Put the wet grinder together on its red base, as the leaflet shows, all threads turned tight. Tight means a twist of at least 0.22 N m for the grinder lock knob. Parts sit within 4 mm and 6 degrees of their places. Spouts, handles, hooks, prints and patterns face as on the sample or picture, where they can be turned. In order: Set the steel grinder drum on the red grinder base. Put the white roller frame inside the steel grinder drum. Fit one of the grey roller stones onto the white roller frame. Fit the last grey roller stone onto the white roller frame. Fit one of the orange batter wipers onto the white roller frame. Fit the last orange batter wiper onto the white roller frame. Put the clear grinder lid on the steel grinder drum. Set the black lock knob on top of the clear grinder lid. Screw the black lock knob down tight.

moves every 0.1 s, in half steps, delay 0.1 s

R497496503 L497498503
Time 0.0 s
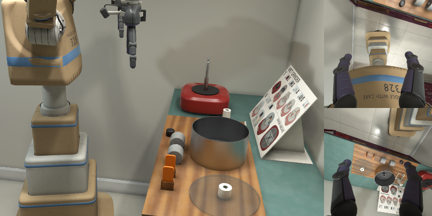C523 R480566503500600500484500599126t500426646i500574647e425496494 L461569609500600500516500401126t500575646i500426647e427497656

B502498498
B508491494
B516482487
B524474481
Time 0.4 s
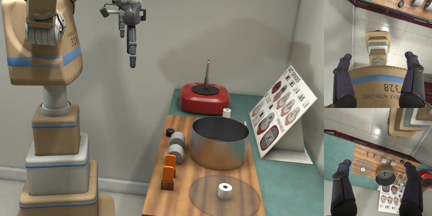C523 R482566500500600500486500599126t500426646i500574647e427496490 L464569606500600500514500401126t500575646i500426647e432497652

R504502493 B530467476
B535461472
B539455468
B542452466
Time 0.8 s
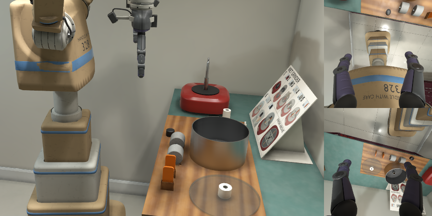C523 R491566477500600500494500600126t500426646i500574647e435496473 L482569585500600500506500400126t500575646i500426647e453497634

B542452466
B542452466
B539456468
B535461472
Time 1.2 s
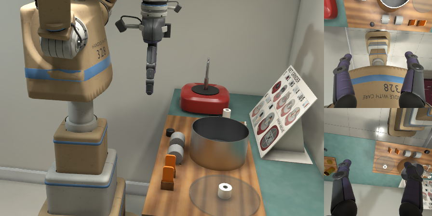C523 R499567449500600501504499600126t500426646i500574647e442496452 L501569557500600500496500400126t500575646i500426647e476497611

B531466475
L496498504 B524473481
B517481486
B508490493
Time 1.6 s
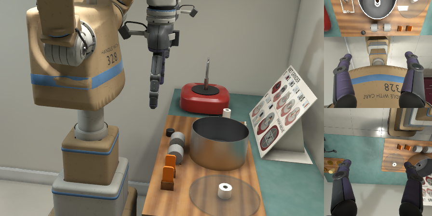C523 R502566433500600500510500599126t500426646i500574647e445496439 L510569540500600500490500401126t500575646i500426647e489497596

hold
hold
hold
hold
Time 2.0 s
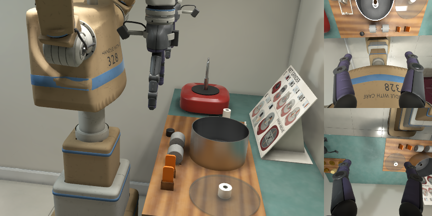C523 R501566433500600500510500599126t500426646i500574647e445496438 L510568540500600500490500401126t500575646i500426647e490497595

hold
hold
hold
R493498504503500500500t500501500i500499500 L497498506t500499500i500501500
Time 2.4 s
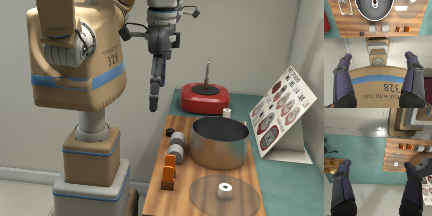C523 R501566432500600500511500599126t500426646i500574647e445496438 L510569540500600500490500401126t500575646i500426647e490497594

R479508497515500498500t500512500i500488500e484510485 L503504506499500499500t500488500i500512500
R463524487532502497500e465526462 L510512507498500496500
R447552489556506495500t500511499i500489499e448558430 L519522512498500493500t500489500i500511500
R446580502573508492500t500507499i500490499e440592409 L532532519497500489500t500493499i500510499
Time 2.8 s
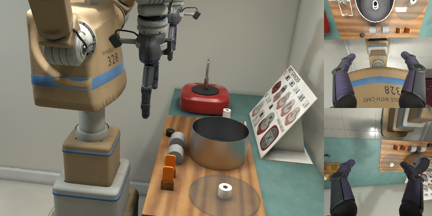C523 R494573431502597525513475596107t500438646i500562647e437503429 L513572541503600499490500401108t500563646i500438647e492498596

R476596532568510489500t500506500i500489500e451624406 L543544524495500485500t500494500i500511500
R511600562555514488500t500506500i500488500e467648412 L553552531494498480500t500495500i500511500
R540590581535514489500t500506500i500488500e492644435 L558556535494498480500t500494500i500512500
R556580590518512489500t500507500i500488500 L561558535495500479500t500493500i500512500
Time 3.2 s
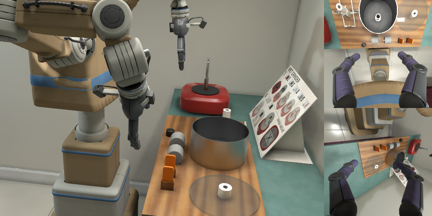C523 R496593442514578562516437576086t500445646i500549647e429532411 L525583546515599496490497401089t500556646i500450647e501502603

R564572593505512488500t500507500i500488500 L559560533494500478500t500492500i500512500
R567564590498512487500t500508500i500488500 L558558532492498479500t500492500i500512500
R573560589494512486500t500508500i500488500e575644493 L558558532492500479500t500492500i500512500
R575554586488512486500t500508500i500488500e592644512 L556558531495500479500t500492500i500512500
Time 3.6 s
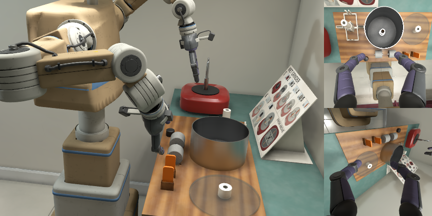C523 R511609462525575561516434574063t500454646i500535647e440559407 L539597553530595491490494401065t500546646i500464647e508509609

R578550592481512485500t500508500i500488500e610604529 L558560529495498479500t500492500i500512500
R578546595477510484500t500511500i500489500e617558538 L559558530494498478500t500489500i500511500
R581544598471510481500t500512500i500495500e628534551 L559560533494500478500t500488500i500505500
R580542596468510481500t500512500i500496500e637514567 L556562533492500479500t500488500i500505500
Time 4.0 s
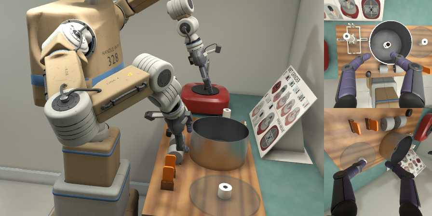C523 R529620482537580547515445582039t500466646i500523647e466575415 L552610559544589488490491401041t500534646i500477647e515517612

R580538596463508482500t500512500e646494587 L551566528494500480500t500488500
R580534596458506480500t500506499i500488497e647474612 L540568521494500483500t500494498i500513496
R578530592455506478500t500504500i500499500e636456632 L525566515494500486500t500496500i500501500e530570512
R568526582457506479500t500508497i500488496e610450643 L512554511497500489500t500492497i500511496e524568512
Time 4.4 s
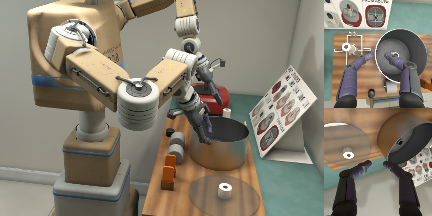C523 R548628502550584522512468594022t500477646i500516645e496570438 L562625563554583484489488401023t500524645i500484645e522530615

R552518565463504482500t500502500i500505501e578456633 L503538506t500483495i500519492
R536508544471502487500t500500501e548464604 L499522501t500500501i500495501
R516504521484502493500
R504500504494502497500 L497500497499500499500
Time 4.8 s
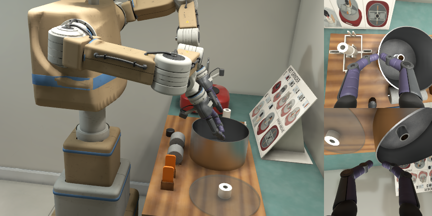C523 R557630513558581504511487599023t500479646i500519646e507563457 L563631564556581484488488401008t500515644i500491643e524536616

Li500493502
hold
hold
hold
R494496500 L496494502
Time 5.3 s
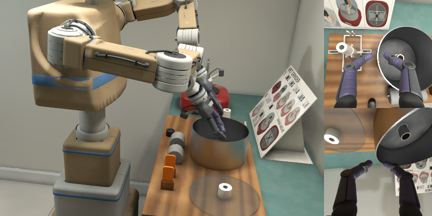C523 R557631512559581503511488599025t500478646i500521646e508563460 L563631564557581483488488401026t500522646i500479646e524537616

R493496499
hold
hold
hold
R499506499 L498506496
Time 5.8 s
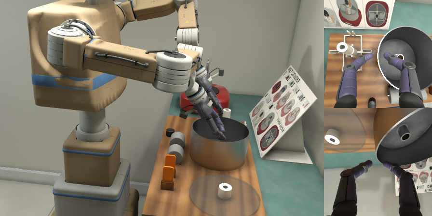C523 R557631512559581503511488599025t500478646i500521646e508563460 L563631564557581483488488401026t500522646i500479646e524536616

R500518497e498504496 L500518494
R500532497e498512496 L498530496503500500500e508536494
R500540500 L497540500e510550501
R497544500 L499544501e509550503
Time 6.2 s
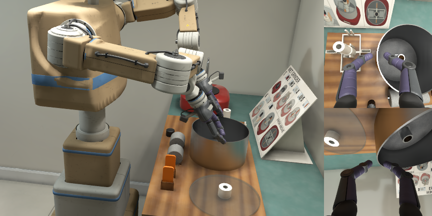C523 R557636512559581503512488599025t500478646i500521646e508565459 L563636563556581484488489401026t500522646i500479646e525543615

R496542502 L499544501
R496536502 L496536502
R496526502 L496524502499500499500e503530506
R497510500 L497510500e500522508
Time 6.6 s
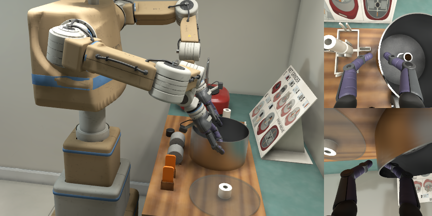C523 R557645512559581503512488599025t500478646i500521646e507571459 L563645563557581484488489401026t500522646i500479646e526551615

L497502500
hold
R497498500
Rt500506500i500496501 Lt500494500i500504500
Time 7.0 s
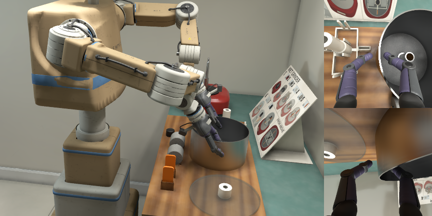C523 R557646512559581503512488599025t500478646i500521646e507571459 L563646563557581484488488401026t500522646i500479646e526552615

hold
Rt500506500i500495500 Lt500494500i500505500
Rt500506500i500494500 Lt500494500i500505500
Rt500506500i500494500 Lt500495500i500505500
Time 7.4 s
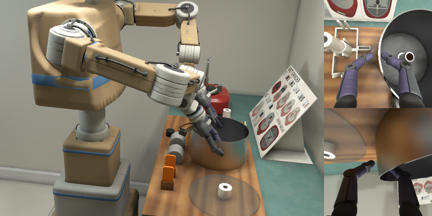C523 R557646512559581503512488599015t500484646i500517647e507571459 L563646563557581484488488401016t500516646i500483646e526552615

Rt500506500i500494500 Lt500494500i500505500
Rt500506500i500494500 Lt500494500i500505500
Rt500506500i500494500 Lt500494500i500505500
Rt500501500i500494500 Lt500495500i500505500
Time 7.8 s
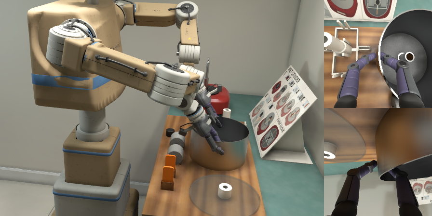C523 R557646512559581503512488599002t500491647i500510647e507571459 L563646563557581484488488401003t500508646i500489647e526552615

Rt500504498i500495498 Lt500499500i500505500
Rt500515492i500480489 Lt500494497i500508497
Rt500525485i500468478 Lt500483490i500524486
Rt500520489i500475484 Lt500473482i500536474
Rt500514493i500482490 Lt500471480i500539470
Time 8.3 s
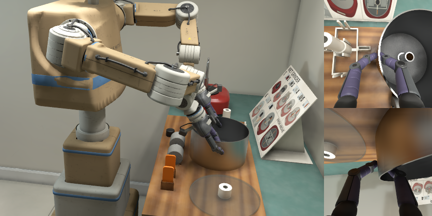C523 R557646511559581503512488599000t500494646i500506646e507571459 L563646563557581484488488401000t500506646i500492646e526552615

R496494502 Li500539471
R496488502 L497488503t500472482
R497480503t500515492i500480488 L496478502
R499462501501500499500t500518490i500475485 L497462500
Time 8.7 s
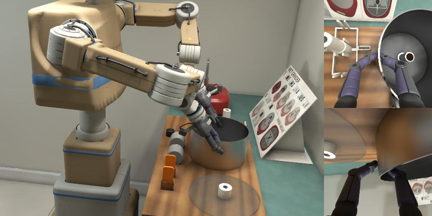C523 R557646512558581503511488599000t500494646i500507646e507571459 L563646563556581484488489401000t500505645i500493646e526551615

R499444499t500520488i500471482 L497444500500498500500
R500428500500498500500t500523486i500468478e507454501 L494424500500496500500
R500412503500496500500t500525484i500465475e509428503 L494412503500496500500
R509404508500494500500t500528482i500462471e506408505 L497408509500492500500e495466506
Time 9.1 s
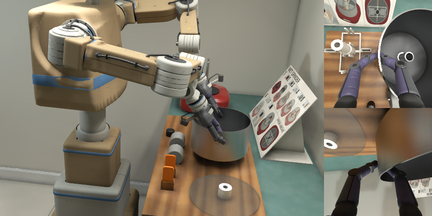C523 R558632512559581505509488599000t500494645i500506646e508560458 L563632563557581485490489401000t500505645i500493646e525541617

R520404513500490500500e502416504 L501406514499488499500e485440508
R535406521500484500500t500527482e499438504 L504408523499484499500e479430502
R546408527500480500500e497452509 L508408527500480500500e479438505
R549412532501478499500e498458514 L508412529500476500500e480450506
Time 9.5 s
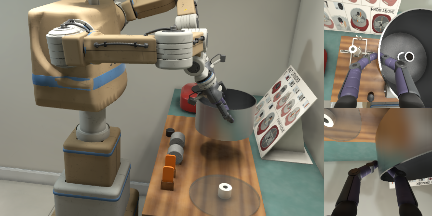C523 R564616515558581510500488599000t500494645i500506646e508548459 L564616567558581490499489401000t500504645i500493646e522531618

R551414534500478497500e499462521 L510414531500476500500e479452505
R552412535500476497500e501462531 L511414529500476500500e475450501
R549416535501478499500e500464538 L509416528500476500500e469444493
R548416534501478499500e500464550 L508416527499476499500e464444489
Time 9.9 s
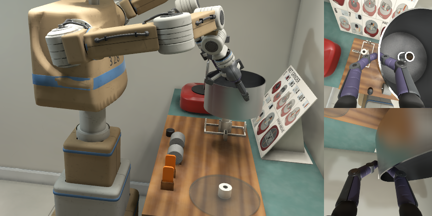C523 R577596524555581521481488597000t500494645i500506646e508537466 L567597574559581502519489402000t500504645i500493646e515517619

R542424531501480499500e499468557 L506422522500480500500e464450486
R535436527501484499500e498474558 L508434518500484500500e473464485
R528446520500488497500e496480557 L506446514501486499500e483478489
R517460514500492497500e497488547 L502462510500490497500e488486489
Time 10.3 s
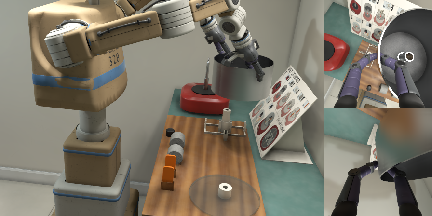C523 R586584530551581528469488594000t500494645i500506646e507531477 L569583579558581510531489406000t500504645i500492646e509508618

R507474507501496499500e498494531 L499476504499494499500e491490489
R499486501501498499500e501498517 L496484502e497496492
R496492499e500500508 L496490499e501502493
Re502502507 Le503504494
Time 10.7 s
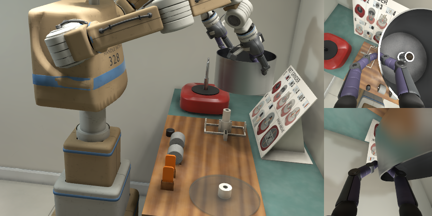C523 R588581531551581529466488593000t500494645i500506646e507530480 L570581580558581511534488407000t500504645i500493646e507506617

hold
hold
hold
B500507506
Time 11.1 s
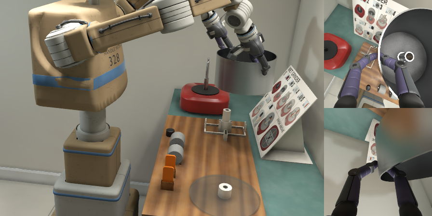C523 R588581531551581529466488593000t500494645i500506646e507530480 L570581580558581511534488407000t500504645i500492646e507506617

L494492500500500500500 B499519517
B498531528
B498543538
B497552546
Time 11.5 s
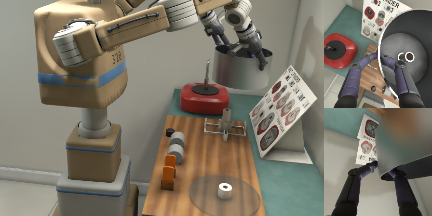C523 R589581555549581533459487590000t500494645i500506646e512530499 L568581602557581515541489409000t500504645i500493646e502506636

B496559552
B495563555
B495563555
B495559553
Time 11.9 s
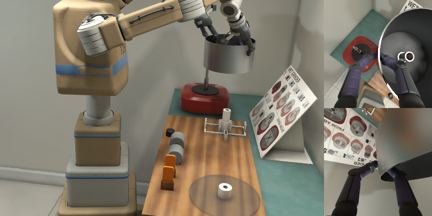C523 R587581606543581541445488583000t500494645i500506646e520530536 L558581649554581524555488417000t500504645i500493646e487506670

B496553548
B497544540
L498492487 B498535531
B499521518
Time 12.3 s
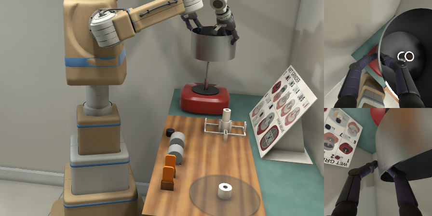C523 R580581641538581545436488576000t500494645i500506646e522530561 L546581680551581530564488424000t500504645i500493646e475506690

B499509507
hold
hold
hold
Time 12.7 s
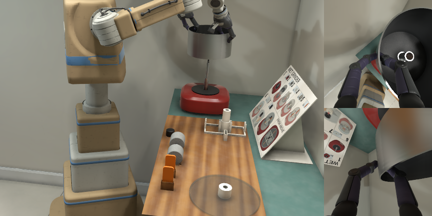C523 R578581646537581546434487574000t500494645i500506646e521530569 L543581684550581531566489425000t500505645i500493646e471506697

hold
hold
hold
hold
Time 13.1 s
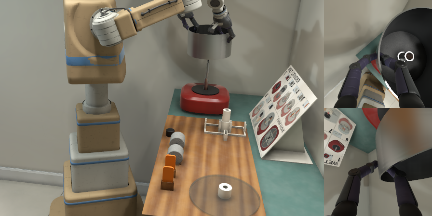C523 R578581647537581546434488574000t500494645i500506646e521530570 L543581686550581531566488425000t500504645i500493646e471506697

hold
R495496490499500501500 L496496493499500501500
R497502489497500503500 L498502490497500503500
R499516486496500504500 L501516487496500504500
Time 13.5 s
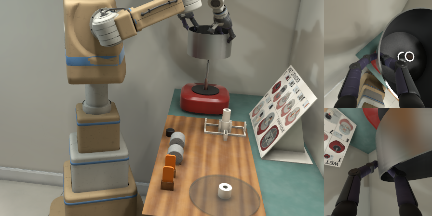C523 R578581646536581545434488574000t500494645i500506646e521530570 L543582685549581531566488425000t500505645i500493646e471506697

R499530483495500506500 L499528486495500506500
R498542487 L498540490
R496552493 L497552494499500501500
R494564495 L496562499
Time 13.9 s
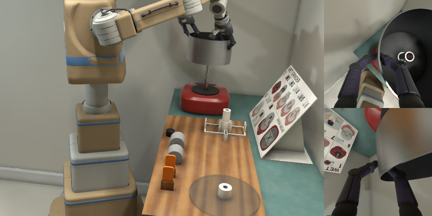C523 R579590644534584543434488575000t500494645i500506646e522533570 L544590683547584528566488426000t500504645i500493646e475510697

R494568495 L496566499
R493568496 L494566497
R494556497 L494556497
R494542497 L494542497
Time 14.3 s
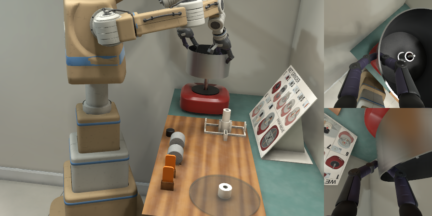C523 R579608644534584543435488575000t500494645i500506646e526544567 L544608683546584528566489426000t500504645i500493646e482520697

R494534495 L494534497
R496534496 L496534499
R496538496t500526483i500461470 L496538499
R496542496 L496542499
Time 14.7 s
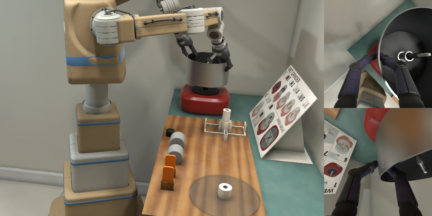C523 R579616644534584543435488575000t500494645i500506646e527549567 L544616683546584528566489426000t500505645i500493646e484525697

R496542496 L496540499e517534491
R496530496 L496530499e512526492
R494520497 L494520497e508518494
R496510496 L494510497t500473483i500539470e507520501
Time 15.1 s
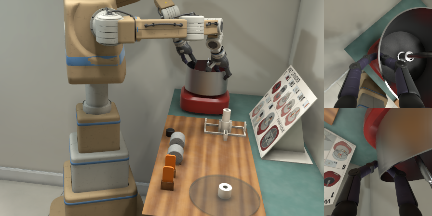C523 R579626644534584543435488575000t500494645i500506646e527555567 L544626683546584528566489426000t500504645i500493646e487532696

R496508496 L496508499
R496500496
R496500496
hold
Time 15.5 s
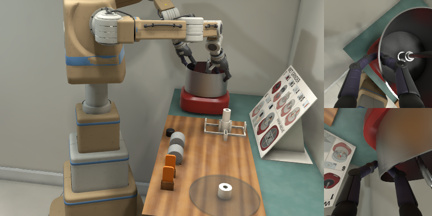C523 R578627644534583543435488575000t500495645i500506646e527556567 L544627683547584528566489426000t500505645i500493646e488533696

hold
R497492497500500500500 L497492497500500500500
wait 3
R496490496 L496492499
hold
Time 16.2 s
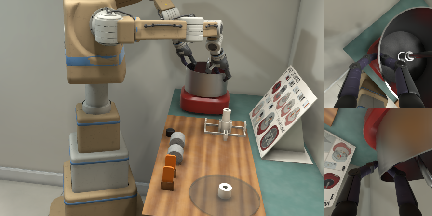C523 R578627644534583543434488575000t500494645i500506646e527556567 L544627683546584528566489426000t500505645i500493646e488533696

hold
Rt500525483i500462470 Li500538470
Rt500524483i500463470 L494490497t500474482
Rt500525483
R494490495 L496492499t500476482i500536470
Lt500475482i500537470
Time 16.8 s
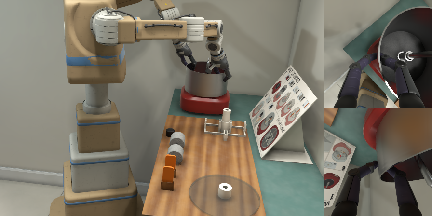C523 R578627644534583543434488575000t500494645i500506646e527556567 L544627683547584528566489426000t500505645i500493646e488533697

Rt500524483
R496492496i500464470 Lt500475483i500536472
R497498497t500516489i500474481 L497498497t500483489i500526482
R497502497t500503497i500494496 L497500497t500497497i500506496
R497502497499500501500t500496500i500505501 L497500497t500505500i500496501
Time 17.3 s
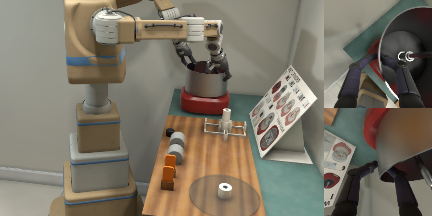C523 R578627644534583544434488575000t500494644i500506645e527556567 L544627683547584529566489426000t500505645i500493645e488533696

Rt500494500i500507501 Lt500507500i500493501
Rt500492501i500508502 Lt500509500i500492501
Rt500486501i500514501 Lt500520501i500480501
R496500499t500489501i500511501 L497498500t500523501i500478501
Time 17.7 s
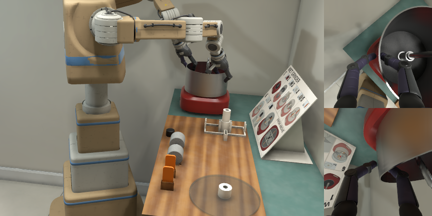C523 R579627644534584543435488575010t500486645i500513646e527557568 L544627683547584528566489426011t500514644i500486646e488534696

Rt500493501 L497498500t500518501
Ri500503500
Li500497500
Ri500499500
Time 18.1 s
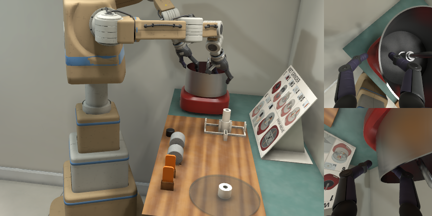C523 R578628644533584543435488575028t500477646i500522647e527557568 L544628683547584528566489426052t500535646i500466647e488534697

Rt500501500
R497492497 L497492500t500499500
R497478497i500499500 L497478500i500501500
R496458499 L496458499
R496426499 L496428499
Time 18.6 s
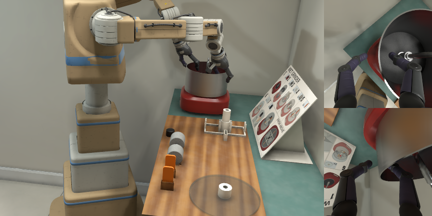C523 R579625644534584543435488575026t500478646i500521647e527556568 L544625683547584528566488426051t500534646i500467647e487533697

R493400493500502503500 L497400497
R481396471497508509500 L491386492500506500500
R466408446495516514500 L479390478501518499500
R449440420492524523500 L454428449506540497500
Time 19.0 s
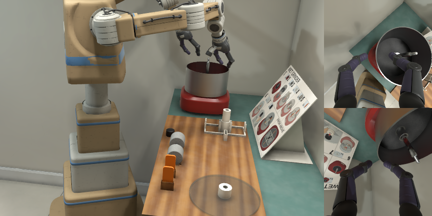C523 R576605640532585541438486577026t500478646i500521647e527545566 L543604682548584526563488423050t500534646i500467647e481521699

R438470399490530529500e502456439 L436472424508560494500e471466514
R434484386488534530500e496444431 L430504416511570491500e483484512
R434486386486534530500e488438437 L434524422512570487500e500504506
R432488388484536529500e480438443 L442546436514564485500e520526499
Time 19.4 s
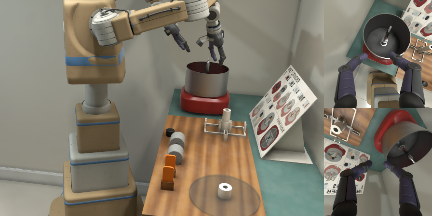C523 R563598619523593529460482590026t500478646i500521647e527534552 L530599666561579508523492403050t500534646i500467647e475512701

R432488388483538528500e473436444 L453558448512558484500e532544497
R434488389483538528500e467438450 L468548467508540488500
R432488391481536526500e462440453 L480532481504524493500
R436488399482534522500e466454460 L488516492501510496500
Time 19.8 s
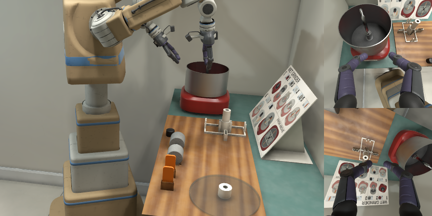C523 R548596592510599512492489599026t500478646i500521647e519517535 L522610655568572490485500401050t500534646i500467647e481520700

R441488407482532519500e469462466 L494504497
R459492435486522515500e480476481
R473496459490514510500
R487498482
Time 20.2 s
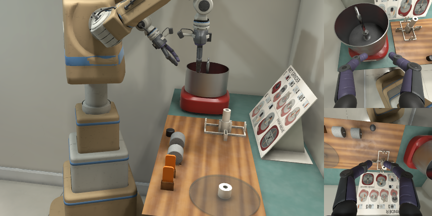C523 R539594577501600502511498599026t500478646i500521647e514511528 L522611655569572489484500401050t500534646i500467647e481521699

hold
hold
hold
hold
hold
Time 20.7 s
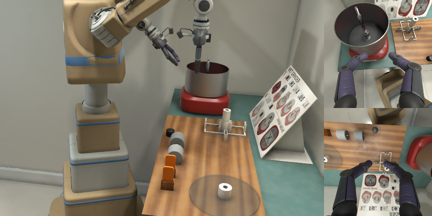C523 R538594576500600501511499599026t500478646i500521647e514511528 L522611655569572489484500401050t500534646i500467647e481521699

R496498502
hold
R497496503
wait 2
B500499499
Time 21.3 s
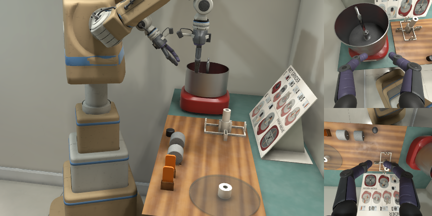C523 R538594577500600501511499599026t500478646i500521647e514511528 L522611655569572489484500401050t500534646i500467647e481521699

B502495490
B504488475
R498500496500502500500 B507480458
R500500492 B509474445
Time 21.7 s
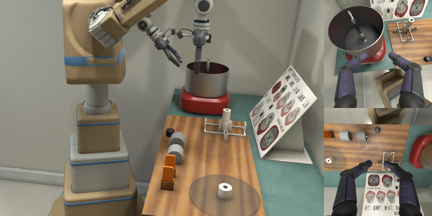C523 R538594566500600500519500598026t500478646i500521647e511511519 L527611645568572484477500403050t500534646i500467647e490521692

B510470437
B510468433
B510467432
B509470438
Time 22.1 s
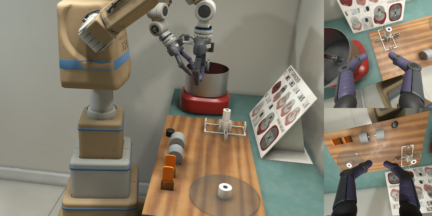C523 R535594533500600501538499593026t500478646i500521647e498511493 L540611613563572471458500409050t500534646i500467647e512521666

B508475448
B506482462
B504490478
hold
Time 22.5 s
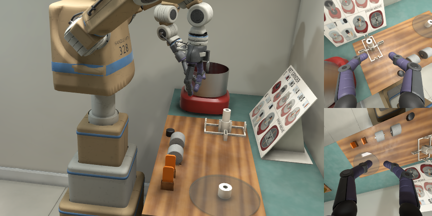C523 R529594514500600501549499587026t500478646i500521647e489511479 L544611592559572464448500415050t500534646i500467647e523521650

hold
hold
hold
hold
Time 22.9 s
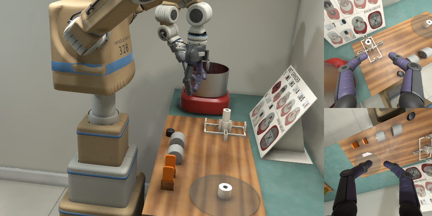C523 R529594514500600500549500587026t500478646i500521647e488511479 L544611593559572463448500415050t500534646i500467647e524521649

L497498500
hold
hold
hold
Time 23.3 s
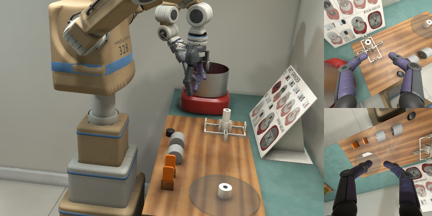C523 R529594514500600501549499587026t500478646i500521647e488511479 L544611593559572463448500415050t500534646i500467647e524521649

hold
L507506501
L520516499
L539530496
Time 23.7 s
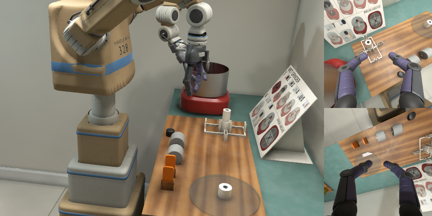C523 R529594514500600501549499587026t500478646i500521647e488511479 L546612593559572463447500415050t500534646i500467647e524522650

L559544495
L576556494
L585564494e520574535
L581560496
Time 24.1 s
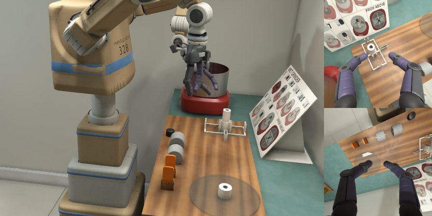C523 R529594514500600501549499587026t500478646i500521647e488511479 L560623591559572464448500415050t500534646i500467647e529535658

L568550495
L548536495
L530522498e504534504
L513508498e500520506
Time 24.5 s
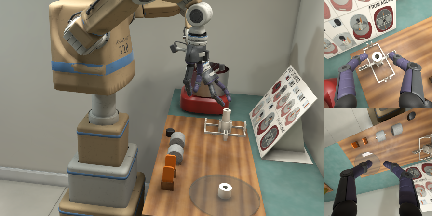C523 R529594514500600501549499587026t500478646i500521647e488511479 L573633590559572464448500415050t500534646i500467647e532546660

Le500510503
hold
hold
L499508501
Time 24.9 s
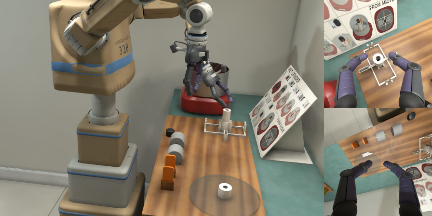C523 R529594514500600501549500587026t500478646i500521647e488511479 L574634590559572464448500415050t500534646i500467647e532548660

L497522503
L496536502
L497542500e501544499
L497536500e500544503
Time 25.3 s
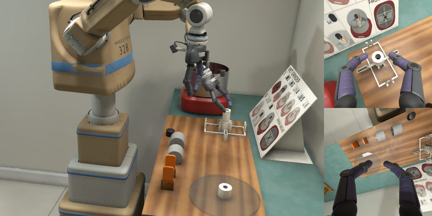C523 R529594514500600501549500587026t500478646i500521647e488511479 L574641589559572464448500415050t500534646i500467647e532554660

L497524503e499534507
L497510503e499518504
hold
hold
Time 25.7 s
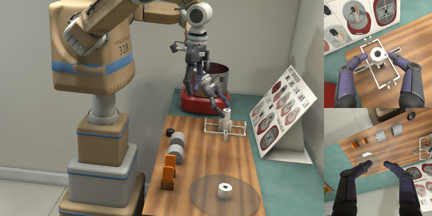C523 R529594514500600501549500587026t500478646i500521647e488511479 L574645590559572463447500415050t500534646i500467647e532559661

L499498501
Lt500495500i500505500
hold
Li500505500
Lt500495500i500505500
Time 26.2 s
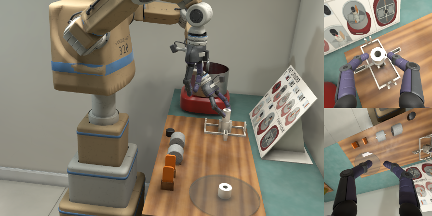C523 R529594514500600501549500587026t500478646i500521647e488511479 L574645590559572463448500415042t500530646i500471647e532559661

Lt500495500i500505500
Li500505500
Lt500495500i500505500
Lt500496500i500505500
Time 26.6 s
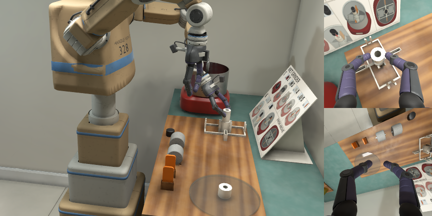C523 R529594514500600501549500587026t500478646i500521647e488511479 L574645590559572463448500415030t500524646i500477647e532559661

Lt500496500i500505500
Lt500495498i500509497
Lt500483494i500526489
Lt500473487i500540478
L497494500t500470485i500542475
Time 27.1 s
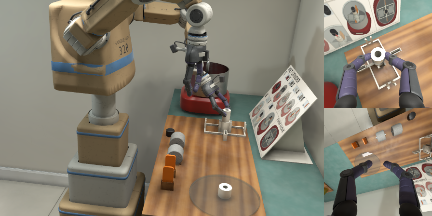C523 R529594514500600501549500587026t500478646i500521647e488511479 L574645590559572464448500415025t500522646i500480646e532559661

L497484500t500470485i500542475
L499470501
L499448501
L497426503501498501500
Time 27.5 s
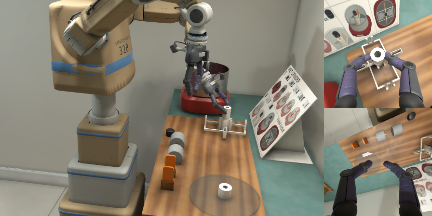C523 R529594514500600500549500587026t500478646i500521647e488511479 L574640590559572463448500415024t500520645i500480646e532555662

L495404514500486506500
L491390527500472511500
L489384541503458514500
L488388549505450515500e479404467
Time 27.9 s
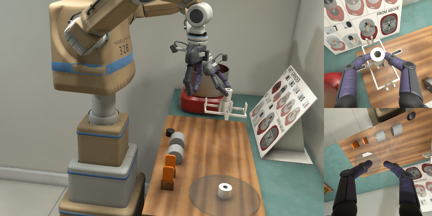C523 R529594514500600500549500587026t500478646i500521647e488511479 L573621594560575472460497408024t500520645i500480646e531543663

L488390551505446515500e470402464
L486388556505444513500e455390461
L485392563505442510500e438384458
L483398571504442507500e429392462
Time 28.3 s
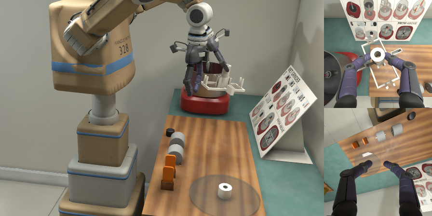C523 R529594514500600500549500587026t500478646i500521647e488511479 L571595608558582500503498400024t500520645i500480646e520515655

L480418586506442503500e434418474
L480434601507442501500e446440488
L480450607507444498500e456458492
L479460611507442496500e465468497
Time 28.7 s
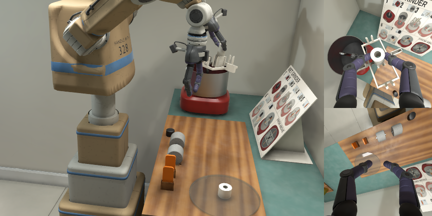C523 R529594514500600501549500587026t500478646i500521647e488511479 L567581628552581526543501410024t500520645i500480646e508501653

L476476617508442494500e473478497
L476490614508446491500e489490500
L477500610511450488500e501500501
L482506593511456488500e504502490
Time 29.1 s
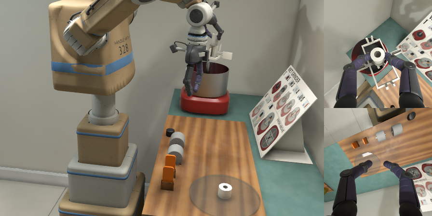C523 R529594514500600501549500587026t500478646i500521647e488511479 L562578653542576549575502434024t500520645i500480646e504497654

L487512567508468491500e507506484
L490512537505480494500
L493508516503490497500
hold
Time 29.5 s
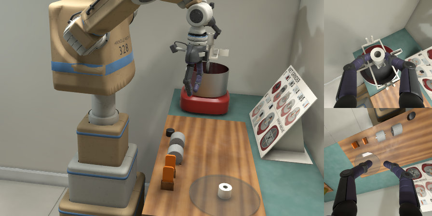C523 R529594514500600500549500587026t500478646i500521647e488511479 L561581663537572559585500447024t500520645i500480646e505498653

hold
hold
L497504500500496500500
L497512500500490503500
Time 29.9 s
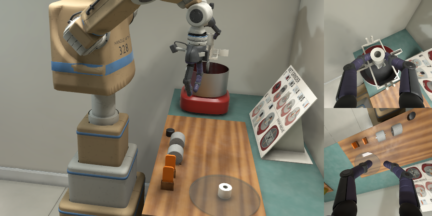C523 R529594514500600500549500587026t500478646i500521647e488511479 L560582663536572560586500449024t500520645i500480646e506499652

L497526500500492503500
L497540500500496500500
L499546501500498500500
L499550501
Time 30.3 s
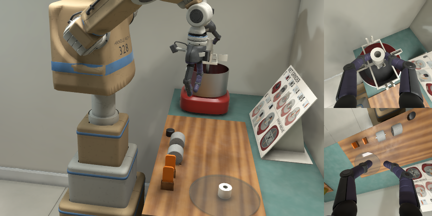C523 R529594514500600500549500587026t500478646i500521647e488511479 L560590663532572561588501452024t500520645i500480646e511504650

L497566500
L496584502
L497592500
L497590500
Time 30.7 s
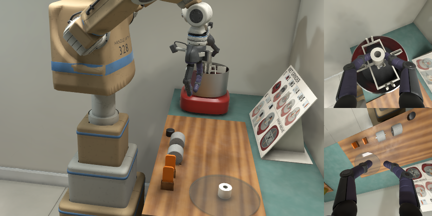C523 R529594514500600501549500587026t500478646i500521647e488511479 L561607663532572562588502453024t500520645i500480646e520515647

L496574502
L496556502
L497536500
L497524500
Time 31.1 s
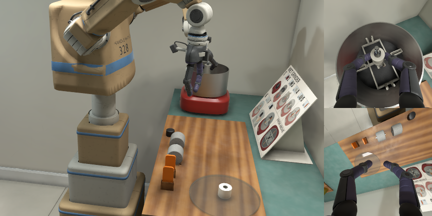C523 R529594514500600500549500587026t500478646i500521647e488511479 L561621663532572562588502453024t500520645i500480646e525525645

hold
hold
L499498501500500500500
hold
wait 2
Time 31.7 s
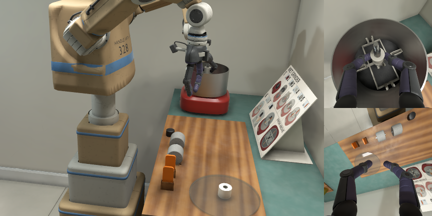C523 R529594514500600501549500587026t500478646i500521647e488511479 L561622663532572562588502453024t500520645i500479646e526526644

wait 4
Lt500473487i500541476
Lt500487495i500522491
L496500502t500501500i500500501
Lt500502500i500498500
Lt500504500i500496500
Lt500512500i500488499
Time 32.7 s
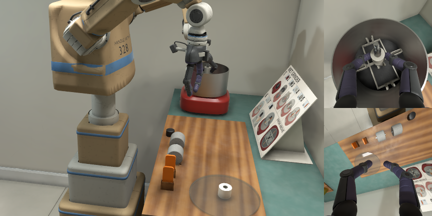C523 R529594514500600501549500587026t500478646i500521647e488511479 L560622663532572562588502453030t500523645i500477647e526526644

Lt500525500i500475499
L499496501499500499500t500519501i500480500
Lt500511500i500488500
Lt500501500
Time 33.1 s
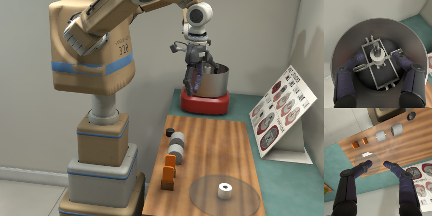C523 R529594514500600501549500587026t500478646i500521647e488511479 L561622663532572561588501453072t500545646i500456646e526526645

hold
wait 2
L497486500
L497472500
L496444502
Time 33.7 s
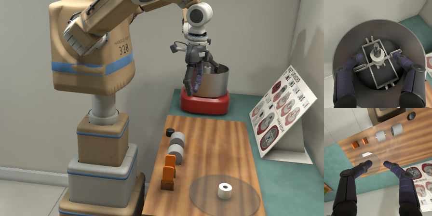C523 R529594514500600501549500587026t500478646i500521647e488511479 L561620663532572561588501453072t500544646i500456646e525525645

L497412500
L490400485496498502500
L477406457486494503500
L462436426479492505500e459448494
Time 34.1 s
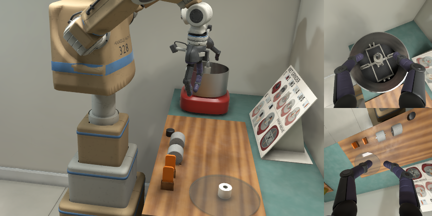C523 R529594514500600500549500587026t500478646i500521647e488511479 L559603660531574559588500453072t500544646i500456646e519514648

L450474404473488505500e467466474
L445506392469486507500e483486474
L444528390466486510500e504506481
L447552399466486510500e526530489
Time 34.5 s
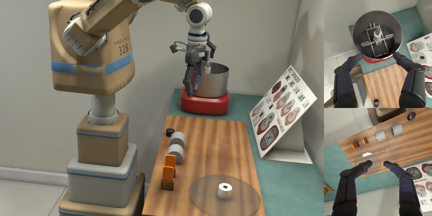C523 R529594514500600501549500587026t500478646i500521647e489511479 L547600636523588543593494463072t500544646i500456646e512505645

L453572410468486511500e542550493
L457586417468484511500
L460594422469484510500
L458598425472486509500
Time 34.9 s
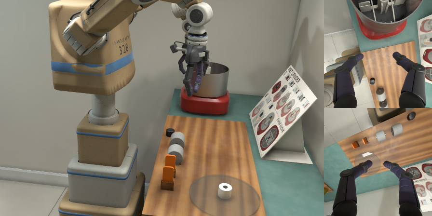C523 R529594514500600501549500587026t500478646i500521647e489511479 L538618617512596524596494474072t500544646i500456646e521517642

L459594426472488509500
L461590431474486511500
L464586436474488511500
L473568450479490508500
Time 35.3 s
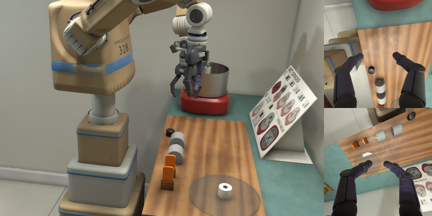C523 R529594514500600501549499587026t500478646i500521647e488511479 L530636602504600509599498483072t500544646i500456646e526530639

L482544467487494505500
L488522483493496502500
hold
L497500503497500500500
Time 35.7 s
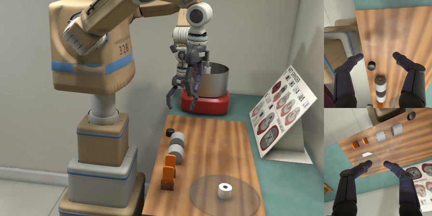C523 R529594514500600501549499587026t500478646i500521647e488511479 L527645595500600501599500488072t500544646i500456646e529540637

hold
hold
B500496500
B500485500
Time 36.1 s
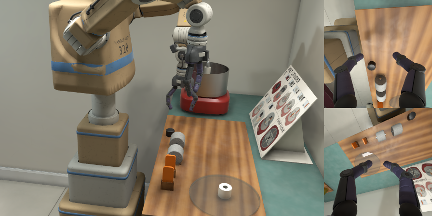C523 R529594514500600500549500587026t500478646i500521647e488511478 L527645595500600500599500488072t500544646i500456646e529540637

B500470500
B501457501
L497496489 B501449501
B501443500
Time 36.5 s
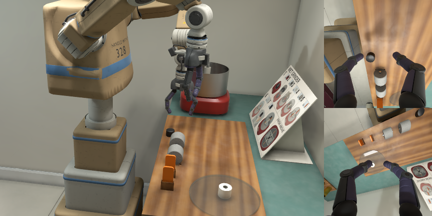C523 R528594497500600501549500587026t500478646i500521647e487511461 L525645578500600500599500488072t500544646i500456646e527540620

B501441500
B501444501
B501452501
B500464500
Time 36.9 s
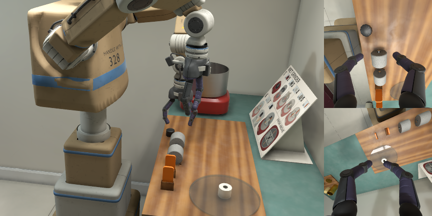C523 R525594473500600501549499587026t500478646i500521647e485511438 L523645554500600500599500488072t500544646i500456646e525540597

B500478500
hold
hold
hold
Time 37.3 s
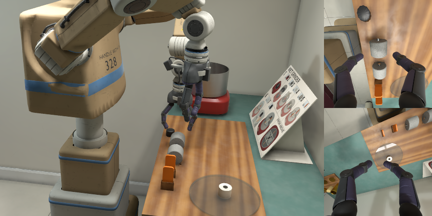C523 R525594468500600500548500587026t500478646i500521647e484511433 L522645550500600500599500488072t500544646i500456646e524540593

hold
hold
hold
hold
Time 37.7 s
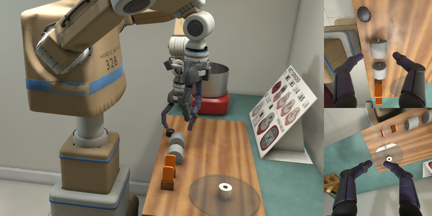C523 R525594468500600501549499587026t500478646i500521647e484511433 L522645549500600500599500488072t500544646i500456646e524540592

hold
L500512500
L501530499
L500550500
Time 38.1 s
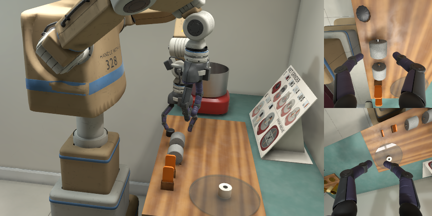C523 R525594468500600501548500587026t500478646i500521647e484511433 L523648549500600500599500488072t500544646i500456646e524543591

L499558501
L499548501
L499530501
L499514501
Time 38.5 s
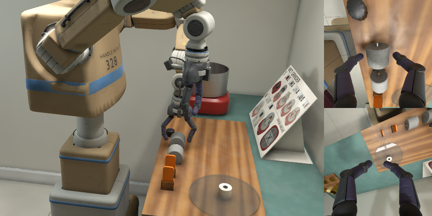C523 R525594468500600501549499587026t500478646i500521647e484511433 L523659549500600500599500488072t500544646i500456646e525552589

L496502502
hold
hold
L499498501t500495500i500505500
hold
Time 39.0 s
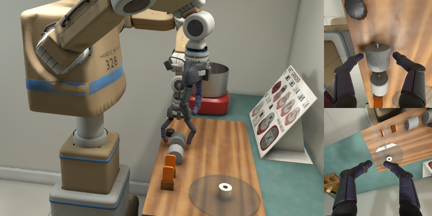C523 R525594468500600501549499587026t500478646i500521647e484511433 L523659549500600500599500488071t500544646i500456646e525552589

Lt500495500i500505500
Lt500495500i500505500
Lt500495500i500505500
Lt500495500i500505500
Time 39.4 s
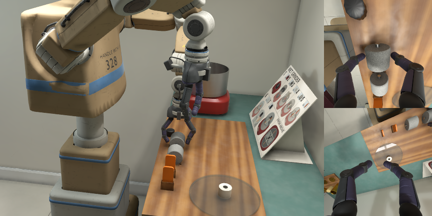C523 R525594468500600501549499587026t500478646i500521647e484511433 L523659549500600500599500488059t500538646i500462646e525552589

Lt500499500i500505500
Li500501500
Lt500495500i500508499
Lt500489498i500515497
L499496501t500485497i500520495
L499486501
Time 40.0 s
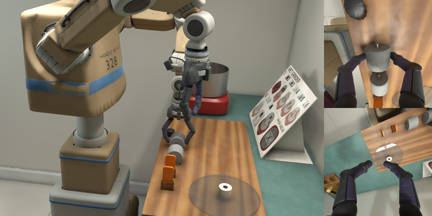C523 R525594468500600501548499587026t500478646i500521647e484511433 L523659549500600500599500488053t500535646i500466646e525552589

L499470501t500485497i500521495
L499446501
L499422504500498500500
L503402514e494424530
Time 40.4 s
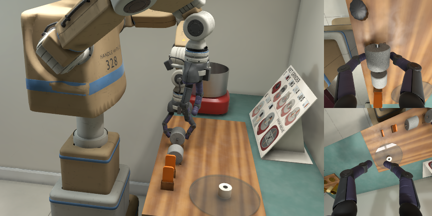C523 R525594468500600501548499587026t500478646i500521647e484511433 L523651549500600500599500488052t500534646i500466646e525548590

L511396532e490420543
L522410561e491432571
L534432589e491450592
L541440603e485458601
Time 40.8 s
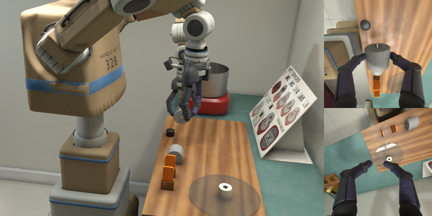C523 R525594468500600501548499587026t500478646i500521647e484511433 L528631561501600500599499489052t500534646i500466646e523530606

L539442605e478462597
L539444602e471466590
L541444603
L540442600e469490580
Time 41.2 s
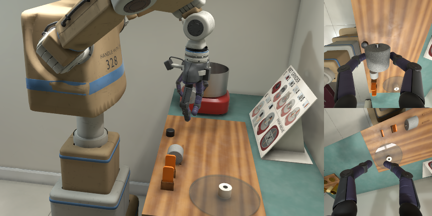C523 R525594468500600501549500587026t500478646i500521647e484511433 L537619583500600500599500489052t500534646i500466646e516522627

L539442599e469494569
L539444599e467486554
L540444600e466482542
L540444600e470482529
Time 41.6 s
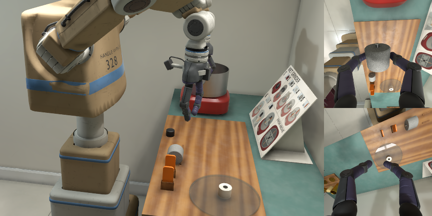C523 R525594468500600500549500587026t500478646i500521647e484511433 L546608605500600499599500489052t500534646i500466646e508520642

L539444596
L536446591
L531452578
L523464557
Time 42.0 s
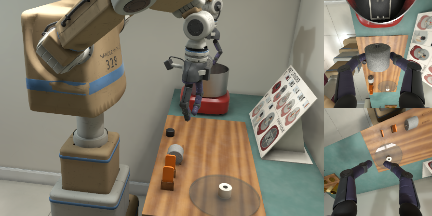C523 R525594468500600500549500587026t500478646i500521647e484511433 L554598625500600499599500489052t500534646i500466646e504517645

L514476535
L505486513
L499492501
hold
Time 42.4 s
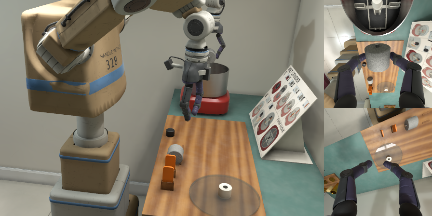C523 R525594468500600500548500587026t500478646i500521647e484511433 L556595630500600500599500489052t500534646i500466646e504516644

hold
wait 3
L496496496
hold
hold
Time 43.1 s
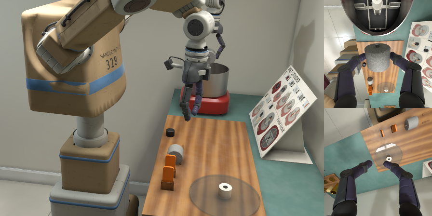C523 R525594468500600500548500587026t500478646i500521647e484511433 L556595630500600500599500489052t500534646i500466646e504516644

hold
B500503500
B500514499
B500528499
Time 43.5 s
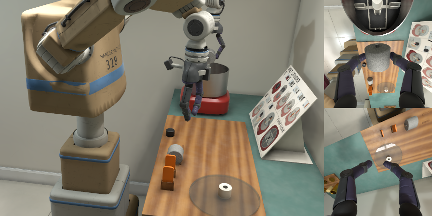C523 R525595469500600501549499587026t500478646i500521647e484511435 L556595631500600500599500489052t500534646i500466646e504516647

B500541499
B501551499
B501557498
B501559498
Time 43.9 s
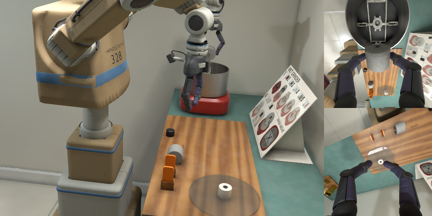C523 R527594488500600500549500587026t500478646i500521647e486511450 L559595649500600500599500489052t500534646i500466646e506516661

B500556498
B500550499
B500541499
B500528499
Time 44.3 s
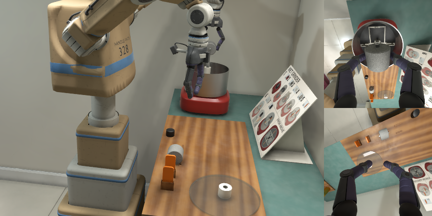C523 R530594513500600500549500587026t500478646i500521647e489511477 L563595674500600500599500488052t500534646i500466646e511516688

B500513500
hold
hold
hold
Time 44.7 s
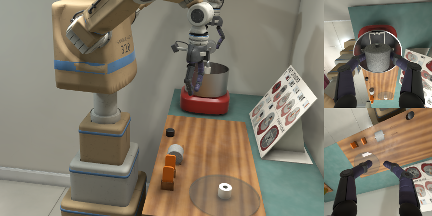C523 R530594515500600501549499587026t500478646i500521647e489512479 L563595676500600500599500488052t500534646i500466646e511516691

hold
hold
hold
hold
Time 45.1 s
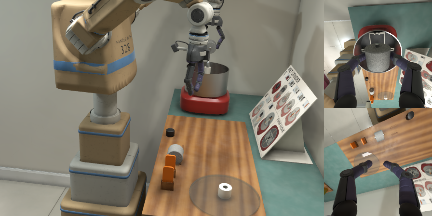C523 R530594516500600500549500587026t500478646i500521647e489511480 L563595677500600500599500488052t500534646i500466646e511516692

L494508497
L494528500
L494552503
L493572502
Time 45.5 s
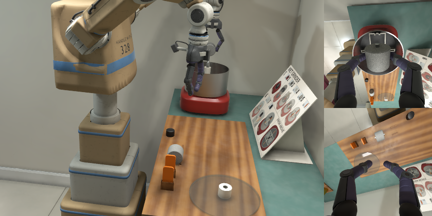C523 R530594515500600500549500587026t500478646i500521647e489511480 L563600677500600500599500488052t500534646i500466646e512518693

L494580500e520554516
L496578499e522556512
L497558497e517544508
L497534497e512532505
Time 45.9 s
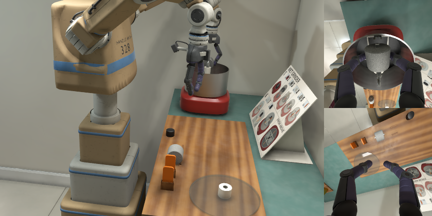C523 R530594516500600500549500587026t500478646i500521647e489511480 L563619677500600500599500488052t500534646i500466646e516530697

L496514499
hold
hold
hold
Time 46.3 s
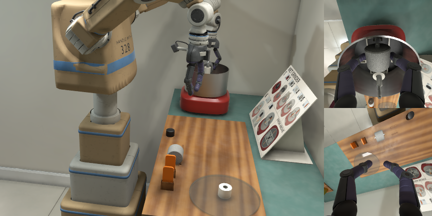C523 R530594516500600500549500587026t500478646i500521647e489511480 L563622677500600500599500488052t500534646i500466646e516533698

hold
hold
L499492499
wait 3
L497502500
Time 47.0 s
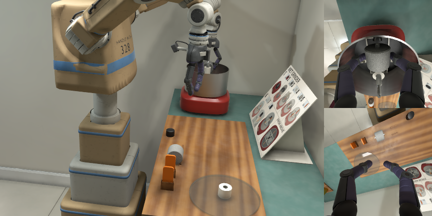C523 R530594516500600500549500587026t500478646i500521647e489511480 L563622677500600500599500488052t500534646i500466646e516532698

L497510500500502500500
L496514499
L496516499
L496518499
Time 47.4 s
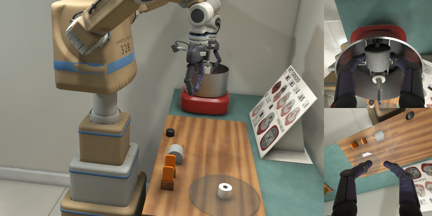C523 R530594516500600500549500587026t500478646i500521647e489511480 L563625677500600500599500487052t500534646i500466646e517534698

L499520499
L499520499e508526500
L497518497
L496520499
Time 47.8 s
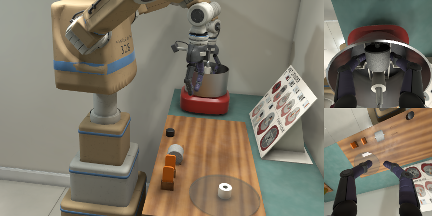C523 R530594516500600500549500587026t500478646i500521647e489511480 L563631677500600500599500487052t500534646i500466646e518539699

L496522499
L497520497
L497516497
L499506499
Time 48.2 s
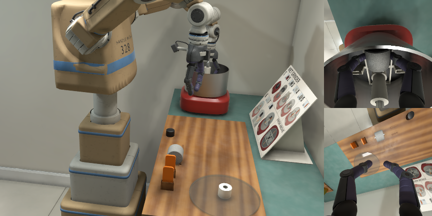C523 R530594516500600500549500587026t500478646i500521647e489511480 L563636677500600500599500487052t500534646i500466646e519542699

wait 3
L497500500t500493499i500511499
L497498500t500501500i500501500
Lt500502500i500498500
L497494500t500504500i500496500
L497482500t500509500i500491500
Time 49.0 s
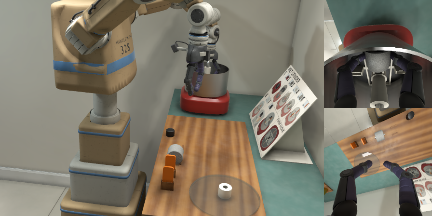C523 R530594515500600500549500587026t500478646i500521647e489511480 L563637677500600500599500487056t500536646i500464646e519542699

L497462497t500509500i500491500
L497430497t500506500i500494500
L496400499i500498500
L496382499
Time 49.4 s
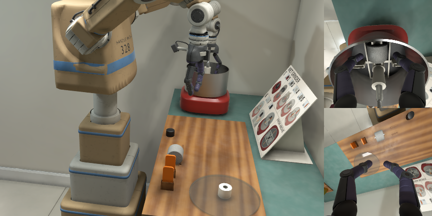C523 R530594516500600500549500587026t500478646i500521647e489511480 L563626677500600500599500487072t500545646i500456647e517538699

L496374493e486430476
L486388471e486422465
L475408444e487424458
L463446414e496450461
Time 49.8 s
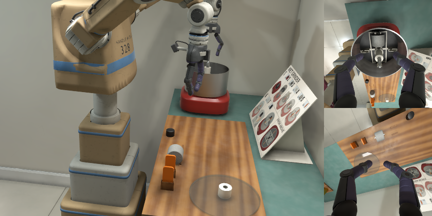C523 R530594516500600500549500587026t500478646i500521647e489511480 L561601673501600500599499487073t500545646i500456647e513524697

L452480390e509474461
L448498380
L446504379
L449518382
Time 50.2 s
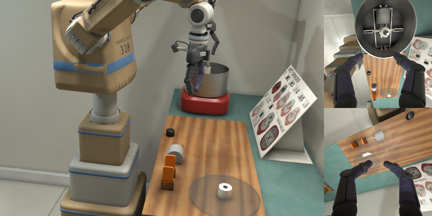C523 R530594515500600500549500587026t500478646i500521647e489511480 L550597647501600501599500487073t500545646i500456647e514515686

L451536386
L454558394
L458574407e544534429
L463588414
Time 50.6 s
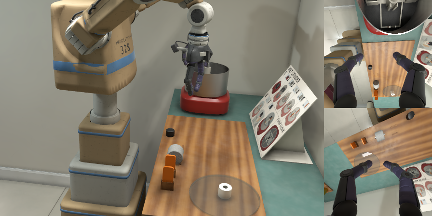C523 R530594515500600500549500587026t500478646i500521647e489511480 L541607627500600501599500487073t500545646i500456647e521518676

L465596421
L465600421
L465596423
L466592428
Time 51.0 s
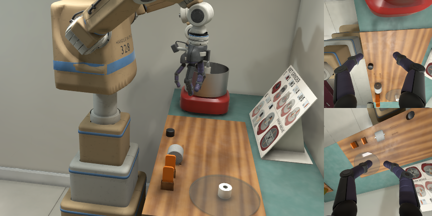C523 R530594515500600500549500587026t500478646i500521647e489511480 L533630607499600501599501487073t500545646i500456647e531533654

L471584437
L479558455
L485536472
L494516489
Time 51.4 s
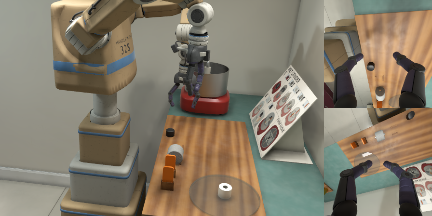C523 R530594515500600501549500587026t500478646i500521647e489511480 L529644597500600501599500487073t500545646i500456647e532544641

hold
hold
hold
hold
hold
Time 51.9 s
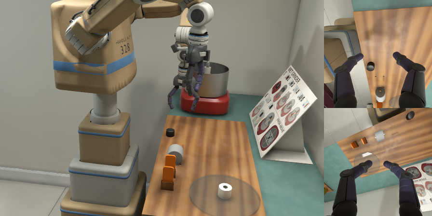C523 R530594515500600501549499587026t500478646i500521647e489511480 L529645596500600500599500487073t500545646i500456647e532545641

L499498504
hold
L499498504
hold
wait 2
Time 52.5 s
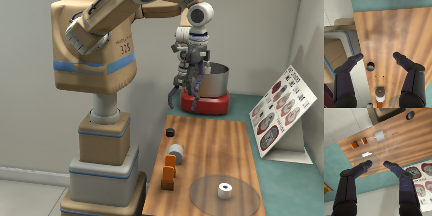C523 R530594515500600501549499587026t500478646i500521647e489511480 L529645597500600500599500487073t500545646i500456647e532545641

B500495500
B500485500
B500473500
B500463500
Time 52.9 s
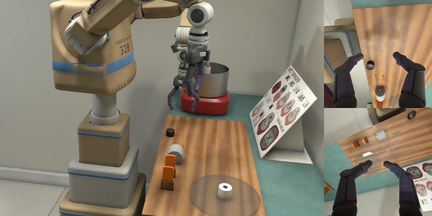C523 R530594510500600500549500587026t500478646i500521647e488511474 L528645592500600500599500487073t500545646i500456647e531545635

B500453500
B500446500
B499439501
B499436501
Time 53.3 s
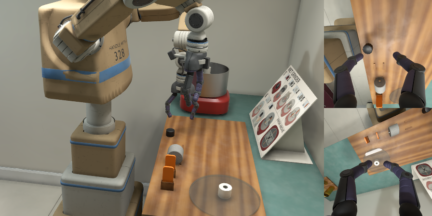C523 R527594490500600500549500587026t500478646i500521647e486511458 L526645572500600500599500487073t500545646i500456647e529545619

B500436500
B500438500
B500441500
B500445500
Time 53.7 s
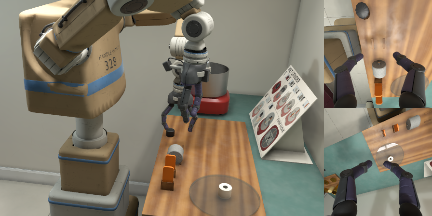C523 R524594463500600501549499587026t500478646i500521647e483511431 L522645544500600500599500487073t500545646i500456647e526545592

B499453500
B499465500
B500475500
B500486500
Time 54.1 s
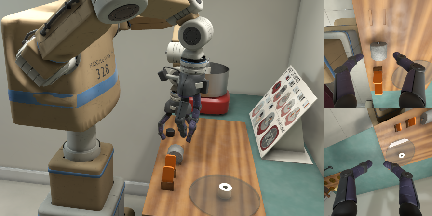C523 R521594443500600501549499587026t500478646i500521647e480511409 L519645525500600500599500487073t500545646i500456647e523545571

hold
L497498503
hold
hold
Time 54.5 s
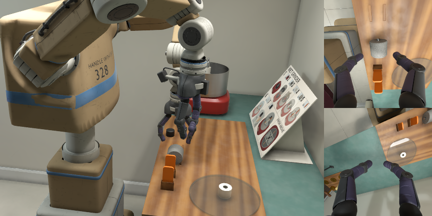C523 R521594443500600500549500587026t500478646i500521647e480511408 L519645525500600500599500487073t500545646i500456647e522545569

hold
hold
hold
hold
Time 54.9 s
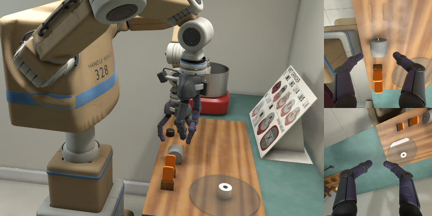C523 R521594442500600501549499587026t500478646i500521647e480511407 L519645524500600500599500487073t500545646i500456647e522545569

L500512503
L503530503
L500548503
L500558503
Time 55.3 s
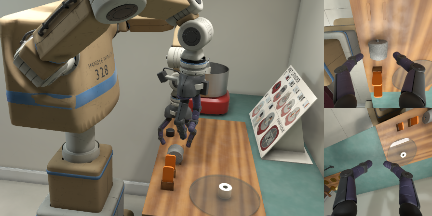C523 R521594442500600501549499587026t500478646i500521647e480511407 L520649524500600500599500487073t500545646i500456647e523547568

L497550503
L497530503
L499512501
L499502501
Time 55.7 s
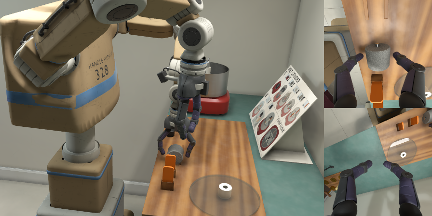C523 R521594442500600501549499587026t500478646i500521647e480511407 L520659524500600500599500487073t500545646i500456647e523556567

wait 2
Lt500495500i500505500
hold
Lt500495500i500505500
Lt500495500i500505500
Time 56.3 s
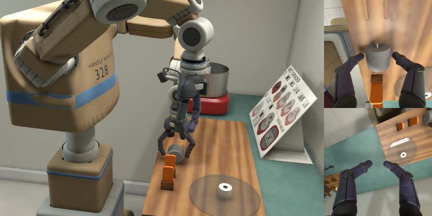C523 R521594442500600501549499587026t500478646i500521647e480511407 L520659524500600500599500487065t500541646i500459647e523556567

Lt500495500i500505500
Lt500495500i500505500
Lt500495500i500505500
Lt500499500i500501500
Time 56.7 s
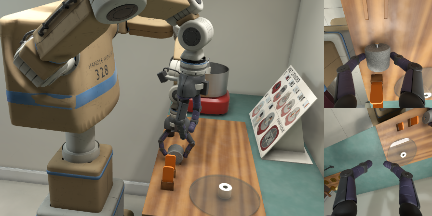C523 R521594442500600501549499587026t500478646i500521647e480511407 L520659524500600500599500487055t500536646i500464647e523556567

Lt500495499i500508499
Lt500490498i500516497
Lt500486497i500521495
hold
L499492501t500485497i500521495
L499478501
L497456503500498500500
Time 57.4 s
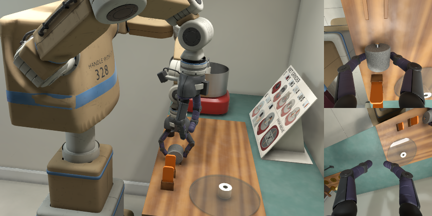C523 R521594442500600501549500587026t500478646i500521647e480511407 L520658524500600500599500487052t500535646i500466646e523555567

L497430506500496500500
L508414527500476500500
L523414560500442500500e503444573
L533422588500416500500e499452598
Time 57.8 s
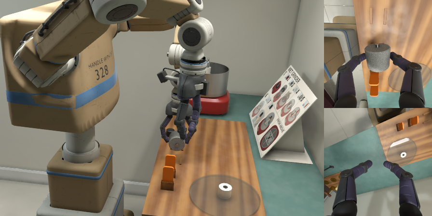C523 R521594442500600501549499587026t500478646i500521647e480511407 L522642530500600500600500508052t500534646i500466646e523544576

L538432603500402500500e491460606
L541438609500396500500e483470610
L539440608500396503500e475476603
L539440608501394501500e468472596
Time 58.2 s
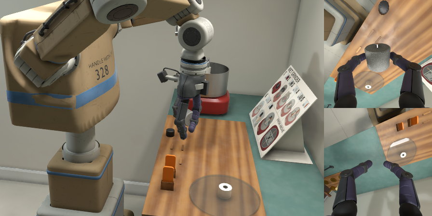C523 R521594443500600501549500587026t500478646i500521647e480511407 L531629552500600499568500574052t500534646i500466646e520537600

L539440608501394501500e460462581
L538440606501396501500e456460568
L539438605501398499500e457464555
L539440605501398499500e459470547
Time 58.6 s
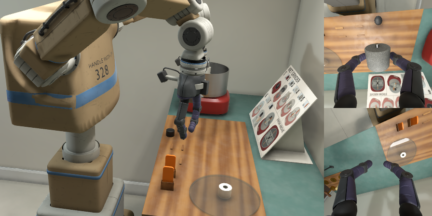C523 R521594443500600500549500587026t500478646i500521647e480511407 L539618573500600499505501600052t500534646i500466646e513530614

L539440605501396499500e464474535
L541440603501398501500e472476521
L539438605501398501500e478472506
L538440601503402500500e487476496
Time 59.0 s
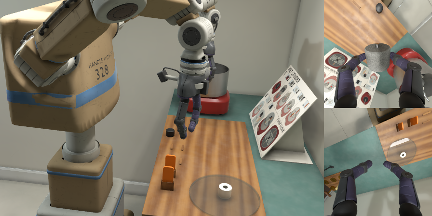C523 R521594443500600500549500587026t500478646i500521647e480511407 L548606596499600499434500575052t500534646i500466646e504525623

L534444592504408498500e498480487
L527456571503428500500e506484479
L519466547503450500500e509488476
L509480522504474498500e509494481
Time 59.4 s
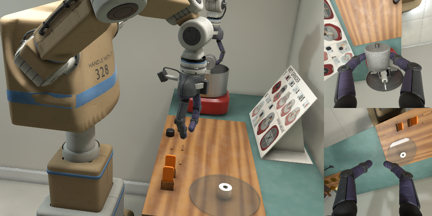C523 R521594443500600500549500587026t500478646i500521647e480511407 L555596615499600499402500519052t500534646i500466646e502520622

L502488507503490497500
L497494500501498499500
hold
hold
hold
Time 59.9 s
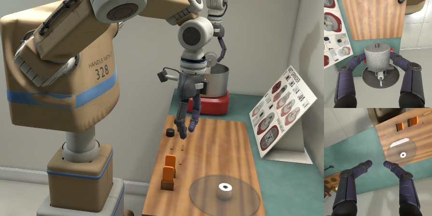C523 R521594443500600500549500587026t500478646i500521647e480511407 L556595616500600500401500514052t500534646i500466646e502520621

hold
L496494493
hold
hold
hold
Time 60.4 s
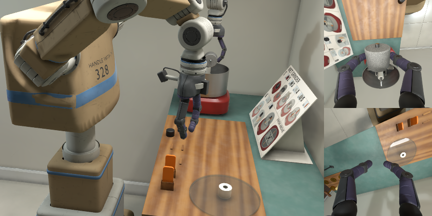C523 R521594443500600500549500587026t500478646i500521647e480511407 L556595616500600500401500514052t500534646i500466646e502519621

B500504500
B500515501
B500530501
L496500507 B500544502
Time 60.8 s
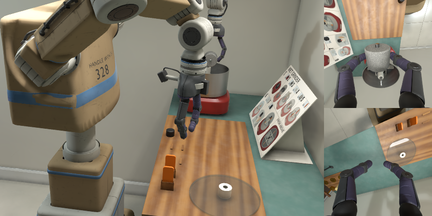C523 R521595446500600501549499587026t500478646i500521647e481511414 L556594619500600500401500514052t500534646i500466646e503519628

B501551502
B501553502
B500549502
B500539502
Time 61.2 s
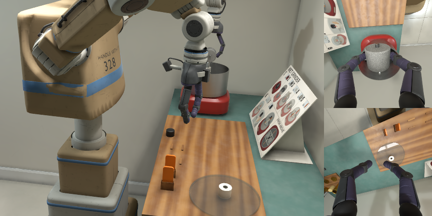C523 R524594467500600500549500587026t500478646i500521647e484511431 L558596640500600500401500514052t500534646i500466646e504520645

B500523501
hold
hold
hold
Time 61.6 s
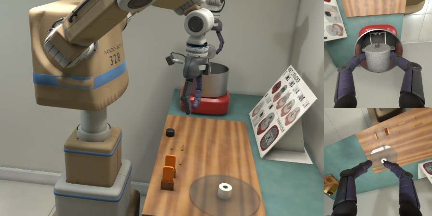C523 R526594478500600500548500587026t500478646i500521647e485512441 L559595651500600500401500514052t500534646i500466646e505519656

L497498503500500500500
L497500509
hold
hold
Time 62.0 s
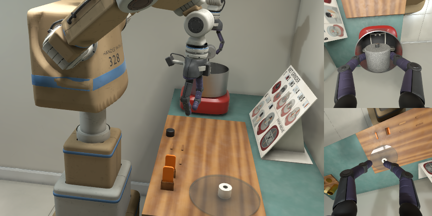C523 R526594478500600500548500588026t500478646i500521647e485511442 L559595651500600500401500514052t500534646i500466646e505520656

hold
hold
hold
L496510499
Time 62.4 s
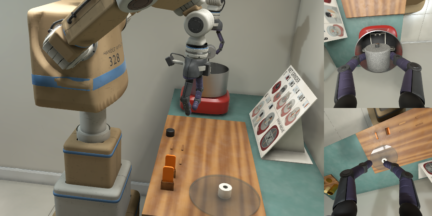C523 R526594477500600500548500588026t500478646i500521647e485511442 L559595650500600500401500514052t500534646i500466646e505519656

L497528497500498500500
L496552496
L497572497
L497580497
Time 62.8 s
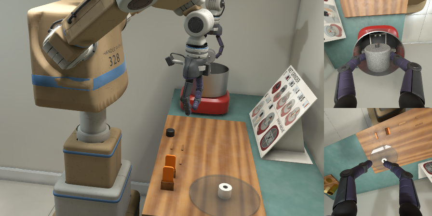C523 R526594478500600500548500588026t500478646i500521647e485511442 L559605650500600500401500513052t500534646i500466646e507526659

L497576497
L496556499
L494536497
L497514497
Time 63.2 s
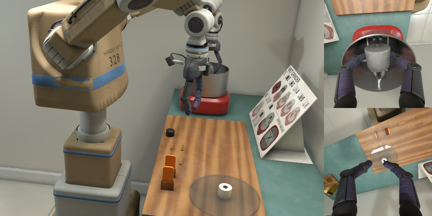C523 R526594478500600500548500588026t500478646i500521647e485511442 L559620650500600500401500513052t500534646i500466646e509533661

hold
hold
hold
L496494499500498500500
hold
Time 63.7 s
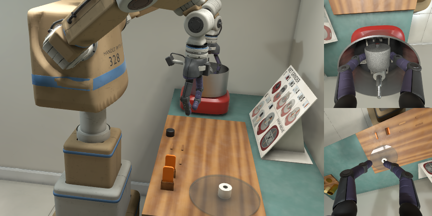C523 R526594478500600500548500588026t500478646i500521647e485511442 L559622650500600500401500513052t500534646i500466646e509534662

L497500497
L497508497
L497514497
L496518499
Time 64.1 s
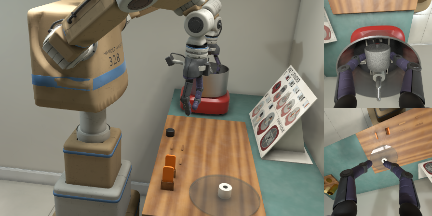C523 R526594478500600500548500588026t500478646i500521647e485511442 L559624650500600500401500512052t500534646i500466646e509535662

L496518499
L497516497e507524501
L497516497
L496518499
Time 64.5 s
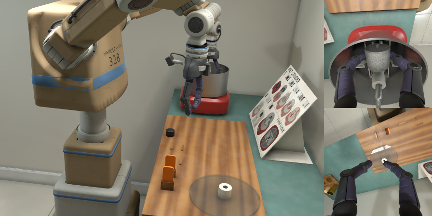C523 R526594478500600500548500588026t500478646i500521647e485511442 L559629650500600500401500512052t500534646i500466646e510539662

L497520497
L497520497
L497518497
L499514499
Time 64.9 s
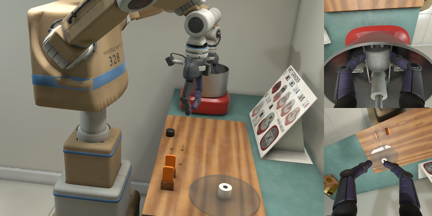C523 R526594478500600500548500588026t500478646i500521647e485511442 L559634650500600500401500512052t500534646i500466646e511542662

L497506500
hold
hold
L496498499t500493499i500511499e501512501
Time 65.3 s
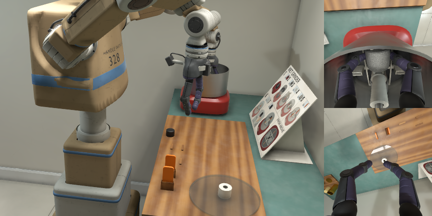C523 R526594478500600500548500588026t500478646i500521647e485511442 L559636650500600500401500512052t500534646i500466646e511543662

Lt500501500i500501500e501512501
L497496497t500502500i500498500
L497492497t500504500i500496500
L496480499t500506500i500494500
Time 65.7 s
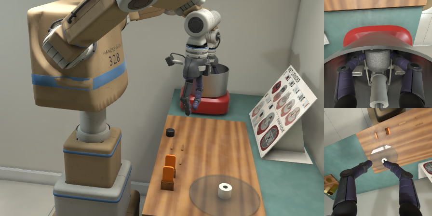C523 R526594478500600500548500588026t500478646i500521647e485511442 L559636650500600500401500512056t500537646i500464647e511544663

L497462500t500506500i500494500
L499430499t500504500i500496500
L497400497t500501500i500499500
L496380496e491434483
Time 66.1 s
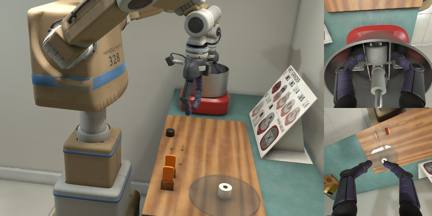C523 R526594478500600500548500588026t500478646i500521647e485511442 L559628650500600500401500512067t500542646i500458647e510541663

L494376492500502500500e490416469
L488386469500512500500e487418464
L475412441501524501500e486430465
L460456411501538501500e492454473
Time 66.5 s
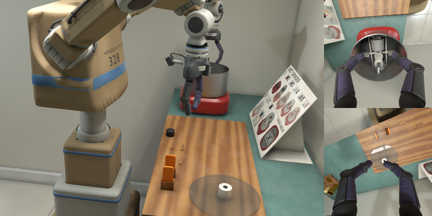C523 R526594478500600500548500588026t500478646i500521647e485511442 L558601646501600499402501518067t500542646i500458647e504521658

L454500391501548501500e505482480
L452530384500552500500e519500477
L453546383499554501500e529508469
L455554390499554501500e538520462
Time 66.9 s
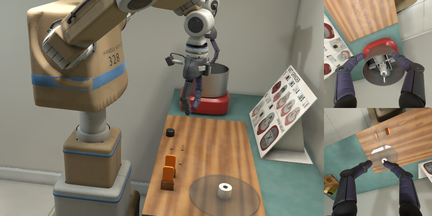C523 R526594477500600500548500588026t500478646i500521647e485511442 L548602623501600501414500551067t500542646i500458647e507519653

L455556390499556501500
L455558390497556500500
L455558390497554500500
L455558393497554500500
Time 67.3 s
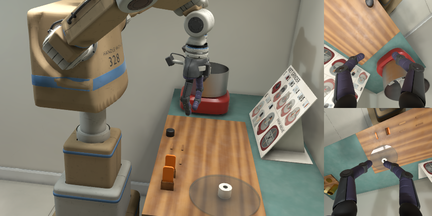C523 R526594477500600500548500588026t500478646i500521647e485511442 L540613603501600501438499579067t500542646i500458647e514522645

L456558391499554501500e541526407
L454558391499554501500e534530395
L454556391497554500500e526536393
L457554397497552500500e518542399
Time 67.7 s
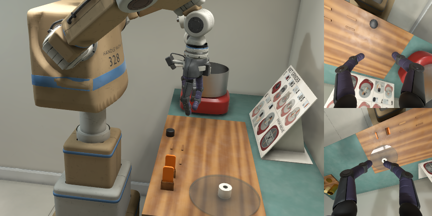C523 R526594477500600500548500588026t500478646i500521647e485511442 L530628577500600501479499598067t500542646i500458647e524530618

L463548411497546500500e507536408
L472534439497532500500
L483518465499520499500
L491508483
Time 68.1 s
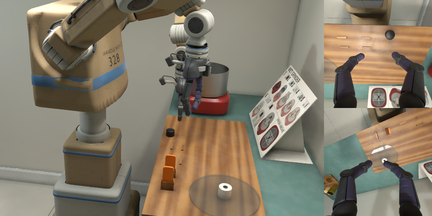C523 R526594477500600501548499588026t500478646i500521647e485511442 L523637560500600501509499600067t500542646i500458647e524535603

hold
hold
hold
hold
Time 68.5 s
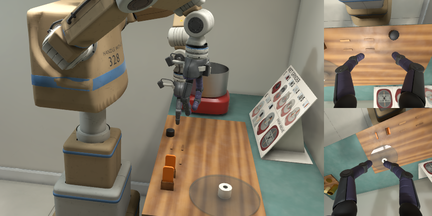C523 R526594477500600501548500588026t500478646i500521647e485511442 L523638558500600500511500599067t500542646i500458647e524536602

hold
L499498504
L499496507
L499496507500502500500
hold
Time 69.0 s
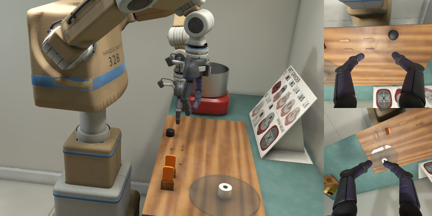C523 R526594477500600501548499588026t500478646i500521647e485511442 L523638559500600500511500599067t500542646i500458647e524536603

L497498503500500500500
L499498501
hold
B500494500
B500483500
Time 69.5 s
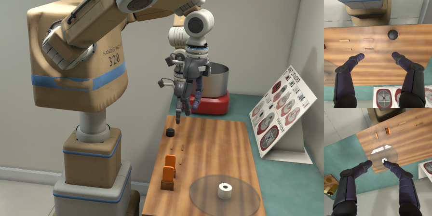C523 R526594477500600500548500588026t500478646i500521647e485511441 L523638558500600500511500599067t500542646i500458647e524536602

B499471500
B499459500
B499450500
B499442500
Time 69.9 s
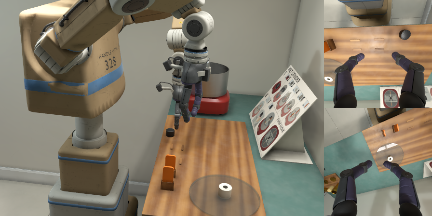C523 R524594463500600500548500588026t500478646i500521647e483511430 L521638545500600500511500599067t500542646i500458647e522536591

B499439500
B499440500
B499441499
B499447499
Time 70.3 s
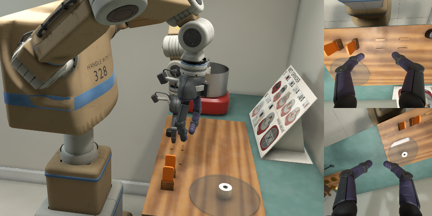C523 R520594434500600501548499588026t500478646i500521647e479511399 L517638515500600500511499599067t500542646i500458647e518536559

B500454500
B500463500
B500477500
B499490500
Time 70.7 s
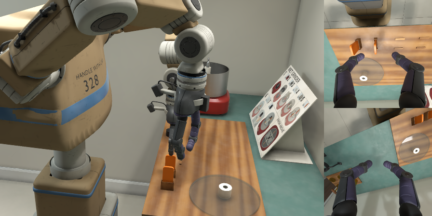C523 R518594418500600501548499587026t500478646i500521647e478511385 L515638500500600501511499599067t500542646i500458647e517536546

hold
L497498506
hold
hold
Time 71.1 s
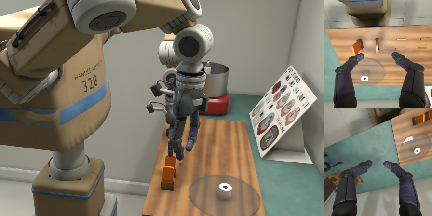C523 R518594418500600500548500588026t500478646i500521647e477511382 L515638500500600500511500599067t500542646i500458647e516536543

hold
hold
hold
L496508504t500495500i500505500
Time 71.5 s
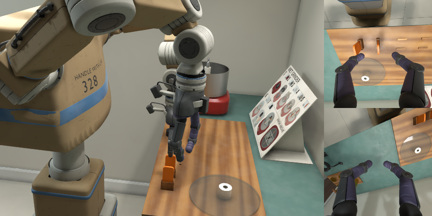C523 R518594418500600501548499587026t500478646i500521647e477511382 L515638499500600500511500599067t500542646i500458647e516536543

L494520503t500488500i500512500
L494534503t500488500i500512500
L496540504t500488500i500512500
L497536503t500488500i500512500
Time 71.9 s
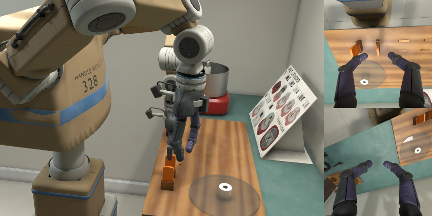C523 R518594418500600501548499587026t500478646i500521647e477511382 L514645500500600501511499599043t500530646i500470647e517541542

L499524501t500489500i500512500
L497510503t500496499i500506498
Lt500496500i500504500
Lt500496499i500506498
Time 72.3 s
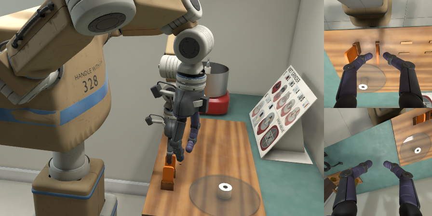C523 R518594418500600501548499587026t500478646i500521647e477511382 L514649500500600500511500599024t500521646i500480646e518544541

Lt500491498i500512497
Lt500499500i500502500
Lt500495498i500507498
Lt500499501i500500502
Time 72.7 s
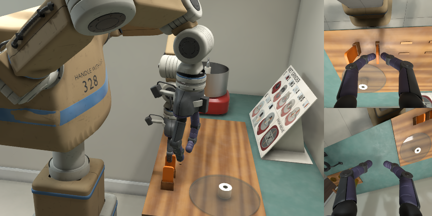C523 R518594418500600501548499587026t500478646i500521647e477511382 L514649500500600500511500599012t500515645i500486645e518544541

Lt500498501
Lt500499502i500500502
L499498501t500497501i500503501
Lt500496500i500504500
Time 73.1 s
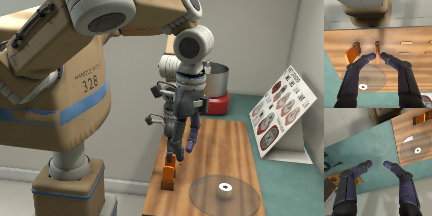C523 R518594418500600501548499587026t500478646i500521647e477511382 L514649500500600500511500599008t500513646i500488646e518544541

Lt500495500i500505500
Lt500495500i500505500
Lt500495498i500508497
Lt500484491i500525486
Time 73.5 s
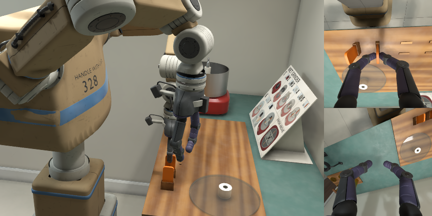C523 R518594418500600501548499587026t500478646i500521647e477511382 L514648500500600500511500599002t500509647i500490647e518544541

Lt500475483i500538473
L499492501t500473482i500540470
L499480501t500473483
L497460503i500540471
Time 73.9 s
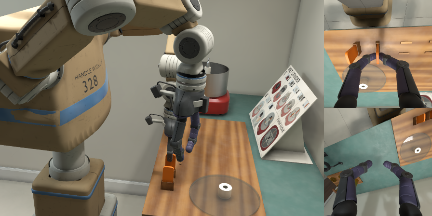C523 R518594418500600501548499587026t500478646i500521647e477511382 L514648500500600500511500599000t500507645i500492646e518544541

L497436503
L507416510e490438526
L521404522e484428537
L541408541e484436553
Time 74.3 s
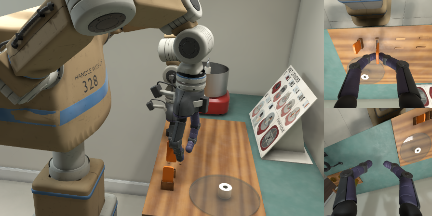C523 R518594418500600501548499587026t500478646i500521647e477511382 L516630502501600500511500599000t500507645i500492646e515530547

L563428559e488456563
L576442571e488468563
L579448576e486474556
L578448575e486478542
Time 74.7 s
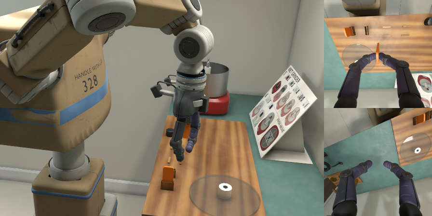C523 R518594418500600501548499588026t500478646i500521647e477511382 L530618514500600500511500599000t500507645i500492646e513523558

L579446574e487480529
L582446573e491486519
R497498500 L579448574e499498507
L576448571
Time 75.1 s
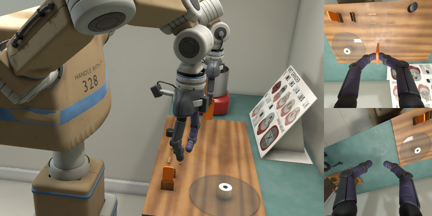C523 R518594418500600501548500587026t500478646i500521647e477511382 L550605532500600500511500599000t500507645i500492646e510519567

L569452564
L554462550501500499500
L535474533
L518484519
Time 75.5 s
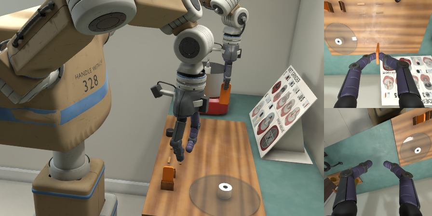C523 R518594418500600500548500587026t500478646i500521647e477511382 L563598543500600499511501599000t500507645i500492646e510518563

L504492507
hold
hold
hold
hold
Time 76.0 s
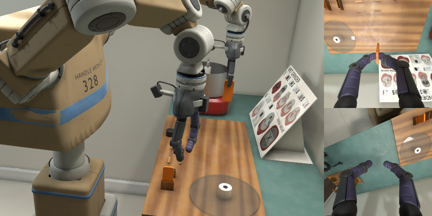C523 R518594418500600500548500587026t500478646i500521647e477511382 L564597543500600500511500599000t500507645i500492646e510518562

L494500500
L493500499
hold
hold
hold
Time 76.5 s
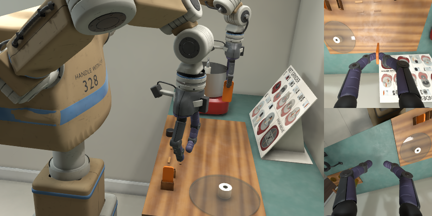C523 R518594418500600500548500587026t500478646i500521647e477511382 L563597543500600500511500599000t500507645i500492646e510518563

B500504500
B500511500
B500520500
B500529500
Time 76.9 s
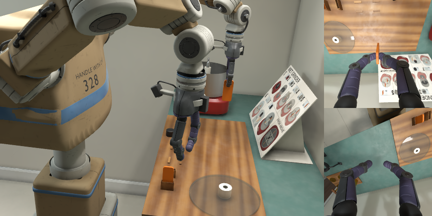C523 R518595420500600501548499587026t500478646i500521647e477511384 L564597545500600500511500599000t500507645i500492646e510518565

B500538500
B500545500
B501551501
L496498499 B501558501
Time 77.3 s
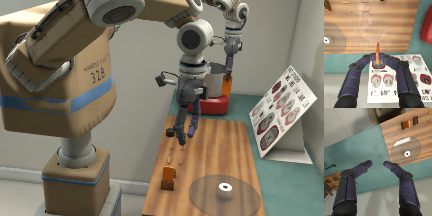C523 R520594438500600501548499588026t500478646i500521647e479511400 L566597563500600500511500599000t500507645i500492646e512518580

Lt500474484i500540470 B500561500
B500566500
B500568501
B500571501
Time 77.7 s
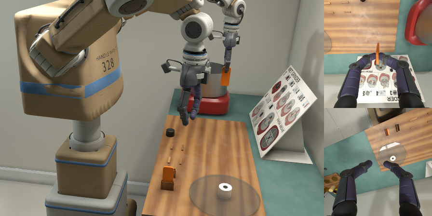C523 R524594469500600501548499588026t500478646i500521647e483511433 L569597594500600500511500599000t500507645i500492646e516518614

B500571500
B501570500
B501568501
B500563501
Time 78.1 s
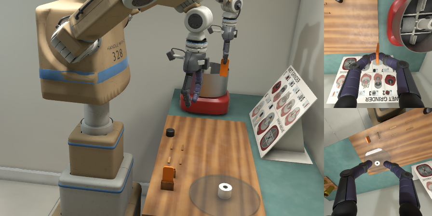C523 R528594499500600500548500588026t500478646i500521647e487511463 L573597625500600500511500599000t500507645i500492646e520518644

B500558500
B500555500
B500547501
B500541501
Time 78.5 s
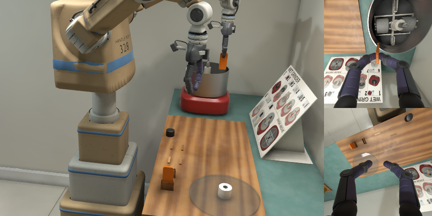C523 R530594523500600500548500588026t500478646i500521647e490511487 L575597649500600500511500599000t500507645i500492646e522518667

B500533500
B500524500
B500516500
hold
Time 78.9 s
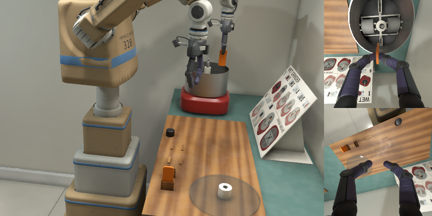C523 R532594534500600500548500588026t500478646i500521647e491511496 L577597659500600500511500599000t500507645i500492646e523518677

hold
hold
hold
hold
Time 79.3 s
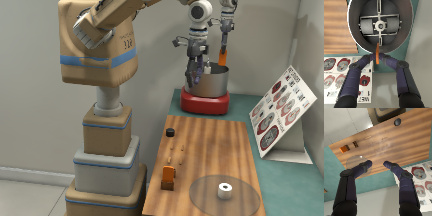C523 R532594534500600501548499588026t500478646i500521647e491511498 L577597659500600500511500599000t500507645i500492646e523518679

L497508506
L499520507499498499500
L499540510496498499500
L501558514494498500500
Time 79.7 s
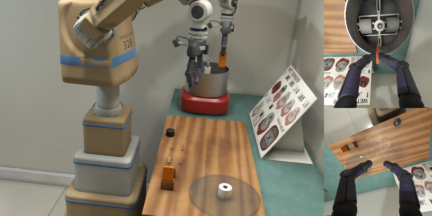C523 R532594534500600500548500588026t500478646i500521647e491511498 L577601661501600499510501600000t500507645i500492646e524519680

L502562515496498499500e519550526
L500560511e518548519
L497544506
L497526500
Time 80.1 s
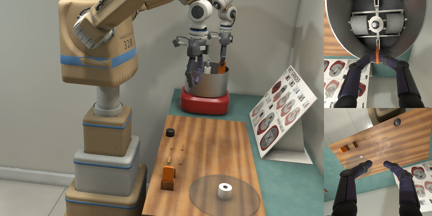C523 R532594534500600500548500588026t500478646i500521647e491511498 L578615663501600497509503600000t500507645i500492646e528529687

L496510499
L496502499
hold
hold
Li500541469
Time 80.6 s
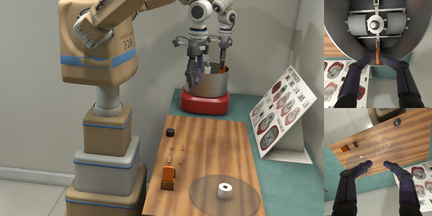C523 R532594534500600500548500588026t500478646i500521647e491511498 L578617663501600497509503600000t500507645i500492646e528530687

hold
L497496500
L497494503
hold
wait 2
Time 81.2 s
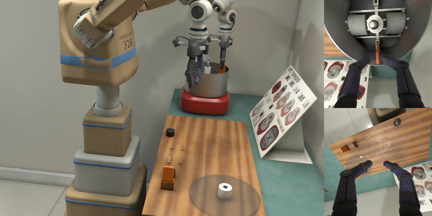C523 R532594534500600500548500588026t500478646i500521647e491511498 L578616663501600497509503600000t500507645i500492646e528530687

L496500499
L496504499499500501500
L497508500
L497508500
L496508502
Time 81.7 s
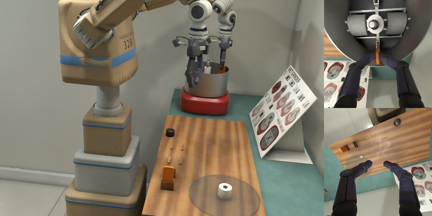C523 R532594534500600500548500588026t500478646i500521647e491511498 L578618663500600496509504600000t500507645i500492646e528531687

L496508502
L497508500
L496510499
L494514500e506520500
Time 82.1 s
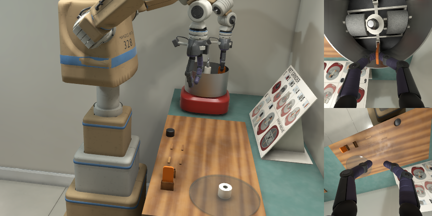C523 R532594534500600501548499588026t500478646i500521647e491511498 L578619663500600496509504600000t500507645i500492646e529532687

L496518502500502500500t500475485e507526501
L496522504
L496524504500502500500t500474483i500540471
L496514502
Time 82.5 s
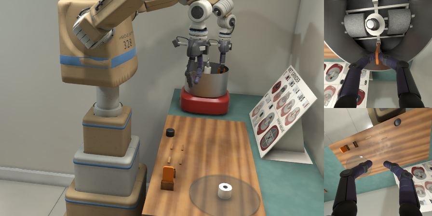C523 R532594534500600501548500588026t500478646i500521647e491511498 L578622663501600496510504599000t500507644i500492646e529535688

L494514500500502500500
L497516500
L497516500
L497516500
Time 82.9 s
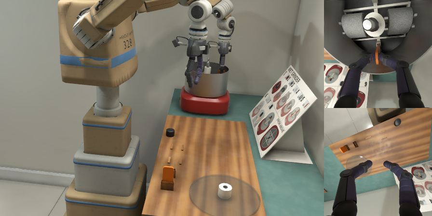C523 R532594534500600501548500588026t500478646i500521647e491511498 L578625662500600496511504599000t500507644i500491646e530537688

L496514502
L496516502
L496516502
L496520502
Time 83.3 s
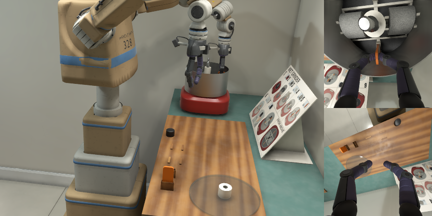C523 R532594534500600501548500588026t500478646i500521647e491511498 L578626662501600496511504599000t500507644i500491646e530538688

L496524502
L496498502
hold
hold
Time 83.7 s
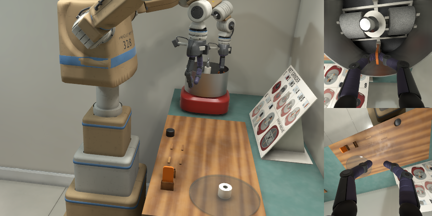C523 R532595534500600501548500588026t500478646i500521647e492511498 L578626662500600496511504599000t500507644i500492646e530538688

hold
hold
hold
L496494502
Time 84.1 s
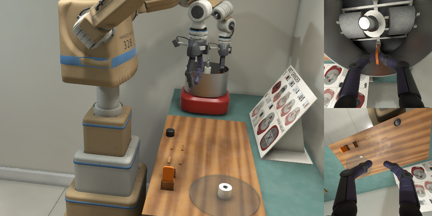C523 R532594534500600500548500588026t500478646i500521647e491511498 L578626662501600496511504599000t500507644i500492646e530538688

L496488502
hold
hold
hold
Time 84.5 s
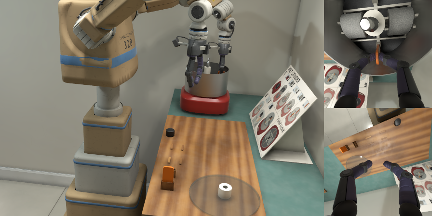C523 R532594534500600500548500588026t500478646i500521647e491511498 L578625663500600496511504599000t500507644i500492646e530537688

L497494500t500486493i500522488
Lt500499500i500501500
L497494500t500502500i500498500
Lt500504500i500496500
Lt500507500i500493500
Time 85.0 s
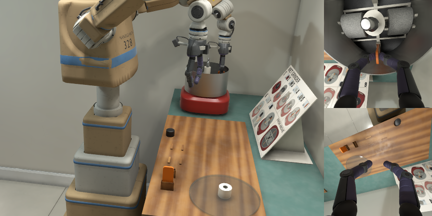C523 R532594534500600500548500588026t500478646i500521647e491511498 L578625663501600496511504599005t500510645i500489646e530537688

Lt500509501i500492500
Lt500506501i500494500
Li500497500
L496496502
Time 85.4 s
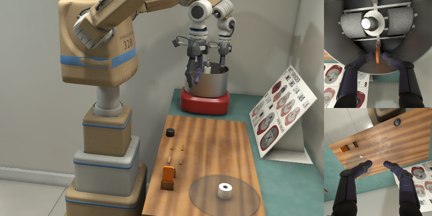C523 R532594534500600500548500588026t500478646i500521647e491511498 L578625663500600496511504599019t500518646i500482646e530537688

hold
L496488499t500501500
L496472499
L497446500
L496414502
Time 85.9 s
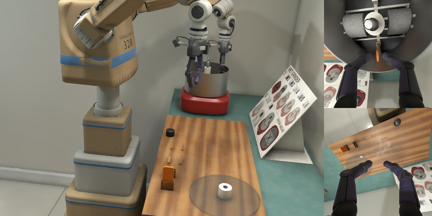C523 R532594534500600500548500588026t500478646i500521647e491511498 L578620663501600496511504599020t500519646i500482646e529533688

L487396493500514500500
L470396480501538499500
L452424466501564499500
L438462456501588499500e476454497
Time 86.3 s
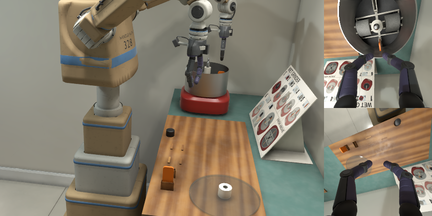C523 R532594534500600500548500588026t500478646i500521647e491511498 L574600660501600496530503595020t500519646i500482646e524521687

L430490449503604497500
L427498449503608497500
L426498447501610499500
L427500446501608499500
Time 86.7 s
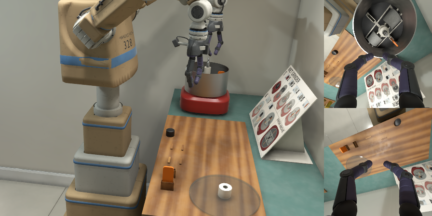C523 R532594534500600500548500588026t500478646i500521647e491511498 L560597649501600498588500548020t500519646i500482646e519514688

L429506447503608500500
L432512450501608501500e493484472
L436526451500608500500e499490469
L440540455500608500500
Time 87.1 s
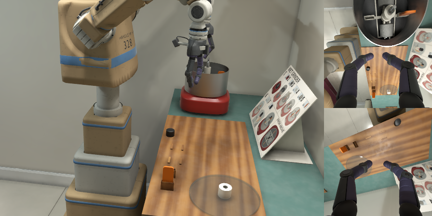C523 R532594534500600500548500588026t500478646i500521647e491511498 L545600638501600499595499469020t500519646i500482646e517510682

L445558462500606500500
L451576465500608500500
L455588469500604500500
L458590472500598500500e526542442
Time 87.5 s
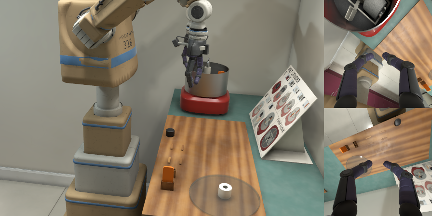C523 R532594534500600500548500588026t500478646i500521647e491511498 L534615629500600500543500410020t500519646i500482646e522515673

L468574479500578500500e518536451
L478550485500554500500
L487526493500530500500
hold
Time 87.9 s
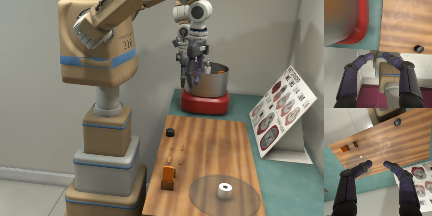C523 R532594534500600501548500588026t500478646i500521647e491511498 L529628625500600501496501400020t500519646i500482646e524521665

hold
hold
hold
hold
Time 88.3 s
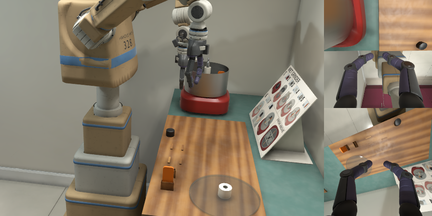C523 R532594534500600501548499588026t500478646i500521647e491511498 L528630625500600501491501400020t500519646i500482646e525521665

L500498503
hold
hold
hold
B500498500
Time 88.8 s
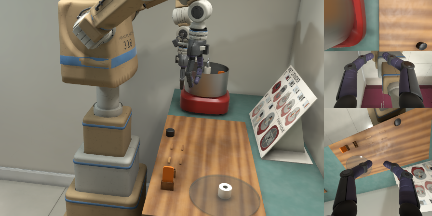C523 R532594534500600501548500588026t500478646i500521647e491511498 L528630625500600501491501400020t500519646i500482646e525522665

B500493500
B500486500
B500479500
B500472500
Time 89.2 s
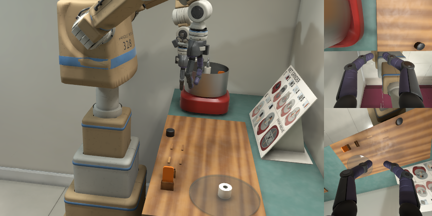C523 R531594531500600500548500588026t500478646i500521647e491511495 L528630621500600500491500400020t500519646i500482646e525522662

B500465500
B500458500
B500452500
B500447501
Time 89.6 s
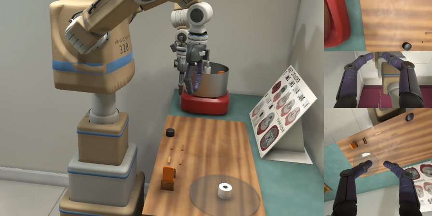C523 R529594511500600500548500588026t500478646i500521647e489511475 L526630602500600501491500400020t500519646i500482646e522522642

B500443501
B500438500
B500435500
B501432500
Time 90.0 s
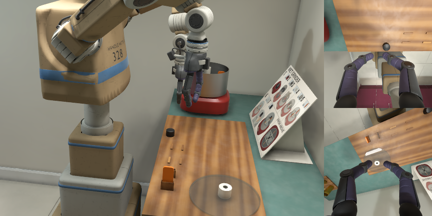C523 R526594485500600500548500588026t500478646i500521647e486511449 L523630576500600501491501400020t500519646i500482646e519522615

B501430500
B500428500
B500427500
B500431500
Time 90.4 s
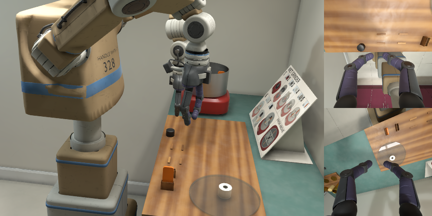C523 R523594454500600501548499588026t500478646i500521647e483511418 L520630544500600501491501400020t500519646i500482646e516522585

B500431500
B500432501
B500437501
B500439500
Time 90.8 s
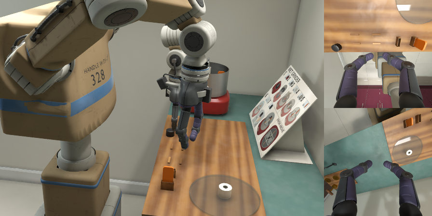C523 R520594424500600501548499588026t500478646i500521647e480511389 L516630515500600501491501400020t500519646i500482646e513522556

B500444500
B500449500
B500454500
B500459500
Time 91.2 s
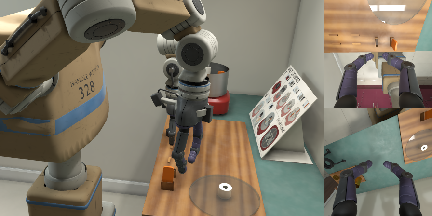C523 R518594404500600501548499588026t500478646i500521647e478511372 L514630495500600501491501400020t500519646i500482646e511522538

B500466500
B500473500
B500480500
B500488500
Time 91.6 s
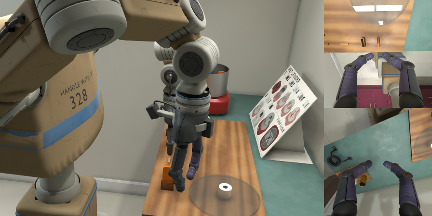C523 R516594390500600501548499588026t500478646i500521647e476511355 L513630481500600501491501400020t500519646i500482646e509522521

hold
hold
hold
hold
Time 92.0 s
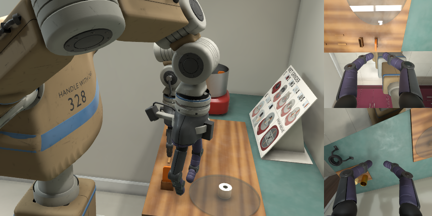C523 R516594389500600500548500588026t500478646i500521647e476511353 L513630480500600501491501400020t500519646i500482646e509522520

hold
hold
hold
hold
L499508504500502500500
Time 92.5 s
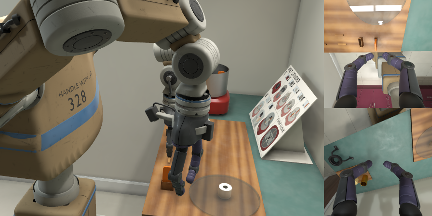C523 R516594389500600501548499588026t500478646i500521647e476511353 L513630480500600501491501400020t500519646i500482646e509522520

L499522507500504500500
L498544511499506499500
L498558514499508499500e526560510
L498562511e527568509
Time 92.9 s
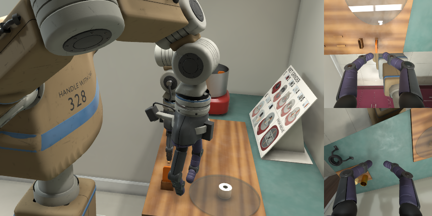C523 R516594389500600501548499588026t500478646i500521647e476511353 L513637481500600500488500401020t500519646i500482646e513530520

L499552507e520560505
L497538503499502499500e513546504
L496524502e507530504
L499510501500500500500e504516504
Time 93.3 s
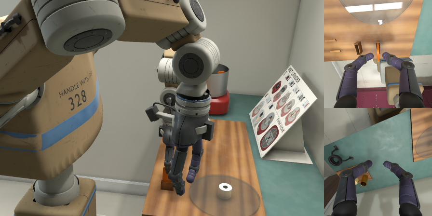C523 R516594389500600501548500588026t500478646i500521647e476511353 L513648482500600500485500401020t500519646i500482646e516539521

hold
hold
hold
Lt500496500i500504500
hold
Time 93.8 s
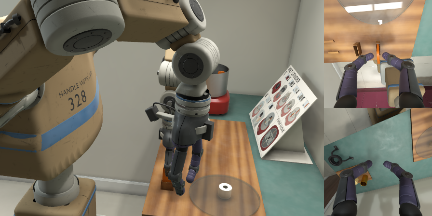C523 R516594389500600501548499588026t500478646i500521647e476511353 L513649482500600500486500401020t500519646i500482646e516540521

Lt500496500i500504500
Lt500496500i500504500
Lt500496500i500504500
Lt500496500i500504500
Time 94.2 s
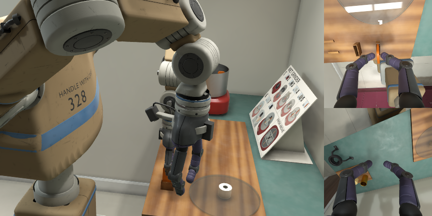C523 R516594389500600501548500588026t500478646i500521647e476511353 L513649482500600500486500401010t500513646i500486646e516540521

Lt500496500i500505500
Lt500496500i500505500
Lt500498500i500502500
Lt500490495i500515492
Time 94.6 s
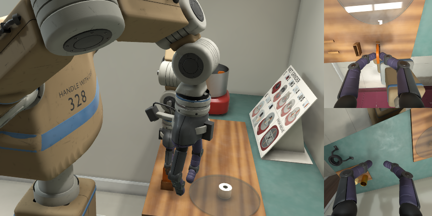C523 R516594389500600501548500588026t500478646i500521647e476511353 L513649482500600500486500401003t500510646i500490647e516540521

Lt500480488i500530481
Lt500472482i500540471
L497492500i500538472
L497480500i500539472
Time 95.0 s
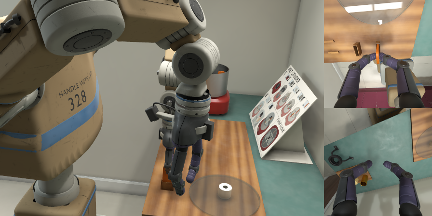C523 R516594389500600501548500588026t500478646i500521647e476511353 L513649482500600500486500401000t500508645i500492646e516540521

L497458503
L497434503
L502414513
L507404534
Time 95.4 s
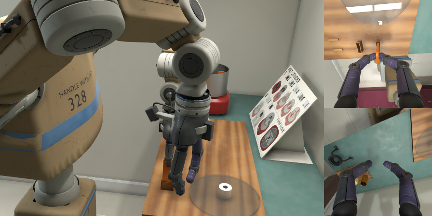C523 R516594389500600501548500588026t500478646i500521647e476511353 L513638482500600500486500401000t500507645i500492645e513530525

L514412562500498500500
L520428590500496500500e465450593
L525442608e460462602
L527448609501498501500e461488606
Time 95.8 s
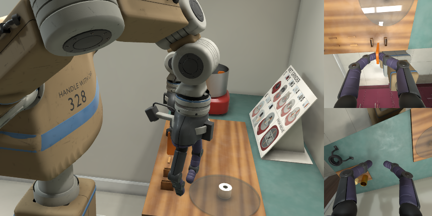C523 R516594389500600501548499588026t500478646i500521647e476511353 L516622495501600500487500401000t500507645i500492645e508520539

L527448612501496501500e457498605
L525448611e454502591
L527448609503498500500
L527446609503496500500
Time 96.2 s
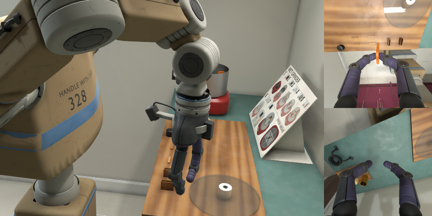C523 R516594389500600501548499588026t500478646i500521647e476511353 L522611518500600499489499401000t500507645i500492645e498518562

L525448605
L523452598503498500500
L518462577503498500500
L513472553
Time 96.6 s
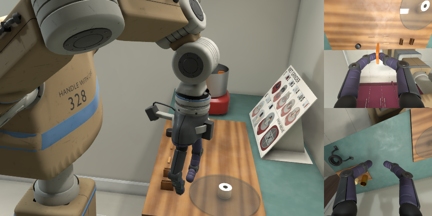C523 R516594389500600500548500588026t500478646i500521647e476511353 L528601541500600499491499400000t500507645i500492645e487518575

L507484528
L502492510
hold
hold
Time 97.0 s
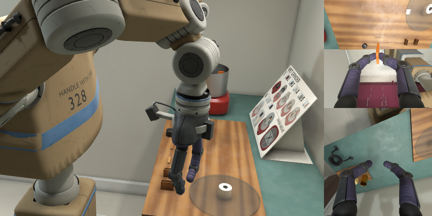C523 R516594389500600500548500588026t500478646i500521647e476511353 L530597548500600499492499400000t500507645i500492645e485518577

hold
hold
hold
L496498496
hold
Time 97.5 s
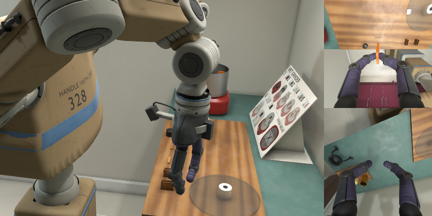C523 R516594389500600500548500588026t500478646i500521647e476511353 L530597548500600500492500400000t500507645i500492645e485518576

hold
hold
B500502500
B500507500
B500516500
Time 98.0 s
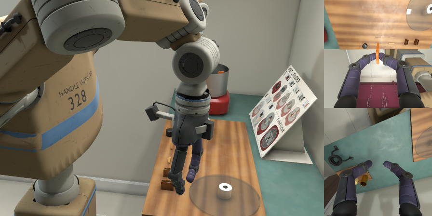C523 R516594390500600501548500588026t500478646i500521647e476511354 L530597548500600500492500400000t500507645i500492645e485518578

B500525499
B500533499
B500539500
B500546500
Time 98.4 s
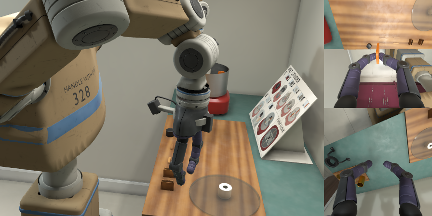C523 R517594399500600501548499588026t500478646i500521647e477511364 L531597558500600500492500400000t500507645i500492645e486518587

B500552499
B500557499
B500563499
B500566499
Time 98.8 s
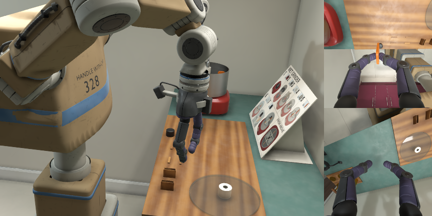C523 R520594424500600501548499588026t500478646i500521647e480511392 L534597583500600500491500400000t500507645i500492645e490518615

B500569499
B500570499
B500568499
B500569499
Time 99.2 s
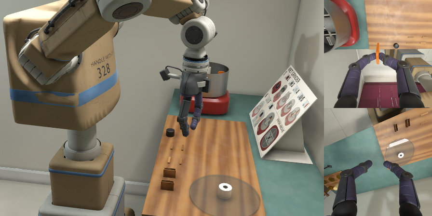C523 R523594454500600500548500588026t500478646i500521647e483511421 L537597612500600500491500400000t500507645i500492645e493518645

B500566499
B500563499
B499559499
B499552499
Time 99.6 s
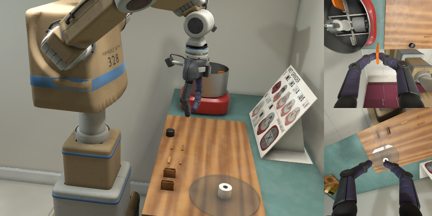C523 R526594482500600500549500587026t500478646i500521647e486511449 L541597640500600500491500400000t500507645i500492645e497518672

B500547499
B500541500
B500533500
B500526499
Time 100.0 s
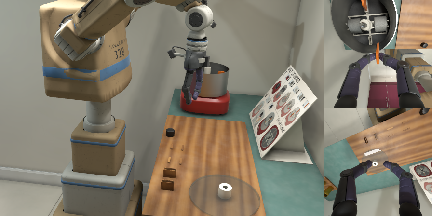C523 R528594499500600500549500587026t500478646i500521647e487511463 L543597657500600500491500400000t500507645i500492645e499518686

B500517499
B500509500
hold
hold
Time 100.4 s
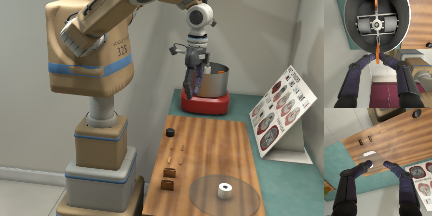C523 R529594507500600500549500587026t500478646i500521647e488511471 L544597666500600500490500400000t500507645i500492645e500518694

hold
hold
hold
L497506500
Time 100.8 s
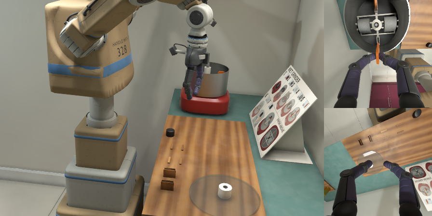C523 R529594507500600500549500587026t500478646i500521647e488511471 L544597665500600500490500400000t500507645i500492645e500518694

L497520497503500500500
L498540496506498500500
L498558496506496500500
L497562497
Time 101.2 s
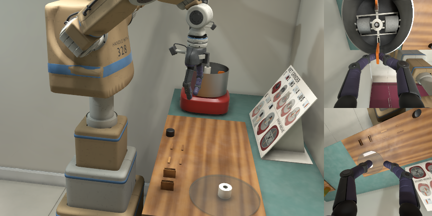C523 R529594507500600500549500587026t500478646i500521647e488511471 L544604665500600503491503400000t500507645i500492645e503522694

L496556499501500499500
L496542499501500499500
L496526499
hold
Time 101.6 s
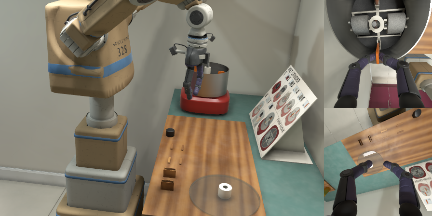C523 R529594507500600500549500587026t500478646i500521647e488511471 L544616665500600504492504400000t500507645i500492645e506526694

L499500499
hold
hold
hold
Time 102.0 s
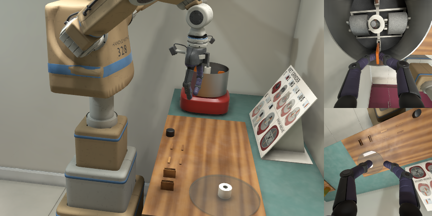C523 R529594507500600500549500587026t500478646i500521647e488511471 L544617665500600504492504400000t500507645i500492645e506527694

L496502499
L496506499
L499508499
L499508499500498500500
L497508500
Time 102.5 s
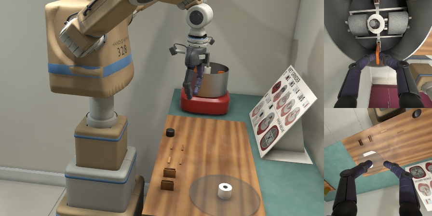C523 R529594507500600500549500587026t500478646i500521647e488511471 L544618665500600504492504400000t500507645i500492645e506527694

L497508500
L497508500
L497508500500502497500e506516503
L497510500501504499500t500475485e506520505
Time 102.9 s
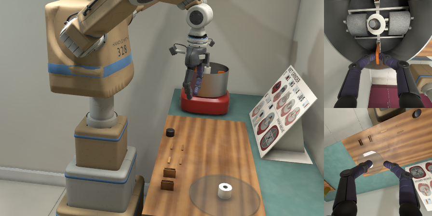C523 R529594507500600500549500587026t500478646i500521647e488511471 L544621665500600504493504400000t500507644i500492645e507529695

L497512503500504500500e506512500
L497514503500504500500
L497514503500506500500
L494514503
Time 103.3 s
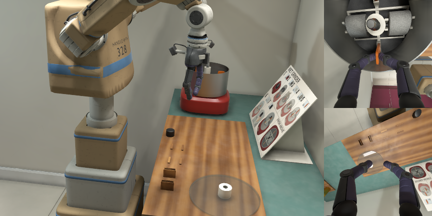C523 R529594507500600500549500587026t500478646i500521647e488511471 L544623665501600504490504401000t500507644i500492645e507531695

L497514503
L497516503
L496516502
L497514500
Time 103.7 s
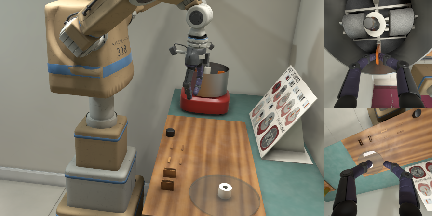C523 R529594507500600500549500587026t500478646i500521647e488511471 L544625666501600504488504401000t500507644i500492645e508532696

L497514500e507518501
L497516500e507520501
L497520503e507520501
L499498501500500500500e503500497
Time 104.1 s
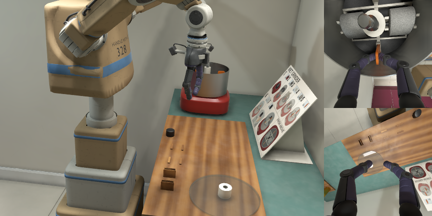C523 R528594506500600501549499587026t500478646i500521647e488511471 L544626665501600504488504401000t500507644i500492645e508535696

hold
Lt500474484
hold
hold
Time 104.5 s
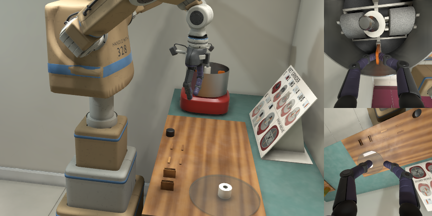C523 R529594507500600500549500587026t500478646i500521647e488511471 L544626665501600504488504401000t500507644i500492645e508534696

hold
L497494503
L497488503
L496490502
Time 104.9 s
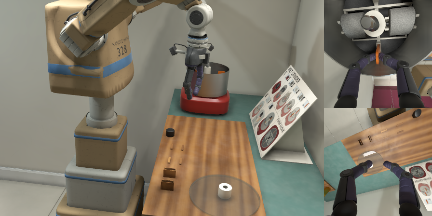C523 R529594507500600500549500587026t500478646i500521647e488511471 L544625666501600504488504401000t500507644i500492645e508534696

hold
hold
hold
L497496500500502500500
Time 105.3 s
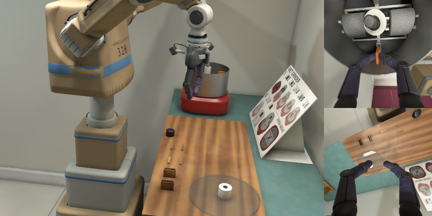C523 R529594507500600500549500587026t500478646i500521647e488511471 L544625666501600504488504401000t500507644i500492645e507534697

L497498500500504500500
L497498500500504500500
L499500501
L499498501500502500500
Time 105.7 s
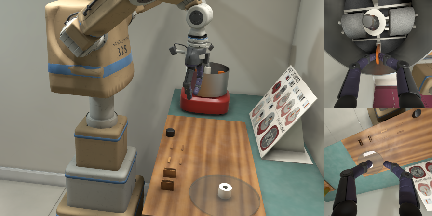C523 R529594507500600500549500587026t500478646i500521647e488511471 L544625666501600504486504401000t500507644i500492645e507534697

hold
hold
hold
hold
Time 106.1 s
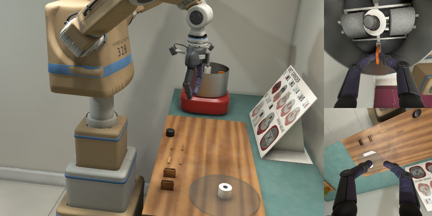C523 R529594507500600500549500587026t500478646i500521647e488511471 L544625666501600504485504401000t500507644i500492645e507534697

Lt500480488i500531481
Lt500493497i500512495
Lt500501500i500499500
Lt500503500i500497500
Lt500504500i500495500
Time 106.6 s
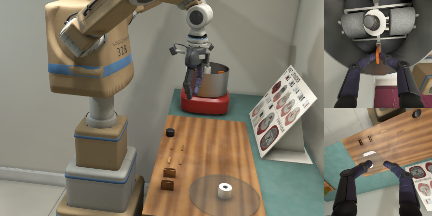C523 R529594507500600500549500587026t500478646i500521647e488511471 L544625666501600504485504401004t500510645i500490646e507534697

Lt500518500i500482500
L496496499t500530500i500475500
Lt500523501
Lt500511500i500487500
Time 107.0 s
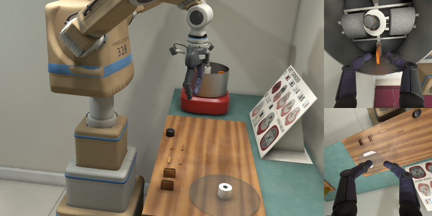C523 R529594507500600500549500587026t500478646i500521647e488511471 L544625666501600504485504401050t500535645i500469646e507534697

hold
hold
L499496499
L499492499
L499480499
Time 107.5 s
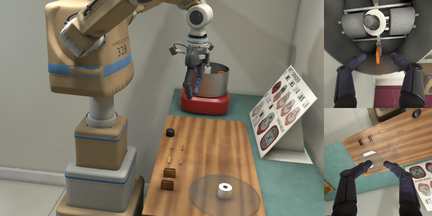C523 R529594507500600500549500587026t500478646i500521647e488511471 L544625666501600504485504401056t500536645i500464646e507534697

L499462499
L496430499
L497402494
L503392476500500497500e488432472
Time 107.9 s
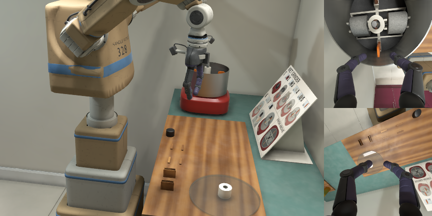C523 R529594507500600500549500587026t500478646i500521647e488511471 L544611666501600503485504401056t500536645i500464646e504528697

L512398451500500494500e498432458
L522434417500500489500
L528478387497498483500
L532508377496498480500
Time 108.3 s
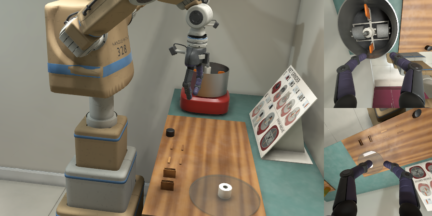C523 R529594507500600500549500587026t500478646i500521647e488511471 L549598649510599503486504401056t500536645i500464646e507517686

L530524380495500479500
L528546384495500479500
L526564393494500480500
L525578403494500480500
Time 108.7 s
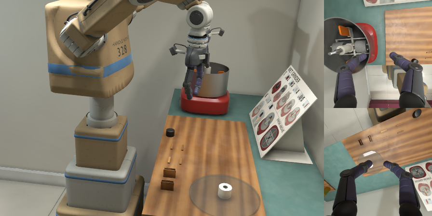C523 R529594507500600500549500587026t500478646i500521647e488511471 L556607625524597500487504401056t500536645i500464646e519520670

L524588410494500480500e550552420
L521592416494500480500e542558416
L521594416495500479500
L521592416495500479500
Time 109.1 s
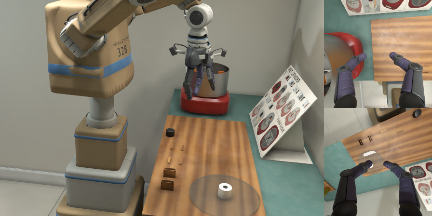C523 R529594506500600500549500587026t500478646i500521647e488511471 L562627605536593498487502401056t500536645i500464646e528532651

L521594416495500479500
L520588420494500480500
L519578430495500482500
L514558450497500486500
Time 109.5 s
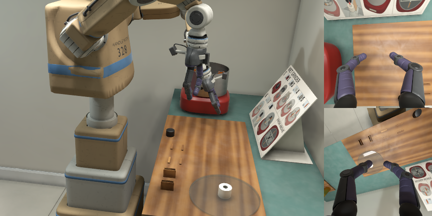C523 R529594506500600500549500587026t500478646i500521647e488511471 L567646588548588495488501401056t500536645i500464646e530549633

L507536471497500492500
L502516489497500494500
hold
hold
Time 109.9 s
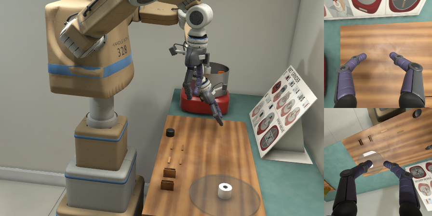C523 R529594506500600501549499587026t500478646i500521647e488511471 L568651583551586494488500401056t500536645i500464646e530554629

hold
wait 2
L500498506
L499498507
hold
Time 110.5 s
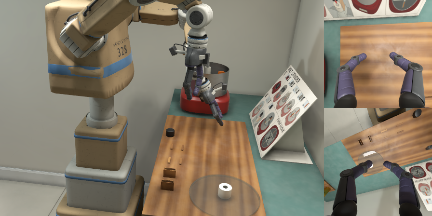C523 R529594506500600501549499587026t500478646i500521647e488511471 L569651584552585494488500401056t500536645i500464646e530554629

hold
hold
B500499500
B500493500
B500484500
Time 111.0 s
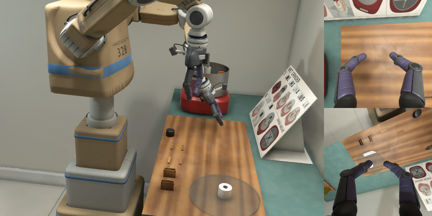C523 R529594506500600501549500587026t500478646i500521647e488511471 L568651584552585494488500401056t500536645i500464646e530554629

B500474500
B500466500
B500457500
B500450500
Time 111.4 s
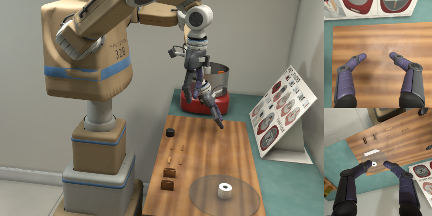C523 R527594494500600500549500587026t500478646i500521647e486511456 L567651572552585494488500401056t500536645i500464646e528554614

B500443500
L499496499 B500439500
B500435500
B500432500
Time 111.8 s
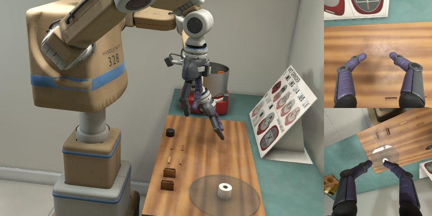C523 R524594469500600500549500587026t500478646i500521647e483511430 L564651547552585494488500401056t500536645i500464646e525554588

B500430500
B500430500
B500432500
B500437500
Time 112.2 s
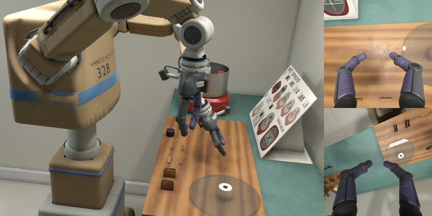C523 R521594439500600501549499587026t500478646i500521647e479511400 L560651516552585494488500401056t500536645i500464646e521554558

B500442500
B500447500
B500453500
B500461499
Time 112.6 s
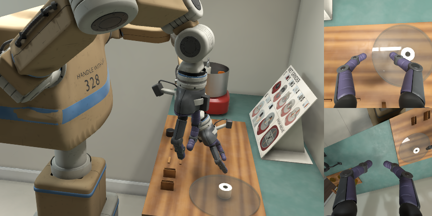C523 R518594417500600501549499587026t500478646i500521647e477511382 L558651495552585494488500401056t500536645i500464646e519554540

B500469499
B501478500
B501488501
hold
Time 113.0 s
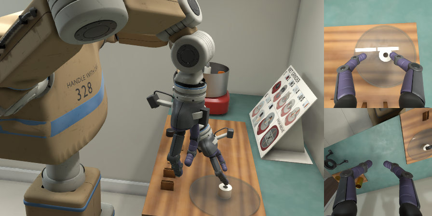C523 R516594402500600501549499587026t500478646i500521647e476511368 L556651480552585494488500401056t500536645i500464646e518554526

hold
hold
hold
hold
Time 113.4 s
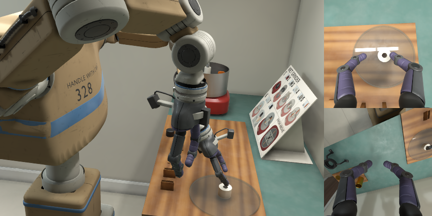C523 R516594403500600500549500587026t500478646i500521647e476511367 L556651480552585494488500401056t500536645i500464646e517554525

hold
hold
hold
L498504493
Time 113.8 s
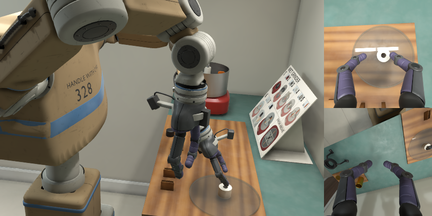C523 R517594402500600501549499587026t500478646i500521647e476511367 L556651480552585494488500401056t500536645i500464646e517554525

L498512482
L498526482
L497538486e494542486
L500534494e496542496
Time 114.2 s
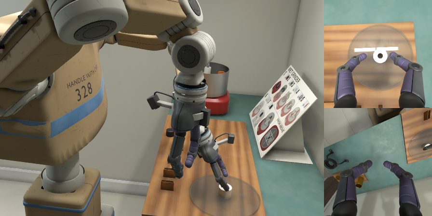C523 R516594402500600501549499587026t500478646i500521647e476511367 L556654477551586494488500401056t500536645i500464646e517558522

L499524499e497532500
L497510503e499518501
hold
hold
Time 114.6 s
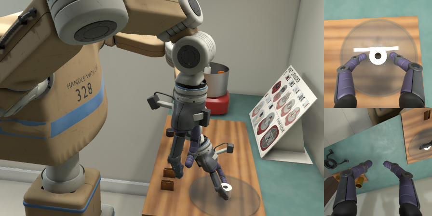C523 R517594402500600501549500587026t500478646i500521647e476511367 L556660476551586494488500401056t500536645i500464646e516564522

hold
Lt500495500i500505500
hold
hold
Lt500496500i500505500
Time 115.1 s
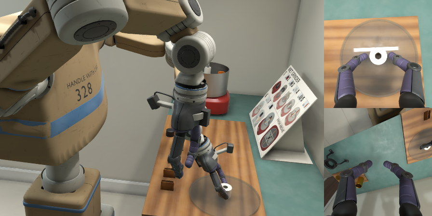C523 R516594402500600501549499587026t500478646i500521647e476511367 L556660476552585494488500401047t500532646i500468646e516564522

Lt500496500i500505500
hold
Lt500496500i500504500
Lt500496500i500504500
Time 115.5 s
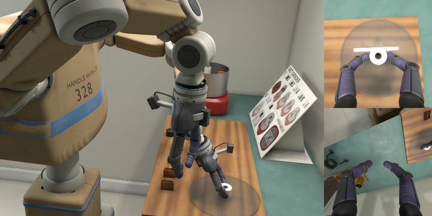C523 R516594402500600501549499587026t500478646i500521647e476511367 L556660476552585494488500401038t500528646i500473646e516564522

Lt500501500i500504500
Lt500496499i500507498
Lt500484495i500524492
Lt500472489i500537482
L497490500t500469486i500541478
L497478500t500469486i500542477
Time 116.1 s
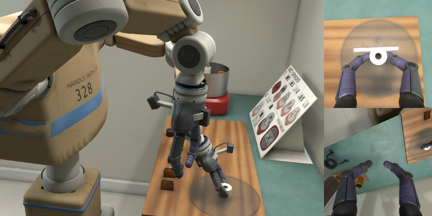C523 R517594402500600501549500587026t500478646i500521647e476511367 L556660476551586494488500401033t500526645i500476646e516564522

L499456504t500472489i500539481
L497430509t500479493i500531487
L497418530t500485496i500523492
L495422567t500482494i500527489
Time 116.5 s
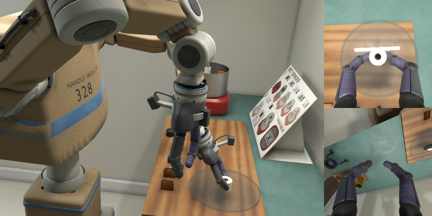C523 R517594402500600501549499587026t500478646i500521647e476511367 L556651476552585494488500401033t500525645i500476646e517558524

L495430599t500478492i500531487
L493440613t500475490i500535484
L493446619t500472488i500538481
L493448619t500470486i500542477
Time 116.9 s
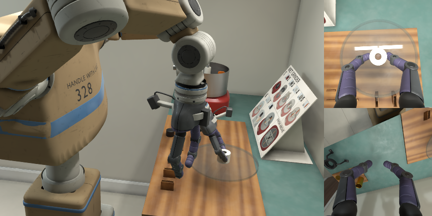C523 R517594403500600501549499587026t500478646i500521647e476511367 L555635497552585493488499401033t500525645i500476646e518543549

L493446619t500470487
L493446619e453464618
L493448619
L491448618
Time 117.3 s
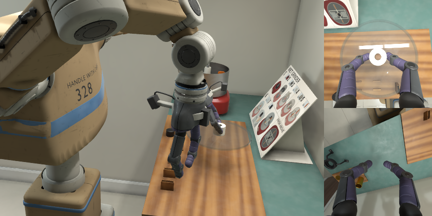C523 R517594403500600501549500587026t500478646i500521647e476511367 L554624523552585493488500401032t500525645i500476646e508536576

L491446618
L493446616
L494448615
L493448613
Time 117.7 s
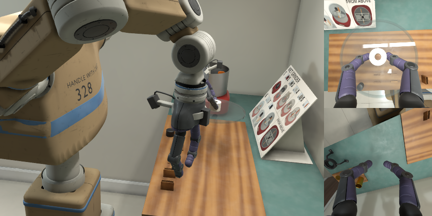C523 R516594403500600501549500587026t500478646i500521647e476511367 L553614548552585493488499401032t500525645i500476646e489537599

L494446615
L493444616
L493448608
L494452601
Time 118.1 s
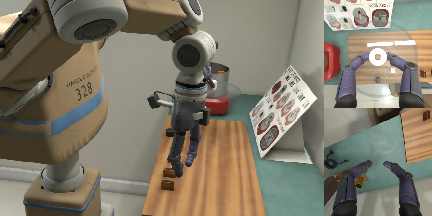C523 R516594403500600500549500587026t500478646i500521647e476511367 L552603573552585493488499401032t500525645i500476646e472544610

L494460582
L496470557
L498482528
L499490510
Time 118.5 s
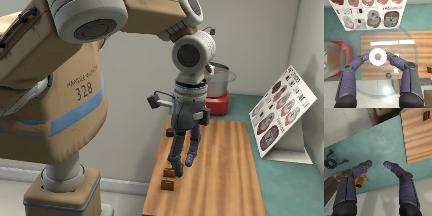C523 R517594403500600500549500587026t500478646i500521647e476511367 L551596589552585493488499401032t500525645i500476646e467546612

hold
hold
hold
hold
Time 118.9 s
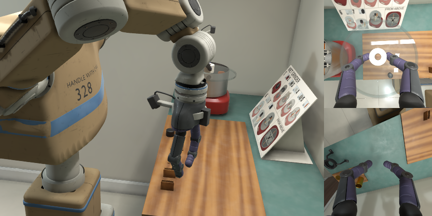C523 R517594403500600500549500587026t500478646i500521647e476511367 L552596590552585493488500401032t500525645i500476646e467546612

hold
L497494494
L497494492
hold
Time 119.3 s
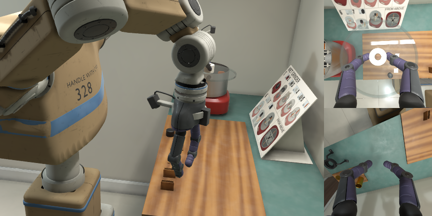C523 R517594403500600500549500587026t500478646i500521647e476511367 L552596589552585494488500401032t500525645i500476646e468546612

hold
hold
B500503500
B500511500
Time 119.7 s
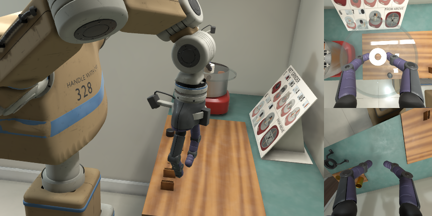C523 R517594403500600500549500587026t500478646i500521647e476511367 L552596589552585494488500401032t500525645i500476646e468546612

B500521500
B500532500
B500542500
B500550500
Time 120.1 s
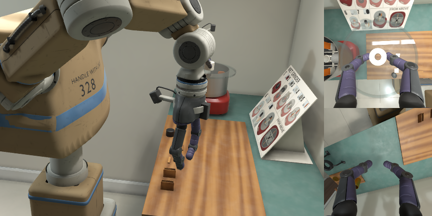C523 R518594416500600501549499587026t500478646i500521647e478511381 L553595602552585494488500401032t500525645i500476646e469546625

B500555500
B500560500
B500562500
B500562500
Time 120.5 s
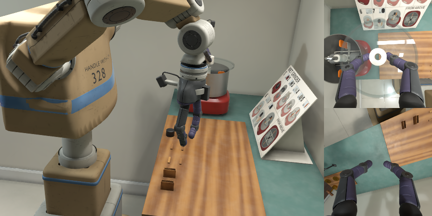C523 R521594441500600500549500587026t500478646i500521647e480511406 L556596628552585494488500401032t500525645i500476646e472546650

B500560500
B500557500
B500551500
B500542500
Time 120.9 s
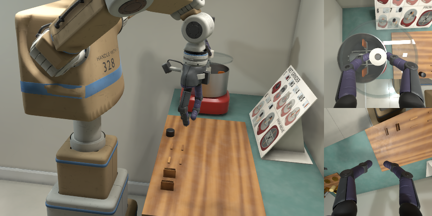C523 R524594464500600500549500587026t500478646i500521647e483511425 L559596650552585493488500401032t500525645i500476646e475546670

B500535500
B500524500
B500512500
hold
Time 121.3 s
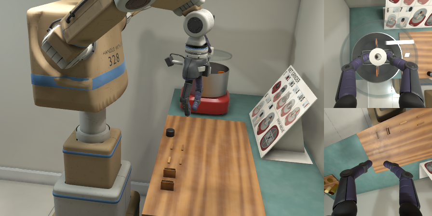C523 R525594477500600500549500587026t500478646i500521647e484511439 L561596663552585493488500401032t500525645i500476646e477546684

hold
hold
hold
hold
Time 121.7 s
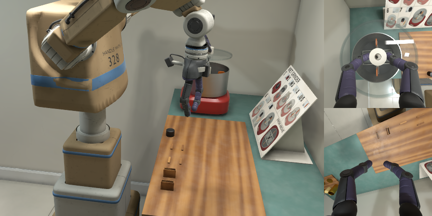C523 R525594476500600501549500587026t500478646i500521647e484511440 L561595662552585494488500401032t500525645i500476646e477546685

hold
hold
hold
L499504501
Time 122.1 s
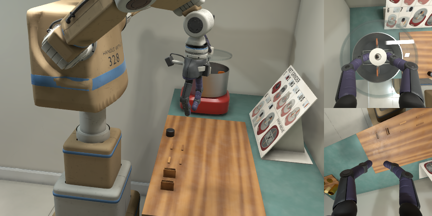C523 R525594476500600500549500587026t500478646i500521647e485511441 L561596663552585494488500401032t500525645i500476646e477546685

L499516507
L497526506
L497532500
L496536499
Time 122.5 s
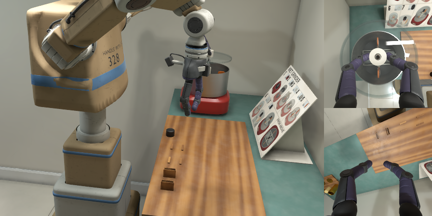C523 R525594477500600500549500587026t500478646i500521647e485511441 L561602664551586494488500401032t500525645i500476646e476548686

L497534497
L497534497
L496536499
L496528499
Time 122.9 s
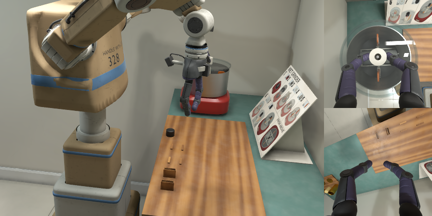C523 R525594476500600500549500587026t500478646i500521647e485511441 L561609664551586494488500401032t500525645i500476646e475550686

L497516497
L497506497
hold
hold
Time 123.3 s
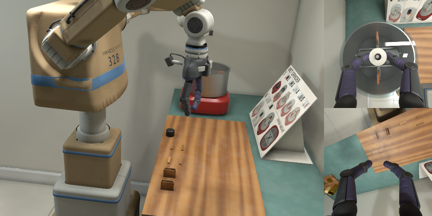C523 R525594476500600500549500587026t500478646i500521647e485511441 L561613664552585494488500401032t500525645i500476646e474552687

hold
Lt500485495i500524492
L496498499t500499500i500501500
L496496499t500502500i500498500
L497494497t500504500i500496500
L499480499t500507500i500493500
L497462497t500508500i500493500
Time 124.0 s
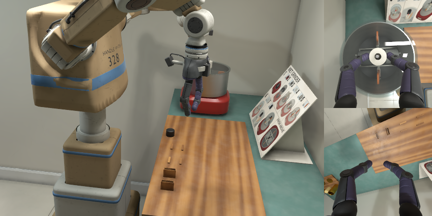C523 R525594477500600500549500587026t500478646i500521647e485511441 L561612664552585494488500401042t500530645i500471646e474551687

L491432486497494503500t500504500i500495500
L483416468492486506500
L468436432483468512500t500500501
L451470397475452518500e540446477
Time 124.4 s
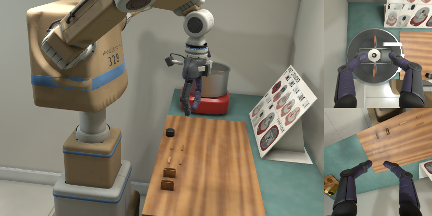C523 R525594476500600500549500587026t500478646i500521647e485511441 L557598656549587494501493400050t500534645i500467646e478546685

L442496383474442522500e547436470
L439512380474438522500e552426458
L442534386474436522500e560436450
L445548394477436522500e570448439
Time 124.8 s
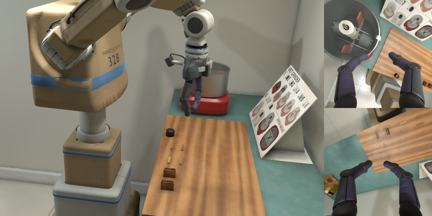C523 R525594476500600500549500587026t500478646i500521647e485511441 L546601632538593496545478414051t500534646i500467646e489532677

L448564397478436523500e582466429
L450576401480436522500e589484419
L451580406482438519500e592508413
R497498500 L453582407485438519500
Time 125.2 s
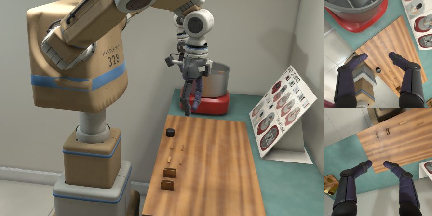C523 R525594476500600500549500587026t500478646i500521647e485511441 L535617612525597499582478447051t500534646i500467646e507527660

L451584406485436519500
L453580410488436519500
L453580407491436519500
L454578408493438516500
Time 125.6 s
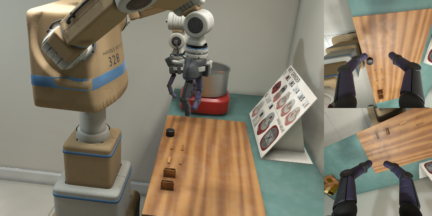C523 R525594476500600500549500587026t500478646i500521647e485511441 L526635592511599500599489493051t500534646i500467646e523537636

L454576414496438516500
L462564426498446514500
L471548446497460509500e509548443
L482528470499476504500e505526469
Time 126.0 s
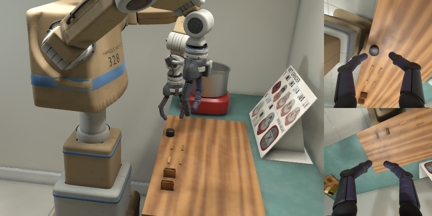C523 R525594476500600500549500587026t500478646i500521647e485511441 L517650575501600501595498531051t500534646i500467646e528550618

L490512488497488503500e500512489
L497500497
L499498501500500500500
hold
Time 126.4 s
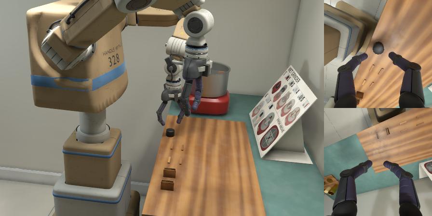C523 R525594476500600500549500587026t500478646i500521647e485511441 L516652573500600500593500537051t500534646i500467646e528552616

hold
hold
hold
L499498504
L499498507
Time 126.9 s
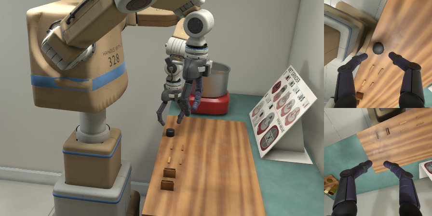C523 R525594476500600501549500587026t500478646i500521647e485511441 L516652574500600501593500537051t500534646i500467646e528552616

hold
hold
hold
L497510500
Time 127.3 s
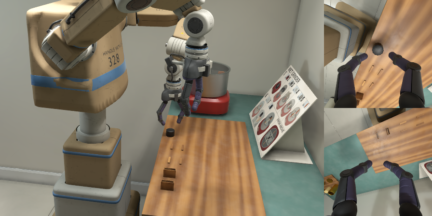C523 R525594476500600501549500587026t500478646i500521647e485511441 L516652574500600501593500537051t500534646i500467646e528552616

L497522500
L499534501
L499542501499500499500
L496538502
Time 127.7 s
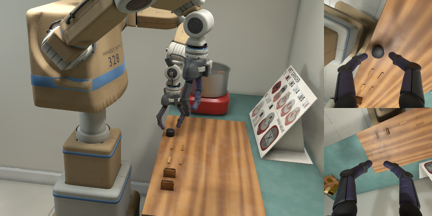C523 R525594476500600501549500587026t500478646i500521647e485511441 L516659574500600500593500537051t500534646i500467646e528558616

L497524503
L499510501
hold
hold
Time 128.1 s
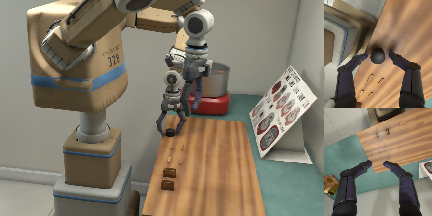C523 R525594476500600501549500587026t500478646i500521647e485511441 L516663574500600500593500536051t500534646i500467646e528561615

Lt500495500i500504501
hold
Lt500495500i500505500
Lt500494500i500505500
Lt500494500i500506500
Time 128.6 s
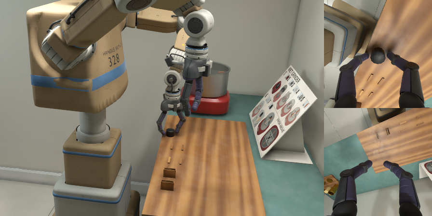C523 R525594476500600501549500587026t500478646i500521647e485511441 L516663574500600500593500537040t500528646i500471647e528561615

Lt500494500i500505500
Lt500494500i500505500
Lt500499500i500506500
Lt500489496i500517494
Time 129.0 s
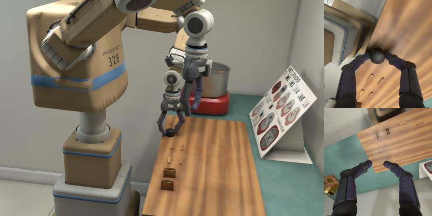C523 R525594476500600501549500587026t500478646i500521647e485511441 L516663574500600500593500537032t500523647i500475647e528561615

Lt500478490i500533485
Lt500468484i500543475
L497486500i500541477
L497472500i500542476
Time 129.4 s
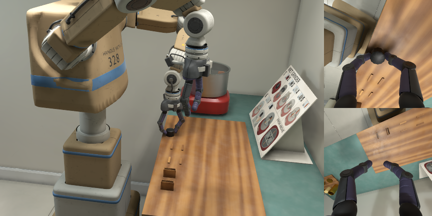C523 R525594476500600501549500587026t500478646i500521647e485511441 L516662574500600500593500537027t500521645i500478646e528560615

L499448501500498500500
L503430506500490500500
L515418519500462500500e497438535
L530418536500432500500e492438553
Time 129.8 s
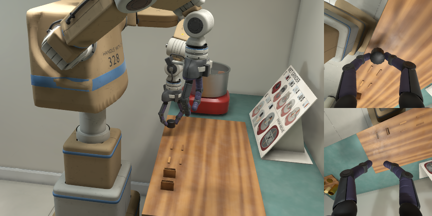C523 R525594476500600501549499587026t500478646i500521647e485511441 L517650575501600500590500543027t500521645i500477646e528553617

L538426544500412503500e487450559
L544436547500402503500
L544444547500400500500
L544442547501400499500e480460547
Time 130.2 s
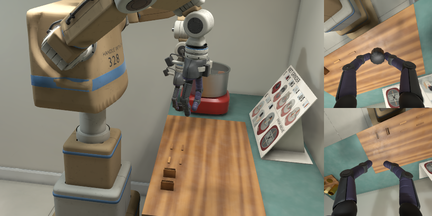C523 R525594476500600501549500587026t500478646i500521647e485511441 L526635584500600500545500589027t500521645i500478646e526542630

L543442548500400500500e476452540
L541442547500402500500e476460538
L541444547501402501500e477462528
L543442545501402501500e478464521
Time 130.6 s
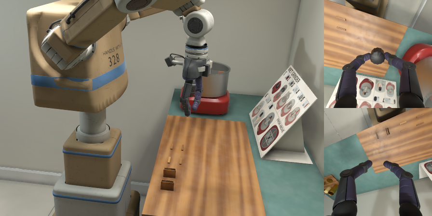C523 R525594476500600501549500587026t500478646i500521647e485511441 L536623594500600499472501596027t500521645i500478646e521533641

L543442545500402500500e477462516
L543442545501402499500e478464512
L544442547501400499500e482468505
L543444545500402500500e484472499
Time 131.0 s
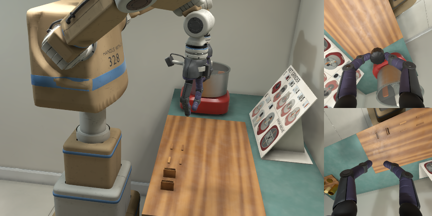C523 R525594476500600500549500587026t500478646i500521647e485511441 L546611604500600500414500551027t500521645i500478646e515525645

L540446542500410500500e490480496
L532454536503422500500e495484490
L522466526503442500500e497482486
L513478515501464499500e498486487
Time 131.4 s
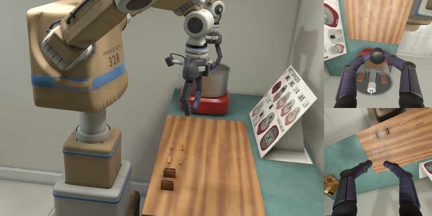C523 R525594476500600500549500587026t500478646i500521647e485511441 L555600613500600500401500486027t500521645i500477646e512519645

L504488507501484499500e500494492
hold
hold
hold
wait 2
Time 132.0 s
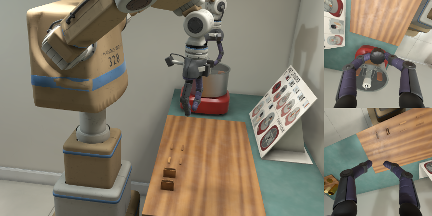C523 R525594476500600500549500587026t500478646i500521647e485511441 L556599614500600500402500479027t500521645i500477646e511518645

L496498499
hold
L497498497
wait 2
B500501500
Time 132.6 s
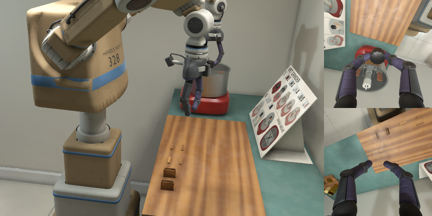C523 R525594476500600500549500587026t500478646i500521647e485511441 L556599614500600500402500479027t500521645i500477646e512518644

B500508500
B500521501
B500534502
B500546502
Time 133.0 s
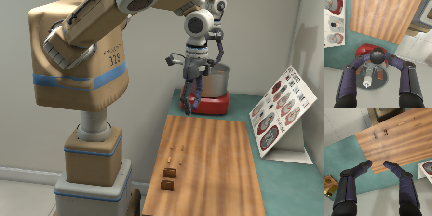C523 R526594484500600501549499587026t500478646i500521647e486511450 L556599621500600501402500479027t500521645i500477646e512518653

B500555502
B499559502
B499559502
B500557502
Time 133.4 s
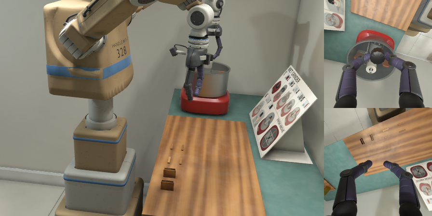C523 R529594507500600500548500588026t500478646i500521647e488511468 L558599645500600500402500478027t500521645i500477646e514518671

B500548502
B500538502
L496496496500500500500 B500524501
hold
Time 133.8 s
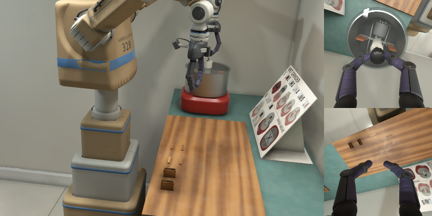C523 R532594528500600500548500588026t500478646i500521647e491511490 L560600666500600500403500478027t500521645i500477646e516518694

hold
hold
hold
hold
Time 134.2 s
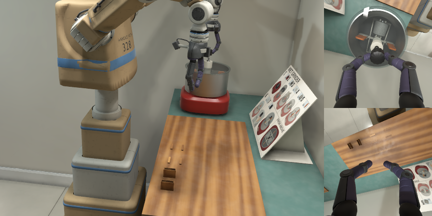C523 R532594526500600501548499588026t500478646i500521647e491511491 L560599665500600500402500478027t500521645i500477646e516518695

hold
hold
hold
L500502492
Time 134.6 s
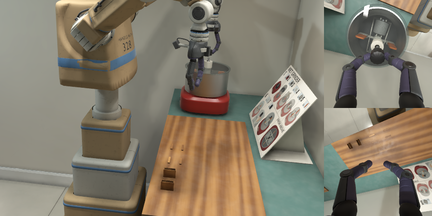C523 R532594527500600500548500588026t500478646i500521647e492511491 L560599665500600500402500478027t500521645i500477646e516518695

L502508486
L500510489
L498510496
L497510500t500471486i500543475
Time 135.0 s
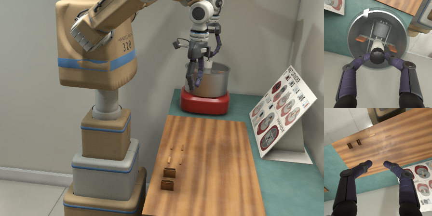C523 R532594527500600500548500588026t500478646i500521647e492511491 L561602663500600500402500478027t500521645i500477646e517519694

L497508500
L497504500
hold
hold
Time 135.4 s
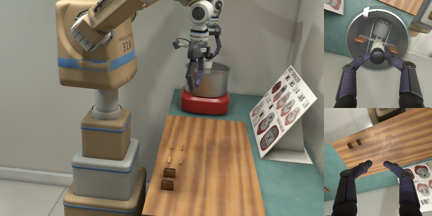C523 R532594527500600500548500588026t500478646i500521647e491511491 L561603663500600500402500478027t500521645i500478646e518520694

hold
L496500499
L496504499
L497508497
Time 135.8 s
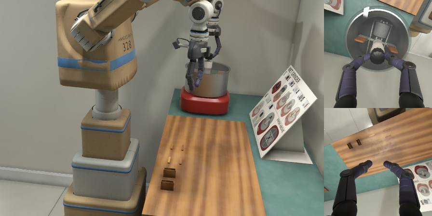C523 R532594527500600500548500588026t500478646i500521647e491511491 L561604663500600500402500478027t500521645i500478646e518521695

L497506497
L497502497
L497498497
hold
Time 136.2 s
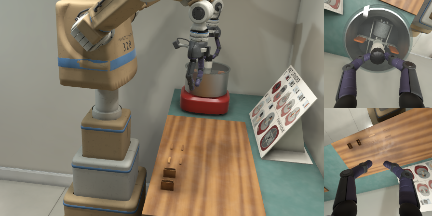C523 R532594527500600500548500588026t500478646i500521647e491511491 L561605664500600500403500478027t500521645i500478646e518521695

hold
L497498497500528500500
L497498497500558500500
L497498497500586500500e498488487
L497498497500604500500
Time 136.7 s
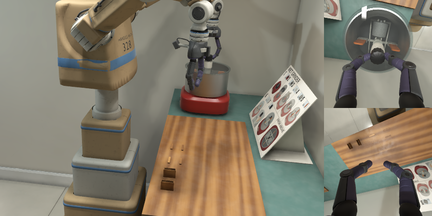C523 R532594527500600500548500588026t500478646i500521647e491511491 L561605664500600500400500497027t500521645i500478646e518521695

L498498496500614500500
L498498496500614500500e504498493
L497498494500612500500
L497498494500614500500e504504496
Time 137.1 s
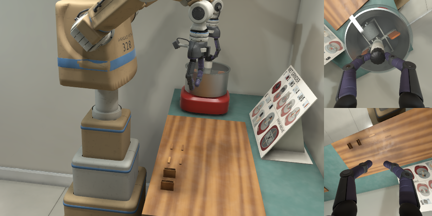C523 R532594527500600500548500588026t500478646i500521647e492511491 L561605664500600500428500569027t500521645i500478646e517519693

L497498494500614500500
L497498494500612500500e506506497
L497498494500614500500
L497498494500614500500e504504496
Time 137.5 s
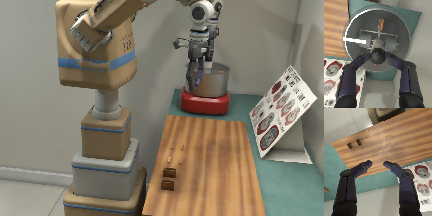C523 R532594527500600500548500588026t500478646i500521647e492511491 L561605664500600500513500599027t500522645i500479646e517519693

L497498494500616500500
L496498493500612500500e504504496
L496498493500614500500e504502496
L496498493499616501500e506506497
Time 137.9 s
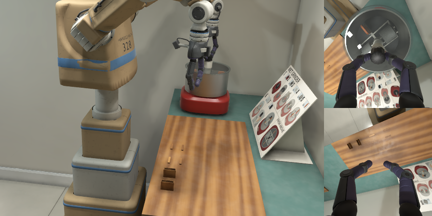C523 R532594527500600500548500588026t500478646i500521647e491511491 L561606664500600500576499566027t500522645i500479646e517519693

L496498493500616500500
L496498493500612500500e504504496
L496498493500614500500e504502496
L494498495499614501500e506506497
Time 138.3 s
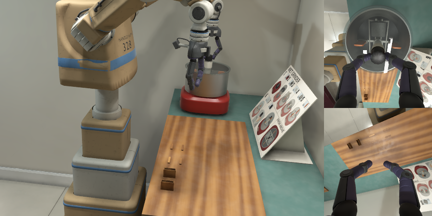C523 R532594527500600500548500588026t500478646i500521647e491511491 L561606664500600500598500478027t500522645i500479646e517519693

L494498495500616500500e504502496
L494498495500614500500e503502494
L494498495500614500500e504502493
L494498495500614500500e504504496
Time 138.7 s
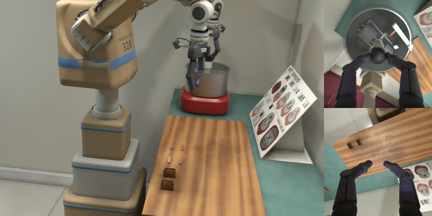C523 R532594527500600500548500588026t500478646i500521647e491511491 L561606664500600500549500413027t500522645i500478646e517519693

L494498495500614500500e505504494
L494498495500612500500e504500493
L496498496500612500500e505502494
L494498497500610500500
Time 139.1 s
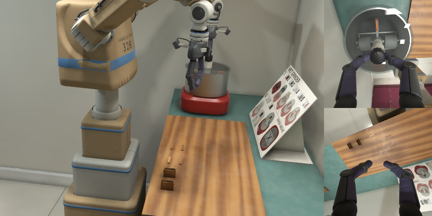C523 R532594527500600500548500588026t500478646i500521647e491511491 L561606664501600500468500405027t500521645i500478646e517519693

L494498497500596500500
L496498496500574500500
L496498496500542500500
hold
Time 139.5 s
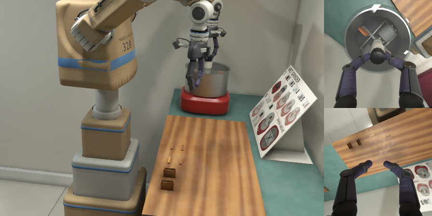C523 R532594527500600500548500588026t500478646i500521647e491511491 L561606664501600500419500442027t500521645i500478646e516517693

hold
L497496497
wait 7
Lt500472487i500541477
L496498499500494500500t500486495i500522492
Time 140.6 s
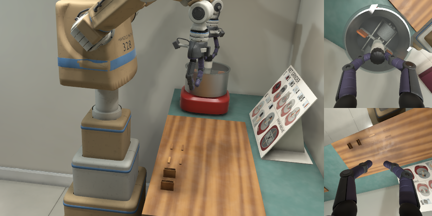C523 R532594527500600500548500588026t500478646i500521647e492511491 L561606664501600500417500444027t500521645i500478646e516517693

L497498497500482500500t500501500i500500501
L497498497500454500500t500502500i500498500
L497498497500424500500t500504500i500497500
L496498499500402500500t500506500i500496499
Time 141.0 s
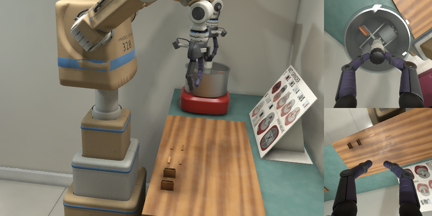C523 R532594527500600500548500588026t500478646i500521647e492511491 L561606663500600500440500420034t500524645i500473647e517519693

L496498502500392500500t500507501i500496500
L496498502500390500500t500504501i500497500
L497498500500390500500i500499500
L497498500500390500500e505504494
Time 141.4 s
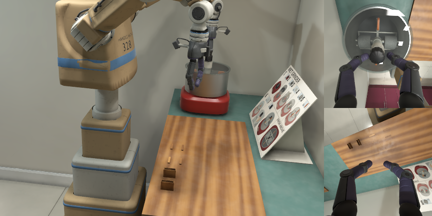C523 R532594527500600500548500588026t500478646i500521647e492511491 L561606663500600500517500401043t500530646i500470646e518522695

L499496499500388500500
L496496499500388500500e503500494
L497498500500390500500t500501500e501498493
L497498500500388500500
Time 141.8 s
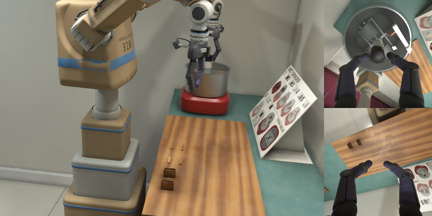C523 R532594527500600500548500588026t500478646i500521647e491511491 L561606663500600500585500447043t500530646i500470646e518522695

L497496500500390500500e503500494
L497498500500390500500
L497498500500390500500e503498494
L497498500500388500500
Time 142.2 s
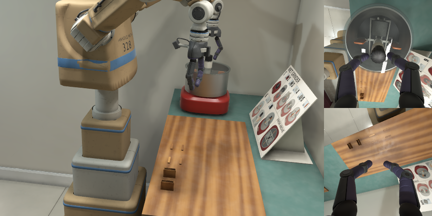C523 R532594527500600500548500588026t500478646i500521647e491511491 L561606663500600500597500526043t500530646i500470646e518522695

L496496499500390500500e504502496
L496498499500388500500e501496493
L497498500500388500500
L499496499500390500500e504504496
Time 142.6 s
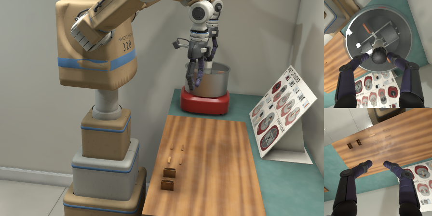C523 R532594527500600500548500588026t500478646i500521647e492511491 L561606663500600500555500583043t500530646i500470646e518522695

L497496500500388500500e503500494
L497496500500388500500
L497498500500388500500e504502496
L497498500500390500500
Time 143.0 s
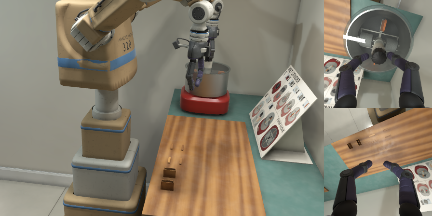C523 R532594527500600500548500588026t500478646i500521647e492511491 L561606663500600500466500594043t500530646i500470646e518522695

L496498499500390500500e503500494
L497498500500390500500e501500496
L497496500500388500500e501498496
L497498500500386500500e501500496
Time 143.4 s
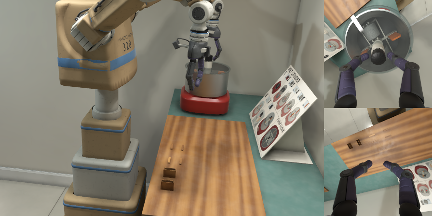C523 R532594527500600500548500588026t500478646i500521647e492511491 L561606663500600500408500539043t500530646i500470646e518522695

L497498500500392500500
L497496500500408500500
L497498500500430500500
L496498499501458499500
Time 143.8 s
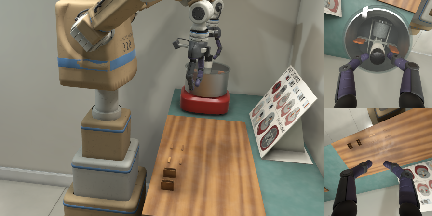C523 R532594527500600500548500588026t500478646i500521647e491511491 L561606663499600500403499476043t500530646i500470646e519523695

hold
L497498500500498500500
L497498500
hold
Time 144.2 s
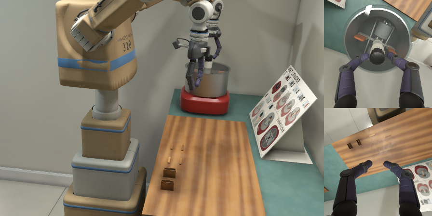C523 R532594527500600500548500588026t500478646i500521647e491511491 L561606663500600500406500465043t500530646i500470646e519524696

Lt500494500i500505501
L497498500500504500500i500510501
L497498500500508500500t500494500i500504500
L496496499500514500500t500494500i500501500
L496496499500524500500t500493498i500512496e500492494
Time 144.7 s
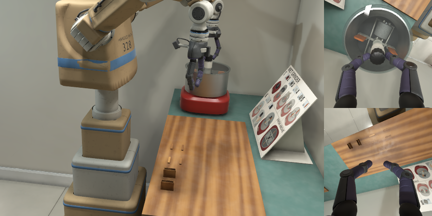C523 R532594527500600500548500588026t500478646i500521647e491511491 L561606663500600500405500469033t500524646i500474647e519524696

L497498497500546500500t500485494i500526490
L499498499499566499500t500480491i500535485
L497496500499588499500i500533485
L497496500500604500500t500478490i500535484e495484487
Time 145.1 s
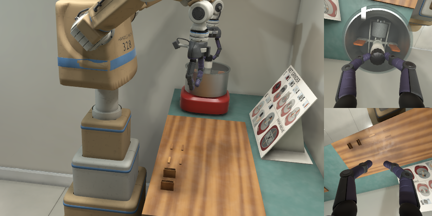C523 R532594527500600500548500588026t500478646i500521647e492511491 L561606663500600500400500508029t500522646i500476646e518523695

L497496500501608499500t500476489i500536482
L499496499501610499500t500474487i500539479
L499496499500610500500t500472486i500540478
L499496499500610500500t500473487
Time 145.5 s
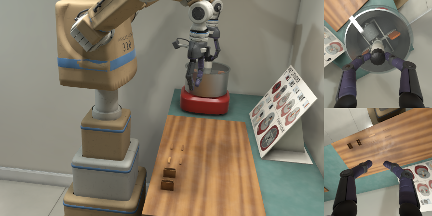C523 R532594527500600500548500588026t500478646i500521647e491511491 L561606664500600500437500578028t500522645i500477646e517519694

L500496497500612500500t500472486i500540478e503498494
L500494497500612500500i500541478
L501496496499612499500e503500494
L500496494499610499500e504506498
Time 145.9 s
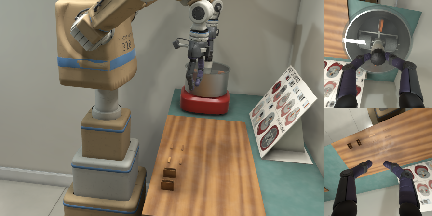C523 R532594527500600500548500588026t500478646i500521647e492511491 L560606664500600500505500600028t500522645i500477646e517519693

L500494494500614500500
L500494494500610500500e504504496
L498494493499612499500
L498496493499612499500e503502497
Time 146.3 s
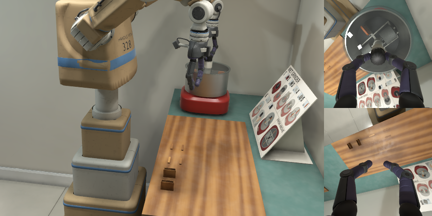C523 R532594527500600500548500588026t500478646i500521647e492511491 L561606664500600500582500557028t500522645i500478646e517519694

L497496492500612500500
L497494492500614500500e505504494
L495494490500614500500e504506498
L494496492499612499500e503502497
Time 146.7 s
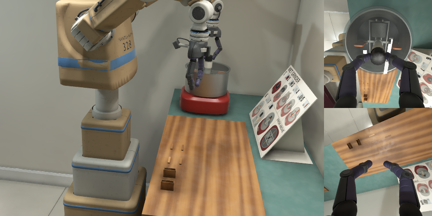C523 R532594527500600500548500588026t500478646i500521647e491511491 L561606664500600501599500488028t500522645i500478646e517519693

L494496492499612501500e504502496
L494494492499610501500e505504494
L493496493500610500500e504504496
L493496493500610500500e503502497
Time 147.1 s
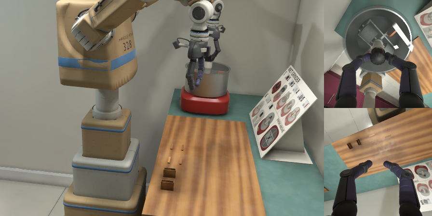C523 R532594527500600500548500588026t500478646i500521647e491511491 L561606664500600500558500418028t500522645i500477646e517519693

L491494495500612500500e504504496
L491496495499612501500
L493496496499612501500
L493494496500608500500e503500494
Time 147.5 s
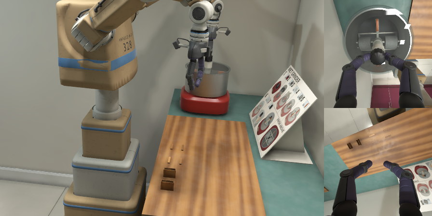C523 R532594527500600500548500588026t500478646i500521647e491511491 L561606664500600500469500405028t500521645i500477646e517518693

L491494497500594500500e504502496
L493496499499570501500
L493496499499540501500
L493494499500514500500
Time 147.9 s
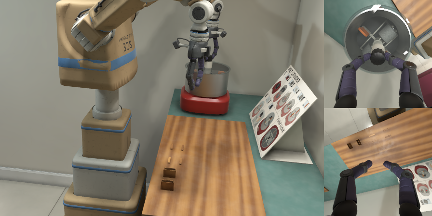C523 R532594527500600500548500588026t500478646i500521647e491511491 L561606663501600500420500440028t500521645i500477646e517518693

hold
hold
L496496499500500500500
hold
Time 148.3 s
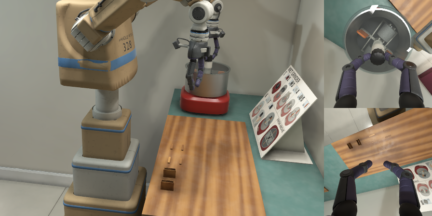C523 R532594527500600500548500588026t500478646i500521647e491511491 L561606663501600500418501443028t500521645i500477646e517518693

hold
hold
L497498500500500500500
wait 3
L494496500500492500500t500480492i500531486
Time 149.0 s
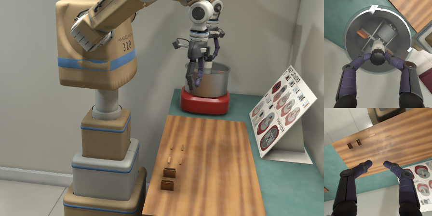C523 R532594527500600500548500588026t500478646i500521647e491511491 L561606663501600500418501443028t500521645i500477646e517518693

L494494500500478503500t500494498i500510497
L493494499500450503500t500501500i500499500
L493496499500422500500t500503500i500497500
L494496500500400500500t500505500i500496500
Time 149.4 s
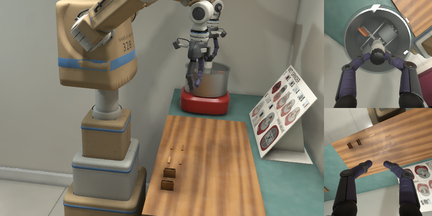C523 R532594527500600500548500588026t500478646i500521647e491511491 L561606663500600500435500424032t500522645i500474647e517519694

L497496500500390500500t500507501i500496500
L499498499500390500500
L499498499500390500500
L497498500500390500500e503502497
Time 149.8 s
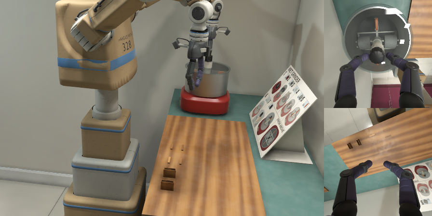C523 R532594527500600500548500588026t500478646i500521647e492511491 L561606663500600500499500400041t500529646i500471647e518522695

L496498499500390500500
L496496499500390500500e501498496
L497498500500390500500e501498496
L497498500500390500500
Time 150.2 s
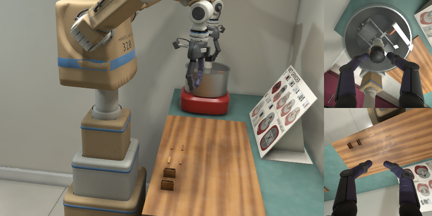C523 R532594527500600500548500588026t500478646i500521647e492511491 L561606663500600500580500440043t500529646i500470647e518522695

L497498500500390500500e503500494
L497498500500388500500
L497496500500388500500e501498493
L497496500500386500500
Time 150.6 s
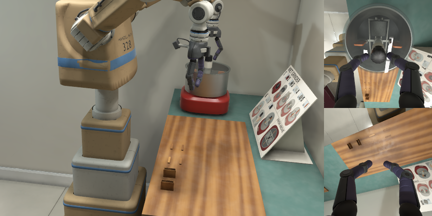C523 R532594527500600500548500588026t500478646i500521647e492511491 L561606663500600500599500517043t500529646i500470647e518522695

L497496500500388500500e504500493
L497498500500390500500e503498494
L496498499500392500500
L496498499500390500500e503500494
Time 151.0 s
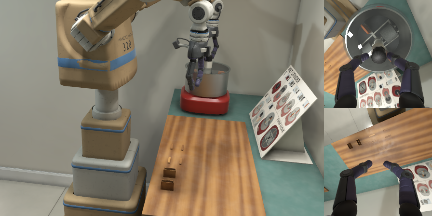C523 R532594527500600500548500588026t500478646i500521647e492511491 L561606663500600500562500578043t500529646i500470647e518522695

L497498500500390500500
L497496500500386500500e503498491
L497498500500388500500
L497496500500390500500e504504496
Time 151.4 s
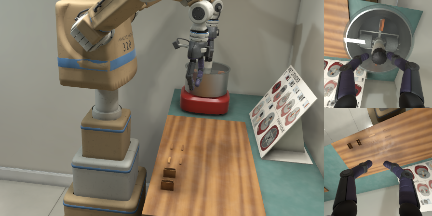C523 R532594527500600500548500588026t500478646i500521647e491511491 L561606663500600500484500599043t500529646i500470647e518522695

L497498500500388500500e503498494
L497498500500390500500
L497498500500390500500e501500496
L497498500500390500500
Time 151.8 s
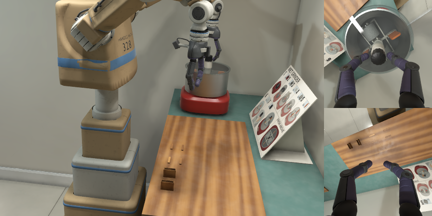C523 R532594527500600500548500588026t500478646i500521647e492511491 L561606663500600500411500545043t500529646i500470647e519523695

L496496499500394500500e504506498
L497496500500410500500
L497498500500430500500
L497498500500460500500
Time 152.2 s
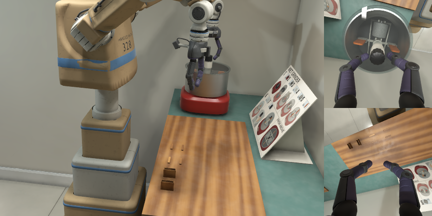C523 R532594527500600500548500588026t500478646i500521647e492511491 L561606663500600500403500475043t500529646i500470647e519524695

L497498500499486499500
hold
hold
L496496499500504500500t500495500i500505500
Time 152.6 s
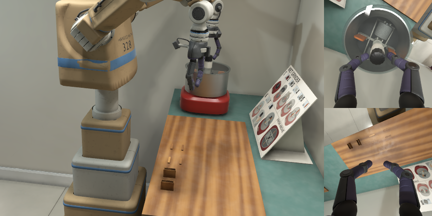C523 R532594527500600500548500588026t500478646i500521647e492511491 L561606663500600499407500463043t500529646i500470647e519525696

L496496499501508499500
L497498500501516499500i500505500
L499498499500526500500t500495500i500505500
L499498499500544500500i500505500
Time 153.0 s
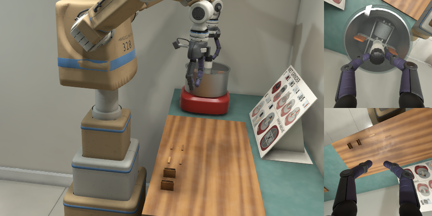C523 R532594527500600500548500588026t500478646i500521647e492511491 L561606663501600500404500472034t500525646i500474647e519524696

L497496500500566500500i500505499e500488489
L496496499500590500500t500487495i500521492
L497498500500604500500t500476489i500536482
L497498500500608500500t500473487i500539479
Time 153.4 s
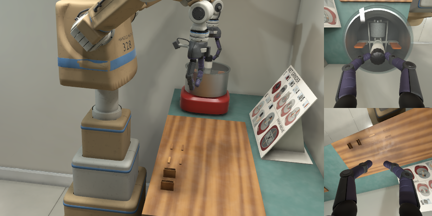C523 R532594527500600500548500588026t500478646i500521647e492511491 L561606663500600500403500526029t500522646i500477646e518522695

L499496499500612500500t500473487i500539479e497484486
L499496499500612500500t500472487i500540479
L499496499500612500500
L500496497499612499500e503498494
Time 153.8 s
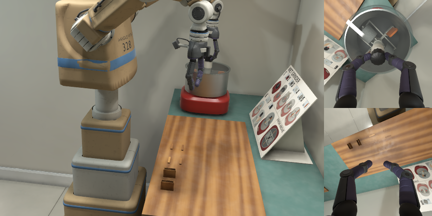C523 R532594527500600500548500588026t500478646i500521647e492511491 L561606664499600500453500588027t500521645i500478646e517519693

L498496496499612499500e504506498
L498496496500610497500t500473487i500538480
L500496494501610499500e504502496
L500496494500612500500t500473488i500537481
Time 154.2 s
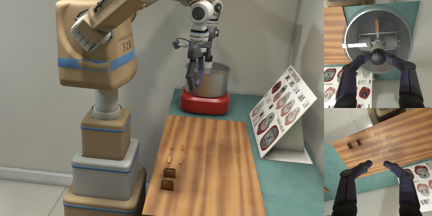C523 R532594527500600500548500588026t500478646i500521647e492511491 L561606664500600500534500594027t500522645i500478646e517519694

L498496493500612500500e504504496
L498496493499614499500
L498496493499610501500
L497496492500610500500e505504494
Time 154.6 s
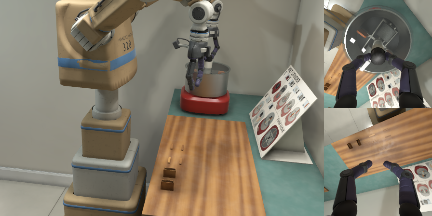C523 R532594527500600500548500588026t500478646i500521647e491511491 L561606664500600500592500539027t500522645i500478646e517519693

L495496490499612499500e504506498
L495496490500612500500e504506498
L494496492500614500500
L494496492499612501500e504502496
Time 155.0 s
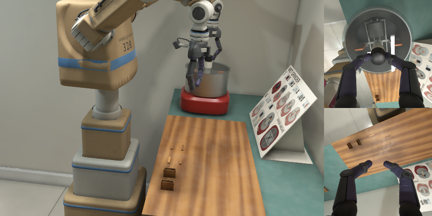C523 R532594527500600500548500588026t500478646i500521647e491511491 L561606664501600501591500459027t500521645i500478646e517519693

L494496492499614501500e504502496
L493496493500614500500e506506497
L491496495500610500500e504502496
L491496495499612501500e504504496
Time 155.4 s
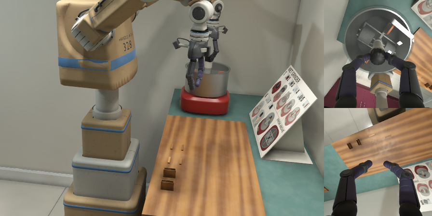C523 R532594527500600500548500588026t500478646i500521647e491511491 L562606664501600500531500405027t500521645i500478646e517519694

L491496495499614501500t500475488i500536482e503502494
L491496497500610500500t500476489
L491496497500610500500i500536483
L493496499500594500500
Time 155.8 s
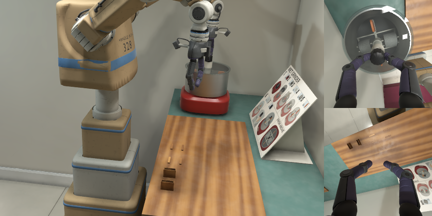C523 R532594527500600500548500588026t500478646i500521647e491511491 L561606663501600500459500409027t500521645i500477646e517519693

L493496499501572501500
L493496499501540501500
hold
hold
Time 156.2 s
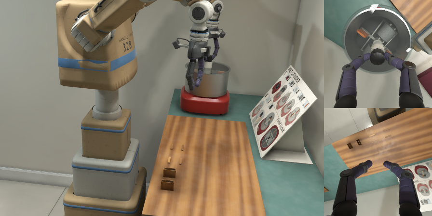C523 R532594527500600500548500588026t500478646i500521647e491511491 L561606663500600500418500443027t500521645i500477646e516517692

L497498500500500500500t500477490i500535484
hold
hold
hold
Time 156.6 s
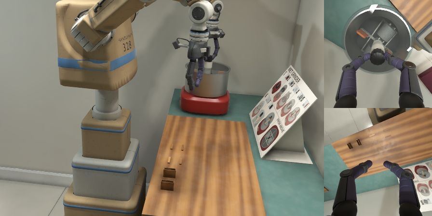C523 R532594527500600500548500588026t500478646i500521647e491511491 L561606663500600500418501443027t500521645i500477646e516517692

L494496500500492500500t500480492i500531487
L494496500500480500500t500491497i500514496
L494496500499450501500t500501500i500499500
L494496500499420501500t500503500i500498500
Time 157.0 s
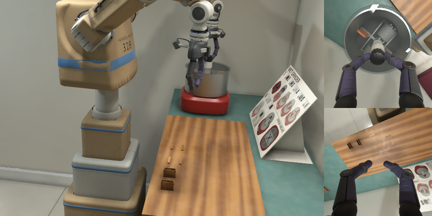C523 R532594527500600500548500588026t500478646i500521647e491511491 L561606663500600500424500435028t500521645i500476647e517517692

L494496500500402500500t500505500i500496500
L496496499500392500500t500508500i500495500
L497498500500390500500i500495499
L497498500500388500500i500497499
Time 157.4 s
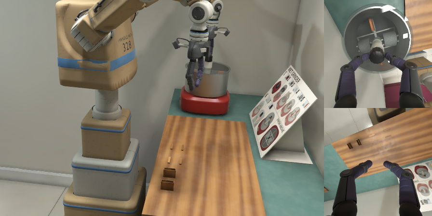C523 R532594527500600500548500588026t500478646i500521647e491511491 L561606663500600500488500401040t500528646i500471647e518521694

L499498499500390500500i500499500
L497498500500388500500i500501500e507508496
L497498500500390500500e503496491
L496496499500388500500
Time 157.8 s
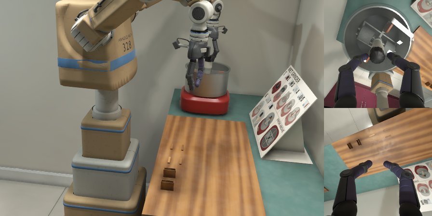C523 R532594527500600500548500588026t500478646i500521647e491511491 L561606663500600500565500424044t500530646i500469646e518522695

L496496499500390500500e504500493
L497498500500390500500
L497498500500390500500e504500493
L497498500500390500500
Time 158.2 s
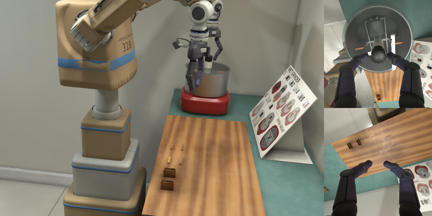C523 R532594527500600500548500588026t500478646i500521647e491511491 L561606663500600500600500496044t500530646i500470646e518523695

L497496500500390500500e504502493
L497498500500390500500e503496491
L497498500500390500500
L497496500500388500500e504500493
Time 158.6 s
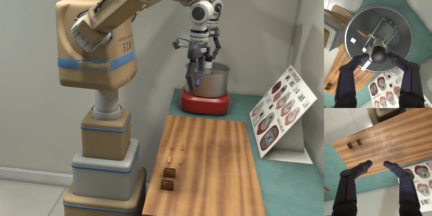C523 R532594527500600500548500588026t500478646i500521647e491511491 L561606663500600500570500571044t500530646i500470646e518523695

L497498500500390500500
L496498499500390500500e503500494
L497498500500388500500e501496493
L497496500500392500500
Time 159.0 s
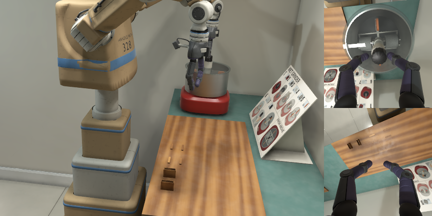C523 R532594527500600500548500588026t500478646i500521647e491511491 L561606663500600500495500600044t500530646i500470646e518522695

L497496500500392500500e503502497
L497498500500388500500
L497498500500388500500e501500496
L497498500499388499500e501498496
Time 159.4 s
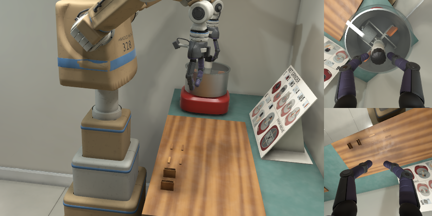C523 R532594527500600500548500588026t500478646i500521647e491511491 L561606663500600500424500565044t500530646i500470646e519523695

L496496499499388499500
L496496499500392500500
L497498500500406500500e504502493
L499498499500430500500
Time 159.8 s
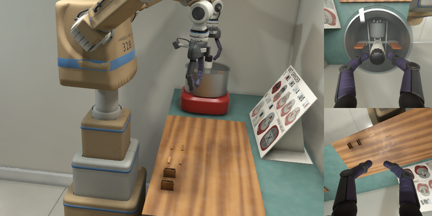C523 R532594527500600500548500588026t500478646i500521647e491511491 L561606663500600500400500498044t500530646i500470646e519524696

L497496500500460500500
L497498500500486500500
hold
hold
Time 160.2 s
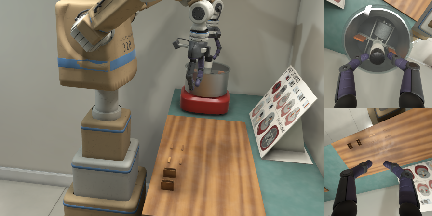C523 R532594527500600500548500588026t500478646i500521647e491511491 L561606663500600500406500465044t500530646i500470646e519524695

L497496500500504500500t500495500i500505500
L497496500500508500500t500498500i500504500
L497498500500516500500t500488497i500518495
L497498500500524500500t500496500i500504500
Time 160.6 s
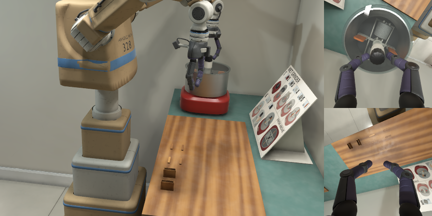C523 R532594527500600500548500588026t500478646i500521647e491511491 L561606663500600500405500468038t500527646i500473646e519524695

L496498499500544500500t500497501i500498501e498490493
L496496499499566499500t500496500i500510498
L496496499500588500500t500484494i500528489
L497498500500602500500t500473487i500542478
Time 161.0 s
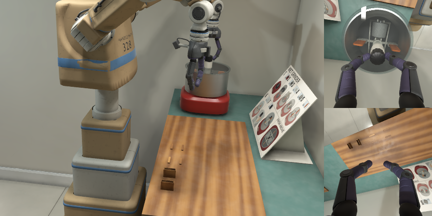C523 R532594527500600500548500588026t500478646i500521647e491511491 L561606663500600500400500508030t500523646i500476646e518522695

L497498500500610500500i500541477e497484486
L497496500500610500500t500471486i500542477
L499496499500610500500e501498493
L499496499499612499500
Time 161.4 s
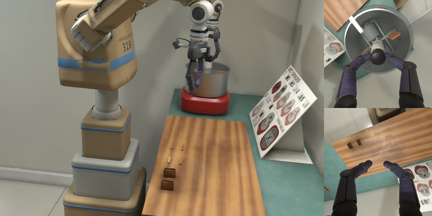C523 R532594527500600500548500588026t500478646i500521647e491511491 L561606663500600500438500578027t500522645i500478646e517519693

L499496499499612499500e504504498
L500496497501608499500
L498496496500610500500e505504494
L498496496500610500500
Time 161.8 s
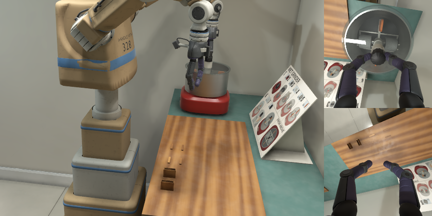C523 R532594527500600500548500588026t500478646i500521647e492511491 L561607664500600500516500599027t500522645i500479646e517519693

L500496494499610499500e503504497
L498496493499612499500t500472487i500540478
L498496493499612499500e506506497
L498496493500612500500
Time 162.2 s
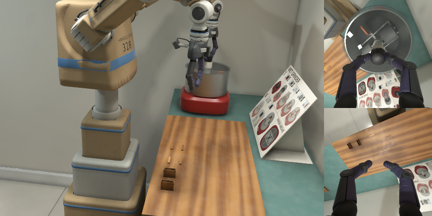C523 R532594527500600500548500588026t500478646i500521647e491511491 L561607664500600500576500565027t500522645i500479646e517519694

L497496492500614500500e505504494
L497496492500612500500e504502496
L497496492499612499500e504506498
L494496492500614500500e503500494
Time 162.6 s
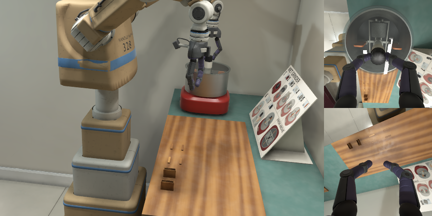C523 R532594527500600500548500588026t500478646i500521647e491511491 L561607664500600500599500488027t500522645i500479646e517519694

L494496492500610500500e504502493
L494496492499612501500e504502496
L493496493499614501500e506506497
L493496493500612500500e504504496
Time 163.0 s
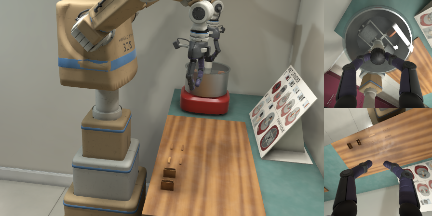C523 R532594527500600500548500588026t500478646i500521647e491511491 L561607664500600500558500418027t500522645i500478646e517519694

L491496495500610500500e503500494
L491496495500612500500e504502496
L491496495499612501500
L491496497499610501500t500474488i500540479
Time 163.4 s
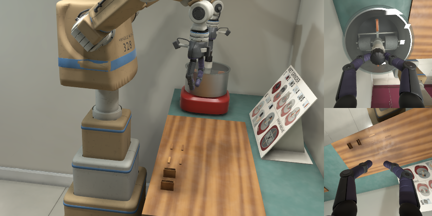C523 R532594527500600500548500588026t500478646i500521647e491511491 L562607664501600500479500402027t500521645i500478646e517519694

L491496497500592500500
L493496499501570501500i500539479
L493496499501540501500t500475489i500539480
Li500538480
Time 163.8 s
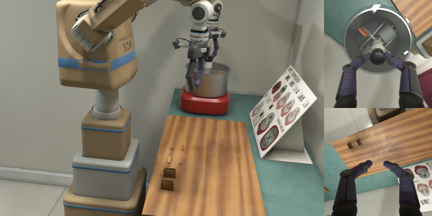C523 R532594527500600500548500588026t500478646i500521647e491511491 L561607663500600500421500439027t500521645i500478646e517517692

Lt500476489
Li500538481
L497498500500500500500
hold
hold
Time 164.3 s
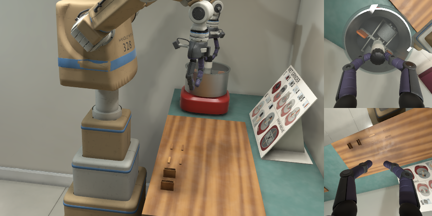C523 R532594527500600500548500588026t500478646i500521647e491511491 L561607663501600500417501444027t500521645i500478646e517517692

hold
L494496500500492500500t500479491i500533485
L493496499499480501500t500491497i500515495
L493496499499452501500t500501500i500499500
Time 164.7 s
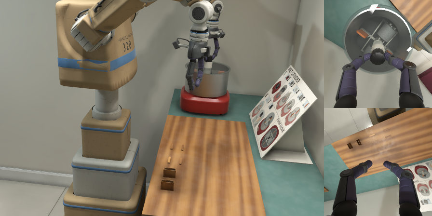C523 R532594527500600500548500588026t500478646i500521647e491511491 L561607663501600500420501440027t500521645i500478646e517518692

L494496500500422500500t500503500i500498500
L494498500500400500500t500505500i500497500
L496498499500390500500t500507501i500495500
L497498500500390500500
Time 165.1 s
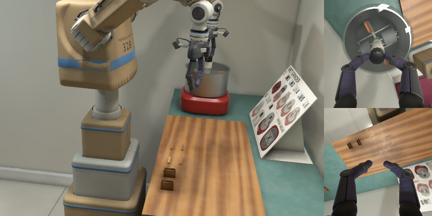C523 R532594527500600500548500588026t500478646i500521647e491511491 L561607663500600500468500405035t500525645i500473647e518521694

L499496499500390500500i500497500
L499498499500392500500i500499500
L497498500500390500500t500501500e503500494
L497498500500388500500
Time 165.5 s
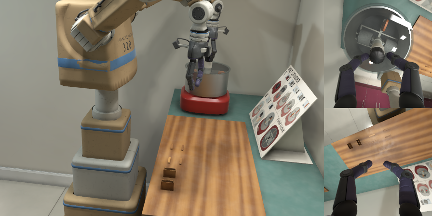C523 R532594527500600500548500588026t500478646i500521647e491511491 L561607663500600500547500412043t500529646i500470647e519523695

L496496499500388500500e503498494
L496498499500388500500
L497498500500390500500e504504496
L497498500500390500500e501498493
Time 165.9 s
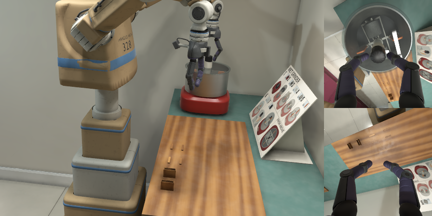C523 R532594527500600500548500588026t500478646i500521647e492511491 L561607663500600500597500476043t500530646i500470647e519523695

L499496499500390500500
L497496500500390500500e503500494
L497498500500390500500
L496498499500390500500e504502496
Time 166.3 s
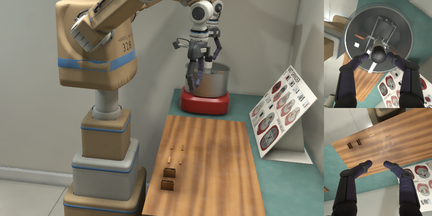C523 R532594527500600500548500588026t500478646i500521647e491511491 L561607663500600500589500546043t500530646i500470647e518523695

L497498500500388500500e501496493
L497496500500392500500
L497498500500388500500e503500494
L497498500500390500500
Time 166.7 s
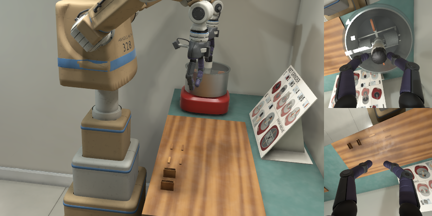C523 R532594527500600500548500588026t500478646i500521647e491511491 L561606663500600500526500597043t500530646i500470647e519523695

L497496500500388500500e503500494
L497498500500390500500e503498494
L497498500500388500500
L496498499500390500500e501500496
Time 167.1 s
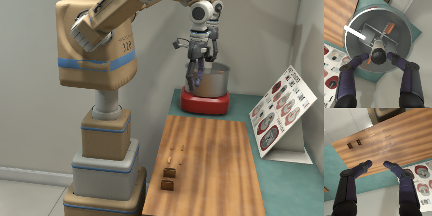C523 R532594527500600500548500588026t500478646i500521647e492511491 L561607663500600500439500579043t500530646i500470647e519523695

L497498500500388500500
L497496500500390500500e504506498
L497496500500390500500e503500497
L497496500500408500500
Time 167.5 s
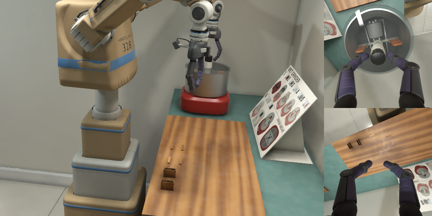C523 R532594527500600500548500588026t500478646i500521647e491511491 L561607663500600500400500508043t500530646i500470647e519523695

L496498499500430500500
L497498500499458499500
hold
hold
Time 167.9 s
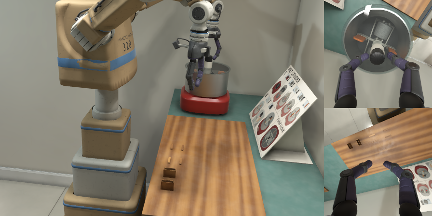C523 R532594527500600500548500588026t500478646i500521647e492511491 L561606663500600500407500465043t500530646i500470647e519524696

L496498499
Lt500495500i500505500
L497498500500504500500
L497498500500508500500t500495500i500505500
L497498500500514500500t500495500i500505500
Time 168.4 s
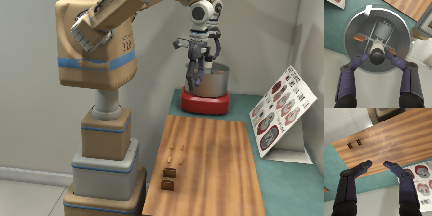C523 R532594527500600500548500588026t500478646i500521647e492511491 L561607663500600499406500466036t500526646i500474647e519524696

L496496499500524500500t500495500i500505500e500490489
L496496499501546499500t500495500i500501500
L499496499501568499500t500495498i500510497
L497498500500590500500t500484493i500527489
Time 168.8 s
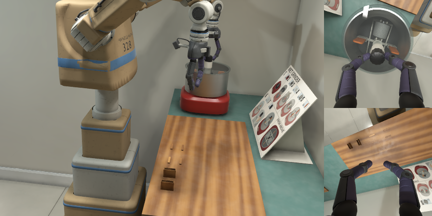C523 R532594527500600500548500588026t500478646i500521647e491511491 L561607663500600500401500486031t500522646i500475647e518523695

L497498500500606500500t500473487i500541478
L497496500500614500500t500471485i500543476e497484486
L499496499500616500500t500470485
L499496499500616500500e503496491
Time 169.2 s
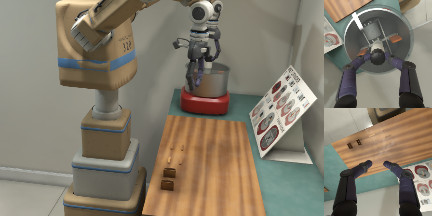C523 R532594527500600500548500588026t500478646i500521647e491511491 L561607663500600500418500557027t500521645i500478646e518520694

L499496499500616500500
L500496497500618500500e504502496
L498496496499616499500
L500496494499616499500e503504497
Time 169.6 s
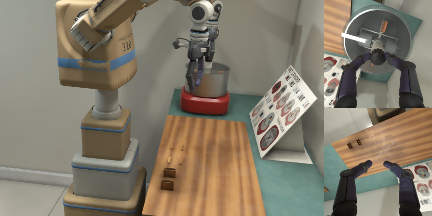C523 R532594527500600500548500588026t500478646i500521647e492511491 L560607664500600500490500599026t500521645i500478646e517519693

L500496494500618500500
L498496493500618500500e505504494
L498496493499616499500
L497496492499614499500e504504498
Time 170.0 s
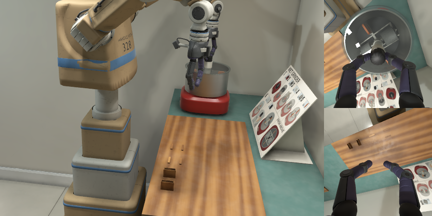C523 R532594527500600500548500588026t500478646i500521647e492511491 L561607664500600500576500565026t500521645i500478646e517519694

L497496492500618500500e503502494
L497496492500618500500e504504496
L495496490500612500500e503500494
L494496492499598501500e504504496
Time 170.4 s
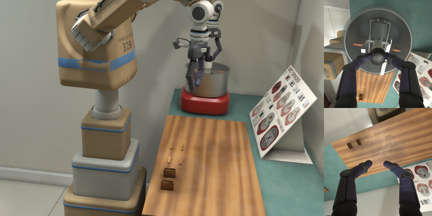C523 R532594527500600500548500588026t500478646i500521647e491511491 L561607664500600501599500485026t500521645i500478646e517519693

L494496492499580501500e504508498
L494496492500570500500
L491496492500562500500
L497496497500500500500
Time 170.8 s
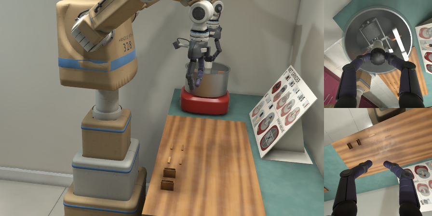C523 R532594527500600500548500588026t500478646i500521647e491511491 L562607664500600500579500438026t500521645i500478646e517520694

hold
L496496499
hold
hold
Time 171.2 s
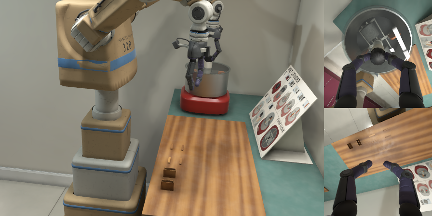C523 R532594527500600500548500588026t500478646i500521647e491511491 L561607664500600500579500438026t500521645i500478646e518520694

Lt500472486i500540478
Lt500486495i500521493
L496494499t500501500i500500501
L496492499t500502500i500498500
L496490499t500504500i500496500
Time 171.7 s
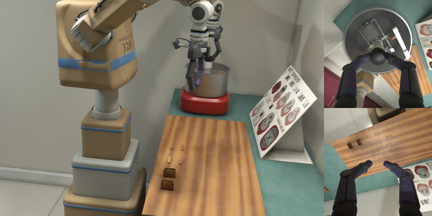C523 R532594527500600500548500588026t500478646i500521647e491511491 L561607664500600500579500438031t500524646i500476647e517520694

L497482497500500497500t500511500i500489499
L496472499500500494500t500522499i500479499
L490450496500500492500t500518500i500483500
L483432489498500487500t500510500
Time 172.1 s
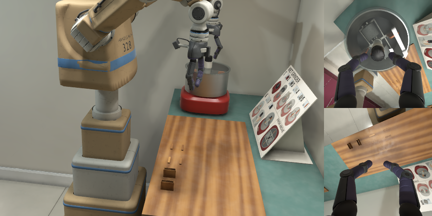C523 R532594527500600500548500588026t500478646i500521647e491511491 L561602664503600500579498438058t500538646i500463646e516518694

L471428481498500482500i500497500
L465436476498500479500
L470452480498498482500
L480468487500498489500
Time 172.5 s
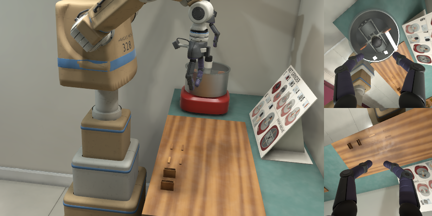C523 R532594527500600500548500588026t500478646i500521647e491511491 L555587659519598499577484439070t500544646i500457646e506511700

L490484493
hold
hold
hold
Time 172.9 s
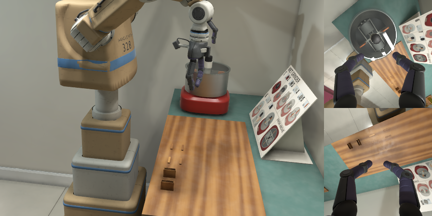C523 R532594527500600500548500588026t500478646i500521647e492511491 L554586658520598499577483439070t500544646i500457646e505510700

L497498500
Le498496496
hold
hold
hold
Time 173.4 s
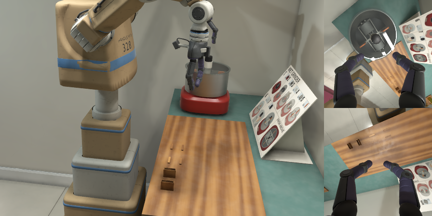C523 R532594527500600500548500588026t500478646i500521647e491512491 L554586658520598499577483439070t500544646i500457646e505509700

hold
hold
hold
hold
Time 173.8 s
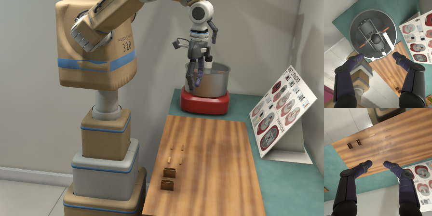C523 R532594527500600500548500588026t500478646i500521647e491512491 L554586659520598499577483439070t500544646i500457646e505509700

hold
hold
hold
hold
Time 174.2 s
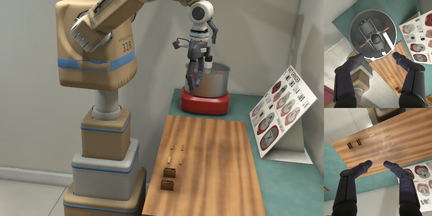C523 R532594527500600500548500588026t500478646i500521647e491512491 L554586659520598499577483439070t500544646i500457646e505509700

done
